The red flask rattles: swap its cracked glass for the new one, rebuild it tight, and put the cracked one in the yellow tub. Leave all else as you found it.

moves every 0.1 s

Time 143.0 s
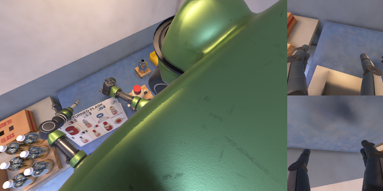C567 R419717362448581526451496413126t500425646i512574647m488574647e515657293 L367693305457574552577500564126t500575645i512426647m488426647e444656210

R501499499 L501499499
R501496499 L501497499
R501490499e499491501 L501490499e499491501
R500483500e499483501 L501483499e499483501
R500480500e498479501 L501480499e499479501
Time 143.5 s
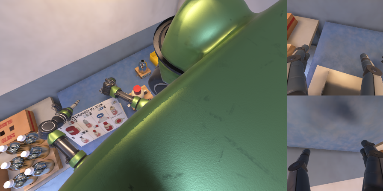C567 R419716362448581526451496413126t500425646i512574647m488574647e516657292 L367692305457574552577500564126t500575645i512426647m488426647e444656210

R501485500e498483501 L501484499e499483501
R501491499
hold
hold
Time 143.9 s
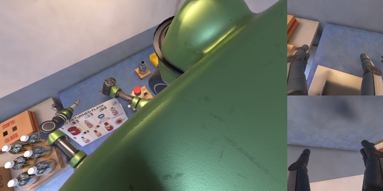C567 R419717362448581526451496413126t500425646i512574647m488574647e515657293 L367693305457574552577500564126t500575645i512426647m488426647e444656210

hold
R501490499t500505500i500495500m500495500 L501494498500499500500t500495500i500505500m500505500
R501480499501500501500t500512500i500488500m500488500 L503487495499498499500t500488500i500512500m500512500
R501465499501500502500t500511500i500489500m500489500 L505474491497497497500t500488500i500512500m500512500
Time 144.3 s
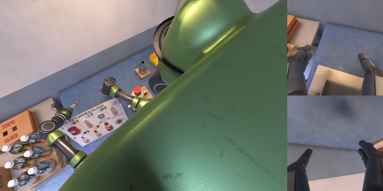C567 R419713362447581526451496413114t500434646i512565647m488565647e516657292 L367691304457574551576500565115t500567646i512435647m488435647e445656210

R501455499501500503500t500511499i500490499m500490499 L507461486496495496500t500489500i500511500m500511500
R501447499501500503500t500511499i500490499m500490499 L510453478494493494500t500489500i500511500m500511500
R501445500502500503500t500511500i500489500m500489500 L513452470493492493500t500489500i500511500m500511500
R501451499t500512500i500488500m500488500 L518460459492491491500t500489500i500511500m500511500
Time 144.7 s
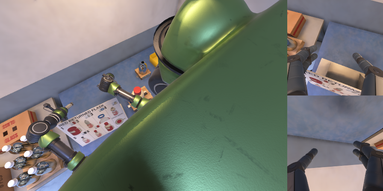C567 R419697362445579528451496413088t500447645i512552647m488552647e518658291 L370677297458580543571499570088t500553646i512448647m488448647e445656209

R501461499499503503500t500513500i500487500m500487500 L522470451491490490500t500498500i500499500m500499500
R501475499489517507500t500512500i500488500m500488500 L525481442490489489500t500493500i500506500m500506500
R501486500477533513500t500507500i500494500m500494500 L528489438489488488500t500498500i500503500m500503500
R501494500467545517500t500508500i500494500m500494500 L527496437489488487500t500496500
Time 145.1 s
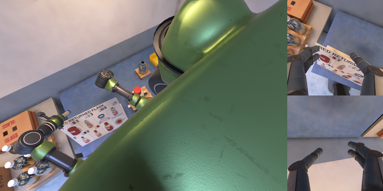C567 R419689363443577529435480426064t500460646i512540647m488540647e515657293 L378671280464588530562499578077t500548646i512453647m488453647e450657204

R500497500463551519500t500503500i500497500m500497500 L526502439488488486500t500497500i500502500m500502500
R500499499461553519500t500502500i500498500m500498500 L524508444488488484500t500486498i500510499m500510499
R501500499460554519500t500512498i500490499m500490499 L523513448489488483500t500499500i500503500m500503500
R501499499460554519500t500501500i500497500m500497500 L521517452489487482500t500502500
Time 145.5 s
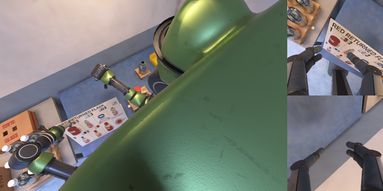C567 R419689362443577529418444488049t500468645i512534646m488534646e508656298 L386674262476596516552499586066t500541645i512458647m488458647e457658200

R502499500459554519500t500506499i500494499m500494499 L520519454489487481500
R502499500459554519500t500495501i500502501m500502501 L518519458490488482500
R502499500459554519500 L516517463491489484500
R501499500460554519500 L513513471493492488500
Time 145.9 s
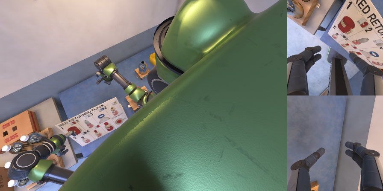C567 R419689362444577529445439557052t500465646i512534647m488534647e505656302 L391680249494600504540499592071t500545646i512457647m488457647e460658198

R501499500460554520500i500501500m500501500 L509509480495494491500
R502499499460554520500 L506505488
R502499499460554520500
R502499499459554520500
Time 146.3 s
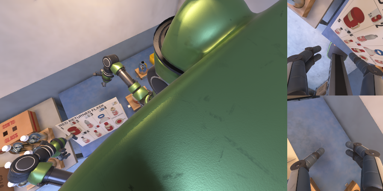C567 R419689363444578529503467594054t500464646i512535647m488535647e508656302 L393682245500600500536500593071t500545646i512457647m488457647e461657198

R501499499461552520500
R501500498471538515500
R501500498484522509500
hold
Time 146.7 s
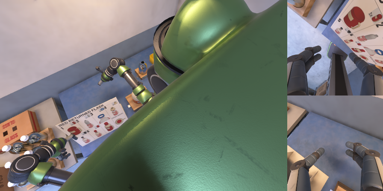C567 R419689362444578528543499590054t500464646i512535647m488535647e513657298 L393682245500600500536500593071t500545646i512457647m488457647e461658198

R501499499
hold
R501499499500500500500
hold
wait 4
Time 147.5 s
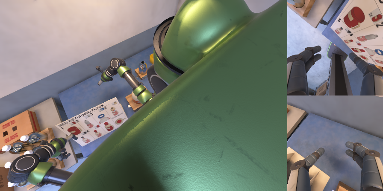C567 R419689362444578528544500590054t500464646i512535647m488535647e514657298 L393682245500600500536500593071t500545646i512457647m488457647e461657198

R501499499 L501500499
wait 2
B500498499
L501499499 B499492496
B497483491
B495473486
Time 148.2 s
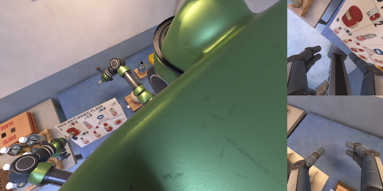C567 R420689363444578528544499590054t500464646i512535647m488535647e516657299 L394682245500600501536499593071t500545646i512457647m488457647e463658200

R505500503 L505498503 B494465482
B492457478
B491450474
B490444471
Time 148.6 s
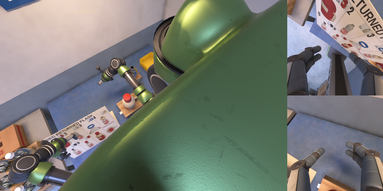C567 R420689363444578528544500590054t500464646i512535647m488535647e515657298 L394682245500600500536500593071t500545646i512457647m488457647e462657198

B489440469
B488436467
B487434466
B487433465
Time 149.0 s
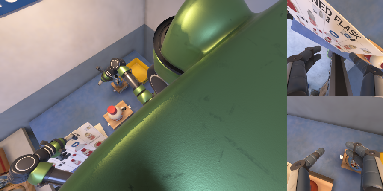C567 R419689362444578528544500590054t500464646i512535647m488535647e515657297 L393682245500600500536500593071t500545646i512457647m488457647e462657198

B487434465
B488435466
B488438468
B489443470
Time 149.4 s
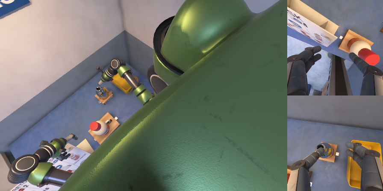C568 R419689362444578528544500590054t500464646i512535647m488535647e514657297 L393681244500600500536500593071t500545646i512457647m488457647e461657197

B490448473
B492455476
B494462480
B495470484
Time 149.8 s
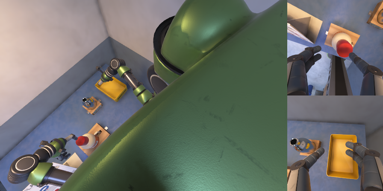C568 R419689362444578528544500590054t500464646i512535647m488535647e515657298 L393681244500600500536500593071t500545646i512457647m488457647e461657198

B496479489
B498488494
hold
hold
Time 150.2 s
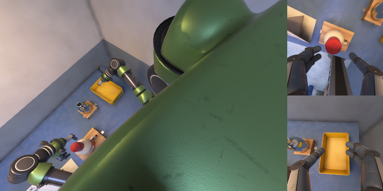C568 R418689362444578528544500590054t500464646i512535647m488535647e513657296 L392681244500600500536500593071t500545646i512457647m488457647e460657197

hold
hold
hold
hold
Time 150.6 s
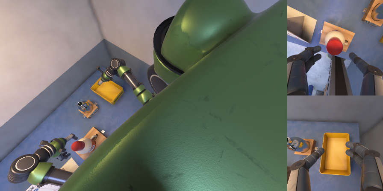C567 R419689362444578528544500590054t500464646i512535647m488535647e514657298 L393682245500600500536500593071t500545646i512457647m488457647e462657198

L502503500500502500500t500498500i500501500m500501500
L501508499500504500500t500494500i500505500m500505500
L501516498500508500500t500498500i500502500m500502500
L501524498500512500500t500493499i500506499m500506499
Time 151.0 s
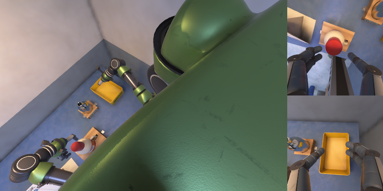C567 R419689362444578528544500590054t500464646i512535647m488535647e514657297 L393684245500600500539500592064t500541646i512459647m488459647e461657198

L502532498500516500500t500502500i500499500m500499500
L502537498500518500500
L502537499500518500500
L501534499500517500500
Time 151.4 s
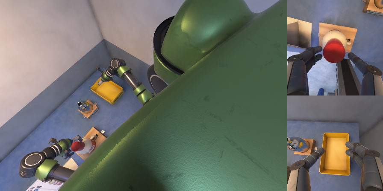C567 R419689362444578528544500590054t500464646i512535647m488535647e514657297 L393694244500600500555500583066t500542646i512459647m488459647e462657198

L501526499500514500500
L501518499500510500500t500496500i500504500m500504500
L501510499t500495500i500505500m500505500
Lt500495500
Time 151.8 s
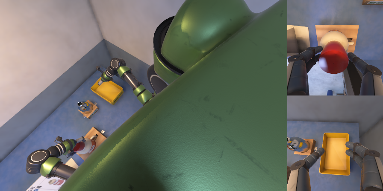C567 R419689362444578528544500590054t500464646i512535647m488535647e514657297 L394702244500600500566500576061t500540646i512461647m488461647e461657198

L501501499500500501500t500495500i500505500m500505500
Lt500495500i500500499m500505500
L501500500500499500500t500495500i500499500m500500499
L501500500500495500500t500499500i500501500m500501500
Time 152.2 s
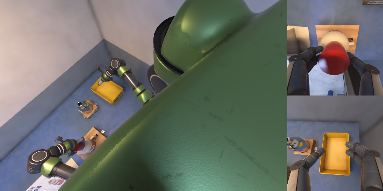C567 R419689362444578528544500590054t500464646i512535647m488535647e514657297 L393702244500600500566500576055t500535646i512462647m488463647e461657198

L501500500500477500500t500490498i500510499m500510499
L501499499500457500500t500481495i500519497m500518497
L501499499500441500500t500474492i500522495m500523495
L501499499501433501500
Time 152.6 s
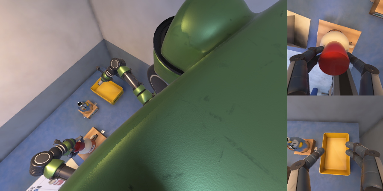C567 R419689362444578528544500590054t500464646i512535647m488535647e514657297 L394702244500600499544501590052t500534645i512465647m488465647e467657196

L501499499501430501500t500473491i500522495m500523494
L501499499501429501500
L501499499501430501500t500474492
L501499499501434502500t500479494i500518496m500518496
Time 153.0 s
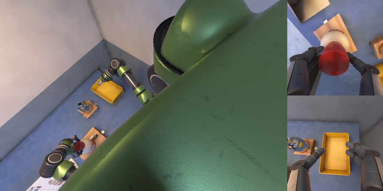C567 R419689362444578528544500590054t500464646i512535647m488535647e514657297 L393702244501600499462502592051t500533645i512465647m488465647e476655190

L501498499501451502500t500492498i500507499m500507499
Lt500501500i500499500m500499500
L501499500t500501500i500498500m500498500
L501499500500499501500t500502500i500496500m500496500
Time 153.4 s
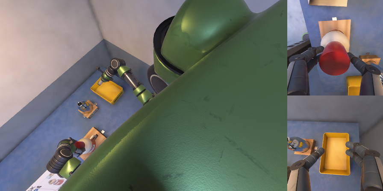C567 R419689362444578528544500590054t500464646i512535647m488535647e514657298 L393702244500600500427500569055t500536645i512464647m488464647e479654186

L501500500500518500500t500503500i500496500m500496500
L501500499500539500500t500506500i500495500m500496500
L501500499500556500500t500506500i500497500
L500499500500565500500t500503500
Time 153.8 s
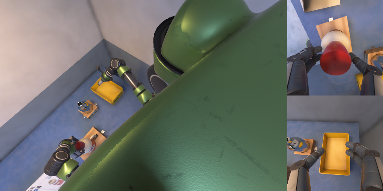C567 R419689362444578528544500590054t500464646i512535647m488535647e514657297 L394702244500600499451501587065t500542645i512459647m488460647e478654188

L499498501501569500500
L499498501501571500500
L499498500502571500500
L500499500501570499500t500497500i500503500m500503500
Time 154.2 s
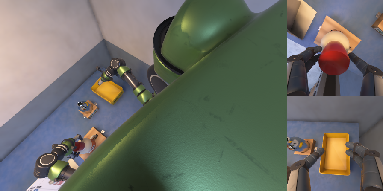C567 R419689362444578528544500590054t500464646i512535647m488535647e514657298 L393702244499600499524501597066t500543645i512459647m488460647e469657195

L501499499501553499500t500495500i500505500m500505500
L501499500500532499500t500495500i500505500m500505500
L501499499t500495500i500505500m500505500
Lt500495500i500505500m500499500
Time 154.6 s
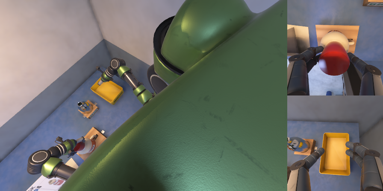C567 R419689362444578528544500590054t500464646i512535647m488535647e514657297 L394702244499600500565500576057t500537645i512463647m488464647e462657198

Lt500495500i500499500m500499500
L501499499500498499500t500493499i500505499m500506499
L501499499500482500500t500484497i500514498m500515498
L501500499500461500500t500475493i500523495m500522495
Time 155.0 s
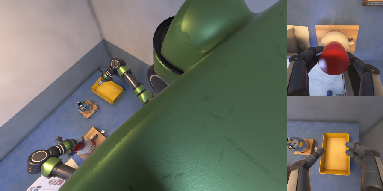C567 R419689362444578528544500590054t500464646i512535647m488535647e514657297 L393702244500600500562500578053t500535645i512464647m488465647e462657198

L501499499500443500500t500475492
L501499499500434500500t500474492i500522495m500521495
L502499499500430500500
L502499499501429501500
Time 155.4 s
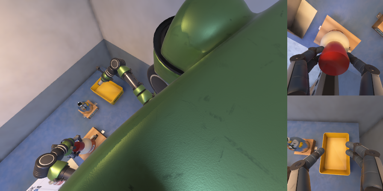C567 R419689362444578528544500590054t500464646i512535647m488535647e514657297 L393702244501600499503501600051t500534645i512465647m488466646e471656193

L501499499501429501500
L501499500501431502500t500478494i500519496m500518496
L501499500501447502500t500491498i500508499m500508499
Lt500501500i500499500m500499500
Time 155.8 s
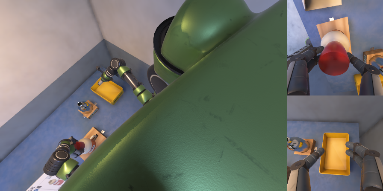C567 R419689362444578528544500590054t500464646i512535647m488535647e514657297 L393702244501600499435501576052t500534645i512465647m488466646e478654187

Lt500501500i500498500m500498500
L501499500500498501500t500502500i500497500m500497500
L501500500500517500500t500503500i500496500m500496500
L501500499499538500500t500505500i500495500m500495500
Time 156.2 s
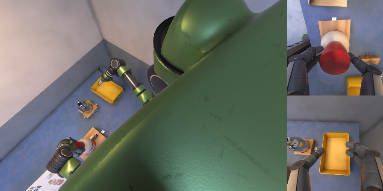C567 R419689362444578528544500590054t500464646i512535647m488535647e514657298 L393702244500600500430500571059t500538645i512462647m488463647e479654186

L501500499500557500500t500505501i500497500
L500499500500568500500t500503501m500498500
L499498501501574500500
L499498501502576500500t500499500i500501500m500501500
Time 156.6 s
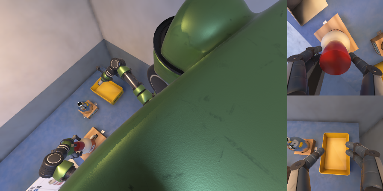C567 R419689362444578528544500590054t500464646i512535647m488535647e514657298 L394702244500600498488502599066t500542646i512459647m488459646e474656192

L499498500502563499500t500495500i500505500m500505500
L500498500502540499500
Lt500495500i500505500m500505500
Lt500495500i500505500m500501500
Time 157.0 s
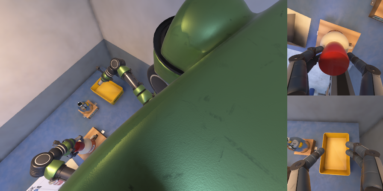C567 R419689362444578528544500590054t500464646i512535647m488535647e514657297 L394702244499600500541500591058t500538646i512463647m488463647e466657196

L501499499500501500500t500495500i500501500m500499500
L501500499500499500500t500499500i500499500m500499500
L501500500500484500500t500490498i500509499m500508499
L501500499499462500500t500481495i500517497m500517497
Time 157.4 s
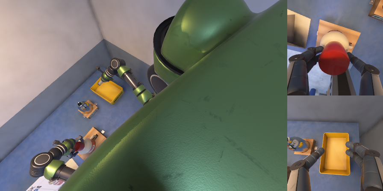C567 R419689362444578528544500590054t500464646i512535647m488535647e514657297 L393702244500600500539500592054t500535645i512463647m488463647e466657196

L501499499499442500500t500474492i500523495m500522496
L502499499500430500500
L502499499501426501500t500474492i500523494m500522495
L502499499501427501500
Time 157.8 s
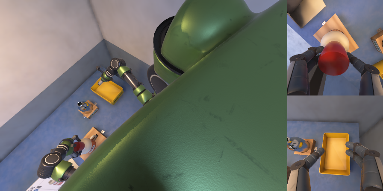C567 R419689362444578528544500590054t500464646i512535647m488535647e514657297 L393702244501600498473502596051t500533645i512465647m488465647e475655191

L501498500501438502500m500521495
L501499500501459502500
hold
L501499500
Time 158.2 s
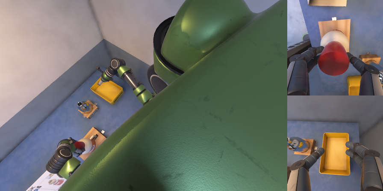C567 R419689362444578528544500590054t500464646i512535647m488535647e514657298 L393701244500600500428500569051t500533645i512465646m488465646e479654186

hold
hold
hold
Lt500485497i500513498m500512498
L501499499500501500500t500499500i500501500m500501500
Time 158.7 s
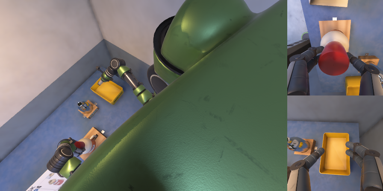C567 R419689362444578528544500590054t500464646i512535647m488535647e514657298 L393701244500600500426500568052t500534645i512465647m488465647e478654186

Lt500501500i500499500m500499500
L501500499500505500500t500502500i500497500m500497500
L501500499500522500500t500503500i500497500m500496500
L501500499500542500500t500506500i500495500m500495500
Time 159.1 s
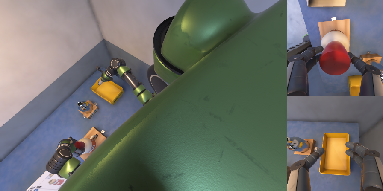C567 R419689362444578528544500590054t500464646i512535647m488535647e514657298 L393701244500600499435501576059t500538645i512462647m488462647e478654186

L501500499500560500500t500506500i500497500
L500499500501570500500t500505500m500498500
L499498501501575500500t500502500
L499498501502575500500t500497500i500503500m500503500
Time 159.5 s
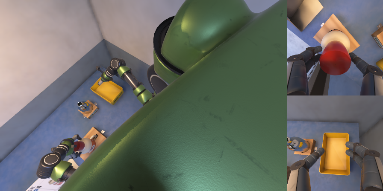C567 R419689362444578528544500590054t500464646i512535647m488535647e514657298 L393702244499600498502502600067t500543645i512459647m488459647e473656192

L499498500502558499500t500495500i500505500m500505500
L500498500501535499500t500495500i500505500m500505500
L501499499t500495500i500505500m500505500
Lt500495500i500505500m500505500
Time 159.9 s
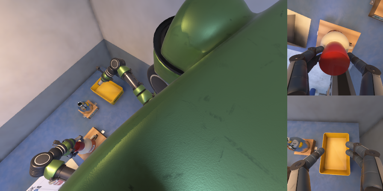C567 R419689362444578528544500590054t500464646i512535647m488535647e514657297 L394701244499600500541500591056t500537645i512464647m488464647e466657196

Lt500495500i500501500m500501500
L501499500500498500500t500498500i500502500m500502500
L501499500500480500500t500488498i500510498m500510498
L501499499500457500500t500478494i500519496m500518496
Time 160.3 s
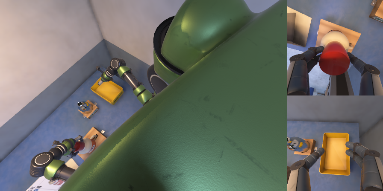C567 R419689362444578528544500590054t500464646i512535647m488535647e514657297 L393701244500600500533501594053t500535645i512465647m488465647e466657196

L501499499500438500500t500474492i500522495m500522495
L501499499500429500500m500521495
L501499499501427501500i500523495m500522495
L502499499501428502500i500521495m500521495
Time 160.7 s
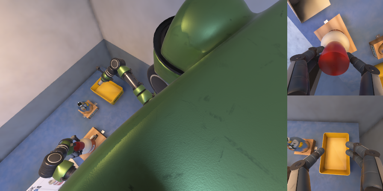C567 R419689362444578528544500590054t500464646i512535647m488535647e514657297 L393701244501600499460502592051t500534645i512466646m488466646e475655191

L501498500501442502500t500488497i500510498m500510498
L501499500501464502500t500499500i500499500m500499500
Lt500501500i500498500m500498500
L501499500500495501500t500502500i500497500m500497500
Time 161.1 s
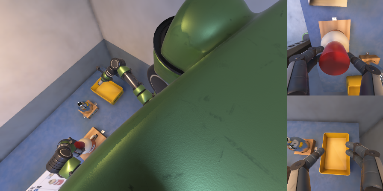C567 R419689362444578528544500590054t500464646i512535647m488535647e514657298 L393701244500600500427500569055t500536645i512464647m488464647e478654186

L501499499500512500500t500503500i500496500m500496500
L501499499500534500500t500505500i500495500m500495500
L501500499500553500500t500506500
L500500500501565500500t500504501i500498500
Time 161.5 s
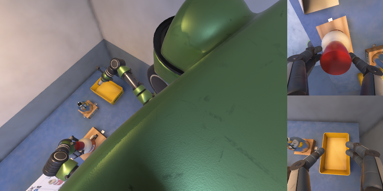C567 R419689362444578528544500590054t500464646i512535647m488535647e514657298 L394701244501600498456502590065t500542645i512459647m488460647e478654188

L499499501501569500500t500501501
L499498501502571500500
L499498500502571500500
L500498500501571499500i500501500m500501500
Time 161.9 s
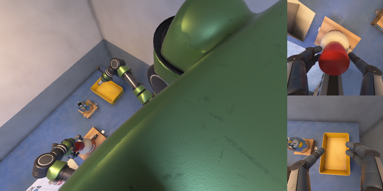C567 R419689362444578528544500590054t500464646i512535647m488535647e514657298 L393701244499600499530501595066t500542646i512459646m488459646e470657194

L500499500501557499500t500495500i500505500m500505500
L501499500500536499500
Lt500495500i500505500m500505500
Lt500495500i500505500m500505500
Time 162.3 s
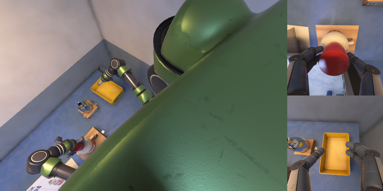C567 R419689362444578528544500590054t500464646i512535647m488535647e514657297 L394701244500600500565500576057t500537646i512463647m488463647e462657198

L501499499t500495500i500505500m500499500
L501499499500499500500t500499500i500501500m500501500
L501499499500486500500t500490498i500508499m500509499
L501499499500465500500t500480495i500516497m500518497
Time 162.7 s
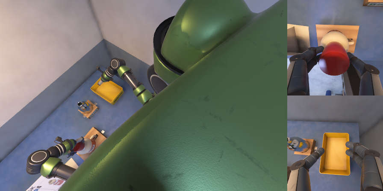C567 R419689362444578528544500590054t500464646i512535647m488535647e514657297 L393701244500600500563500577054t500535646i512464647m488464647e462657198

L501499499500446500500t500473491i500522495m500522495
L501499499500435500500
L502499499500431501500t500474492i500522495m500522495
L502499499501430501500m500523495
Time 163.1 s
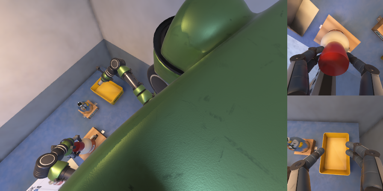C567 R419689362444578528544500590054t500464646i512535647m488535647e514657297 L393701244501600498497502600051t500533645i512465647m488465647e471656194

L501499499501430501500
L501499499501430501500
L501499500501443502500
L501499501501463502500
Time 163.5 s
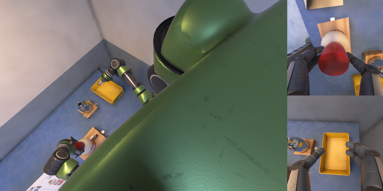C567 R419689362444578528544500590054t500464646i512535647m488535647e514657297 L393701244502600499438502578051t500533645i512465647m488465647e478654187

L501497500
L501493500500494501500
L501490499
L501487500
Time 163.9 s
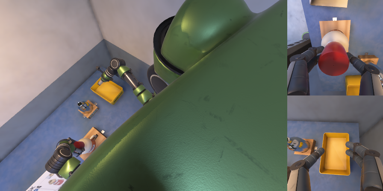C567 R419689362444578528544500590054t500464646i512535647m488535647e514657298 L393699244500600500427500568051t500533645i512465647m488465647e478654186

L501489499500501500500
hold
hold
hold
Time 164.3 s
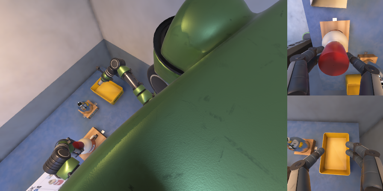C567 R419689362444578528544500590054t500464646i512535647m488535647e514657298 L393697244500600500427500568051t500533645i512465647m488465647e478654186

hold
L501495500
L501490500
L502481502500501500500
L503474504500502500500
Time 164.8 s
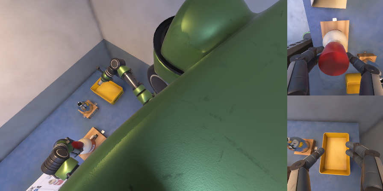C567 R419689362444578528544500590054t500464646i512535647m488535647e514657298 L394694245500600500427500569051t500533645i512465647m488465647e478654186

L508472512500506500500
L513475522500510500500
L520484534500515500500
L525494543500520500500
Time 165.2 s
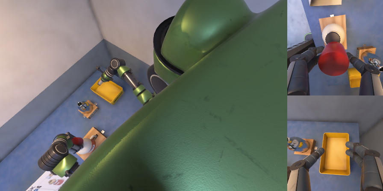C567 R419689362444578528544500590054t500464646i512535647m488535647e514657298 L397687250500600500434500575051t500533645i512465647m488465647e474655186

L529500549500523500500
L531504552501524500500
L532506553501524500500
L531509552501524499500
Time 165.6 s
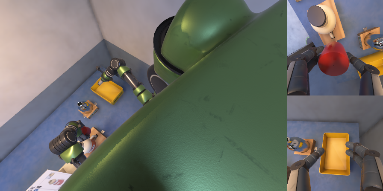C567 R419689362444578528544500590054t500464646i512535647m488535647e514657297 L406688266499600499454500589051t500533645i512465647m488465647e467656187

L528517547501523499500
L524528540501522499500
L520542531501521500500
L515554523501519500500
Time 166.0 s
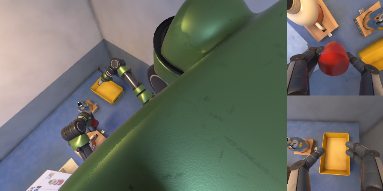C567 R419689362444578528544500590054t500464646i512535647m488535647e514657297 L414697281499600499480501598051t500533645i512465647m488465647e462657191

L512563517501518500500
L509568514501517500500
L509570513501517500500
L508571512501516500500
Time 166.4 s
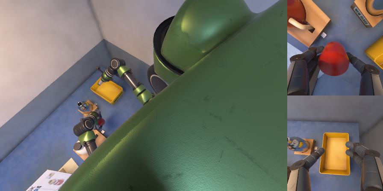C567 R419689362444578528544500590054t500464646i512535647m488535647e514657297 L417718286499600499499501600051t500533645i512465647m488465647e460657193

L507569510501514500500
L505565508501511500500
L504558504501507500500
L503549502500504500500
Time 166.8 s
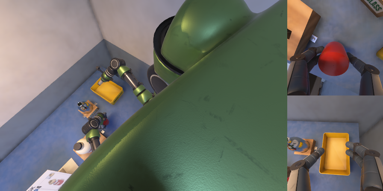C567 R419689362444578528544500590054t500464646i512535647m488535647e514657297 L419738289500600500511500599051t500533645i512465647m488465647e457658198

L502538500
L501527499
L501517499
L500509499501500500500
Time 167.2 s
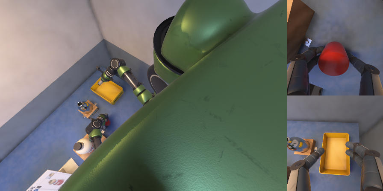C567 R419689362444578528544500590054t500464646i512535647m488535647e514657297 L419747289500600499512501599051t500533645i512465647m488465647e455658202

L500504499
Lt500481495i500517496m500517496
Lt500493499i500506499m500506499
Lt500501500i500499500m500499500
Lt500502500i500498500m500498500
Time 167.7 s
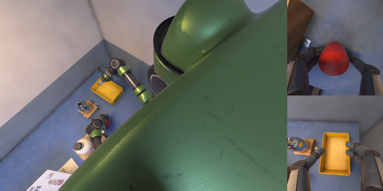C567 R419689362444578528544500590054t500464646i512535647m488535647e514657297 L419748289500600500512500599055t500535645i512464647m488463647e455658202

Lt500503500i500497500m500497500
Lt500503500i500496500m500496500
Lt500508500i500494500m500494500
Lt500506500i500496500m500496500
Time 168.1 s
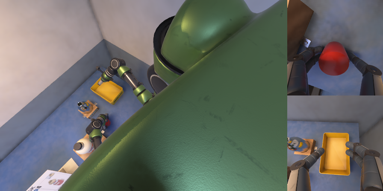C567 R419689362444578528544500590054t500464646i512535647m488535647e514657297 L419748289500600500512500599065t500541645i512459647m488459647e455658202

hold
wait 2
L501494499t500508501i500492500m500492500
L501487499t500517501i500484500m500484500
L500474499500501500500t500520500i500480500m500480500
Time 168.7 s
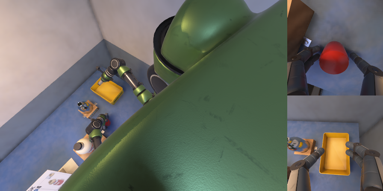C567 R419689362444578528544500590054t500464646i512535647m488535647e514657297 L419747289500600500512500599076t500547646i512454647m488454647e456658202

L500461499500502501500
L499450496501504502500
L498443493502507504500t500503500
L496441489503511506500
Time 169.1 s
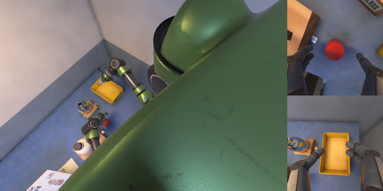C567 R419689362444578528544500590054t500464646i512535647m488535647e514657297 L418733288498600501516499599111t500564645i512437647m488437647e458658197

L494441486503515508500
L493443484504518510500
L492444483504520511500
L492445482505520511500
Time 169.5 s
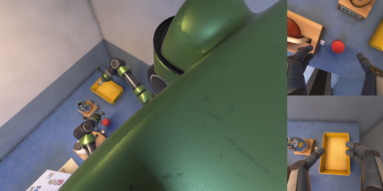C567 R419689362444578528544500590054t500464646i512535647m488535647e514657297 L416717285490599506530498595112t500565646i512437647m488436647e462657190

L492445482505521511500
L492446481505520511500
L491448480504520511500
L488454476503516508500
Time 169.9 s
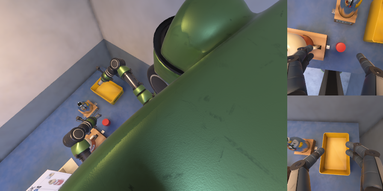C567 R419689362444578528544500590054t500464646i512535647m488535647e514657297 L413698279479597516553498585112t500565646i512437647m488436647e466656186

L484462470500511504500
L478475461497503498500
L473486453494496492500
L468496447492491488500
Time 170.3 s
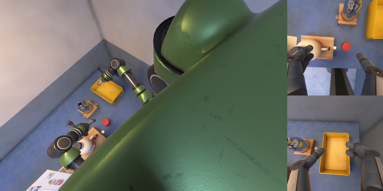C567 R419689362444578528544500590054t500464646i512535647m488535647e514657297 L407688268480596517560499580112t500565646i512437647m488436647e469656188

L466502444490488486500
L467505445490487486500
L471505450490487487500
L478504460492490489500
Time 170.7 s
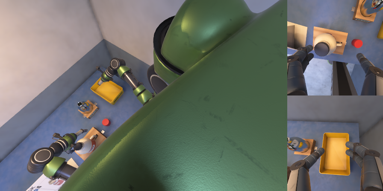C567 R419689362444578528544500590054t500464646i512535647m488535647e514657297 L398689253491599507551498586112t500565646i512437647m488436647e466657195

L485503472494493492500
L491502483
hold
hold
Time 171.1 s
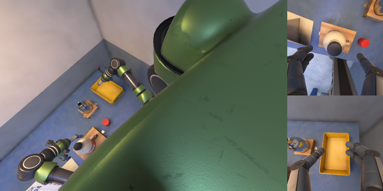C567 R419689362444578528544500590054t500464646i512535647m488535647e514657297 L393690244500600501544499590112t500565646i512437647m488436647e463657197

L500500499499499500500
hold
hold
L501503499500502500500t500499500
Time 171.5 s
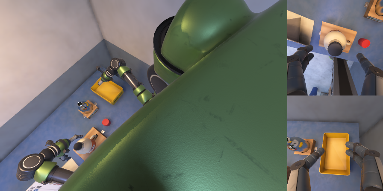C567 R419689362444578528544500590054t500464646i512535647m488535647e514657297 L393690244500600500543500590112t500565646i512437647m488436647e463657197

L501508499500504500500
L502518499500508500500
L502527500500512500500
L502535500500517500500
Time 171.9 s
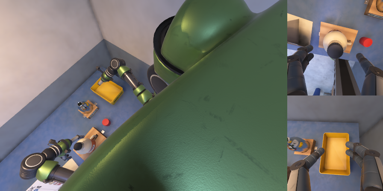C567 R419689362444578528544500590054t500464646i512535647m488535647e514657297 L393694244500600500549500587111t500564646i512437647m488436647e463657197

L501539500500520500500
L501540499500522500500
L501539499500522500500
L502535499500521500500
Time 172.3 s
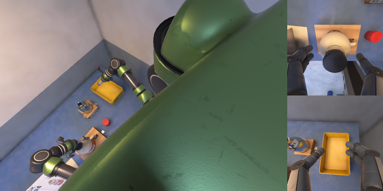C567 R419689362444578528544500590054t500464646i512535647m488535647e514657297 L393707244500600500568500574111t500564646i512437647m488436647e461657198

L502531499500518500500
L501523500500514500500
L501516499500510500500t500496500i500504500m500503500
Lm500504500
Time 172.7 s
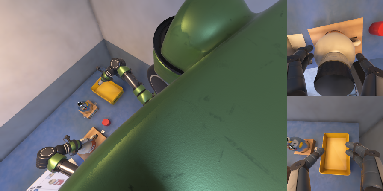C567 R419689362444578528544500590054t500464646i512535647m488535647e514657297 L393715244500600500579500561109t500563646i512437647m488437647e459658199

L501504499t500496500i500504500m500504500
Lt500496500i500505500m500504500
L500500500500499500500t500496500m500504500
Lt500501500i500505500m500504500
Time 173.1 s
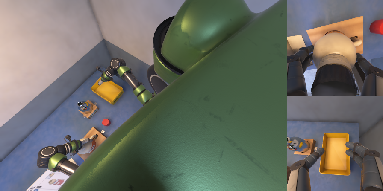C567 R419689362444578528544500590054t500464646i512535647m488535647e514657297 L393717244500600500581500559100t500559646i512442647m488442647e458658199

L501500499500495500500i500499500m500500499
L501499499500479501500t500489501i500507501m500507501
L501499499500460501500t500477500i500516501m500515501
L501499499500445501500t500469499i500523501m500523501
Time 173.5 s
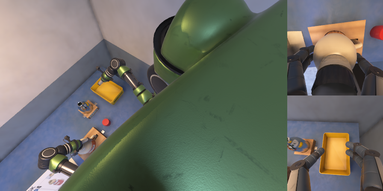C567 R419689362444578528544500590054t500464646i512535647m488535647e514657297 L393717244500600499569501572096t500557646i512444647m488443647e461657198

L501499499501438500500i500523500
L501499499501434500500t500471498i500524499m500525500
L501499499501433500500
L502499499500433501500i500524500
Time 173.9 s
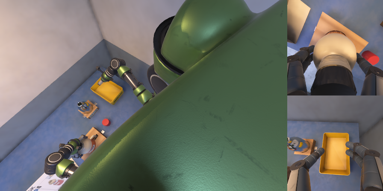C567 R419689362444578528544500590054t500464646i512535647m488535647e514657297 L393717244500600499509501600095t500556645i512444647m488444647e471656194

L502499499501434501500
L502499499501436501500
L502499499501439502500t500474499i500520500m500520500
L502498500501455502500t500489501i500508501m500508501
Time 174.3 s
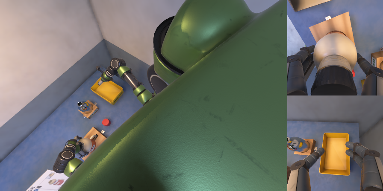C567 R419689362444578528544500590054t500464646i512535647m488535647e514657297 L393717244501600499442501582095t500557645i512445647m488445647e478654188

L501499500501473502500t500500501i500499500m500499500
L501499500501489501500t500501500i500498500m500498500
L501499500500498501500t500502500i500497500m500497500
L501499500500514500500t500503500i500496500m500496500
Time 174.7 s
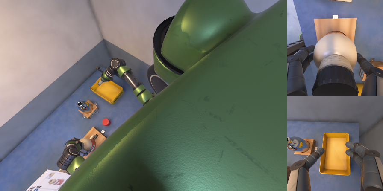C567 R419689362444578528544500590054t500464646i512535647m488535647e514657298 L393716244500600500426500567100t500560645i512442647m488442647e479654186

L501499500500532500500t500506500i500494500m500494500
L501499499500549500500i500496500m500496500
L500499500500559500500t500502501
L500499500501563500500
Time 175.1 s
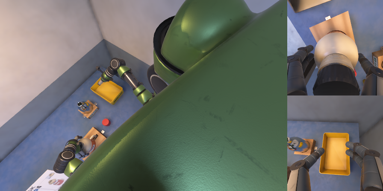C567 R419689362444578528544500590054t500464646i512535647m488535647e514657297 L394717243500600498459502591111t500565645i512438647m488437647e477655189

L499499501502565500500
L499499501502566500500t500499500
L500499501501566500500
L500499500501566499500
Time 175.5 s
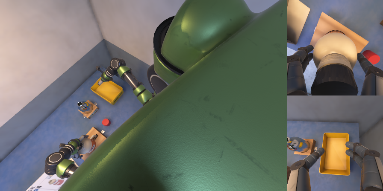C567 R419689362444578528544500590054t500464646i512535647m488535647e514657297 L393716244499600500528501596110t500564646i512438647m488437647e469657195

L500499499500565499500m500501500
L500499499500553499500t500496500i500504500m500505500
L501499499500533499500
Lt500496500i500504500m500505500
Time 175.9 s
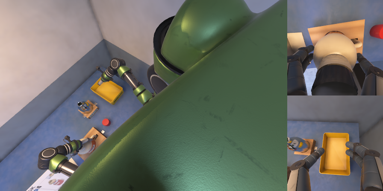C567 R419689362444578528544500590054t500464646i512535647m488535647e514657297 L393716244499600501578500563103t500561646i512440647m488441647e460658198

Lt500496500i500504500m500505500
Lt500496500i500504500m500505500
L501499499499499500500t500501500i500504500m500499500
L501499500499487500500t500494501i500504501m500505501
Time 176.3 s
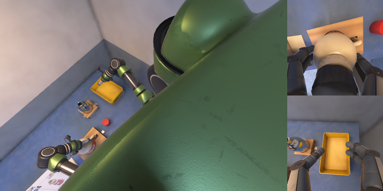C567 R419689362444578528544500590054t500464646i512535647m488535647e514657297 L393716244500600500580500560099t500559645i512443647m488443646e459658199

L501499500500468500500t500482501i500512501m500514501
L501499499500450500500t500471500i500520501m500523501
L501499499500440500500t500471499i500522500m500523500
L501499499500436501500t500471499i500523500m500525500
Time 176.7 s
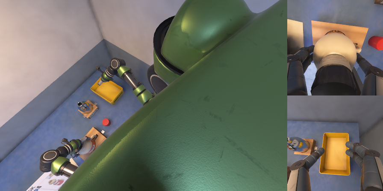C567 R419689362444578528544500590054t500464646i512535647m488535647e514657297 L393716244500600499549501587095t500557646i512444647m488444647e465657196

L501499499501435501500
L501499499501434501500
L501499499501434501500
L501499499500435501500
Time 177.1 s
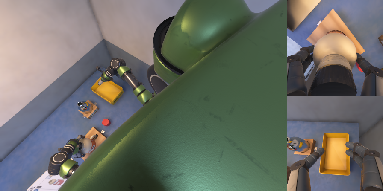C567 R419689362444578528544500590054t500464646i512535647m488535647e514657297 L393716244501600499480501598095t500556646i512444647m488444647e475655191

L502499499500438501500
L501499499500448502500t500483501i500512501m500513501
L501499500501466502500t500498500i500501500m500501500
L501499500500483501500t500501500i500498500m500498500
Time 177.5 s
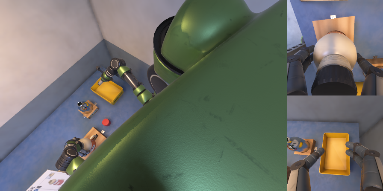C567 R419689362444578528544500590054t500464646i512535647m488535647e514657297 L393716244500600500429501570097t500558645i512444647m488444647e479654186

L501499500500495501500t500502500i500497500m500497500
L501499499500508500500t500503500i500496500m500496500
L501500499500525500500t500505500i500495500m500495500
L501500499500542500500
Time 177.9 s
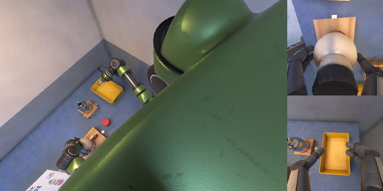C567 R419689362444578528544500590054t500464646i512535647m488535647e514657298 L393716244500600500431501573105t500562645i512439647m488439647e479654186

L500500499500555500500
L500499500501562500500
L499499501501565500500
L499499501502566500500
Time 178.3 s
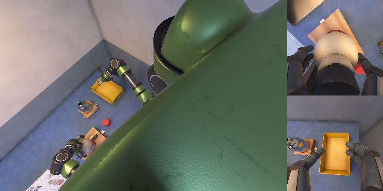C567 R419689362444578528544500590054t500464646i512535647m488535647e514657298 L393716244500600499486501599110t500564645i512438647m488438647e475656192

L499499501501566500500
L500498500501565500500
L500498500501565499500
L501499499500559499500
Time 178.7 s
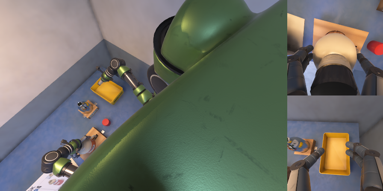C567 R419689362444578528544500590054t500464646i512535647m488535647e514657297 L393716244499600500554501584110t500564645i512438647m488438647e465657197

L501499499500542499500
hold
hold
hold
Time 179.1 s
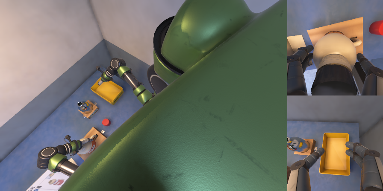C567 R419689362444578528544500590054t500464646i512535647m488535647e514657297 L393716244499600501580500559110t500564645i512438647m488438647e459658199

hold
hold
Lt500494501i500504500m500504500
Lt500494501
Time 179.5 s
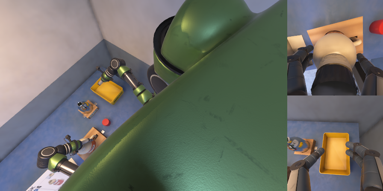C567 R419689362444578528544500590054t500464646i512535647m488535647e514657297 L393716244500600500581500559108t500563645i512438647m488438647e459658199

Lt500495500i500504500m500504500
L500500500500499500500t500496500i500504500m500504500
Lt500496500i500504500m500504500
L501499500500495500500t500501500i500499500m500499500
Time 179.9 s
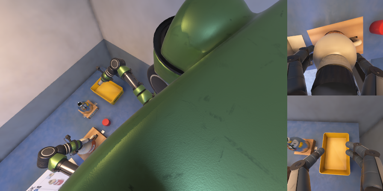C567 R419689362444578528544500590054t500464646i512535647m488535647e514657297 L393716244500600500580500559099t500558646i512442647m488442647e459658199

L501499499500479500500t500490501i500507501m500507501
L501499499500460500500t500479500i500516501m500516501
L501499499500446500500t500470499i500523501m500524501
L501499499500438500500
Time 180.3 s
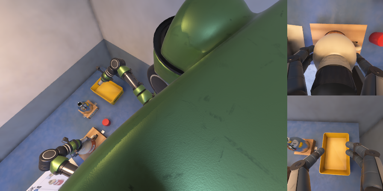C567 R419689362444578528544500590054t500464646i512535647m488535647e514657297 L393716244500600499557501582096t500556646i512443647m488443647e463657197

L501499499500435500500t500471498i500523500m500524500
L501499498501434501500
L502499498501434501500
L502499499501435501500
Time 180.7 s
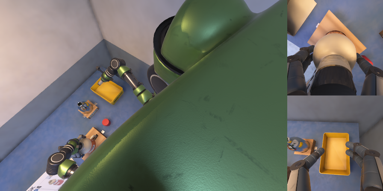C567 R419689362444578528544500590054t500464646i512535647m488535647e514657297 L393716244500600499500501600095t500556645i512444647m488443647e474656192

L502499499501436501500
L502499499501439501500t500475499i500519500m500520500
L502499500501454502500t500489501i500508501m500508501
Lt500500501i500499500m500499500
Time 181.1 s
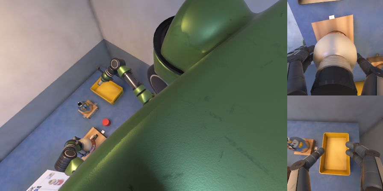C567 R419689362444578528544500590054t500464646i512535647m488535647e514657297 L393716244501600500432501573096t500557645i512444647m488444647e479654186

L501499500500489501500t500501500i500498500m500498500
L501499500500498500500t500502500i500497500m500497500
L501500500500515500500t500503500i500496500m500496500
L501499499500533500500t500506500i500494500m500495500
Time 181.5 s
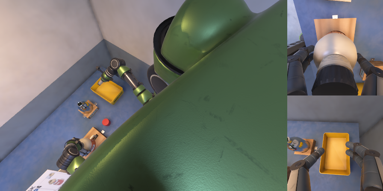C567 R419689362444578528544500590054t500464646i512535647m488535647e514657298 L393716244500600500428500569103t500560645i512441647m488440647e479654186

L501499499500551500500i500496500m500497500
L500499500500563500500t500502501
L500499501501571500500
L499499501502575500500
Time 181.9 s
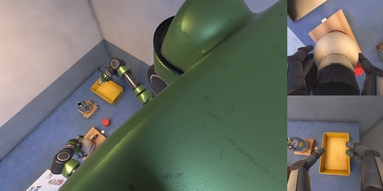C567 R419689362444578528544500590054t500464646i512535647m488535647e514657298 L393716244500600498479502598110t500565646i512437647m488438647e475655191

L499498501502577500500
L499498500502577499500
L500498500501569499500t500496500i500504500m500504500
L501499500500547499500
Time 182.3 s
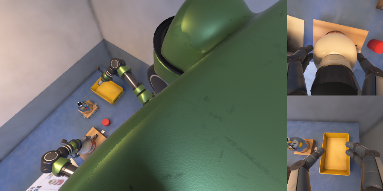C567 R419689362444578528544500590054t500464646i512535647m488535647e514657297 L393716244499600500557501582108t500563646i512438647m488438647e464657197

Li500504500m500504500
Lt500497500i500504500m500504500
L501499499500502499500t500497500i500504500m500505500
Lt500497500i500504500m500499500
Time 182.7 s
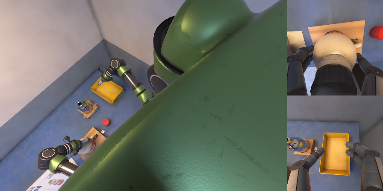C567 R419689362444578528544500590054t500464646i512535647m488535647e514657297 L393716244499600500574500568100t500559646i512442647m488442647e460658198

L500499499500490499500t500499500i500501500m500502500
L500499499500469500500t500488501i500509501m500510501
L501499499500447500500t500477500i500518501m500520501
L501499499500432501500t500471499i500522500m500523500
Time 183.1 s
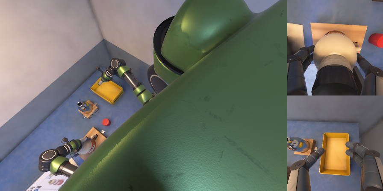C567 R419689362444578528544500590054t500464646i512535647m488535647e514657297 L393716244500600500555500584096t500557646i512444647m488444647e464657197

L502499499500426501500
L502499499500424501500t500471499i500523500m500524500
L502499499501425501500
L502499499501429501500
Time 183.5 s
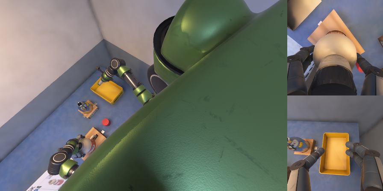C567 R419689362444578528544500590054t500464646i512535647m488535647e514657297 L393716244501600499477501597095t500557646i512445647m488444647e475655191

L502499499500435501500t500475499i500519500m500520500
L502499500500452501500t500489501i500508501m500508501
Lt500500501i500499500m500499500
Lt500501500i500498500m500498500
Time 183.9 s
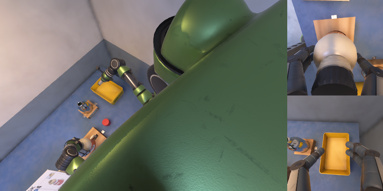C567 R419689362444578528544500590054t500464646i512535647m488535647e514657297 L393716244501600500427501569097t500558645i512444647m488444647e479654186

L501499500500498501500t500502500i500497500m500497500
L501500499500515500500t500503500i500496500m500496500
L501500499500534500500t500505500i500494500m500495500
L501500499500551500500t500505500i500496500
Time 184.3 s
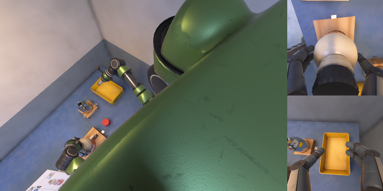C567 R419689362444578528544500590054t500464646i512535647m488535647e514657298 L393716244501600499434501576106t500562645i512439647m488439647e479654187

L500499500501563500500t500503500
L499498501501571500500t500500501
L499498501502575500500t500499500
L499498501502577500500
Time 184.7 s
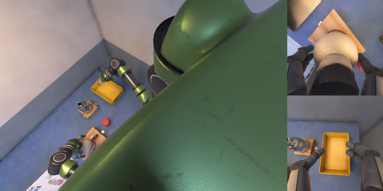C567 R419689362444578528544500590054t500464646i512535647m488535647e514657298 L393716244500600498500502600110t500565646i512438647m488438647e473656193

L500499500502577500500
L500499500501568499500t500495500i500504500m500504500
L500499500500547499500
Lt500495500m500504500
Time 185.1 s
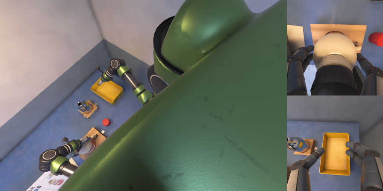C567 R419689362444578528544500590054t500464646i512535647m488535647e514657297 L393716244499600500568500573103t500561646i512440647m488440647e462657198

L501499499t500495500i500504500m500504500
L501499499500502499500t500498500m500504500
Lt500501500i500504500m500499500
L501499499500490500500t500496500i500501500m500502500
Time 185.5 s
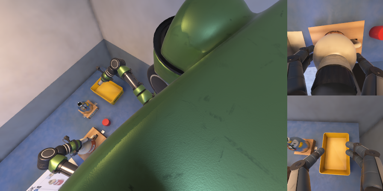C567 R419689362444578528544500590054t500464646i512535647m488535647e514657297 L393716244500600500573500568100t500559645i512443647m488442647e460658198

L501499499500469500500t500484501i500509501m500511501
L501499499500447500500t500473500i500518501m500520501
L501499498500432500500t500470499i500522501m500523501
L502499498500426500500t500469498i500523500m500524500
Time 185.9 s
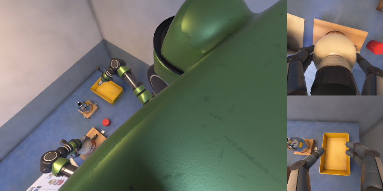C567 R419689362444578528544500590054t500464646i512535647m488535647e514657297 L393716244500600499538501593095t500556645i512444647m488444647e467657195

L502499498500424501500
L502499498500425501500
L502499498501429501500
L503499499501434501500
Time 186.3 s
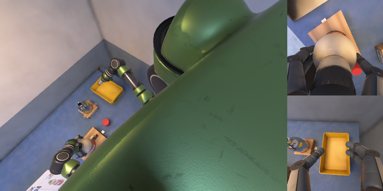C567 R419689362444578528544500590054t500464646i512535647m488535647e514657297 L393715244501600499459501591095t500556645i512445647m488444647e477655189

L502499500501451502500
L502499500
L502499500500487501500
hold
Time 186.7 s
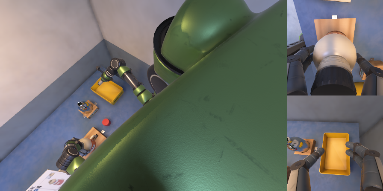C567 R419689362444578528544500590054t500464646i512535647m488535647e514657298 L393715244500600500425500567095t500556645i512445647m488444647e479654186

hold
hold
L501499500500501500500t500474499i500519500m500520500
Lt500489501i500508501m500508501
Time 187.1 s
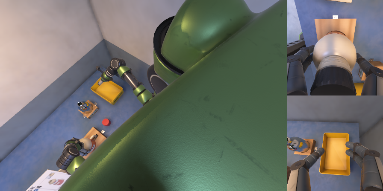C567 R419689362444578528544500590054t500464646i512535647m488535647e514657298 L393715244500600500425500566095t500556645i512444647m488444647e479654185

Lt500501500i500499500m500499500
L502499499500505500500t500502500i500498500m500498500
L502500499500520500500t500503500i500497500m500497500
L502500499500538500500t500503500i500496500m500496500
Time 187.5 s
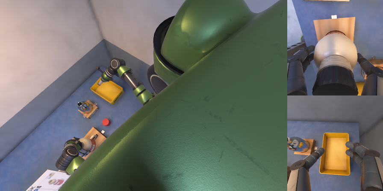C567 R419689362444578528544500590054t500464646i512535647m488535647e514657297 L393715244500600499432501573103t500561645i512441647m488441647e479654186

L501500499500553500500t500506500i500495500m500495500
L501499500501561500500t500504501i500497500m500497500
L500499501501564500500t500503501
L499499501502565500500t500501501
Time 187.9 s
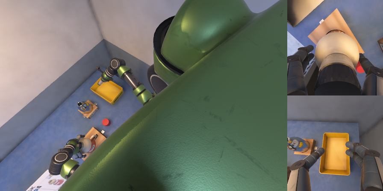C567 R419689362444578528544500590054t500464646i512535647m488535647e514657297 L394716244500600499489501599112t500566645i512438647m488437647e475655191

L498498500502566500500t500499501i500499500
L499499500501566500500t500498500
L500499500501566500500t500498500
L500499500500563499500t500498500i500502500m500503500
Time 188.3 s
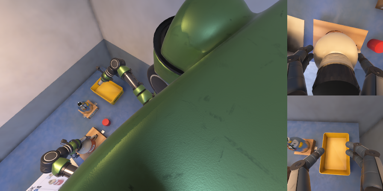C567 R419689362444578528544500590054t500464646i512535647m488535647e514657297 L393715244499600500557501582110t500564646i512437647m488437647e465657196

L500498500500547499500t500495500i500504500m500504500
Lm500504500
L501499499t500496500i500504500m500504500
Lt500496500i500504500m500504500
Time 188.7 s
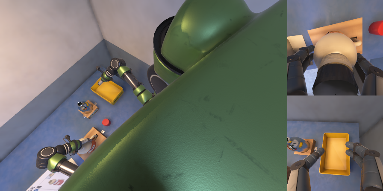C567 R419689362444578528544500590054t500464646i512535647m488535647e514657297 L393715244500600500580500560101t500560646i512442647m488442647e459658199

Lt500496500i500504500m500504500
L501500499500497500500t500501500i500499500m500499500
L501500499500481500500t500491501i500506501m500507501
L501500499500462500500t500479501i500515501m500516501
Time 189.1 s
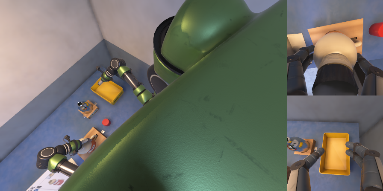C567 R419689362444578528544500590054t500464646i512535647m488535647e514657297 L393715244500600500574500567098t500558646i512443647m488443647e459658199

L501499499500447500500t500470499i500523500m500523500
L501499499500439500500m500523500
L501499499500436500500t500471499i500523500m500524500
L501499499500434501500
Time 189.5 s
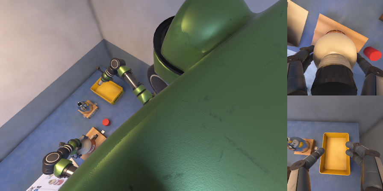C567 R419689362444578528544500590054t500464646i512535647m488535647e514657297 L393715244501600499520501598095t500556646i512444647m488444647e468657195

L501499499500434501500
L501499499500434502500
L501499499500435502500
L501499499500438502500
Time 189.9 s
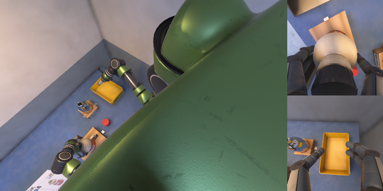C567 R419689362444578528544500590054t500464646i512535647m488535647e514657297 L393715244501600499450501587095t500557645i512444647m488444647e477655189

L500499500501453502500
L500499500501471502500
L500496500
L500492500500496501500
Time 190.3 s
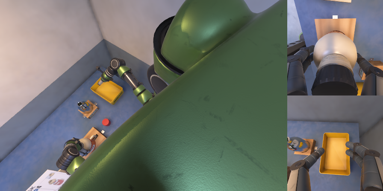C567 R419689362444578528544500590054t500464646i512535647m488535647e514657298 L393715244500600500425500566095t500557645i512444647m488444647e479654185

L501489500500500500500
L501487499500502500500
L501489499
hold
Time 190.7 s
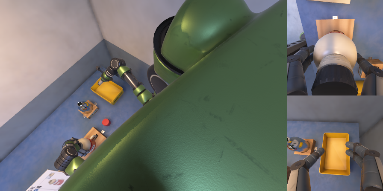C567 R419689362444578528544500590054t500464646i512535647m488535647e514657297 L393711244500600500426500567095t500557645i512444647m488444647e479654185

hold
hold
hold
L500495500
L500489500
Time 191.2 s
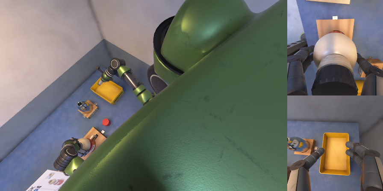C567 R419689362444578528544500590054t500464646i512535647m488535647e514657298 L393710244500600500426500567095t500557645i512444647m488444647e479654185

L499480501
L497473502500502500500
L490470508500506500500
L483472515500510500500
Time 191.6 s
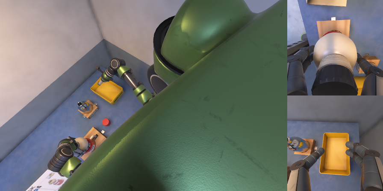C567 R419689362444578528544500590054t500464646i512535647m488535647e514657298 L391703245500600500428500569095t500557645i512444647m488444647e478654186

L474481524500515500500
L466490531500520500500
L461497536500523500500
L458500539500525500500
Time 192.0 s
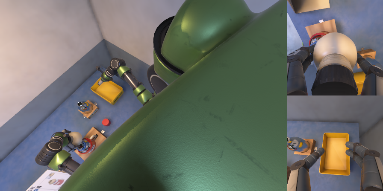C567 R419689362444578528544500590054t500464646i512535647m488535647e514657298 L381700255500600500444500583095t500557645i512444647m488444647e466657194

L458501540500525500500
L459503539500526500500
L462510535500526500500
L467520531501526500500
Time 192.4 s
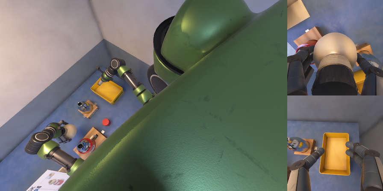C567 R419689362444578528544500590054t500464646i512535647m488535647e514657297 L368702267500600499470501595095t500557645i512444647m488444647e449657205

L475536523501525500500
L482550517501525500500
L488562511501525500500
L492568508501524500500
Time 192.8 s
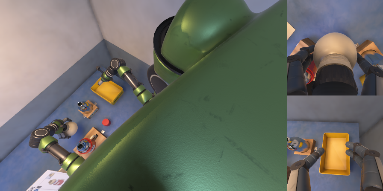C567 R419689362444578528544500590054t500464646i512535647m488535647e514657297 L362715272500600499493501600095t500557645i512444647m488444647e438655211

L495569506501521501500
L497567504501517501500
L498560502501512501500
L499551500
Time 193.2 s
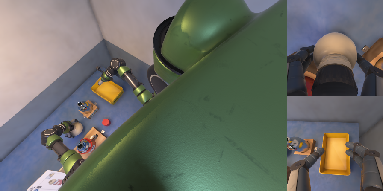C567 R419689362444578528544500590054t500464646i512535647m488535647e514657297 L361737274500600500514500599095t500557645i512444647m488444647e429652216

L500539499500504500500
L501528499
L501517499
L502510499
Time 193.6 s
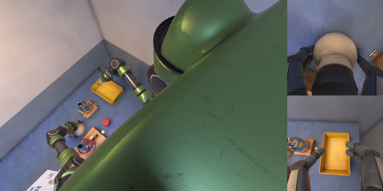C567 R419689362444578528544500590054t500464646i512535647m488535647e514657297 L360748274500600500517500598095t500557645i512444647m488444647e422649220

hold
Lt500477500i500517500m500518500
Lt500492501i500506501m500506501
Lt500501500i500499500m500499500
Lt500502500i500498500m500498500
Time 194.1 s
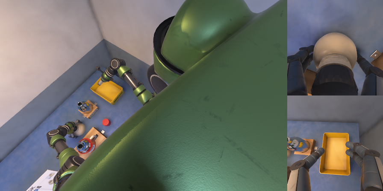C567 R419689362444578528544500590054t500464646i512535647m488535647e514657297 L360749274500600500517500598098t500558645i512443647m488443647e421648220

Lt500503500i500497500m500497500
Lt500504500i500496500m500496500
Lt500507500i500494500m500494500
Lt500505500i500496500
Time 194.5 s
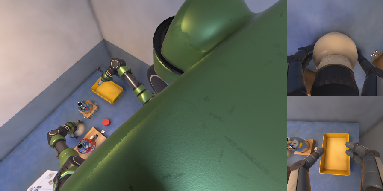C567 R419689362444578528544500590054t500464646i512535647m488535647e514657297 L360749274500600500517500598110t500564645i512437647m488437647e421648220

hold
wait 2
L500494500t500494500i500504500m500505500
L500487500
L501474500t500495500i500504500
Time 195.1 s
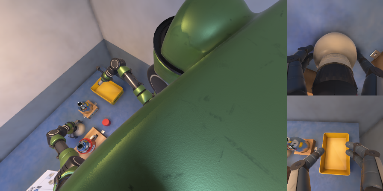C567 R419689362444578528544500590054t500464646i512535647m488535647e514657297 L360748274500600500517500598105t500561645i512439647m488439647e422649220

L501461499500499501500t500497500
L502448499t500492501i500506501m500506501
L503440497500499502500t500497500i500502500m500502500
L507437494501500504500t500488501i500509501m500509501
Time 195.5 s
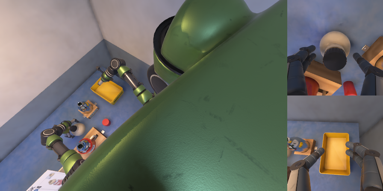C567 R419689362444578528544500590054t500464646i512535647m488535647e514657297 L360736274499600500517500599096t500556646i512443647m488443647e430652215

L512437489502500507500t500495500i500505500m500505500
L519439483502501512500t500490499i500510499m500510499
L524440478503502515500t500497499i500509499m500510499
L529443475503502518500t500496500i500504500m500504500
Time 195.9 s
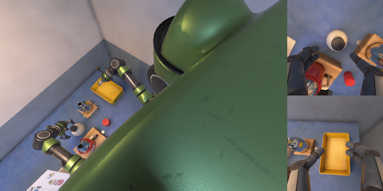C567 R419689362444578528544500590054t500464646i512535647m488535647e514657297 L365715270488599502517500598076t500546645i512453647m488453647e443656208

L531447473503502517500t500497500i500505500m500505500
L532455471502499513500t500490500i500506500m500506500
L532464470502496506500t500498500i500503500m500503500
L533477469500492498500t500501500i500501500
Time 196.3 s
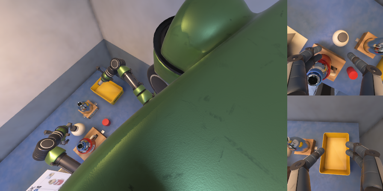C567 R419689362444578528544500590054t500464646i512535647m488535647e514657297 L374700262473596505517499598064t500540645i512458647m488459647e459658198

L533487469500489491500
L533494468499487486500
L533497468499486484500
L531498470499487484500
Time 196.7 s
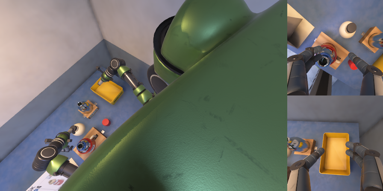C567 R419689362444578528544500590054t500464646i512535647m488535647e514657297 L384696252484599502505498600067t500543645i512458647m488458647e468657194

L529498473499488485500
L523499478499491488500
L516499485499493492500
L509500491
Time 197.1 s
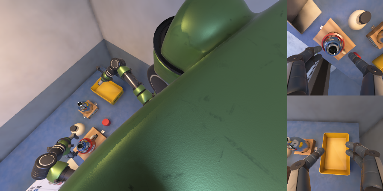C567 R419689362444578528544500590054t500464646i512535647m488535647e514657298 L392696246497600501494499600067t500543645i512458647m488458647e472656193

L504500496499498498500
L502500498
hold
hold
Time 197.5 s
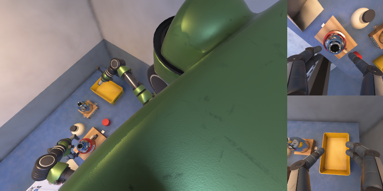C567 R419689362444578528544500590054t500464646i512535647m488535647e514657297 L393696244500600500491500600067t500543645i512458647m488458647e473656193

L501503499
L501507499
L501516499
L501523499
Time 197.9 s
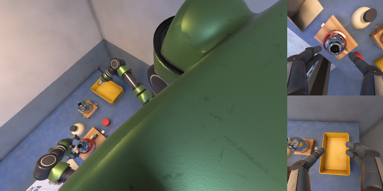C567 R419689362444578528544500590054t500464646i512535647m488535647e514657297 L393699244500600500491500600067t500543645i512458647m488458647e473656193

L501527499
L501527499
L501522499
L501515499t500496500i500504500m500504500
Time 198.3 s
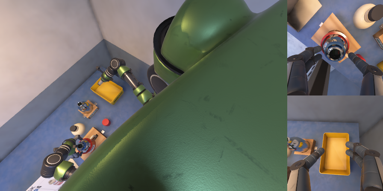C567 R419689362444578528544500590054t500464646i512535647m488535647e514657297 L393707244500600500491500600067t500543645i512458647m488458647e474656192

L501508499t500495500i500505500m500505500
Lt500495500i500505500m500505500
L501501499t500495500i500505500m500505500
Lt500495500i500505500m500505500
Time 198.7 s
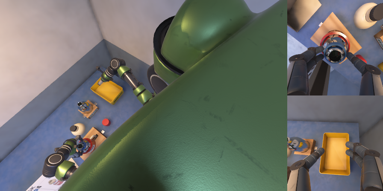C567 R419689362444578528544500590054t500464646i512535647m488535647e514657297 L393709244500600500491500600057t500537645i512463647m488464647e474656192

Lt500495500i500505500m500505500
Lt500495500i500505500m500505500
Lt500498500i500502500m500502500
Lt500492498i500505499m500506499
L501498499t500487497i500509498m500510498
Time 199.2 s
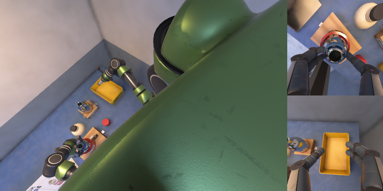C567 R419689362444578528544500590054t500464646i512535647m488535647e514657297 L393709244500600500491500600051t500534646i512466647m488467647e474656192

L501496499t500485496i500511497m500511497
L501490499t500485497i500512498m500513498
L501485499i500512498
L501479499m500513498
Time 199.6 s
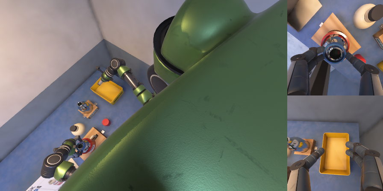C567 R419689362444578528544500590054t500464646i512535647m488535647e514657297 L393706244500600500491500600049t500533645i512467647m488467647e474656192

L501476500
L500478500
L500483500
hold
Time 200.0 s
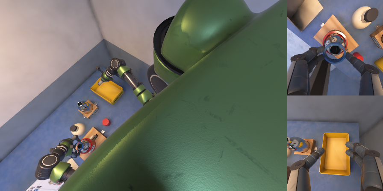C567 R419689362444578528544500590054t500464646i512535647m488535647e514657297 L393700244500600500491500600049t500533645i512467647m488467647e474656192

L501495499
L501498499
hold
hold
L495499500500498500500
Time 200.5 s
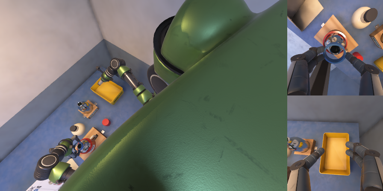C567 R419689362444578528544500590054t500464646i512535647m488535647e514657297 L393699244500600500491500600049t500533645i512467647m488467647e474656192

L488499502500496500500
L475499504500492500500
L463500507500488500500
L449500509500484500500
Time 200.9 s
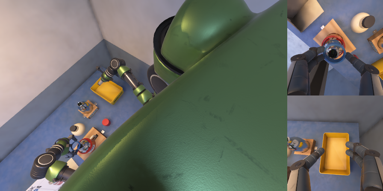C567 R419689362444578528544500590054t500464646i512535647m488535647e514657298 L387699245500600500484500599049t500533645i512467647m488467647e468657195

L440500511500481500500
L435499512500479500500
L434500512500479501500
L437505512500479501500
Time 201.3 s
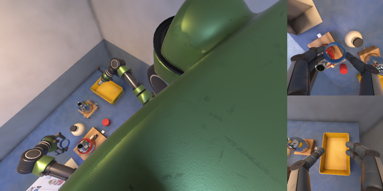C567 R419689362444578528544500590054t500464646i512535647m488535647e514657297 L368699249501600499464501593049t500533645i512467647m488467647e453658201

L443513511500480501500
L452527509500482501500
L461540507500484501500
L469552505500486501500
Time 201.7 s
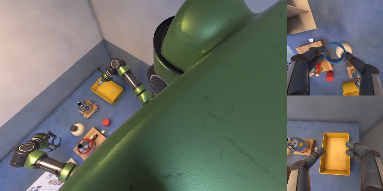C567 R419689362444578528544500590054t500464646i512535647m488535647e514657297 L351706252501600499446501584049t500533645i512467647m488467647e441656206

L475559504500487501500
L481562503500489501500
L485562502500491502500
R501500495500499500500 L491560502500493502500
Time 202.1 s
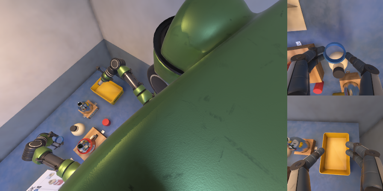C567 R419689362444578528544500590054t500464646i512535647m488535647e514657297 L343725253501600499435501576049t500533645i512467647m488467647e433654209

R500500490 L495558501
R500501479500497499500 L499553500
R500501470500495499500 L501547499
R499501459500494498500 L502537499
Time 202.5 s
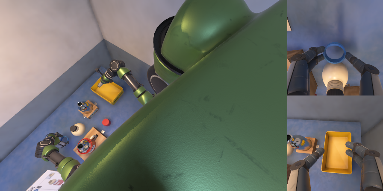C567 R419690357444578526542500591054t500464646i512535647m488535647e516657295 L342742254500600499432501574049t500533645i512467647m488467647e427652211

R499502452500493498500 L502526499
R498502447499492498500 L502516499
R499503446499491498500 L501509499
R498503445499491498500
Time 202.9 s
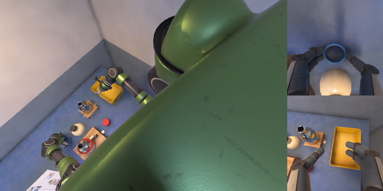C567 R418690342444580522535499594054t500464646i512535647m488535647e521658290 L342749254500600499432500574049t500533645i512467647m488467647e424650213

R499503445499491498500 Lt500489498i500509498m500510498
R498503445499492498500 Lt500496500i500503500m500503500
R498503446499492498500 Lt500501500i500499500m500499500
R498503446500492498500 Lt500502500i500498500m500498500
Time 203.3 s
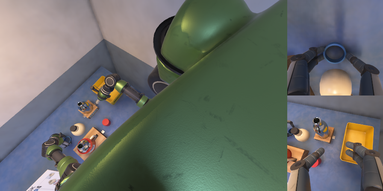C567 R417692324444581516526499597054t500464646i512535647m488535647e526657287 L341750254500600499432500574051t500534645i512466647m488466647e423650213

R499503446500491498500 Lt500503500i500497500m500497500
R498503445499491498500 Lt500504500i500496500m500496500
R499503445499491498500 Lt500508500i500492500m500491500
R498503446499491498500 Li500494500m500490500
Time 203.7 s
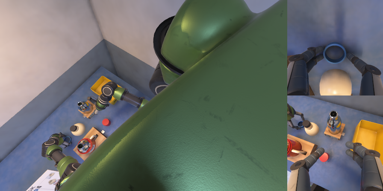C567 R417693307445583511517498599054t500464646i512535647m488535647e530657286 L341750254500600499432500574060t500539645i512462647m488462647e423650213

R497502447499491498500 L501498500m500491499
R494502449499491498500 L501496500m500495499
R492502452499492498500 L501491500m500501500
R490502454499492498500 L501482500500501500500
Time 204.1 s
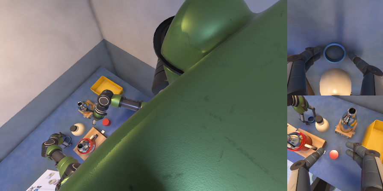C567 R415694291446584506508498600054t500464646i512535647m488535647e530657288 L341749254500600499432500574070t500543645i512458647m488454646e424651213

R488502455499492498500 L502473499500502501500m500503500
R487502456499492498500 L502463500499506503500
R487502457499492498500 L502456500497509506500m500501500
R487502457499492498500 L502451500496514508500
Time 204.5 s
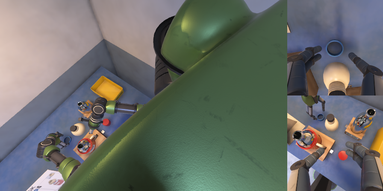C567 R411695277448586501500498600054t500464646i512535647m488535647e525657290 L342739254497600498436499577069t500543645i512458647m488457646e430653211

R487502457499492498500 L501448499495517510500
R487502456499492498500 L497447495494519511500
R487502456499491498500 L493446490494520511500t500496500i500504500m500504500
R487502456500491498500 L486445483494520511500t500495500i500505500m500505500
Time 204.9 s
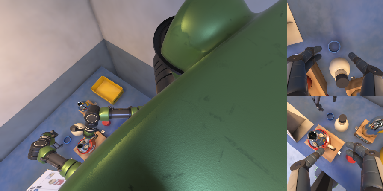C567 R406696263450587496491499600054t500464646i512535647m488535647e518658290 L340723253485599494452498588068t500543645i512459647m488458647e437655208

R486501457500492498500 L481445478494520511500t500495500i500505500m500505500
R488501460500493498500 L478448475494519511500t500495500i500504500m500505500
R489501465499494498500 L479454476495517510500m500503500
R492501473499495499500 L483464481496513508500t500498500i500502500m500503500
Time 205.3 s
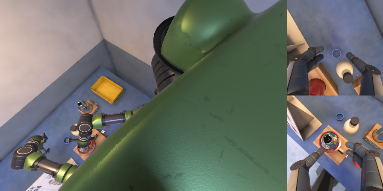C567 R402696252453588493484499599054t500464646i512535647m488535647e510657288 L335708247473596493470499595057t500537645i512463647m488463647e437655206

R495500481499496499500 L489474487497509505500t500496500i500504500m500503500
R498500489 L494484492498506503500t500499500i500501500m500501500
Lt500501500
hold
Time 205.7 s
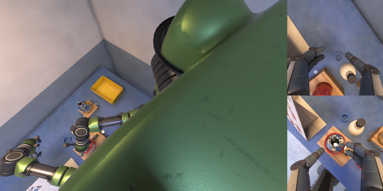C567 R400697246454588490479500598054t500464646i512535647m488535647e506656287 L331700242467594493480500598052t500535645i512466647m488465647e436655206

Lt500501500
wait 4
R502499501 L502499501
hold
hold
hold
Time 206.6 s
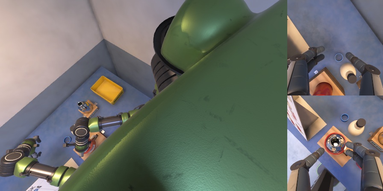C567 R400697245454588490479500598054t500464646i512535647m488535647e506656287 L330700242467594493481500598054t500536645i512465647m488465647e436655206

R500503500
R498507500
R493515499
R489521498 L501499501
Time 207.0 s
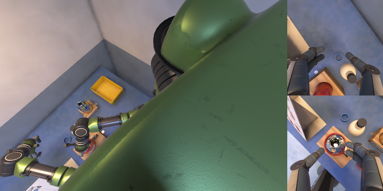C567 R399699245454588490479500598054t500464646i512535647m488535647e506656287 L330700242466594493481500598054t500536645i512465647m488465647e436655206

R487525497
R487524497
R491519498
R494514499t500504500i500496500m500496500
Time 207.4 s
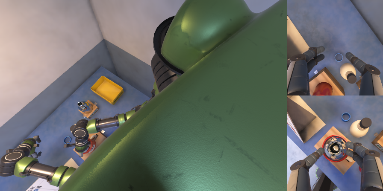C567 R395707244454588490479500598054t500464646i512535647m488535647e502656286 L330700242467594493481500598054t500536645i512465647m488465647e436655206

Rt500505500i500495500m500495500
Rt500505500i500495500m500495500
Rt500505500i500494500m500494500
Rt500505500i500494500m500494500
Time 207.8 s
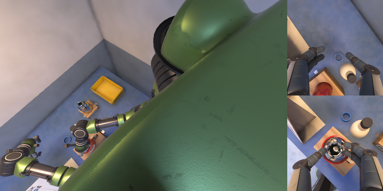C567 R394708244454588490479500598041t500470646i512528647m488528647e501655286 L330700242466594493481500598054t500536645i512465647m488465647e436655206

Rt500506500i500494500m500494500
Rt500506500i500494500m500494500
Rt500501500i500494500m500499500
Rt500502499i500498499m500498499
Rt500509497i500495498m500493498
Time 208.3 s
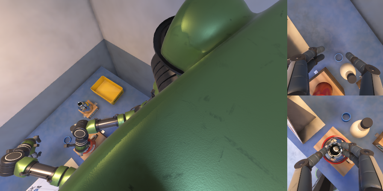C567 R394708244454588490479500598035t500472646i512523647m488525647e501655286 L330700242467594493481500598054t500536645i512465647m488465647e436655206

Rt500516495i500491497m500489497
Rt500519494i500488496m500486496
Rt500517495i500487496
R502498500m500485496
R502495500
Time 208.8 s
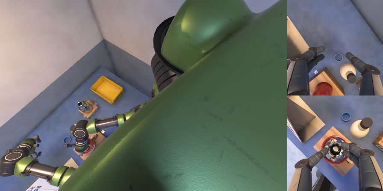C567 R394708244454588490479500598032t500475645i512523647m488525647e501655286 L330700242467594493481500598054t500536645i512465647m488465647e436655206

R501487500
R501477500
R501464500
R501453500
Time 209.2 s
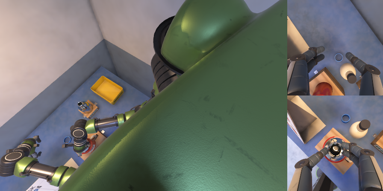C567 R394703244454588490479500598032t500475645i512523647m488525647e501655286 L330700242467594493481500598054t500536645i512465647m488465647e436655206

R502445500
R502441500
R502442500
R501447500
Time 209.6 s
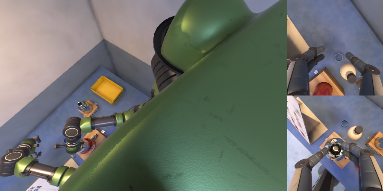C567 R394686244454588490479500598032t500475645i512523647m488525647e499655285 L330700242467594493481500598054t500536645i512465647m488465647e436655206

R501459500
R502471501
R502483501
hold
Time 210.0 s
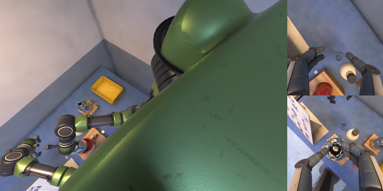C567 R394675244454588490479500598032t500475645i512523647m488525647e496654285 L330700242467594493481500598054t500536645i512465647m488465647e436655206

hold
hold
hold
hold
R503499505500501500500
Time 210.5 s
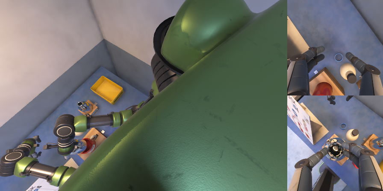C567 R394674244454588490479500598032t500475645i512523647m488525647e496654285 L330700242467594493481500598054t500536645i512465647m488465647e436655206

R504499512500503500500
R507499525500506500500 L505498504500501501500
R510498538500508500500 L508497509500503501500
R513499551500511500500 L515495518500507501500
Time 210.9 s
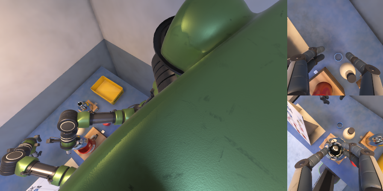C567 R395674251454588492484500599032t500475645i512523647m488525647e499655286 L331700243466594494482500598054t500536645i512465647m488465647e437655206

R515499560500513500500 L521494527500510501500
R515499566501514500500 L528493537501514502500
R516499568501515499500 L533492543501517503500
R516499568501515499500 L537493549501519503500
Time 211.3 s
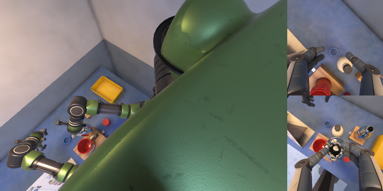C567 R400674273454589500500500600032t500475645i512523647m488525647e505656290 L339698255463593499497499600054t500536645i512465647m488465647e440656206

R516499568501516499500 L539495552501521503500
R515498567501516500500 L541497555501522503500
R515499568501515500500 L542499556501523503500
R515499568501515500500 L543501557502523503500
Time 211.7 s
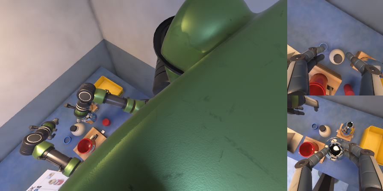C567 R404674294455589508517500599032t500475645i512523647m488525647e510657292 L352697273461592509521499598054t500536645i512465647m488465647e444656207

R515500568501515499500 L543502558502523503500
R514502567501516499500 L543502558502523503500
R513504567501516499500 L543501558501523503500
R512507567501515499500 L543501558501523503500
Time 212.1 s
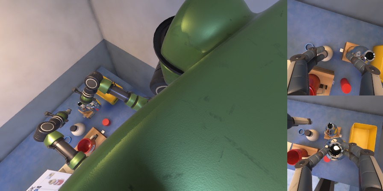C567 R407675313457589514531500595032t500475645i512523647m488525647e512657293 L363698289461590519541499591054t500536645i512465647m488465647e445656209

R511509567501515500500 L542501557501523503500
R511511567501515500500 L540502553502522502500
R510511567501515500500 L536501548502520502500
R510511567501515499500 L528501536501515502500
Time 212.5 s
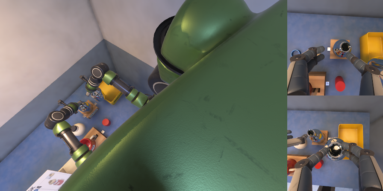C567 R411679337461589522548499588032t500475645i512523647m488525647e510657296 L377698308464589529564500577054t500536645i512465647m488465647e444656214

R510511566501515499500 L520500525501511501500
R509510561501514499500 L511499514
R508509554501513500500 L506499506
R507506541501510500500
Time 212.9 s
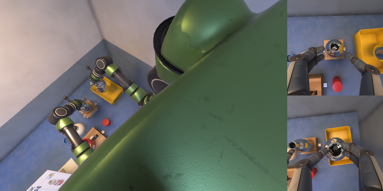C567 R413682355465590527559499581032t500475645i512523647m488525647e507656301 L380698313466588532569500572054t500536645i512465647m488465647e443655216

R505504529501507500500
R504502516
R502500507
hold
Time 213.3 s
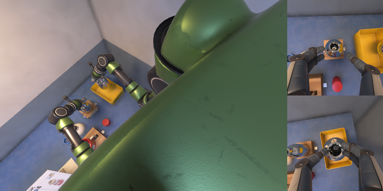C567 R414684363467590530564498577032t500475645i512523647m488525647e506655303 L380698313466588532569500572054t500536645i512465647m488465647e443655216

hold
hold
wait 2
R500498498 L500499498
R500498497
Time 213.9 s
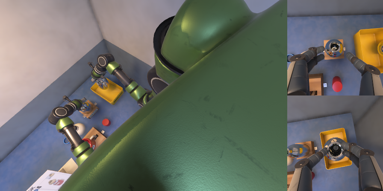C567 R414684363467589530564498577032t500475645i512523647m488525647e506655303 L380698313466588532569500572054t500536645i512465647m488465647e443655216

hold
R500498498
hold
hold
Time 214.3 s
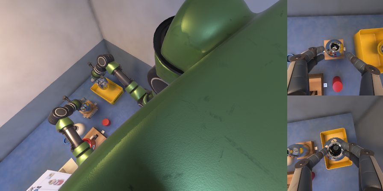C567 R414684362467589530564498577032t500475645i512523647m488525647e506655303 L380698313466588532569500572054t500536645i512465647m488465647e443655216

L499503500
L498508501
L495515504
L492521506
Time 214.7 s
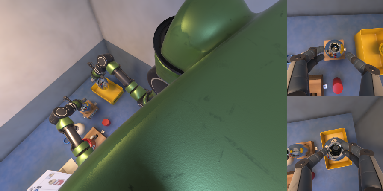C567 R414684362467589530564498577032t500475645i512523647m488525647e506655303 L379700314466588532569500572054t500536645i512465647m488465647e442655217

L491525508
L491525508
L493520506
L495513504t500496500i500504500m500504500
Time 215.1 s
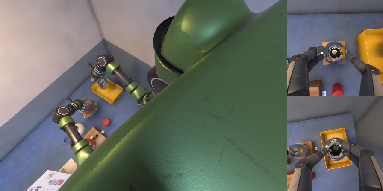C567 R414684362467589530564498577032t500475645i512523647m488525647e506655303 L376709316466588532569500572054t500536645i512465647m488465647e440654220

Lt500495500i500505500m500505500
L500503500t500495500i500505500m500505500
Lt500495500i500505500m500505500
Lt500495500i500505500m500505500
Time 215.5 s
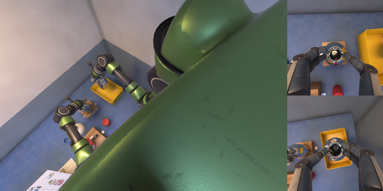C567 R414684362467589530564498577032t500475645i512523647m488525647e506655303 L376710317466588532569500572041t500530645i512471647m488471647e439653220

Lt500495500i500505500m500505500
Lt500495500i500505500m500505500
Lt500499500i500505500m500505500
Lt500499500i500501500m500501500
Rt500515495m500485495 Lt500492498i500505499m500505499
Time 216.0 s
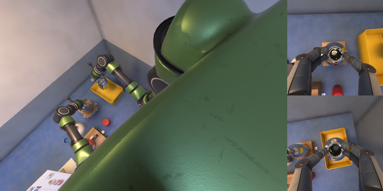C567 R414684362467589530564498577032t500475645i512523647m488525647e506655303 L376710317466588532569500572036t500528646i512476647m488475647e439653220

Lt500485495i500509497m500509497
Lt500482494i500512496m500513496
Lt500484495
L501498499i500513496m500515496
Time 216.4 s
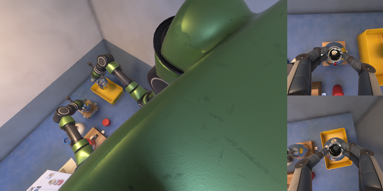C567 R414684362467589530564498577032t500475645i512523647m488525647e506655303 L376710317466588532569500572033t500525645i512476647m488474647e439653220

L501496499
L501491499
L500486499
L500478499
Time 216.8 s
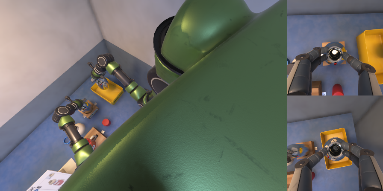C568 R414684362467589530564498577032t500475645i512523647m488525647e506655303 L376708317466588532569500572032t500525645i512476647m488475647e439653220

L500471499
L501467499
L501467499
L501472499
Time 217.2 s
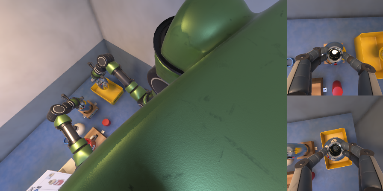C567 R414684362467589530564498577032t500475645i512523647m488525647e506655303 L376699317466588532569500572032t500525645i512476647m488475647e439653220

L501479499
L501487499
hold
hold
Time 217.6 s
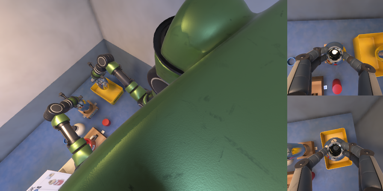C567 R414684362467589530564498577032t500475645i512523647m488525647e506655303 L376695317466588532569500572032t500525645i512476647m488475647e439653220

hold
hold
L501494495500499500500
L503488491500498500500
L505476482500495500500
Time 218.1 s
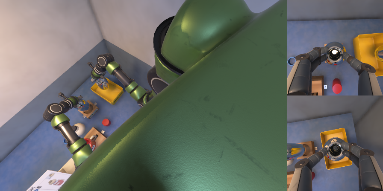C568 R414684362467589530564498577032t500475645i512523647m488525647e506655303 L376694316466588532569500573032t500525645i512476647m488475647e439654220

L508466473500493500500
L510457463499491500500
L512453455499489500500
L514457447499488500500
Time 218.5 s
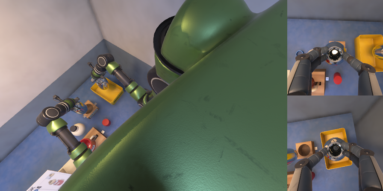C568 R414684362467589530564498577032t500475645i512523647m488525647e506655303 L378684308464588529563500577032t500525645i512476647m488475647e444655214

L516465440499488500500
L518475434499488500500
L519482430499488500500
L519487429499488499500
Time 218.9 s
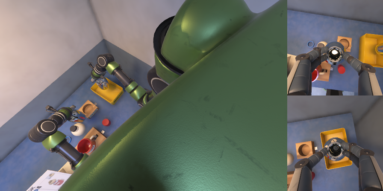C567 R414684362467590530564498577032t500475645i512523647m488525647e506655303 L383673287460589523552501586032t500525645i512476647m488475647e453657203

L519490430499489499500
L518493432499489499500
Rt500515496i500486495 L517496434499489500500
L517497436499490500500
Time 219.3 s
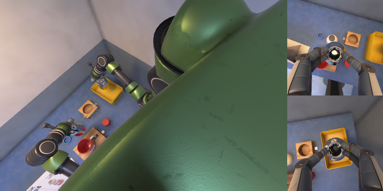C567 R414684363467589530564498577032t500475645i512523647m488525647e506655303 L388670269459589519542501591032t500525645i512476647m488475647e467657192

L516499439498490500500
L515503447498491500500
L513509456499493500500
L509516469499495500500
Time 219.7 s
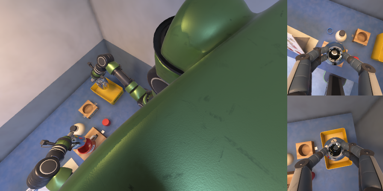C567 R414684363467589530564498577032t500474645i512523646m488524647e505655304 L393671249457589513532502595032t500525645i512476647m488475647e482653186

L506522481
L503526490
L502529495
L501535497
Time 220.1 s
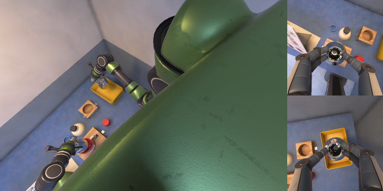C567 R413684363467589530564498577032t500474645i512523646m488524647e505655304 L394678244457589511530502595032t500525645i512476647m488475647e488651185

L502541498
L502548499
L502551499
L502550499
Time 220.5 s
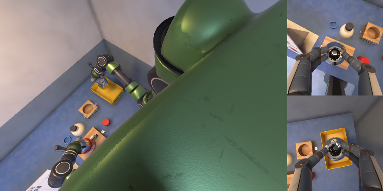C567 R414684363467589530564498577032t500474645i512523646m488524647e505655304 L394693244457590511530502595032t500525645i512476647m488475647e491650183

L501545499
L501534499
L501524499
L501514499
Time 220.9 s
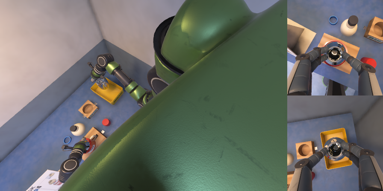C567 R414684363467590530564498577032t500474645i512523646m488524647e505655303 L394706244457590511530502595032t500525645i512476647m488475647e491650183

L501508499
hold
L501501499t500489497i500510497m500511497
Lt500496499i500503499m500504499
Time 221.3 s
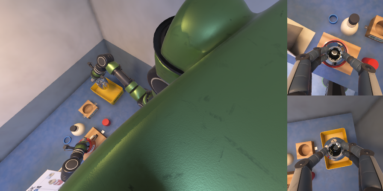C567 R414684363467589530564498577032t500474645i512523646m488524647e505655304 L394708244457590511530502595032t500525645i512476647m488475647e491650183

Lt500501500i500499500m500499500
Lt500502500i500498500m500498500
Lt500503500i500497500m500497500
Lt500504500i500496500m500496500
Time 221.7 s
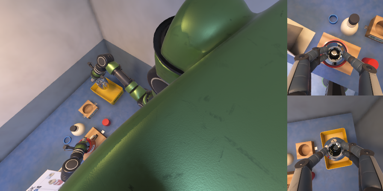C567 R414684363467589530564498577032t500474645i512523646m488524647e505655304 L394708244457589511530502595039t500528645i512473647m488472647e491650183

Lt500509500i500490500m500491500
hold
hold
hold
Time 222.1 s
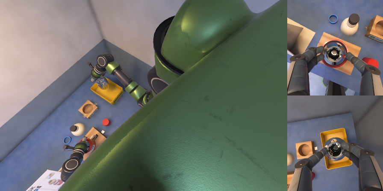C567 R414684363467589530564498577032t500474645i512523646m488524647e505655304 L394708244457589511530502595055t500537645i512464647m488464647e491650183

Li500499500
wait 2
L501495499t500507501i500493500m500493500
L500490500
L496482500500498500500t500506500i500495500
L489478502500496499500
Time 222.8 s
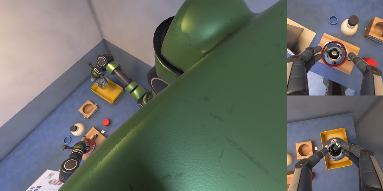C567 R413684363467589530564498577032t500474645i512523646m488524647e505655304 L393705244457590511529502596068t500543646i512458647m488458647e491650183

L475480504500493498500
L462487507500490497500
L447497510501486495500
L438505512501483494500
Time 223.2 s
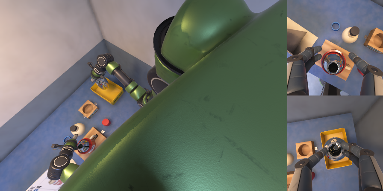C567 R413684363467589530564498577032t500474645i512523646m488524647e505655304 L381702246459591506518501598069t500544645i512458647m488458647e481654188

L433511512501482494500
L434514512501481494500
L442517511501481493500
L451520509502480493500
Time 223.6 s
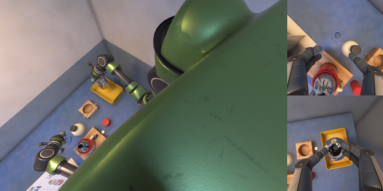C567 R414684363467589530564498577032t500474645i512523646m488524647e506655303 L362707250466594499497500600069t500544645i512458647m488458647e463657197

L463525507502479492500
L472528505503478491500
L478531503504478490500
L481533503505478490500
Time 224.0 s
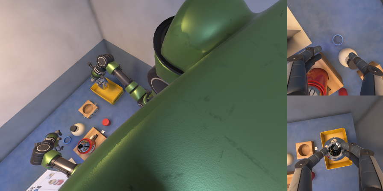C567 R414684362467589530564498577032t500474645i512523646m488524647e506655303 L352716252477597496474498597069t500544645i512458647m488458647e450657202

L482534502505478490500
L483534502505478490500
Rt500516495i500488496 L483533502504478490500
L484533502504478490500
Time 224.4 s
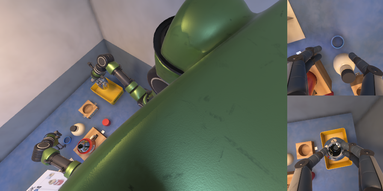C567 R414684362467589530564498577032t500474645i512523646m488525647e506655303 L347727252489599496451498587069t500544645i512458647m488458647e441656206

L485531502504479491500
L487527502504481492500
L490521502503486494500
L493514501502490496500
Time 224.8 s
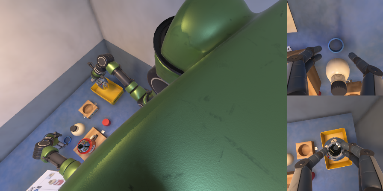C567 R414684362467589530564498577032t500474645i512523646m488525647e506655303 L343736253499600499435500576069t500544645i512458647m488458647e432654209

hold
hold
hold
hold
L500503499
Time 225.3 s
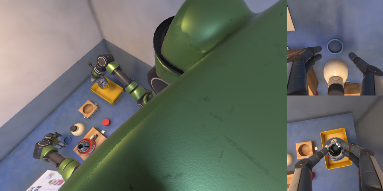C567 R414684362467589530564498577032t500474645i512523646m488525647e506655303 L342737253500600500432500574069t500544645i512458647m488458647e430653210

L500508499
L500517499
L501524499
L501527499
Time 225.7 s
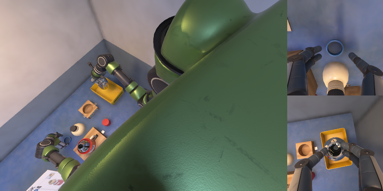C567 R414684362467589530564498577032t500474645i512523646m488525647e506655303 L342741253500600500433500574069t500544645i512458647m488458647e428652211

L501526500
L501520500
L501514499t500496500i500504500m500504500
Lt500495500i500505500m500505500
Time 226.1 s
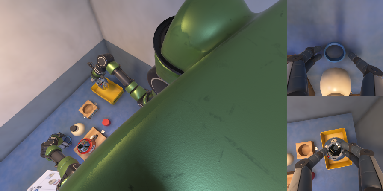C567 R414684362467589530564498577032t500474645i512523646m488525647e506655303 L342749253500600500433500574068t500543645i512459647m488458647e424651213

Lt500495500i500505500m500505500
Lt500495500i500505500m500505500
L501499500t500495500i500505500m500505500
Lt500495500i500505500m500505500
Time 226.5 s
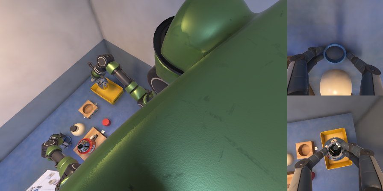C567 R414684362467589530564498577032t500474645i512523646m488525647e506655303 L342750253500600500433500574055t500537645i512465647m488464647e423650213

Lt500495500i500505500m500505500
Lt500499500i500506500m500506500
Lt500497499i500503499m500503499
L501497499t500491498i500506498m500506498
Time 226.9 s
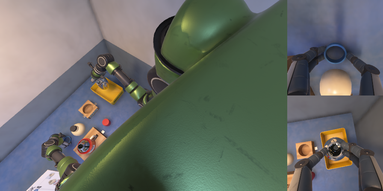C567 R414684362467589530564498577032t500474645i512523646m488525647e506655303 L342750253500600500433500574051t500536646i512468647m488468647e423650213

L501492499t500484497i500509498m500509498
L501482499t500484497i500510498m500510498
L502470499i500511498m500511498
L503455499m500512498
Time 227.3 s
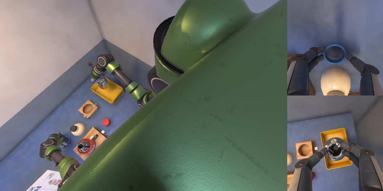C567 R414684362467589530564498577032t500474645i512523646m488525647e506655303 L342745253500600500433500574049t500533645i512468646m488467646e426652212

L504442499500502500500
L510434498500506500500
L517431496500510500500
L525432494500515499500
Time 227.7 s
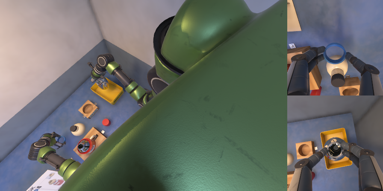C567 R414684362467590530564498577032t500474645i512523646m488525647e506655303 L344727253499600500436500577049t500533645i512468646m488467647e435654208

L532434493500519499500
L540440492500522499500
L547448490500523499500
L555462489500522499500
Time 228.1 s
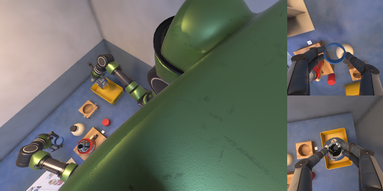C567 R414684362467589530564498577032t500474645i512523646m488525647e506655303 L355707251499600500454500589049t500533645i512468646m488467647e444657204

L562474488500521499500
L569485487500520499500
L572491486500520500500
L569495486500518499500
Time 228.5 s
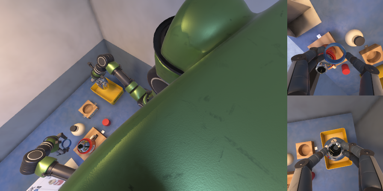C567 R414684362467589530564498577032t500474645i512523646m488525647e506655303 L375701247499600500474500597049t500533645i512468646m488467647e459658199

L562497487500516499500
L548498490500512499500
L534499493500509499500
L520499496
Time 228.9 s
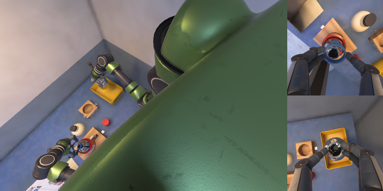C567 R414684363467589530564498577032t500474645i512523646m488525647e505655304 L391700244499600500489500599049t500533645i512468646m488467647e472656193

hold
hold
hold
hold
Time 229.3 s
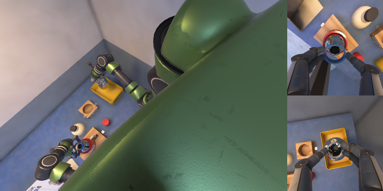C567 R414684363467589530564498577032t500474645i512523646m488525647e505655303 L394700244500600500491500600049t500533645i512468646m488467647e474656192

hold
L501501499
L501503499
L500508499
L500513499
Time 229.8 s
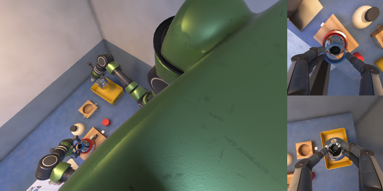C567 R414684363467589530564498577032t500474645i512523646m488525647e505655303 L393701244500600500491500600049t500533645i512468646m488467647e474656192

L500517499
L501519499
L501517499
L501514499
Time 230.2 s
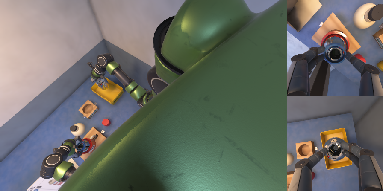C567 R414684363467589530564498577032t500474645i512523646m488525647e505655303 L393707244500600500491500600049t500533645i512468646m488467647e474656192

L501509499500500501500
L501506499
hold
Lt500489498i500509499m500509499
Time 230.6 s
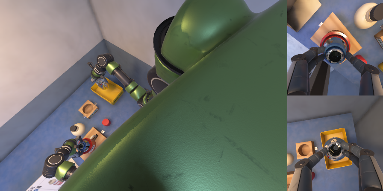C567 R414684363467589530564498577032t500474645i512523646m488525647e505655303 L393709244500600500491500600049t500533645i512468647m488467647e475656192

Lt500496500i500503500m500503500
Lt500501500i500499500m500499500
Lt500502500i500498500m500498500
Lt500503500i500497500m500497500
Lt500504500i500496500m500496500
Lt500508500i500491500m500492500
hold
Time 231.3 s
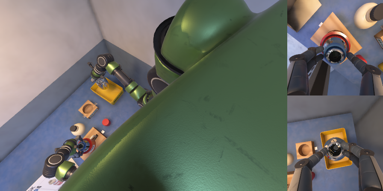C567 R414684363467589530564498577032t500474645i512523646m488525647e505655303 L393709244500600500491500600060t500539645i512462647m488462647e475656192

hold
hold
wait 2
L501495499t500508500i500492500m500492500
L501489500t500517500i500484500m500483500
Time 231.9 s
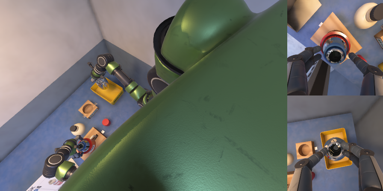C567 R414684363467589530564498577032t500474645i512523646m488525647e505655303 L393709244500600500491500600073t500545645i512455647m488456647e475656192

L499480501500501501500t500520500i500480500m500480500
L496473504500501502500
L489472511500503505500
L481476520500505509500
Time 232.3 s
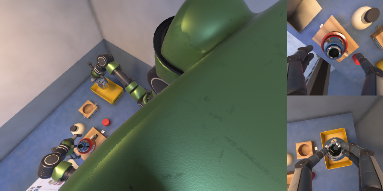C567 R414684363467589530564498577032t500474645i512523646m488525647e505655303 L392702245498600500492500600111t500565646i512436647m488437647e473656192

L470485530500509513500
L463494537500511516500
L458502541501512518500
L458508542501511517500
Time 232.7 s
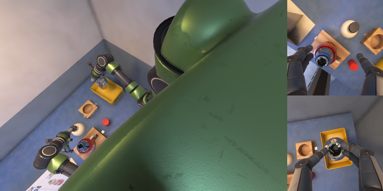C567 R414684363467589530564498577032t500474645i512523646m488525647e505655303 L381699255482598501503500600112t500565645i512436647m488436647e465657195

L460516539501510511500
L464524535500509503500
L468535530499507494500
L472543525498505486500
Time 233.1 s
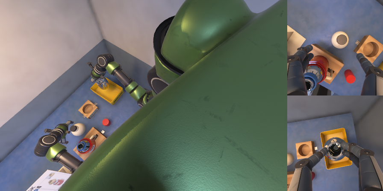C567 R414684363467589530564498577032t500474645i512523646m488525647e505655303 L369706267476597503513501599112t500565645i512436647m488436647e453657202

L476546520498504482500
L480543517498503482500
L485533513498502485500
L490523508499501490500
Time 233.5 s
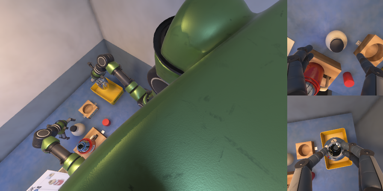C567 R414684362467590530564498577032t500474645i512523646m488525647e506655303 L362720273495600500517501599112t500565645i512436647m488436647e437654211

L495512504
hold
L501501500500500499500
hold
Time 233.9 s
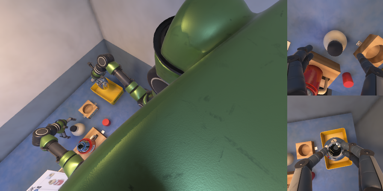C567 R414684362467589530564498577032t500474645i512523646m488525647e506655303 L361723274500600500517500599112t500565645i512436647m488436647e432653214

hold
hold
L500503499
L500509499
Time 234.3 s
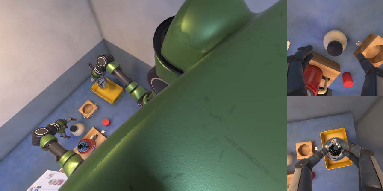C567 R414684362467590530564498577032t500474645i512523646m488525647e506655303 L361723274500600500517500598112t500565645i512436647m488436647e432653214

L500521499
L500532500
L500543499
L500548500
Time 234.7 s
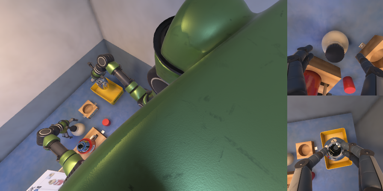C567 R414684362467589530564498577032t500474645i512523646m488525647e506655303 L360732274500600500517500598112t500565645i512436647m488436647e429652215

L500547499
L501541499
L501529499
L501518499t500496500i500503500m500503500
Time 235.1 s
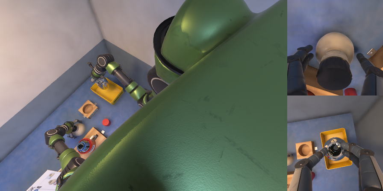C567 R414684362467589530564498577032t500474645i512523646m488525647e506655303 L360745274500600500517500598112t500565645i512436647m488436647e424649219

L502509499t500495500i500504500m500504500
Lt500495500i500504500
L501501499t500495500i500504500m500504500
Lt500495500i500504500m500504500
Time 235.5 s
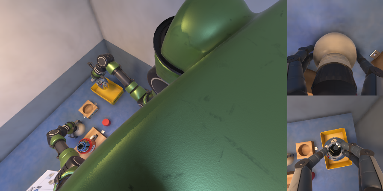C567 R414684362467589530564498577032t500474645i512523646m488525647e506655303 L360748274500600500517500599102t500559645i512440647m488440647e422649220

Lt500495500i500504500m500504500
L501499499500501500500t500499500i500499500m500499500
Lt500489501i500507501m500507501
Lt500478500i500516501m500516501
L501497499t500470499i500524501m500524501
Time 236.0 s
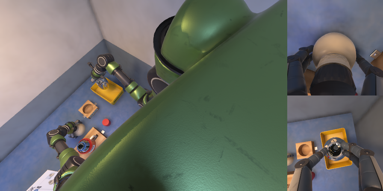C567 R414684362467589530564498577032t500474645i512523646m488525647e506655303 L360749274500600500518500598096t500555645i512442647m488442647e422648220

L501493500t500472499
L501483500t500471498i500526500m500525500
L501472500500499500500
L502460498500498500500i500525500
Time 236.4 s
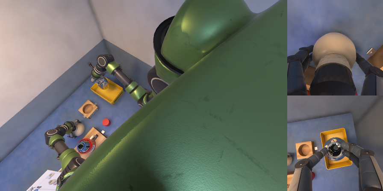C567 R414684362467589530564498577032t500474645i512523646m488525647e506655303 L361745275500600500518500598095t500555645i512442647m488442647e425650218

L503451497500495500500
L506448494500491500500
L508449492500487500500
L511453490500483500500
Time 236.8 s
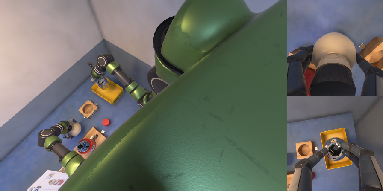C567 R414684362467590530564498577032t500474645i512523646m488525647e506655303 L362728273500600500508500600095t500555645i512442647m488442647e433653213

L513456488500479500500
L514459487500477500500
L515460487500476500500
L515461487500476500500
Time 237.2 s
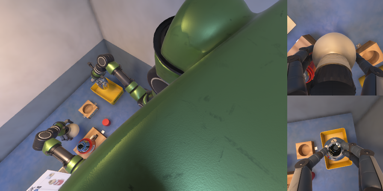C567 R414684362467589530564498577032t500474645i512523646m488525647e506655303 L366715269500600500483500599095t500555645i512442647m488442647e442656208

L516461486500476500500
L519464483500476500500
L523468479500476500500
L528474473500476500500
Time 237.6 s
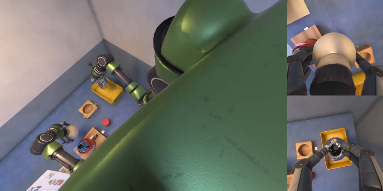C567 R414684362467590530564498577032t500474645i512523646m488525647e506655303 L372704264500600500458500591095t500555645i512442647m488442647e451657203

L534479469500476500500
L539485464500477500500
L542489462500478500500
L541494462500480500500
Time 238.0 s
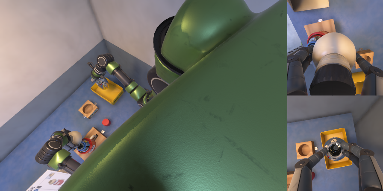C567 R414684362467589530564498577032t500474645i512523646m488525647e506655303 L383699253500600500437500578095t500555645i512442647m488442647e465657194

L538497464499483500500
Ri500489497 L530500471499487500500
L522501479499492500500
L513501488500495500500
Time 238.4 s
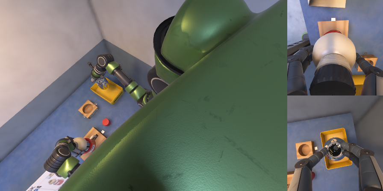C567 R413684363467589530564498577032t500474645i512523646m488525647e505655304 L392699245500600500427500568095t500555645i512442647m488442647e477654187

hold
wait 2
L501499499
hold
hold
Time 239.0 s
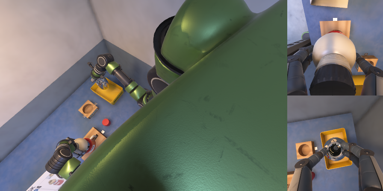C567 R414684363467589530564498577032t500474645i512523646m488525647e505655303 L394699244500600500426500567095t500555645i512442647m488442647e479654185

L501501499
L501504499
L501511499
L501517500
L501523500
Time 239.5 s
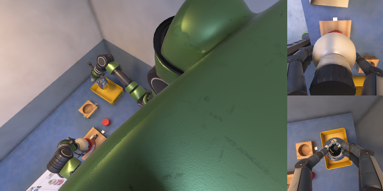C567 R414684363467589530564498577032t500474645i512523646m488525647e505655303 L393702244500600500426500567095t500555645i512442647m488442647e479654185

L501527500
L500527499
L500525499
L501520499500499500500
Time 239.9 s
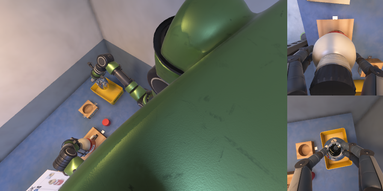C567 R414684363467589530564498577032t500474645i512523646m488525647e505655303 L393711244500600500426500567095t500555645i512442647m488442647e479654185

L501515499
L501510499
L501506499
L501503499500499501500
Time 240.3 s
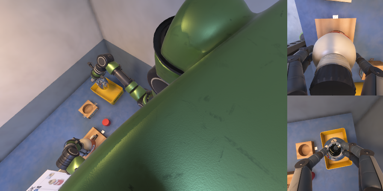C567 R414684363467589530564498577032t500474645i512523646m488525647e505655303 L393715244500600500425500566095t500555645i512442647m488442647e479654185

hold
L502500499
hold
hold
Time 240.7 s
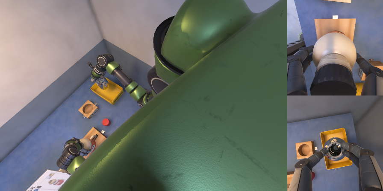C567 R414684363467589530564498577032t500474645i512523646m488525647e506655303 L393715244499600499425500566095t500555645i512443647m488443647e479654185

L502500499500518499500
L502501499500536499500
L502501498500553499500
L502501499501561500500
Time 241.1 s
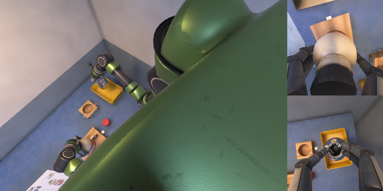C567 R414684362467590530564498577032t500474645i512523646m488525647e506655303 L393715244500600499453501588095t500556645i512444647m488444647e478654187

L501500499501565500500
L501500499501566500500
L501500499501567500500
L501500499501567499500
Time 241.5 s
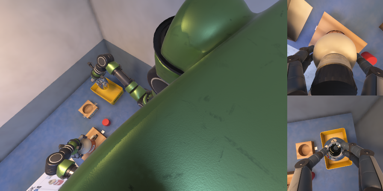C567 R414684363467589530564498577032t500474645i512523646m488525647e505655303 L393715244499600500522501598095t500556645i512443647m488444647e472656193

L501500500500567499500
L500500500500565499500t500474500i500519501m500519501
L501500500500550499500t500489501i500508501m500508501
Lt500501500i500499500m500499500
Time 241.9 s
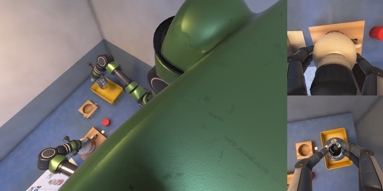C567 R414684363467589530564498577032t500474645i512523646m488525647e506655303 L394715244499600500576501565097t500556645i512442647m488442647e461657198

Lt500502500i500499500m500499500
L501500499500502499500t500503500i500498500m500498500
L501500499500484500500t500504500i500497500m500497500
L500500499500464500500t500507500i500494500m500494500
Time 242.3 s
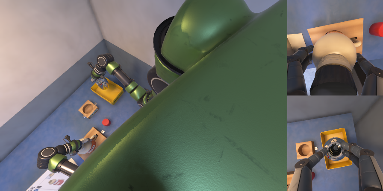C567 R414684362467589530564498577032t500474645i512523646m488525647e506655303 L394716244500600500575500566104t500560645i512439647m488439647e460658198

L500500499500448500500i500496500m500496500
L500499499500439500500t500503500i500499500m500499500
L501499499501436500500
L501499500501435501500
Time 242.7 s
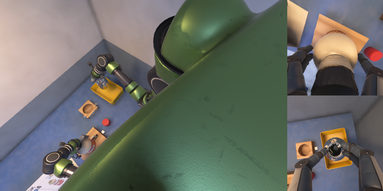C567 R414684363467589530564498577032t500474645i512523646m488525647e506655303 L393716244501600499520501598111t500565645i512437647m488437647e468657195

L501499500501435501500
L500499500500435501500
L500498500501436501500
L500498500501437502500t500497501i500502500m500502500
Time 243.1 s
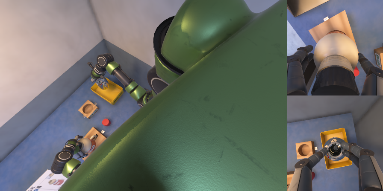C567 R414684363467589530564498577032t500474645i512523646m488525647e505655303 L393716244502600499452502587111t500565645i512437647m488437647e477655190

L500498501501451503500t500493501i500505500m500505500
Li500505500m500505500
Li500505500m500505500
Lt500502500i500505500m500505500
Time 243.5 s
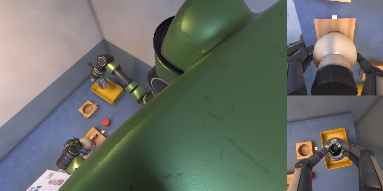C567 R414684363467589530564498577032t500474645i512523646m488525647e505655303 L393716244500600500425500567100t500559646i512442646m488442647e479654186

Li500505500m500505500
L501499499500501500500t500493501i500505501
L500499499500514500500t500481501i500512501m500512501
L500500499500531499500t500470500i500520501m500520501
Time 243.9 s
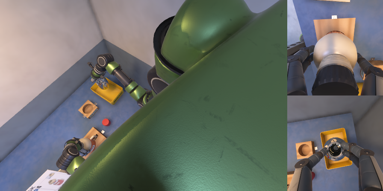C567 R414684363467589530564498577032t500474645i512523646m488525647e505655304 L393716244500600499430500571096t500558646i512444647m488444646e479654186

L500500499500547499500t500471499i500523500m500523501
L500500500501558500500t500471499i500525500m500525500
L500500500501563500500
L500500500501565500500
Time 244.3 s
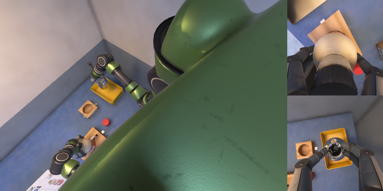C567 R414684363467589530564498577032t500474645i512523646m488525647e505655303 L393716244500600499482501598095t500557646i512444647m488445647e476655191

L500500500501566500500
L500500500501566499500
L500500500501566499500
L500500500500566499500
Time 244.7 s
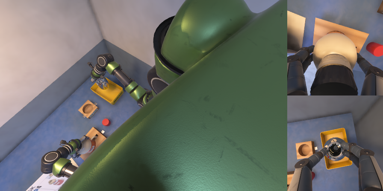C567 R414684363467589530564498577032t500474645i512523646m488525647e505655303 L393716244499600500551501586095t500557646i512444647m488445647e466657196

L501499500500555499500t500485501i500513501m500512501
L501499500500536499500t500499500i500500501m500500501
L501499499500517499500t500501500i500499500m500499500
L501499499500505499500t500503500i500498500m500498500
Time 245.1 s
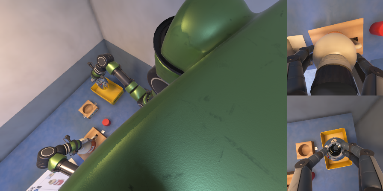C567 R414684363467589530564498577032t500474645i512523646m488525647e506655303 L393716244499600500580501560099t500558646i512442647m488442647e459658199

L501500499500490499500t500504500i500497500m500497500
L501500499500470500500t500505500i500495500m500495500
L501500499500452500500
L501499499500441500500
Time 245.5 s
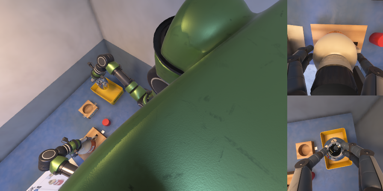C567 R414684362467590530564498577032t500474645i512523646m488525647e506655303 L393716244500600499557501582109t500563646i512438647m488438647e462657197

L502499499500437500500
L502499499501435501500
L502499500501435501500
L501499500501434501500
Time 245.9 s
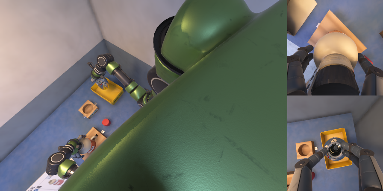C567 R414684363467589530564498577032t500474645i512523646m488525647e505655303 L393716244501600499490501600109t500564646i512437647m488437647e472656193

L501499500501435501500
L500499500501437502500
L500498501501446502500
L500498501501464502500
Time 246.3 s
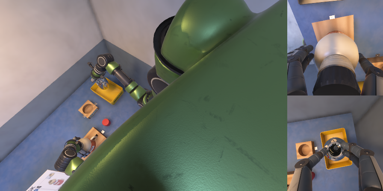C567 R414684363467589530564498577032t500474645i512523646m488525647e505655303 L393716244501600499432501573110t500564646i512437647m488437647e478654187

hold
hold
L501500500500498501500
L501500499
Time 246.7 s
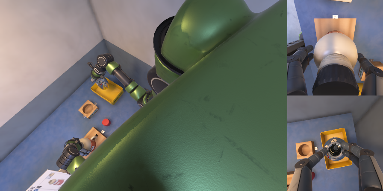C567 R414684363467589530564498577032t500474645i512523646m488525647e505655303 L393716244500600500424500565109t500564646i512437647m488437647e479654185

hold
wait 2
Lt500498500i500502500m500502500
L501499499500501500500t500495500i500504500m500504500
Li500504500m500504500
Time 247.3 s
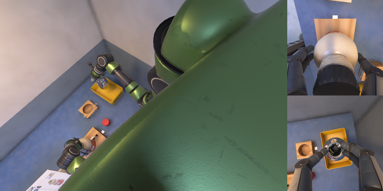C567 R414684363467589530564498577032t500474645i512523646m488525647e505655303 L393716244500600500424500566106t500562646i512439647m488439647e479654185

Lt500495500i500504500m500505500
L501500499500501500500t500501500i500504500m500505500
L501500499500504500500i500505500m500505500
L501500499500519500500i500505500m500505500
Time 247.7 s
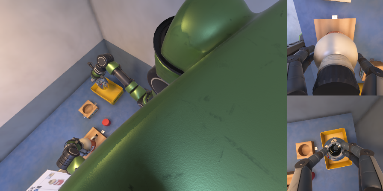C567 R414684363467589530564498577032t500474645i512523646m488525647e505655303 L393716244500600500426500568100t500561645i512444647m488444647e479654185

L501500499500536500500i500501500m500499500
L500499500500551500500t500490502i500505501m500505501
L500499500501560500500t500478501i500513501m500513501
L500499501501564500500t500468500i500522500m500522500
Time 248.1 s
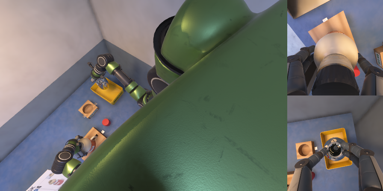C567 R414684363467589530564498577032t500474645i512523646m488525647e505655303 L393716244500600499470501595096t500559646i512445647m488446647e477655190

L500500500501565500500i500522500m500522500
L500499500501566500500t500471499i500524499m500524499
L501499500501566499500
L501499500501566499500
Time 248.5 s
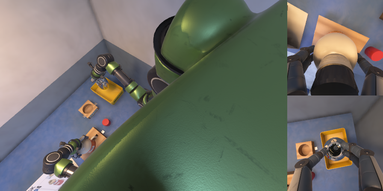C567 R414684363467589530564498577032t500474645i512523646m488525647e506655303 L393716244499600499540501592095t500558646i512445647m488445647e468657195

L501499500501564499500t500476500i500521500m500521500
L501499500501549499500t500490501i500509501m500509501
Lt500501500i500500501m500500501
Lt500502500i500498500m500498500
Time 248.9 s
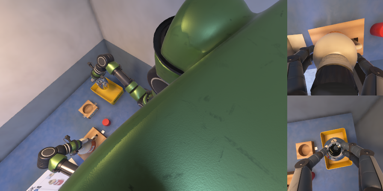C567 R414684363467589530564498577032t500474645i512523646m488525647e506655303 L393716244499600500579501561099t500559645i512443647m488443647e460658198

L501499500500502499500t500503500i500498500m500498500
L501499499500484499500t500504500i500497500m500497500
L501500499500464500500t500505500i500495500m500494500
L501500499500447500500t500503500
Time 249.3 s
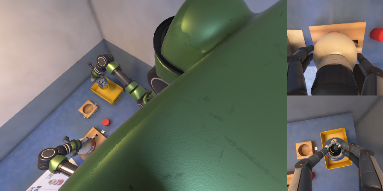C567 R414684362467590530564498577032t500474645i512523646m488525647e506655303 L393716244500600499566501575108t500564645i512439647m488439647e461658198

L501499499500439500500m500497500
L502499499501436500500
L502499500501435501500
L501499500501435501500
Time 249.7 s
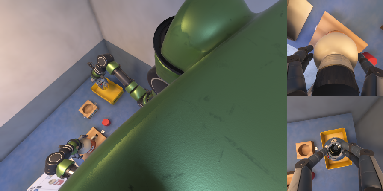C567 R414684363467589530564498577032t500474645i512523646m488525647e505655303 L393716244501600499503501600110t500564645i512437647m488437647e471656194

L501499500501435501500
L500499500501436502500
L501499500501438502500t500499500
L500498501501451502500t500495500i500504500m500504500
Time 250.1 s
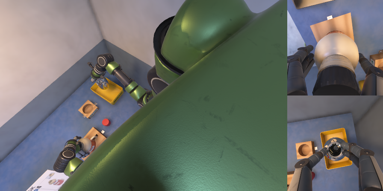C567 R414684363467589530564498577032t500474645i512523646m488525647e505655303 L393716243501600499438502578110t500564645i512437647m488437647e478654188

L500498501501470502500t500495500
Lt500501500i500504500m500504500
L500499499500496501500i500505500m500504500
L501499499i500505500m500504500
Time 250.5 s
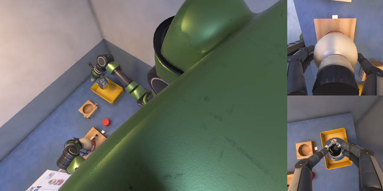C567 R414684363467589530564498577032t500474645i512523646m488525647e505655303 L393716244500600500425500566104t500563645i512442647m488441647e479654186

L501499499500501500500i500505500m500504500
L501499499500512500500i500499500m500504500
L501500499500529500500i500499500m500505500
L500500499500546500500t500499500i500501500m500500499
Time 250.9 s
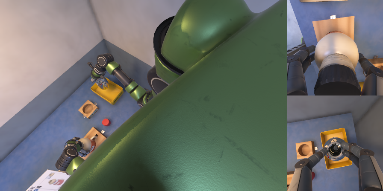C567 R414684363467589530564498577032t500474645i512523646m488525647e505655303 L393716244500600499437501577102t500564645i512443647m488446647e479654186

L500500500501557500500t500492501i500507500m500504500
L500500501501563500500t500482502i500514501m500511501
L500499501502565500500t500472501i500520500m500519500
L500499500502566500500t500472501i500523500m500521500
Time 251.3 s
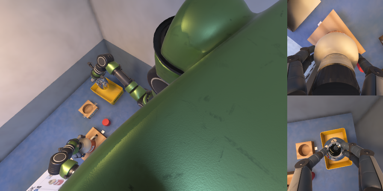C567 R414684363467589530564498577032t500474645i512523646m488525647e505655303 L393716244500600499498501600095t500559646i512446646m488447646e474656192

L500499500501566500500t500471499i500526499m500525499
L500499500501566500500
L500499501501566499500
L501499501501556499500t500485501i500515500m500514500
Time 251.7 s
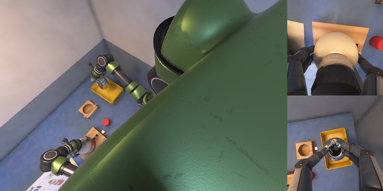C567 R414684363467589530564498577032t500474645i512523646m488525647e506655303 L393717244499600499564502577095t500558645i512446646m488447646e464657197

L501498500501537499500t500499500i500501500m500501500
Lt500502500i500499500m500499500
L501498500500506499500t500503500i500498500m500498500
L501499500500492499500t500504500i500498500m500498500
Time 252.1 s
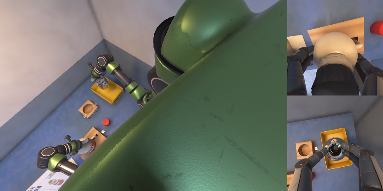C567 R414684363467589530564498577032t500474645i512523646m488525647e506655303 L393716244499600500580500560101t500561645i512442646m488443646e459658199

L501500500500472500500t500506500i500494500m500493500
L501500499500453500500t500503500i500494500m500492500
L501500499500441500500i500496500m500495500
L501499499500437500500m500499500
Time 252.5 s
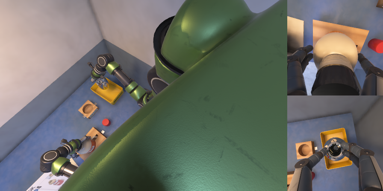C567 R414684362467589530564498577032t500474645i512523646m488525647e506655303 L393717244500600499544501590111t500565645i512437646m488436646e464657197

L501499499501435501500
L501499499501435501500
L501499500501435501500
L501499500501435501500
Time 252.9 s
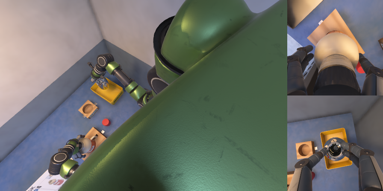C567 R414684363467589530564498577032t500474645i512523646m488525647e505655303 L393717244501600499474502597111t500564645i512437646m488437646e474656192

L501498500501437502500
L500498500501444502500
L500498501501462502500
hold
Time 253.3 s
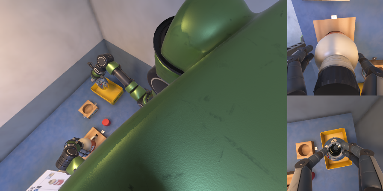C567 R414684363467589530564498577032t500474645i512523646m488525647e505655303 L393716244501600500427501568111t500564645i512437646m488437646e478654186

hold
hold
hold
hold
Lt500494500i500506500m500506500
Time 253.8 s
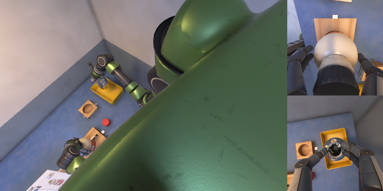C567 R414684363467589530564498577032t500474645i512523646m488525647e505655303 L393716244500600500424500565111t500564645i512437646m488437646e479654186

hold
L501500499500501500500t500495500i500506500m500506500
Lt500501500i500506500m500506500
Lt500501500i500506500m500506500
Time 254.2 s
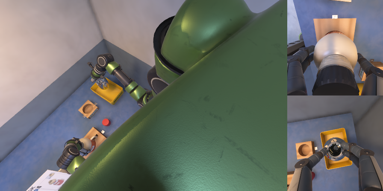C567 R414684363467589530564498577032t500474645i512523646m488525647e506655303 L393716244500600500425500566100t500561645i512444646m488444646e479654186

L501499499500504500500i500502500m500502500
L501499499500519500500t500487501i500507501m500507501
L501500499500536500500t500475501i500515501m500515501
L501500499500551500500t500467499i500522500m500522500
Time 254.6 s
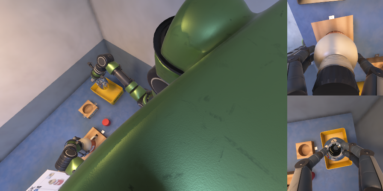C567 R414684363467589530564498577032t500474645i512523646m488525647e505655303 L393716244500600499441501581096t500559645i512446646m488446646e478654187

L501500500501560500500i500522500m500522500
L501500500501564500500t500468499i500524500m500524500
L500500500501566500500
L500500500501566500500
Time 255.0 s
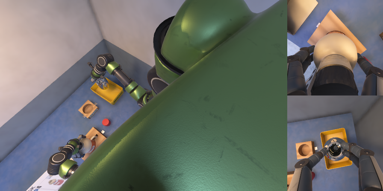C567 R414684363467589530564498577032t500474645i512523646m488525647e505655303 L393717244500600499505501600095t500558645i512445646m488445646e473656193

L500499500501566500500
L500499500501565499500
L500499500501564499500t500474500i500521500m500522500
L501499500500549499500t500489501i500509501m500509501
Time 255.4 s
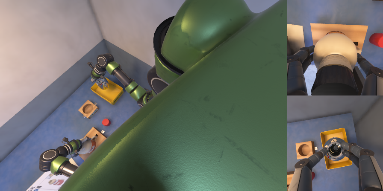C567 R414684363467589530564498577032t500474645i512523646m488525647e506655303 L393717244499600500562501578095t500558645i512445646m488445646e463657197

Lt500501500i500499500m500499500
L501499500t500502500i500498500m500498500
L501499500500502499500t500503500i500498500m500498500
L501499499500484499500t500504500i500497500m500497500
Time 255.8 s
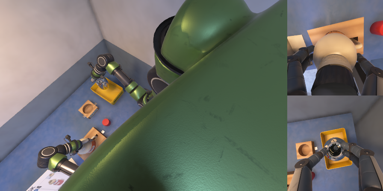C567 R414684362467589530564498577032t500474645i512523646m488525647e506655303 L393717244500600500579500561102t500561645i512442646m488442646e459658199

L500500499500464500500t500506500i500493500m500493500
L501500499500448500500t500503500i500494500
L501500499501439501500i500497500m500497500
L501499499501436501500
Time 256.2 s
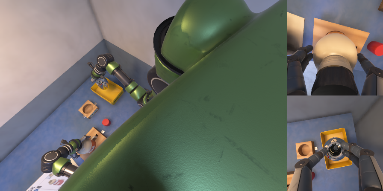C567 R414684362467589530564498577032t500474645i512523646m488525647e506655303 L393717244500600499545501589111t500565645i512437646m488436646e465657196

L501499499501435501500
L501499500501435501500
L501499500501435501500
L501499500501436501500
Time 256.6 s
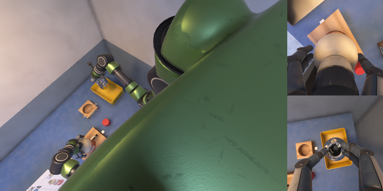C567 R414684363467589530564498577032t500474645i512523646m488525647e505655303 L393717244501600499476502597111t500565645i512437646m488437646e475655191

L501498500501438502500t500497500i500502500m500502500
L500498501501451502500t500493500i500506500m500506500
L500498501501470502500
Lt500493500i500506500m500506500
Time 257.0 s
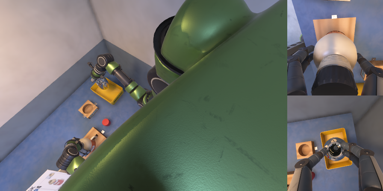C567 R414684363467589530564498577032t500474645i512523646m488525647e505655303 L393717244501600500428501569101t500559645i512441646m488441646e478654186

Lt500499500i500506500m500506500
Lt500497501i500502501m500502501
L501499500500501501500t500485501i500509501m500509501
L501500499500513500500t500474500i500517501m500517501
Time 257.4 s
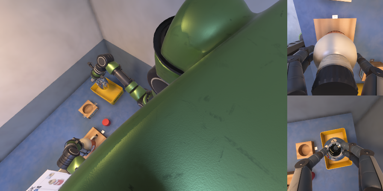C567 R414684363467589530564498577032t500474645i512523646m488525647e505655303 L393717244500600500425500567097t500557645i512443646m488443646e479654186

L501500499500530500500t500468498i500524500m500524500
L501500499500544500500
L501500499501546500500t500469498i500525500m500525500
L500500499501542500500
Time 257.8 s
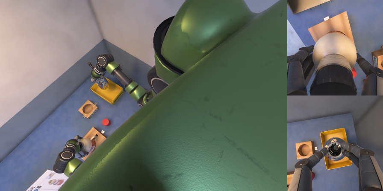C567 R414684363467589530564498577032t500474645i512523646m488525647e505655303 L393717244500600499453501588095t500556645i512443646m488443646e478655188

L500500499501537500500
L500499499501534500500
L500500500500532500500
L500500500500531500500
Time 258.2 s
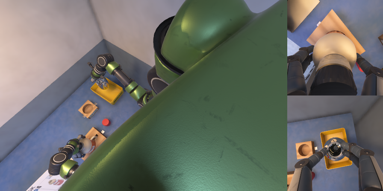C567 R414684363467589530564498577032t500474645i512523646m488525647e505655303 L393717244500600499495501600095t500555645i512443646m488443646e474656192

L500500500500531500500
L500500499501531499500
L501499499500532499500
L501499499500532499500
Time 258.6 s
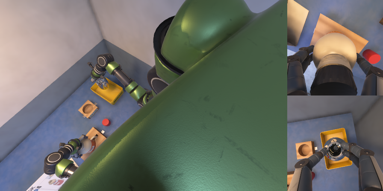C567 R414684363467589530564498577032t500474645i512523646m488525647e505655303 L393717244500600500523500597095t500556645i512443646m488443646e469657194

L502500498500532500500
L502500498501532500500
L502500498500533500500
L502500498500532499500
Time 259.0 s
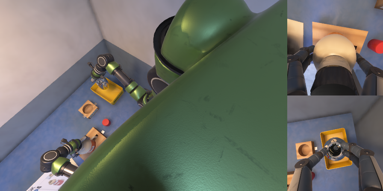C568 R414684362467590530564498577032t500474645i512523646m488525647e506655303 L393717244499600500556501583095t500555645i512444646m488443646e464657196

L502499498500495500500
hold
L503499497
hold
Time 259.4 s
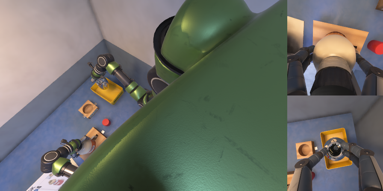C567 R414683362467589530564498577032t500474645i512523646m488525647e506656303 L393717244499600500549500587094t500555645i512445647m488443646e465657196

hold
hold
Lt500480500i500515501m500517501
Lt500495500i500504500m500504500
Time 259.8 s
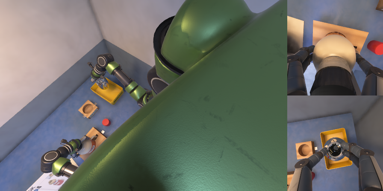C567 R414684362467590530564498577032t500474645i512523646m488525647e506655303 L393717244499600500549501587095t500555645i512444647m488443646e465657196

Lt500501500i500499500m500499500
Lt500502500i500498500m500498500
Lt500503500i500497500m500497500
Lt500506500i500495500m500495500
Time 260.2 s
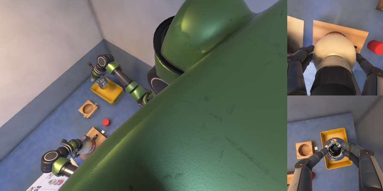C567 R414684363467589530564498577032t500474645i512523646m488525647e506655303 L393717244499600500549500587101t500559645i512441646m488440646e465657196

L501495499t500509500i500493500m500494500
L500489500500499500500t500506500i500496500m500497500
L500478500500498500500t500502501
L501467499500496500500
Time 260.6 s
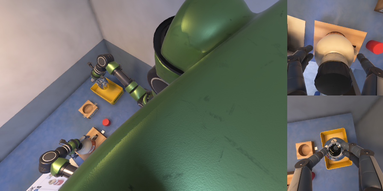C567 R414684363467589530564498577032t500474645i512523646m488525647e506655303 L393713244499600500548500588113t500566645i512436646m488436646e465657196

L501456499500495500500
L501448499500494500500
L501445500500494500500
L503446502500494500500
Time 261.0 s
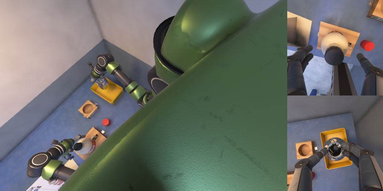C567 R414684363467589530564498577032t500474645i512523646m488525647e505655303 L393697244499600500542500591112t500565646i512436646m488436646e465657196

L508455510502496502500
L514467519503498504500t500496500i500505500m500505500
L522483531505501508500t500488500i500512500m500513500
L528497541506503511500i500512500m500513500
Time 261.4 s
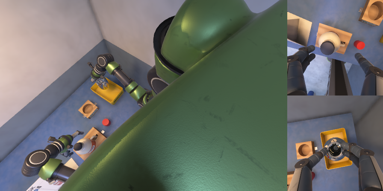C567 R414684363467589530564498577032t500474645i512523646m488525647e506655303 L397687251493600503540500591097t500558646i512444647m488444646e466657195

L533507549507505514500t500489500i500512500m500513500
L536514553508506515500t500489500i500511500m500511500
L536519553508505514500t500490500i500505500m500506500
L534525550507503511500t500496500i500505500m500505500
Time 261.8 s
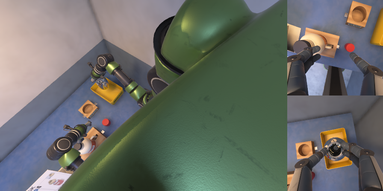C567 R414684363467589530564498577032t500474645i512523646m488525647e505655303 L407692268479597511545500589073t500545646i512455646m488455646e470656187

L528533544504498505500t500499500i500502500
L523542537502494499500t500493499i500507500m500507500
L518551530499489494500t500497500i500502500m500502500
L515557524498486489500t500499500m500499500
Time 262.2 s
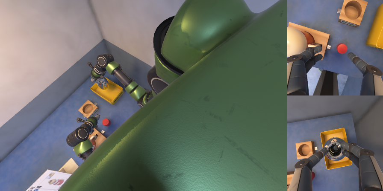C567 R414684363467589530564498577032t500474645i512523646m488525647e505655303 L414705280479597510539499592065t500541645i512459646m488460646e467656185

L513560522496483487500t500502500
L512560520496483486500t500502500i500499500
L511556518496484486500i500499500
L510550516497485487500
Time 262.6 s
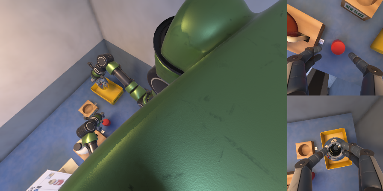C567 R414684363467589530564498577032t500474645i512523646m488525647e505655303 L417723286492600502521499598069t500543645i512458646m488458646e461657192

L508539512498488490500
L506527508498492493500
L503515503
L502507501500498499500
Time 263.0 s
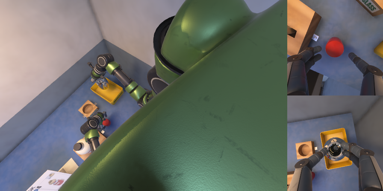C567 R414684362467589530564498577032t500474645i512523646m488525647e506655303 L419732289500600500513500599069t500544645i512458646m488458646e458658197

L501502499
L501500499
hold
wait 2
L500504499
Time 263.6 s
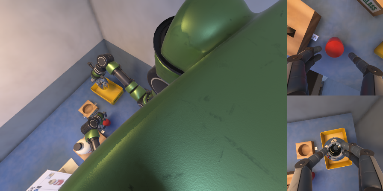C567 R414684362467589530564498577032t500474645i512523646m488525647e505655303 L419733289500600500512500599069t500544645i512458646m488458646e458658197

L500510499
L500520499
L500528499
L500533498
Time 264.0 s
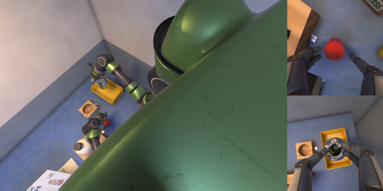C567 R414684363467589530564498577032t500474645i512523646m488525647e505655303 L419738289500600500512500599069t500544645i512458646m488458646e457658199

L500533498
L500527499
L500519499t500496500i500504500m500505500
Lt500495500i500505500
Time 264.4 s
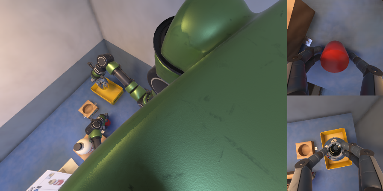C567 R414684362467589530564498577032t500474645i512523646m488525647e506655303 L419747289500600500512500599068t500543645i512458646m488458646e456658201

Lt500495500i500505500m500505500
Lt500495500i500505500m500505500
Lt500495500i500505500m500505500
Lt500495500i500505500m500505500
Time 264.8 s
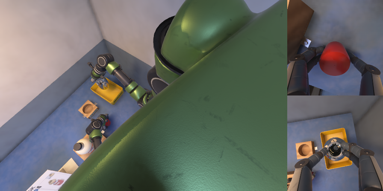C567 R414684362467589530564498577032t500474645i512523646m488525647e506655303 L419748289500600500512500599056t500537646i512464647m488464646e455658202

Lt500499500i500501500m500500501
L501497499t500490498i500507499m500507499
L501493499t500480495i500515497m500515497
L501483499t500473492i500521495m500521495
L500471499
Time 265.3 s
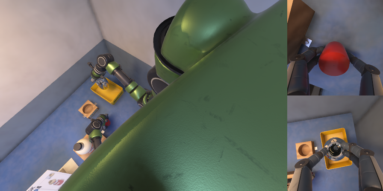C567 R414684362467589530564498577032t500474645i512523646m488525647e506655303 L419746289500600500512500599052t500534645i512465646m488465646e456658201

L499457497500498500500i500522495m500522495
L498446494500495500500t500475493
L496439490500490500500
L493436486500486500500
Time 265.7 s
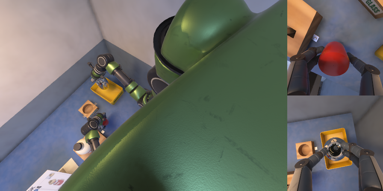C567 R414684362467589530564498577032t500474645i512523646m488525647e506655303 L419734288500600500509500600051t500534645i512465646m488465646e459658196

L491436482500481500500
L489436479499478500500
L489437478499476500500
L488438476500475500500
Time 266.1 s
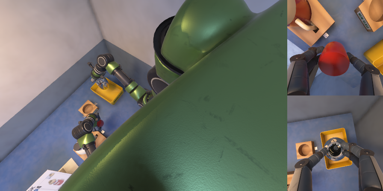C567 R414684363467589530564498577032t500474645i512523646m488525647e505655303 L415711282500600500486500599051t500534645i512465646m488465646e462657190

L485443472500475500500
L482449467500475500500
L477459459499475500500
L473469451499476500500
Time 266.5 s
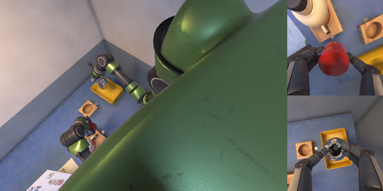C567 R414684363467589530564498577032t500474645i512523646m488525647e505655303 L410695272500600501460499592051t500534645i512465646m488465646e466656187

L470479444499476500500
L468487440499477500500
L469494442499478500500
L473499448499480500500
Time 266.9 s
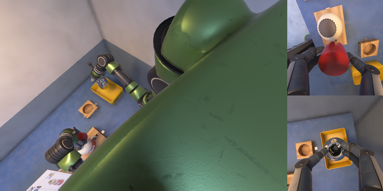C567 R414684363467589530564498577032t500474645i512523646m488525647e505655303 L400689255501600501438500578051t500534645i512465646m488465646e473655185

L479501460499484501500
L486502472499489501500
L492502483
hold
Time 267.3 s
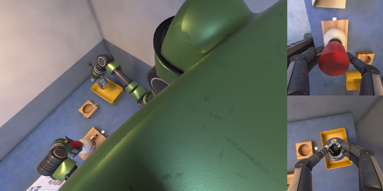C567 R414684363467589530564498577032t500474645i512523646m488525647e505655303 L394690245500600500427500569051t500534645i512465646m488465646e477654186

L499501496500499500500
hold
hold
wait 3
L501499500
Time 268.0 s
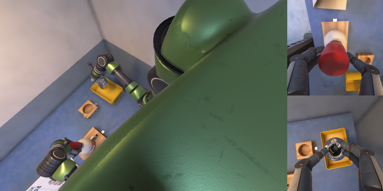C567 R414684363467589530564498577032t500474645i512523646m488525647e505655303 L394690244500600500427500568051t500534645i512465646m488465646e477654187

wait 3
L501500499
L500502499
L500505499
L499506499
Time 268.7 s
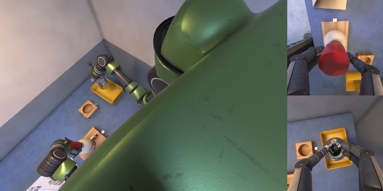C567 R414684363467589530564498577032t500474645i512523646m488525647e505655303 L393690244500600500427500568051t500534645i512465646m488465646e477654187

L499507500
L500507500
L500507499
L501507499
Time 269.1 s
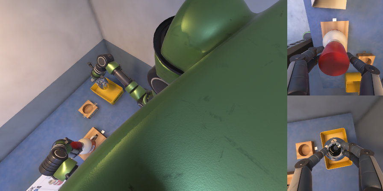C567 R414684363467589530564498577032t500474645i512523646m488525647e505655303 L393693244500600500427500568051t500534645i512465646m488465646e477654187

L501507499
L501507499
L501508499
L501508499500499500500
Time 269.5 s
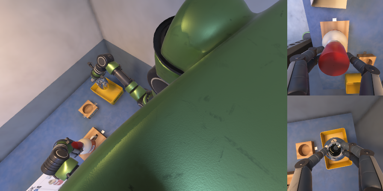C567 R414684363467589530564498577032t500474645i512523646m488525647e505655303 L393696244500600500427500568051t500534645i512465646m488465646e478654186

L501508499
L501507499
L501507499
L501507499
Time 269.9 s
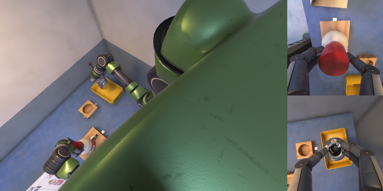C567 R414684363467589530564498577032t500474645i512523646m488525647e505655303 L393698244500600500426500567051t500534645i512465646m488465646e478654186

L501508499
L501508499500499501500
L501507500
L501506500
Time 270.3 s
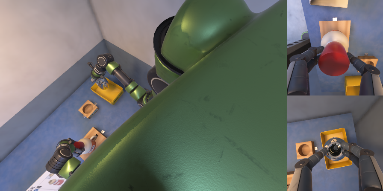C567 R414684363467589530564498577032t500474645i512523646m488525647e505655303 L393701244500600500425500567051t500534645i512465646m488466646e479654186

L500503500500500500500
L501502499
hold
hold
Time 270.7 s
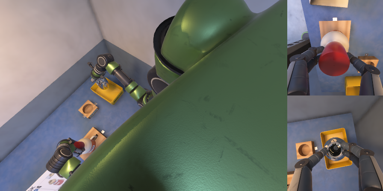C567 R414684363467589530564498577032t500474645i512523646m488525647e505655303 L393701244500600500426500567051t500534645i512465646m488466646e478654186

L501500499500521500500
L501501499500541500500
L501501499501559500500
L500501500501568500500
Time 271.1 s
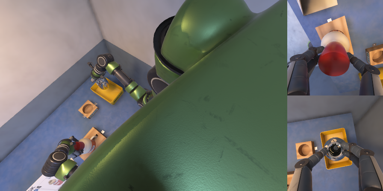C567 R414684363467589530564498577032t500474645i512523646m488525647e505655303 L393701244501600499459502591051t500534645i512466646m488466646e477655189

L500501500502572500500
L500501500502573500500
L500501499502573500500
L500501499501571499500t500480496i500518496m500518496
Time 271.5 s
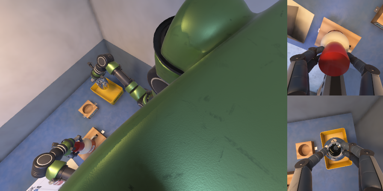C567 R413684363467589530564498577032t500474645i512523646m488525647e505655303 L393702244499600499535501594051t500534645i512466646m488466646e468657195

L499500499501553499500t500492499i500507499m500507499
Lt500501500i500499500m500499500
Lt500502500i500498500m500498500
L501501500500501499500t500502500i500497500m500497500
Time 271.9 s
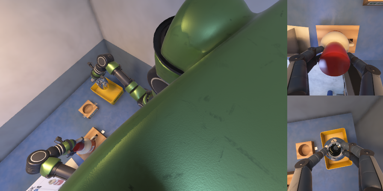C567 R414684363467589530564498577032t500474645i512523646m488525647e506655303 L393702244500600500565500576056t500537645i512464646m488464646e461657198

L501500499500481500500t500503500i500496500m500496500
L501500499500459500500t500505500i500495500m500495500
L501499499500442500500i500497500
L501499499500433500500m500498500
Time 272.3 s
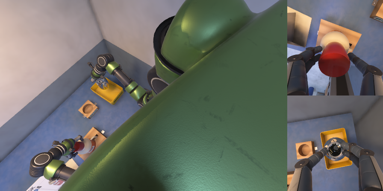C567 R414684362467589530564498577032t500474645i512523646m488525647e506655303 L393702244500600499538500593064t500541645i512460646m488459646e466657196

L501499499500430501500
L501499499501429501500
L500499500501430502500
L500498500501432502500t500497500i500503500m500503500
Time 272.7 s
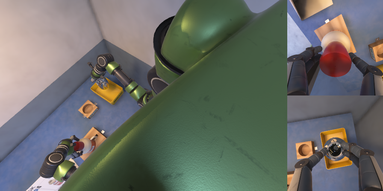C567 R414684363467589530564498577032t500474645i512523646m488525647e505655303 L393702244502600499463502593065t500542645i512460646m488459646e476655190

L499498501501448502500t500495500i500505500m500505500
hold
Lt500495500i500505500m500505500
Lt500495500i500505500m500505500
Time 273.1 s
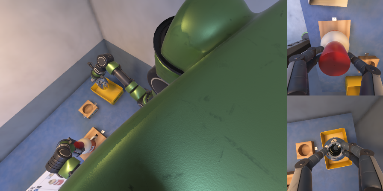C567 R414684363467589530564498577032t500474645i512523646m488525647e505655303 L392702244501600500426500568055t500536645i512464646m488464646e478654186

L501499499500500501500t500499500i500500501m500505500
L501499499500502501500t500494499i500505499
L501500499500518500500t500483497i500514498m500512498
L501500499500537500500t500474493i500521495m500519496
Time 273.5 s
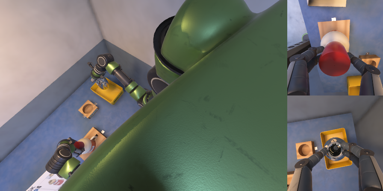C567 R414684363467589530564498577032t500474645i512523646m488525647e505655303 L393702244500600500432500573052t500535645i512465646m488466646e478654186

L501500499500555500500t500474492m500520495
L501500499501565500500t500473492i500522495m500521495
L500500500501570500500
L500500500501571500500
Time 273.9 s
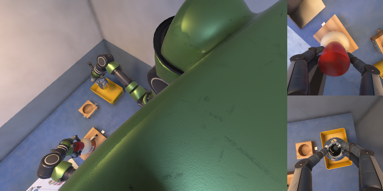C567 R414684363467589530564498577032t500474645i512523646m488525647e505655303 L393702244500600499493501600051t500534645i512466646m488466646e474656192

L500500500501572499500
L500499499501571499500t500477494i500520496m500519496
L500499499501556499500t500489498i500509499m500509499
L500499500501535499500t500501500i500499500m500499500
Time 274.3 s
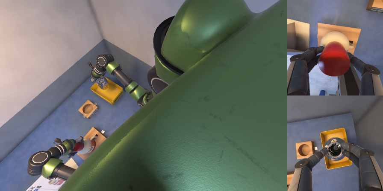C567 R414684363467589530564498577032t500474645i512523646m488525647e505655303 L393702244499600500559500580052t500534645i512465647m488466647e463657197

Lt500502500i500498500m500498500
L501500500500504499500t500502500i500497500m500497500
L501500499500484499500t500503500i500497500m500497500
L501499499499460500500t500505500i500496500m500495500
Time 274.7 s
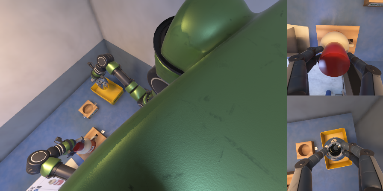C567 R414684363467589530564498577032t500474645i512523646m488525647e506655303 L393702244500600500560500580059t500538645i512462647m488462647e461657198

L501499499500440500500
L501499499500429500500t500503501m500498500
L502499499501425501500
L501499499501424501500
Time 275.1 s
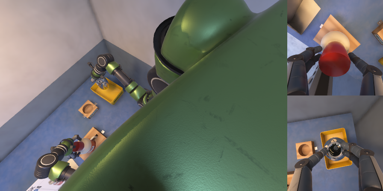C567 R414684363467589530564498577032t500474645i512523646m488525647e506655303 L393702244501600499500501600065t500542645i512459647m488459647e471656194

L501499500501440502500
L500498501502463502500
L500498501501483502500
hold
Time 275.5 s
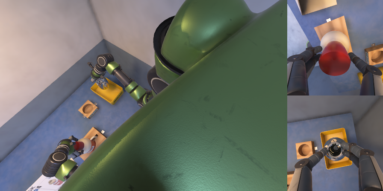C567 R413684363467589530564498577032t500474645i512523646m488525647e505655303 L393702244500600500449500586065t500542646i512459647m488459647e477655189

hold
hold
Lt500498500i500502500m500502500
L501500498t500495500i500505500m500505500
L501500499500501500500
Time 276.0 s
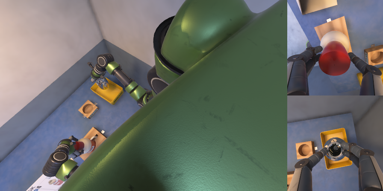C567 R414684363467589530564498577032t500474645i512523646m488525647e505655303 L393702244500600500449500586062t500540646i512461647m488461647e478655188

Lt500495500i500505500m500505500
Lt500495500i500505500m500505500
L500500499500505500500t500500499i500501500m500505500
L501500499500524500500t500499500m500501500
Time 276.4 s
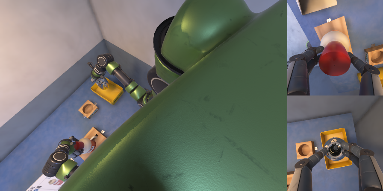C567 R414684363467589530564498577032t500474645i512523646m488525647e505655303 L393702244500600500450500587055t500537646i512464647m488465647e478655189

L501500499500546500500t500489498i500508499m500507499
L500500499500564500500t500478495i500516497m500514497
L500500500501573499500t500472491i500521495m500520495
L500500500501576499500t500473492
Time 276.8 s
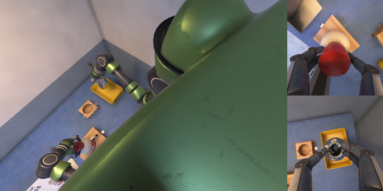C567 R414684363467589530564498577032t500474645i512523646m488525647e505655303 L393702244500600499504501600051t500534645i512465647m488466646e471656193

L500499500501573499500t500480495i500517497m500516497
L500499500501554499500t500494499i500506499m500506499
Lt500501500i500499500m500499500
Lt500503500i500498500m500498500
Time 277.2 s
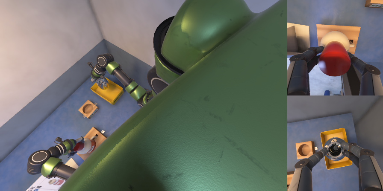C567 R414684363467589530564498577032t500474645i512523646m488525647e506655303 L393702244500600500563500577053t500536645i512464647m488466646e461657198

L501499499500499499500t500503500i500497500m500497500
L501499499500477500500t500504500i500496500m500496500
L501499499500454500500t500505500i500496500m500494500
L501500499500436500500m500496500
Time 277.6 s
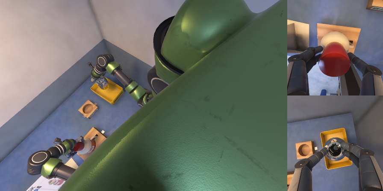C567 R414684362467590530564498577032t500474645i512523646m488525647e506655303 L393702244500600499550500587062t500540645i512461647m488461646e464657197

L501499499500427500500t500502501
L501499499501424501500
L501499499501427502500t500495500i500504500m500504500
L501498500501447502500t500495500i500505500m500505500
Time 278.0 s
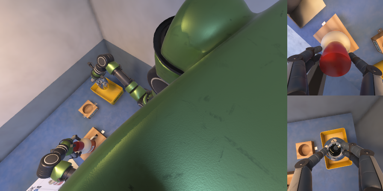C567 R414684363467589530564498577032t500474645i512523646m488525647e505655303 L393702244502600499473502596064t500541646i512460647m488460646e475656191

Lt500495500i500505500m500505500
Lt500500501i500505500m500505500
Lt500501500i500505500m500505500
L501500499i500501500m500505500
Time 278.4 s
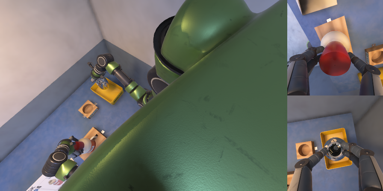C567 R414684363467589530564498577032t500474645i512523646m488525647e505655303 L393702244501600500450501586056t500539646i512465647m488465647e477655189

L501500499501504501500t500499500m500501500
L501500499500524500500t500489498i500508499m500507499
L501500500500546500500t500479495i500516497m500514497
L500500500500564500500t500472492i500521495m500520495
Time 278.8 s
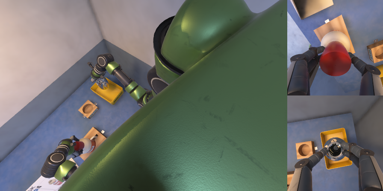C567 R413684363467589530564498577032t500474645i512523646m488525647e505655304 L393702244500600499467501594052t500536645i512466647m488467646e476655191

L500500500501573500500t500474493
L500500500501576499500t500474493i500522495m500521495
L500499500501573499500t500480495i500517496m500516496
L500499500501554499500t500493499i500506499m500506499
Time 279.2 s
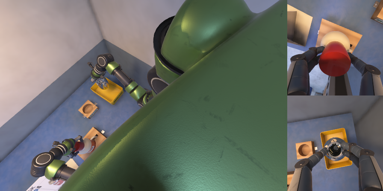C567 R414684363467589530564498577032t500474645i512523646m488525647e505655303 L393702244499600499544501590051t500535645i512466647m488467646e465657196

Lt500501500i500499500m500499500
L500499500501512499500t500502500i500498500m500498500
L501499500500499499500t500503500i500497500m500497500
L501500499500478500500t500504500i500496500m500496500
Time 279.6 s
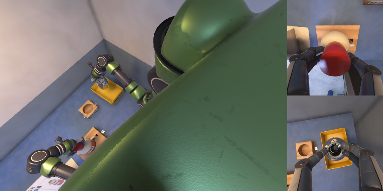C567 R414684363467589530564498577032t500474645i512523646m488525647e506655303 L393702244500600500565500576057t500538645i512464647m488464646e461658198

L501500499500457500500t500505500i500495500m500494500
L501500499500440500500t500503500
L501499499500433500500i500498500m500497500
L501499499500430501500t500500501
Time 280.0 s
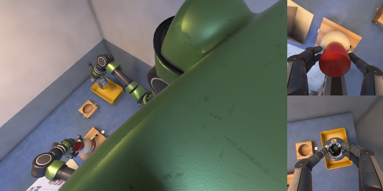C567 R414684363467589530564498577032t500474645i512523646m488525647e506655303 L393703244501600499518501598065t500542645i512459647m488459646e469657195

L501499499501429501500
L501499500501430502500
L501498500501433502500t500497500i500503500m500503500
L500498501501451503500t500495500i500505500m500505500
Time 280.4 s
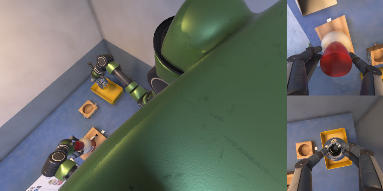C567 R414684363467589530564498577032t500474645i512523646m488525647e505655303 L393703244502600499445502583065t500541646i512460647m488459646e477655189

L500498501501471502500t500495500i500505500m500505500
L500499500501488502500t500501500i500505500m500505500
Lt500502500i500505500m500505500
L501500499500500501500i500505500m500505500
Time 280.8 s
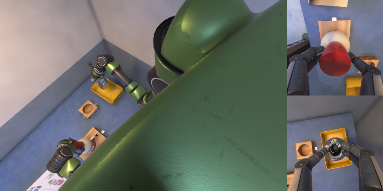C567 R414684363467589530564498577032t500474645i512523646m488525647e505655303 L393702244500600500426500567057t500540646i512465647m488465646e478654186

L501499499500503500500i500501500m500505500
L501500499500520500500t500495500i500503500m500502500
L500500499500540500500t500485497i500510498m500510498
L500500500500549500500t500475494i500518496m500517496
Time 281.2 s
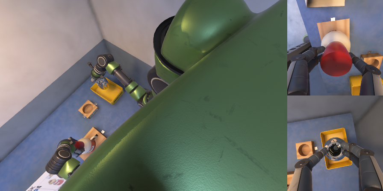C567 R413684363467589530564498577032t500474645i512523646m488525647e505655304 L393702244500600500433500574055t500539646i512467647m488468647e478654187

L499499500501546500500t500473493i500520495m500519495
L500499500501538500500t500473492i500523494m500521494
L500499499501533500500t500474493
L500499500501531500500
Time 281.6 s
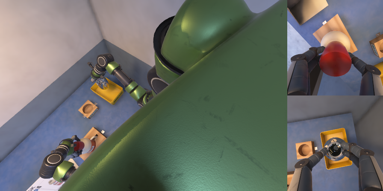C567 R414684363467589530564498577032t500474645i512523646m488525647e505655303 L393703244500600499478501598051t500536645i512467646m488469646e475655191

L500499500501531500500
L500499500501531500500
L500499500501530500500
L500499500501526500500
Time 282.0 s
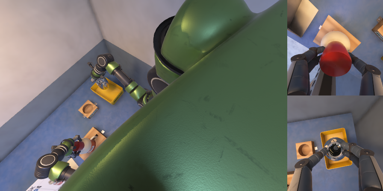C567 R414684363467589530564498577032t500474645i512523646m488525647e505655304 L393703244500600500507500600051t500536645i512467646m488469646e471656194

L500499500501521500500
L500499500500516500500
L500500500500495500500
L500500500
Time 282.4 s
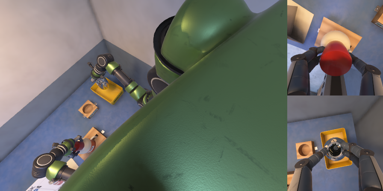C567 R413684363467589530564498577032t500474645i512523646m488525647e505655304 L393703244500600500525500597051t500536645i512467646m488469646e468657195

hold
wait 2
Lt500487498i500512498m500510498
Lt500501500i500501500m500501500
Lt500501500i500499500m500499500
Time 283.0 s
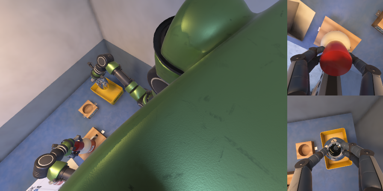C567 R413684363467589530564498577032t500474645i512523646m488525647e505655304 L393703244500600500518500598054t500538645i512466647m488468646e469657195

R501499499 Lt500502500i500498500m500498500
R501502499 Lt500503500i500497500m500496500
R501507499 L500499499t500508500i500491500m500489500
R501515499 L501495499t500516500i500483500m500479500
R501524499 L501489499500501500500t500513500
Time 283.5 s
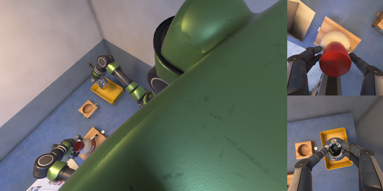C567 R414685363467589530564498577032t500474645i512523646m488525647e506656303 L393703244500600500518500598066t500544645i512460647m488461646e469657195

R501532499 L501479499m500490500
R501538499 L501468499t500502500
R501541499 L500458498500501501500
R501541499 L498452496500501502500
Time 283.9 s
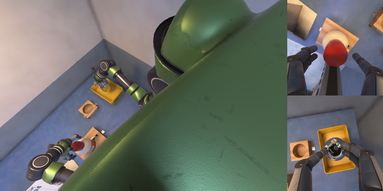C567 R413697363467590530564498577032t500474645i512523646m488525647e507656302 L393694244500600500519500598090t500554645i512448647m488447646e468657195

R501537499 L494452491501500505500
R501531499 L489455484501499509500
R501523499 L483461475502497514500
R502515499 L477466468503495519500
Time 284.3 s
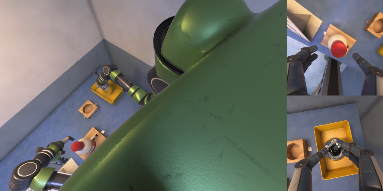C567 R414708363467590530564498577032t500474645i512523646m488525647e508656301 L389680240491600501518500598090t500554645i512447647m488447646e467657196

R501508499 L473471462503494522500
R501504499 L472473460503494524500
L472475462503494523500
R501501500t500512496i500491497m500490497 L475478466502495521500
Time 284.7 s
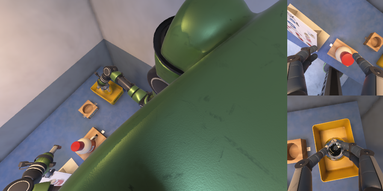C567 R413711363467589530564498577032t500474645i512523646m488525647e507656302 L380671228468595504512500599090t500554645i512447647m488447646e473656197

R501500500t500504499i500497499m500496499 L481483473502496516500
Rt500499500i500501500m500501500 L487488481501497512500
Rt500498500i500502500m500502500 L493493489
Rt500497500i500503500m500503500
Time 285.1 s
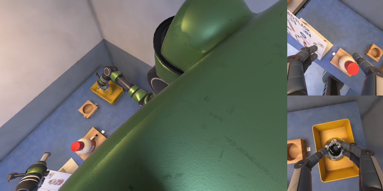C567 R413711363467589530564498577036t500473645i512525647m488527647e507656302 L374666221454589504508500600090t500554645i512447647m488447646e476656199

Rt500496500i500504500m500504500
Rt500490500i500511500m500509500
Rt500492500i500509500
hold
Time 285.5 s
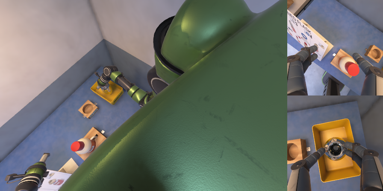C567 R413711363467589530564498577052t500464645i512533647m488534647e507656302 L374666221453588504508500600090t500554645i512447647m488447646e476656199

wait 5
R501499500
hold
hold
R501496499t500493500i500508500m500507500
R502492499
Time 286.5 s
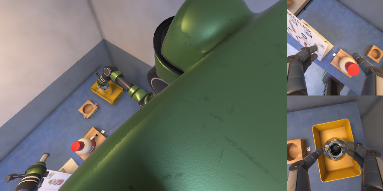C567 R414710363467589530564498577062t500460645i512539647m488539647e507656302 L374666221453588504508500600090t500554645i512447647m488447646e476656199

R503484498i500506500
R503475497
R504466497
R505459496
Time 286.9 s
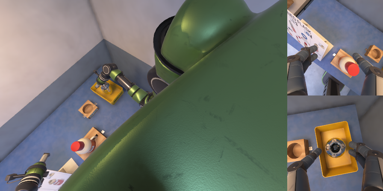C567 R414704362467589530564498577069t500456645i512542647m488542647e508656301 L374666221453588504508500600090t500554645i512447647m488447646e476656199

R506453495
R507449493
R508449493
R508452493
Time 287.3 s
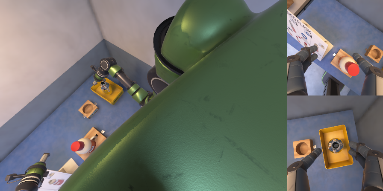C567 R416687361467589530564498577069t500456645i512543647m488543647e509656301 L374666221453588504508500600090t500554645i512447647m488447646e476656199

R507462494
R505472496
R503484497
hold
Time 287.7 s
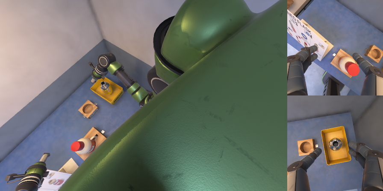C567 R418679359467589530564498577069t500456645i512543647m488543647e508656301 L374666221453588504508500600090t500554645i512447647m488447646e476656199

hold
hold
hold
hold
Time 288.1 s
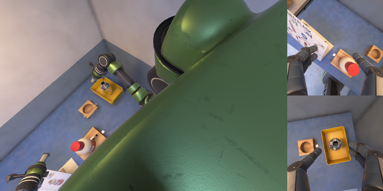C567 R418678359467589530564498577069t500456645i512543647m488543647e508656301 L374666221453588504508500600090t500554645i512447647m488447646e476656199

hold
hold
hold
hold
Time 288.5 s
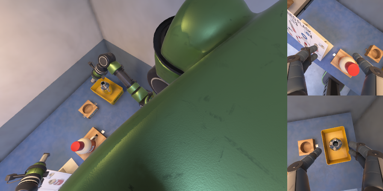C567 R418678359467589530564498577069t500456645i512543647m488543647e508656301 L374666221453588504508500600090t500554645i512447647m488447646e476656199

done
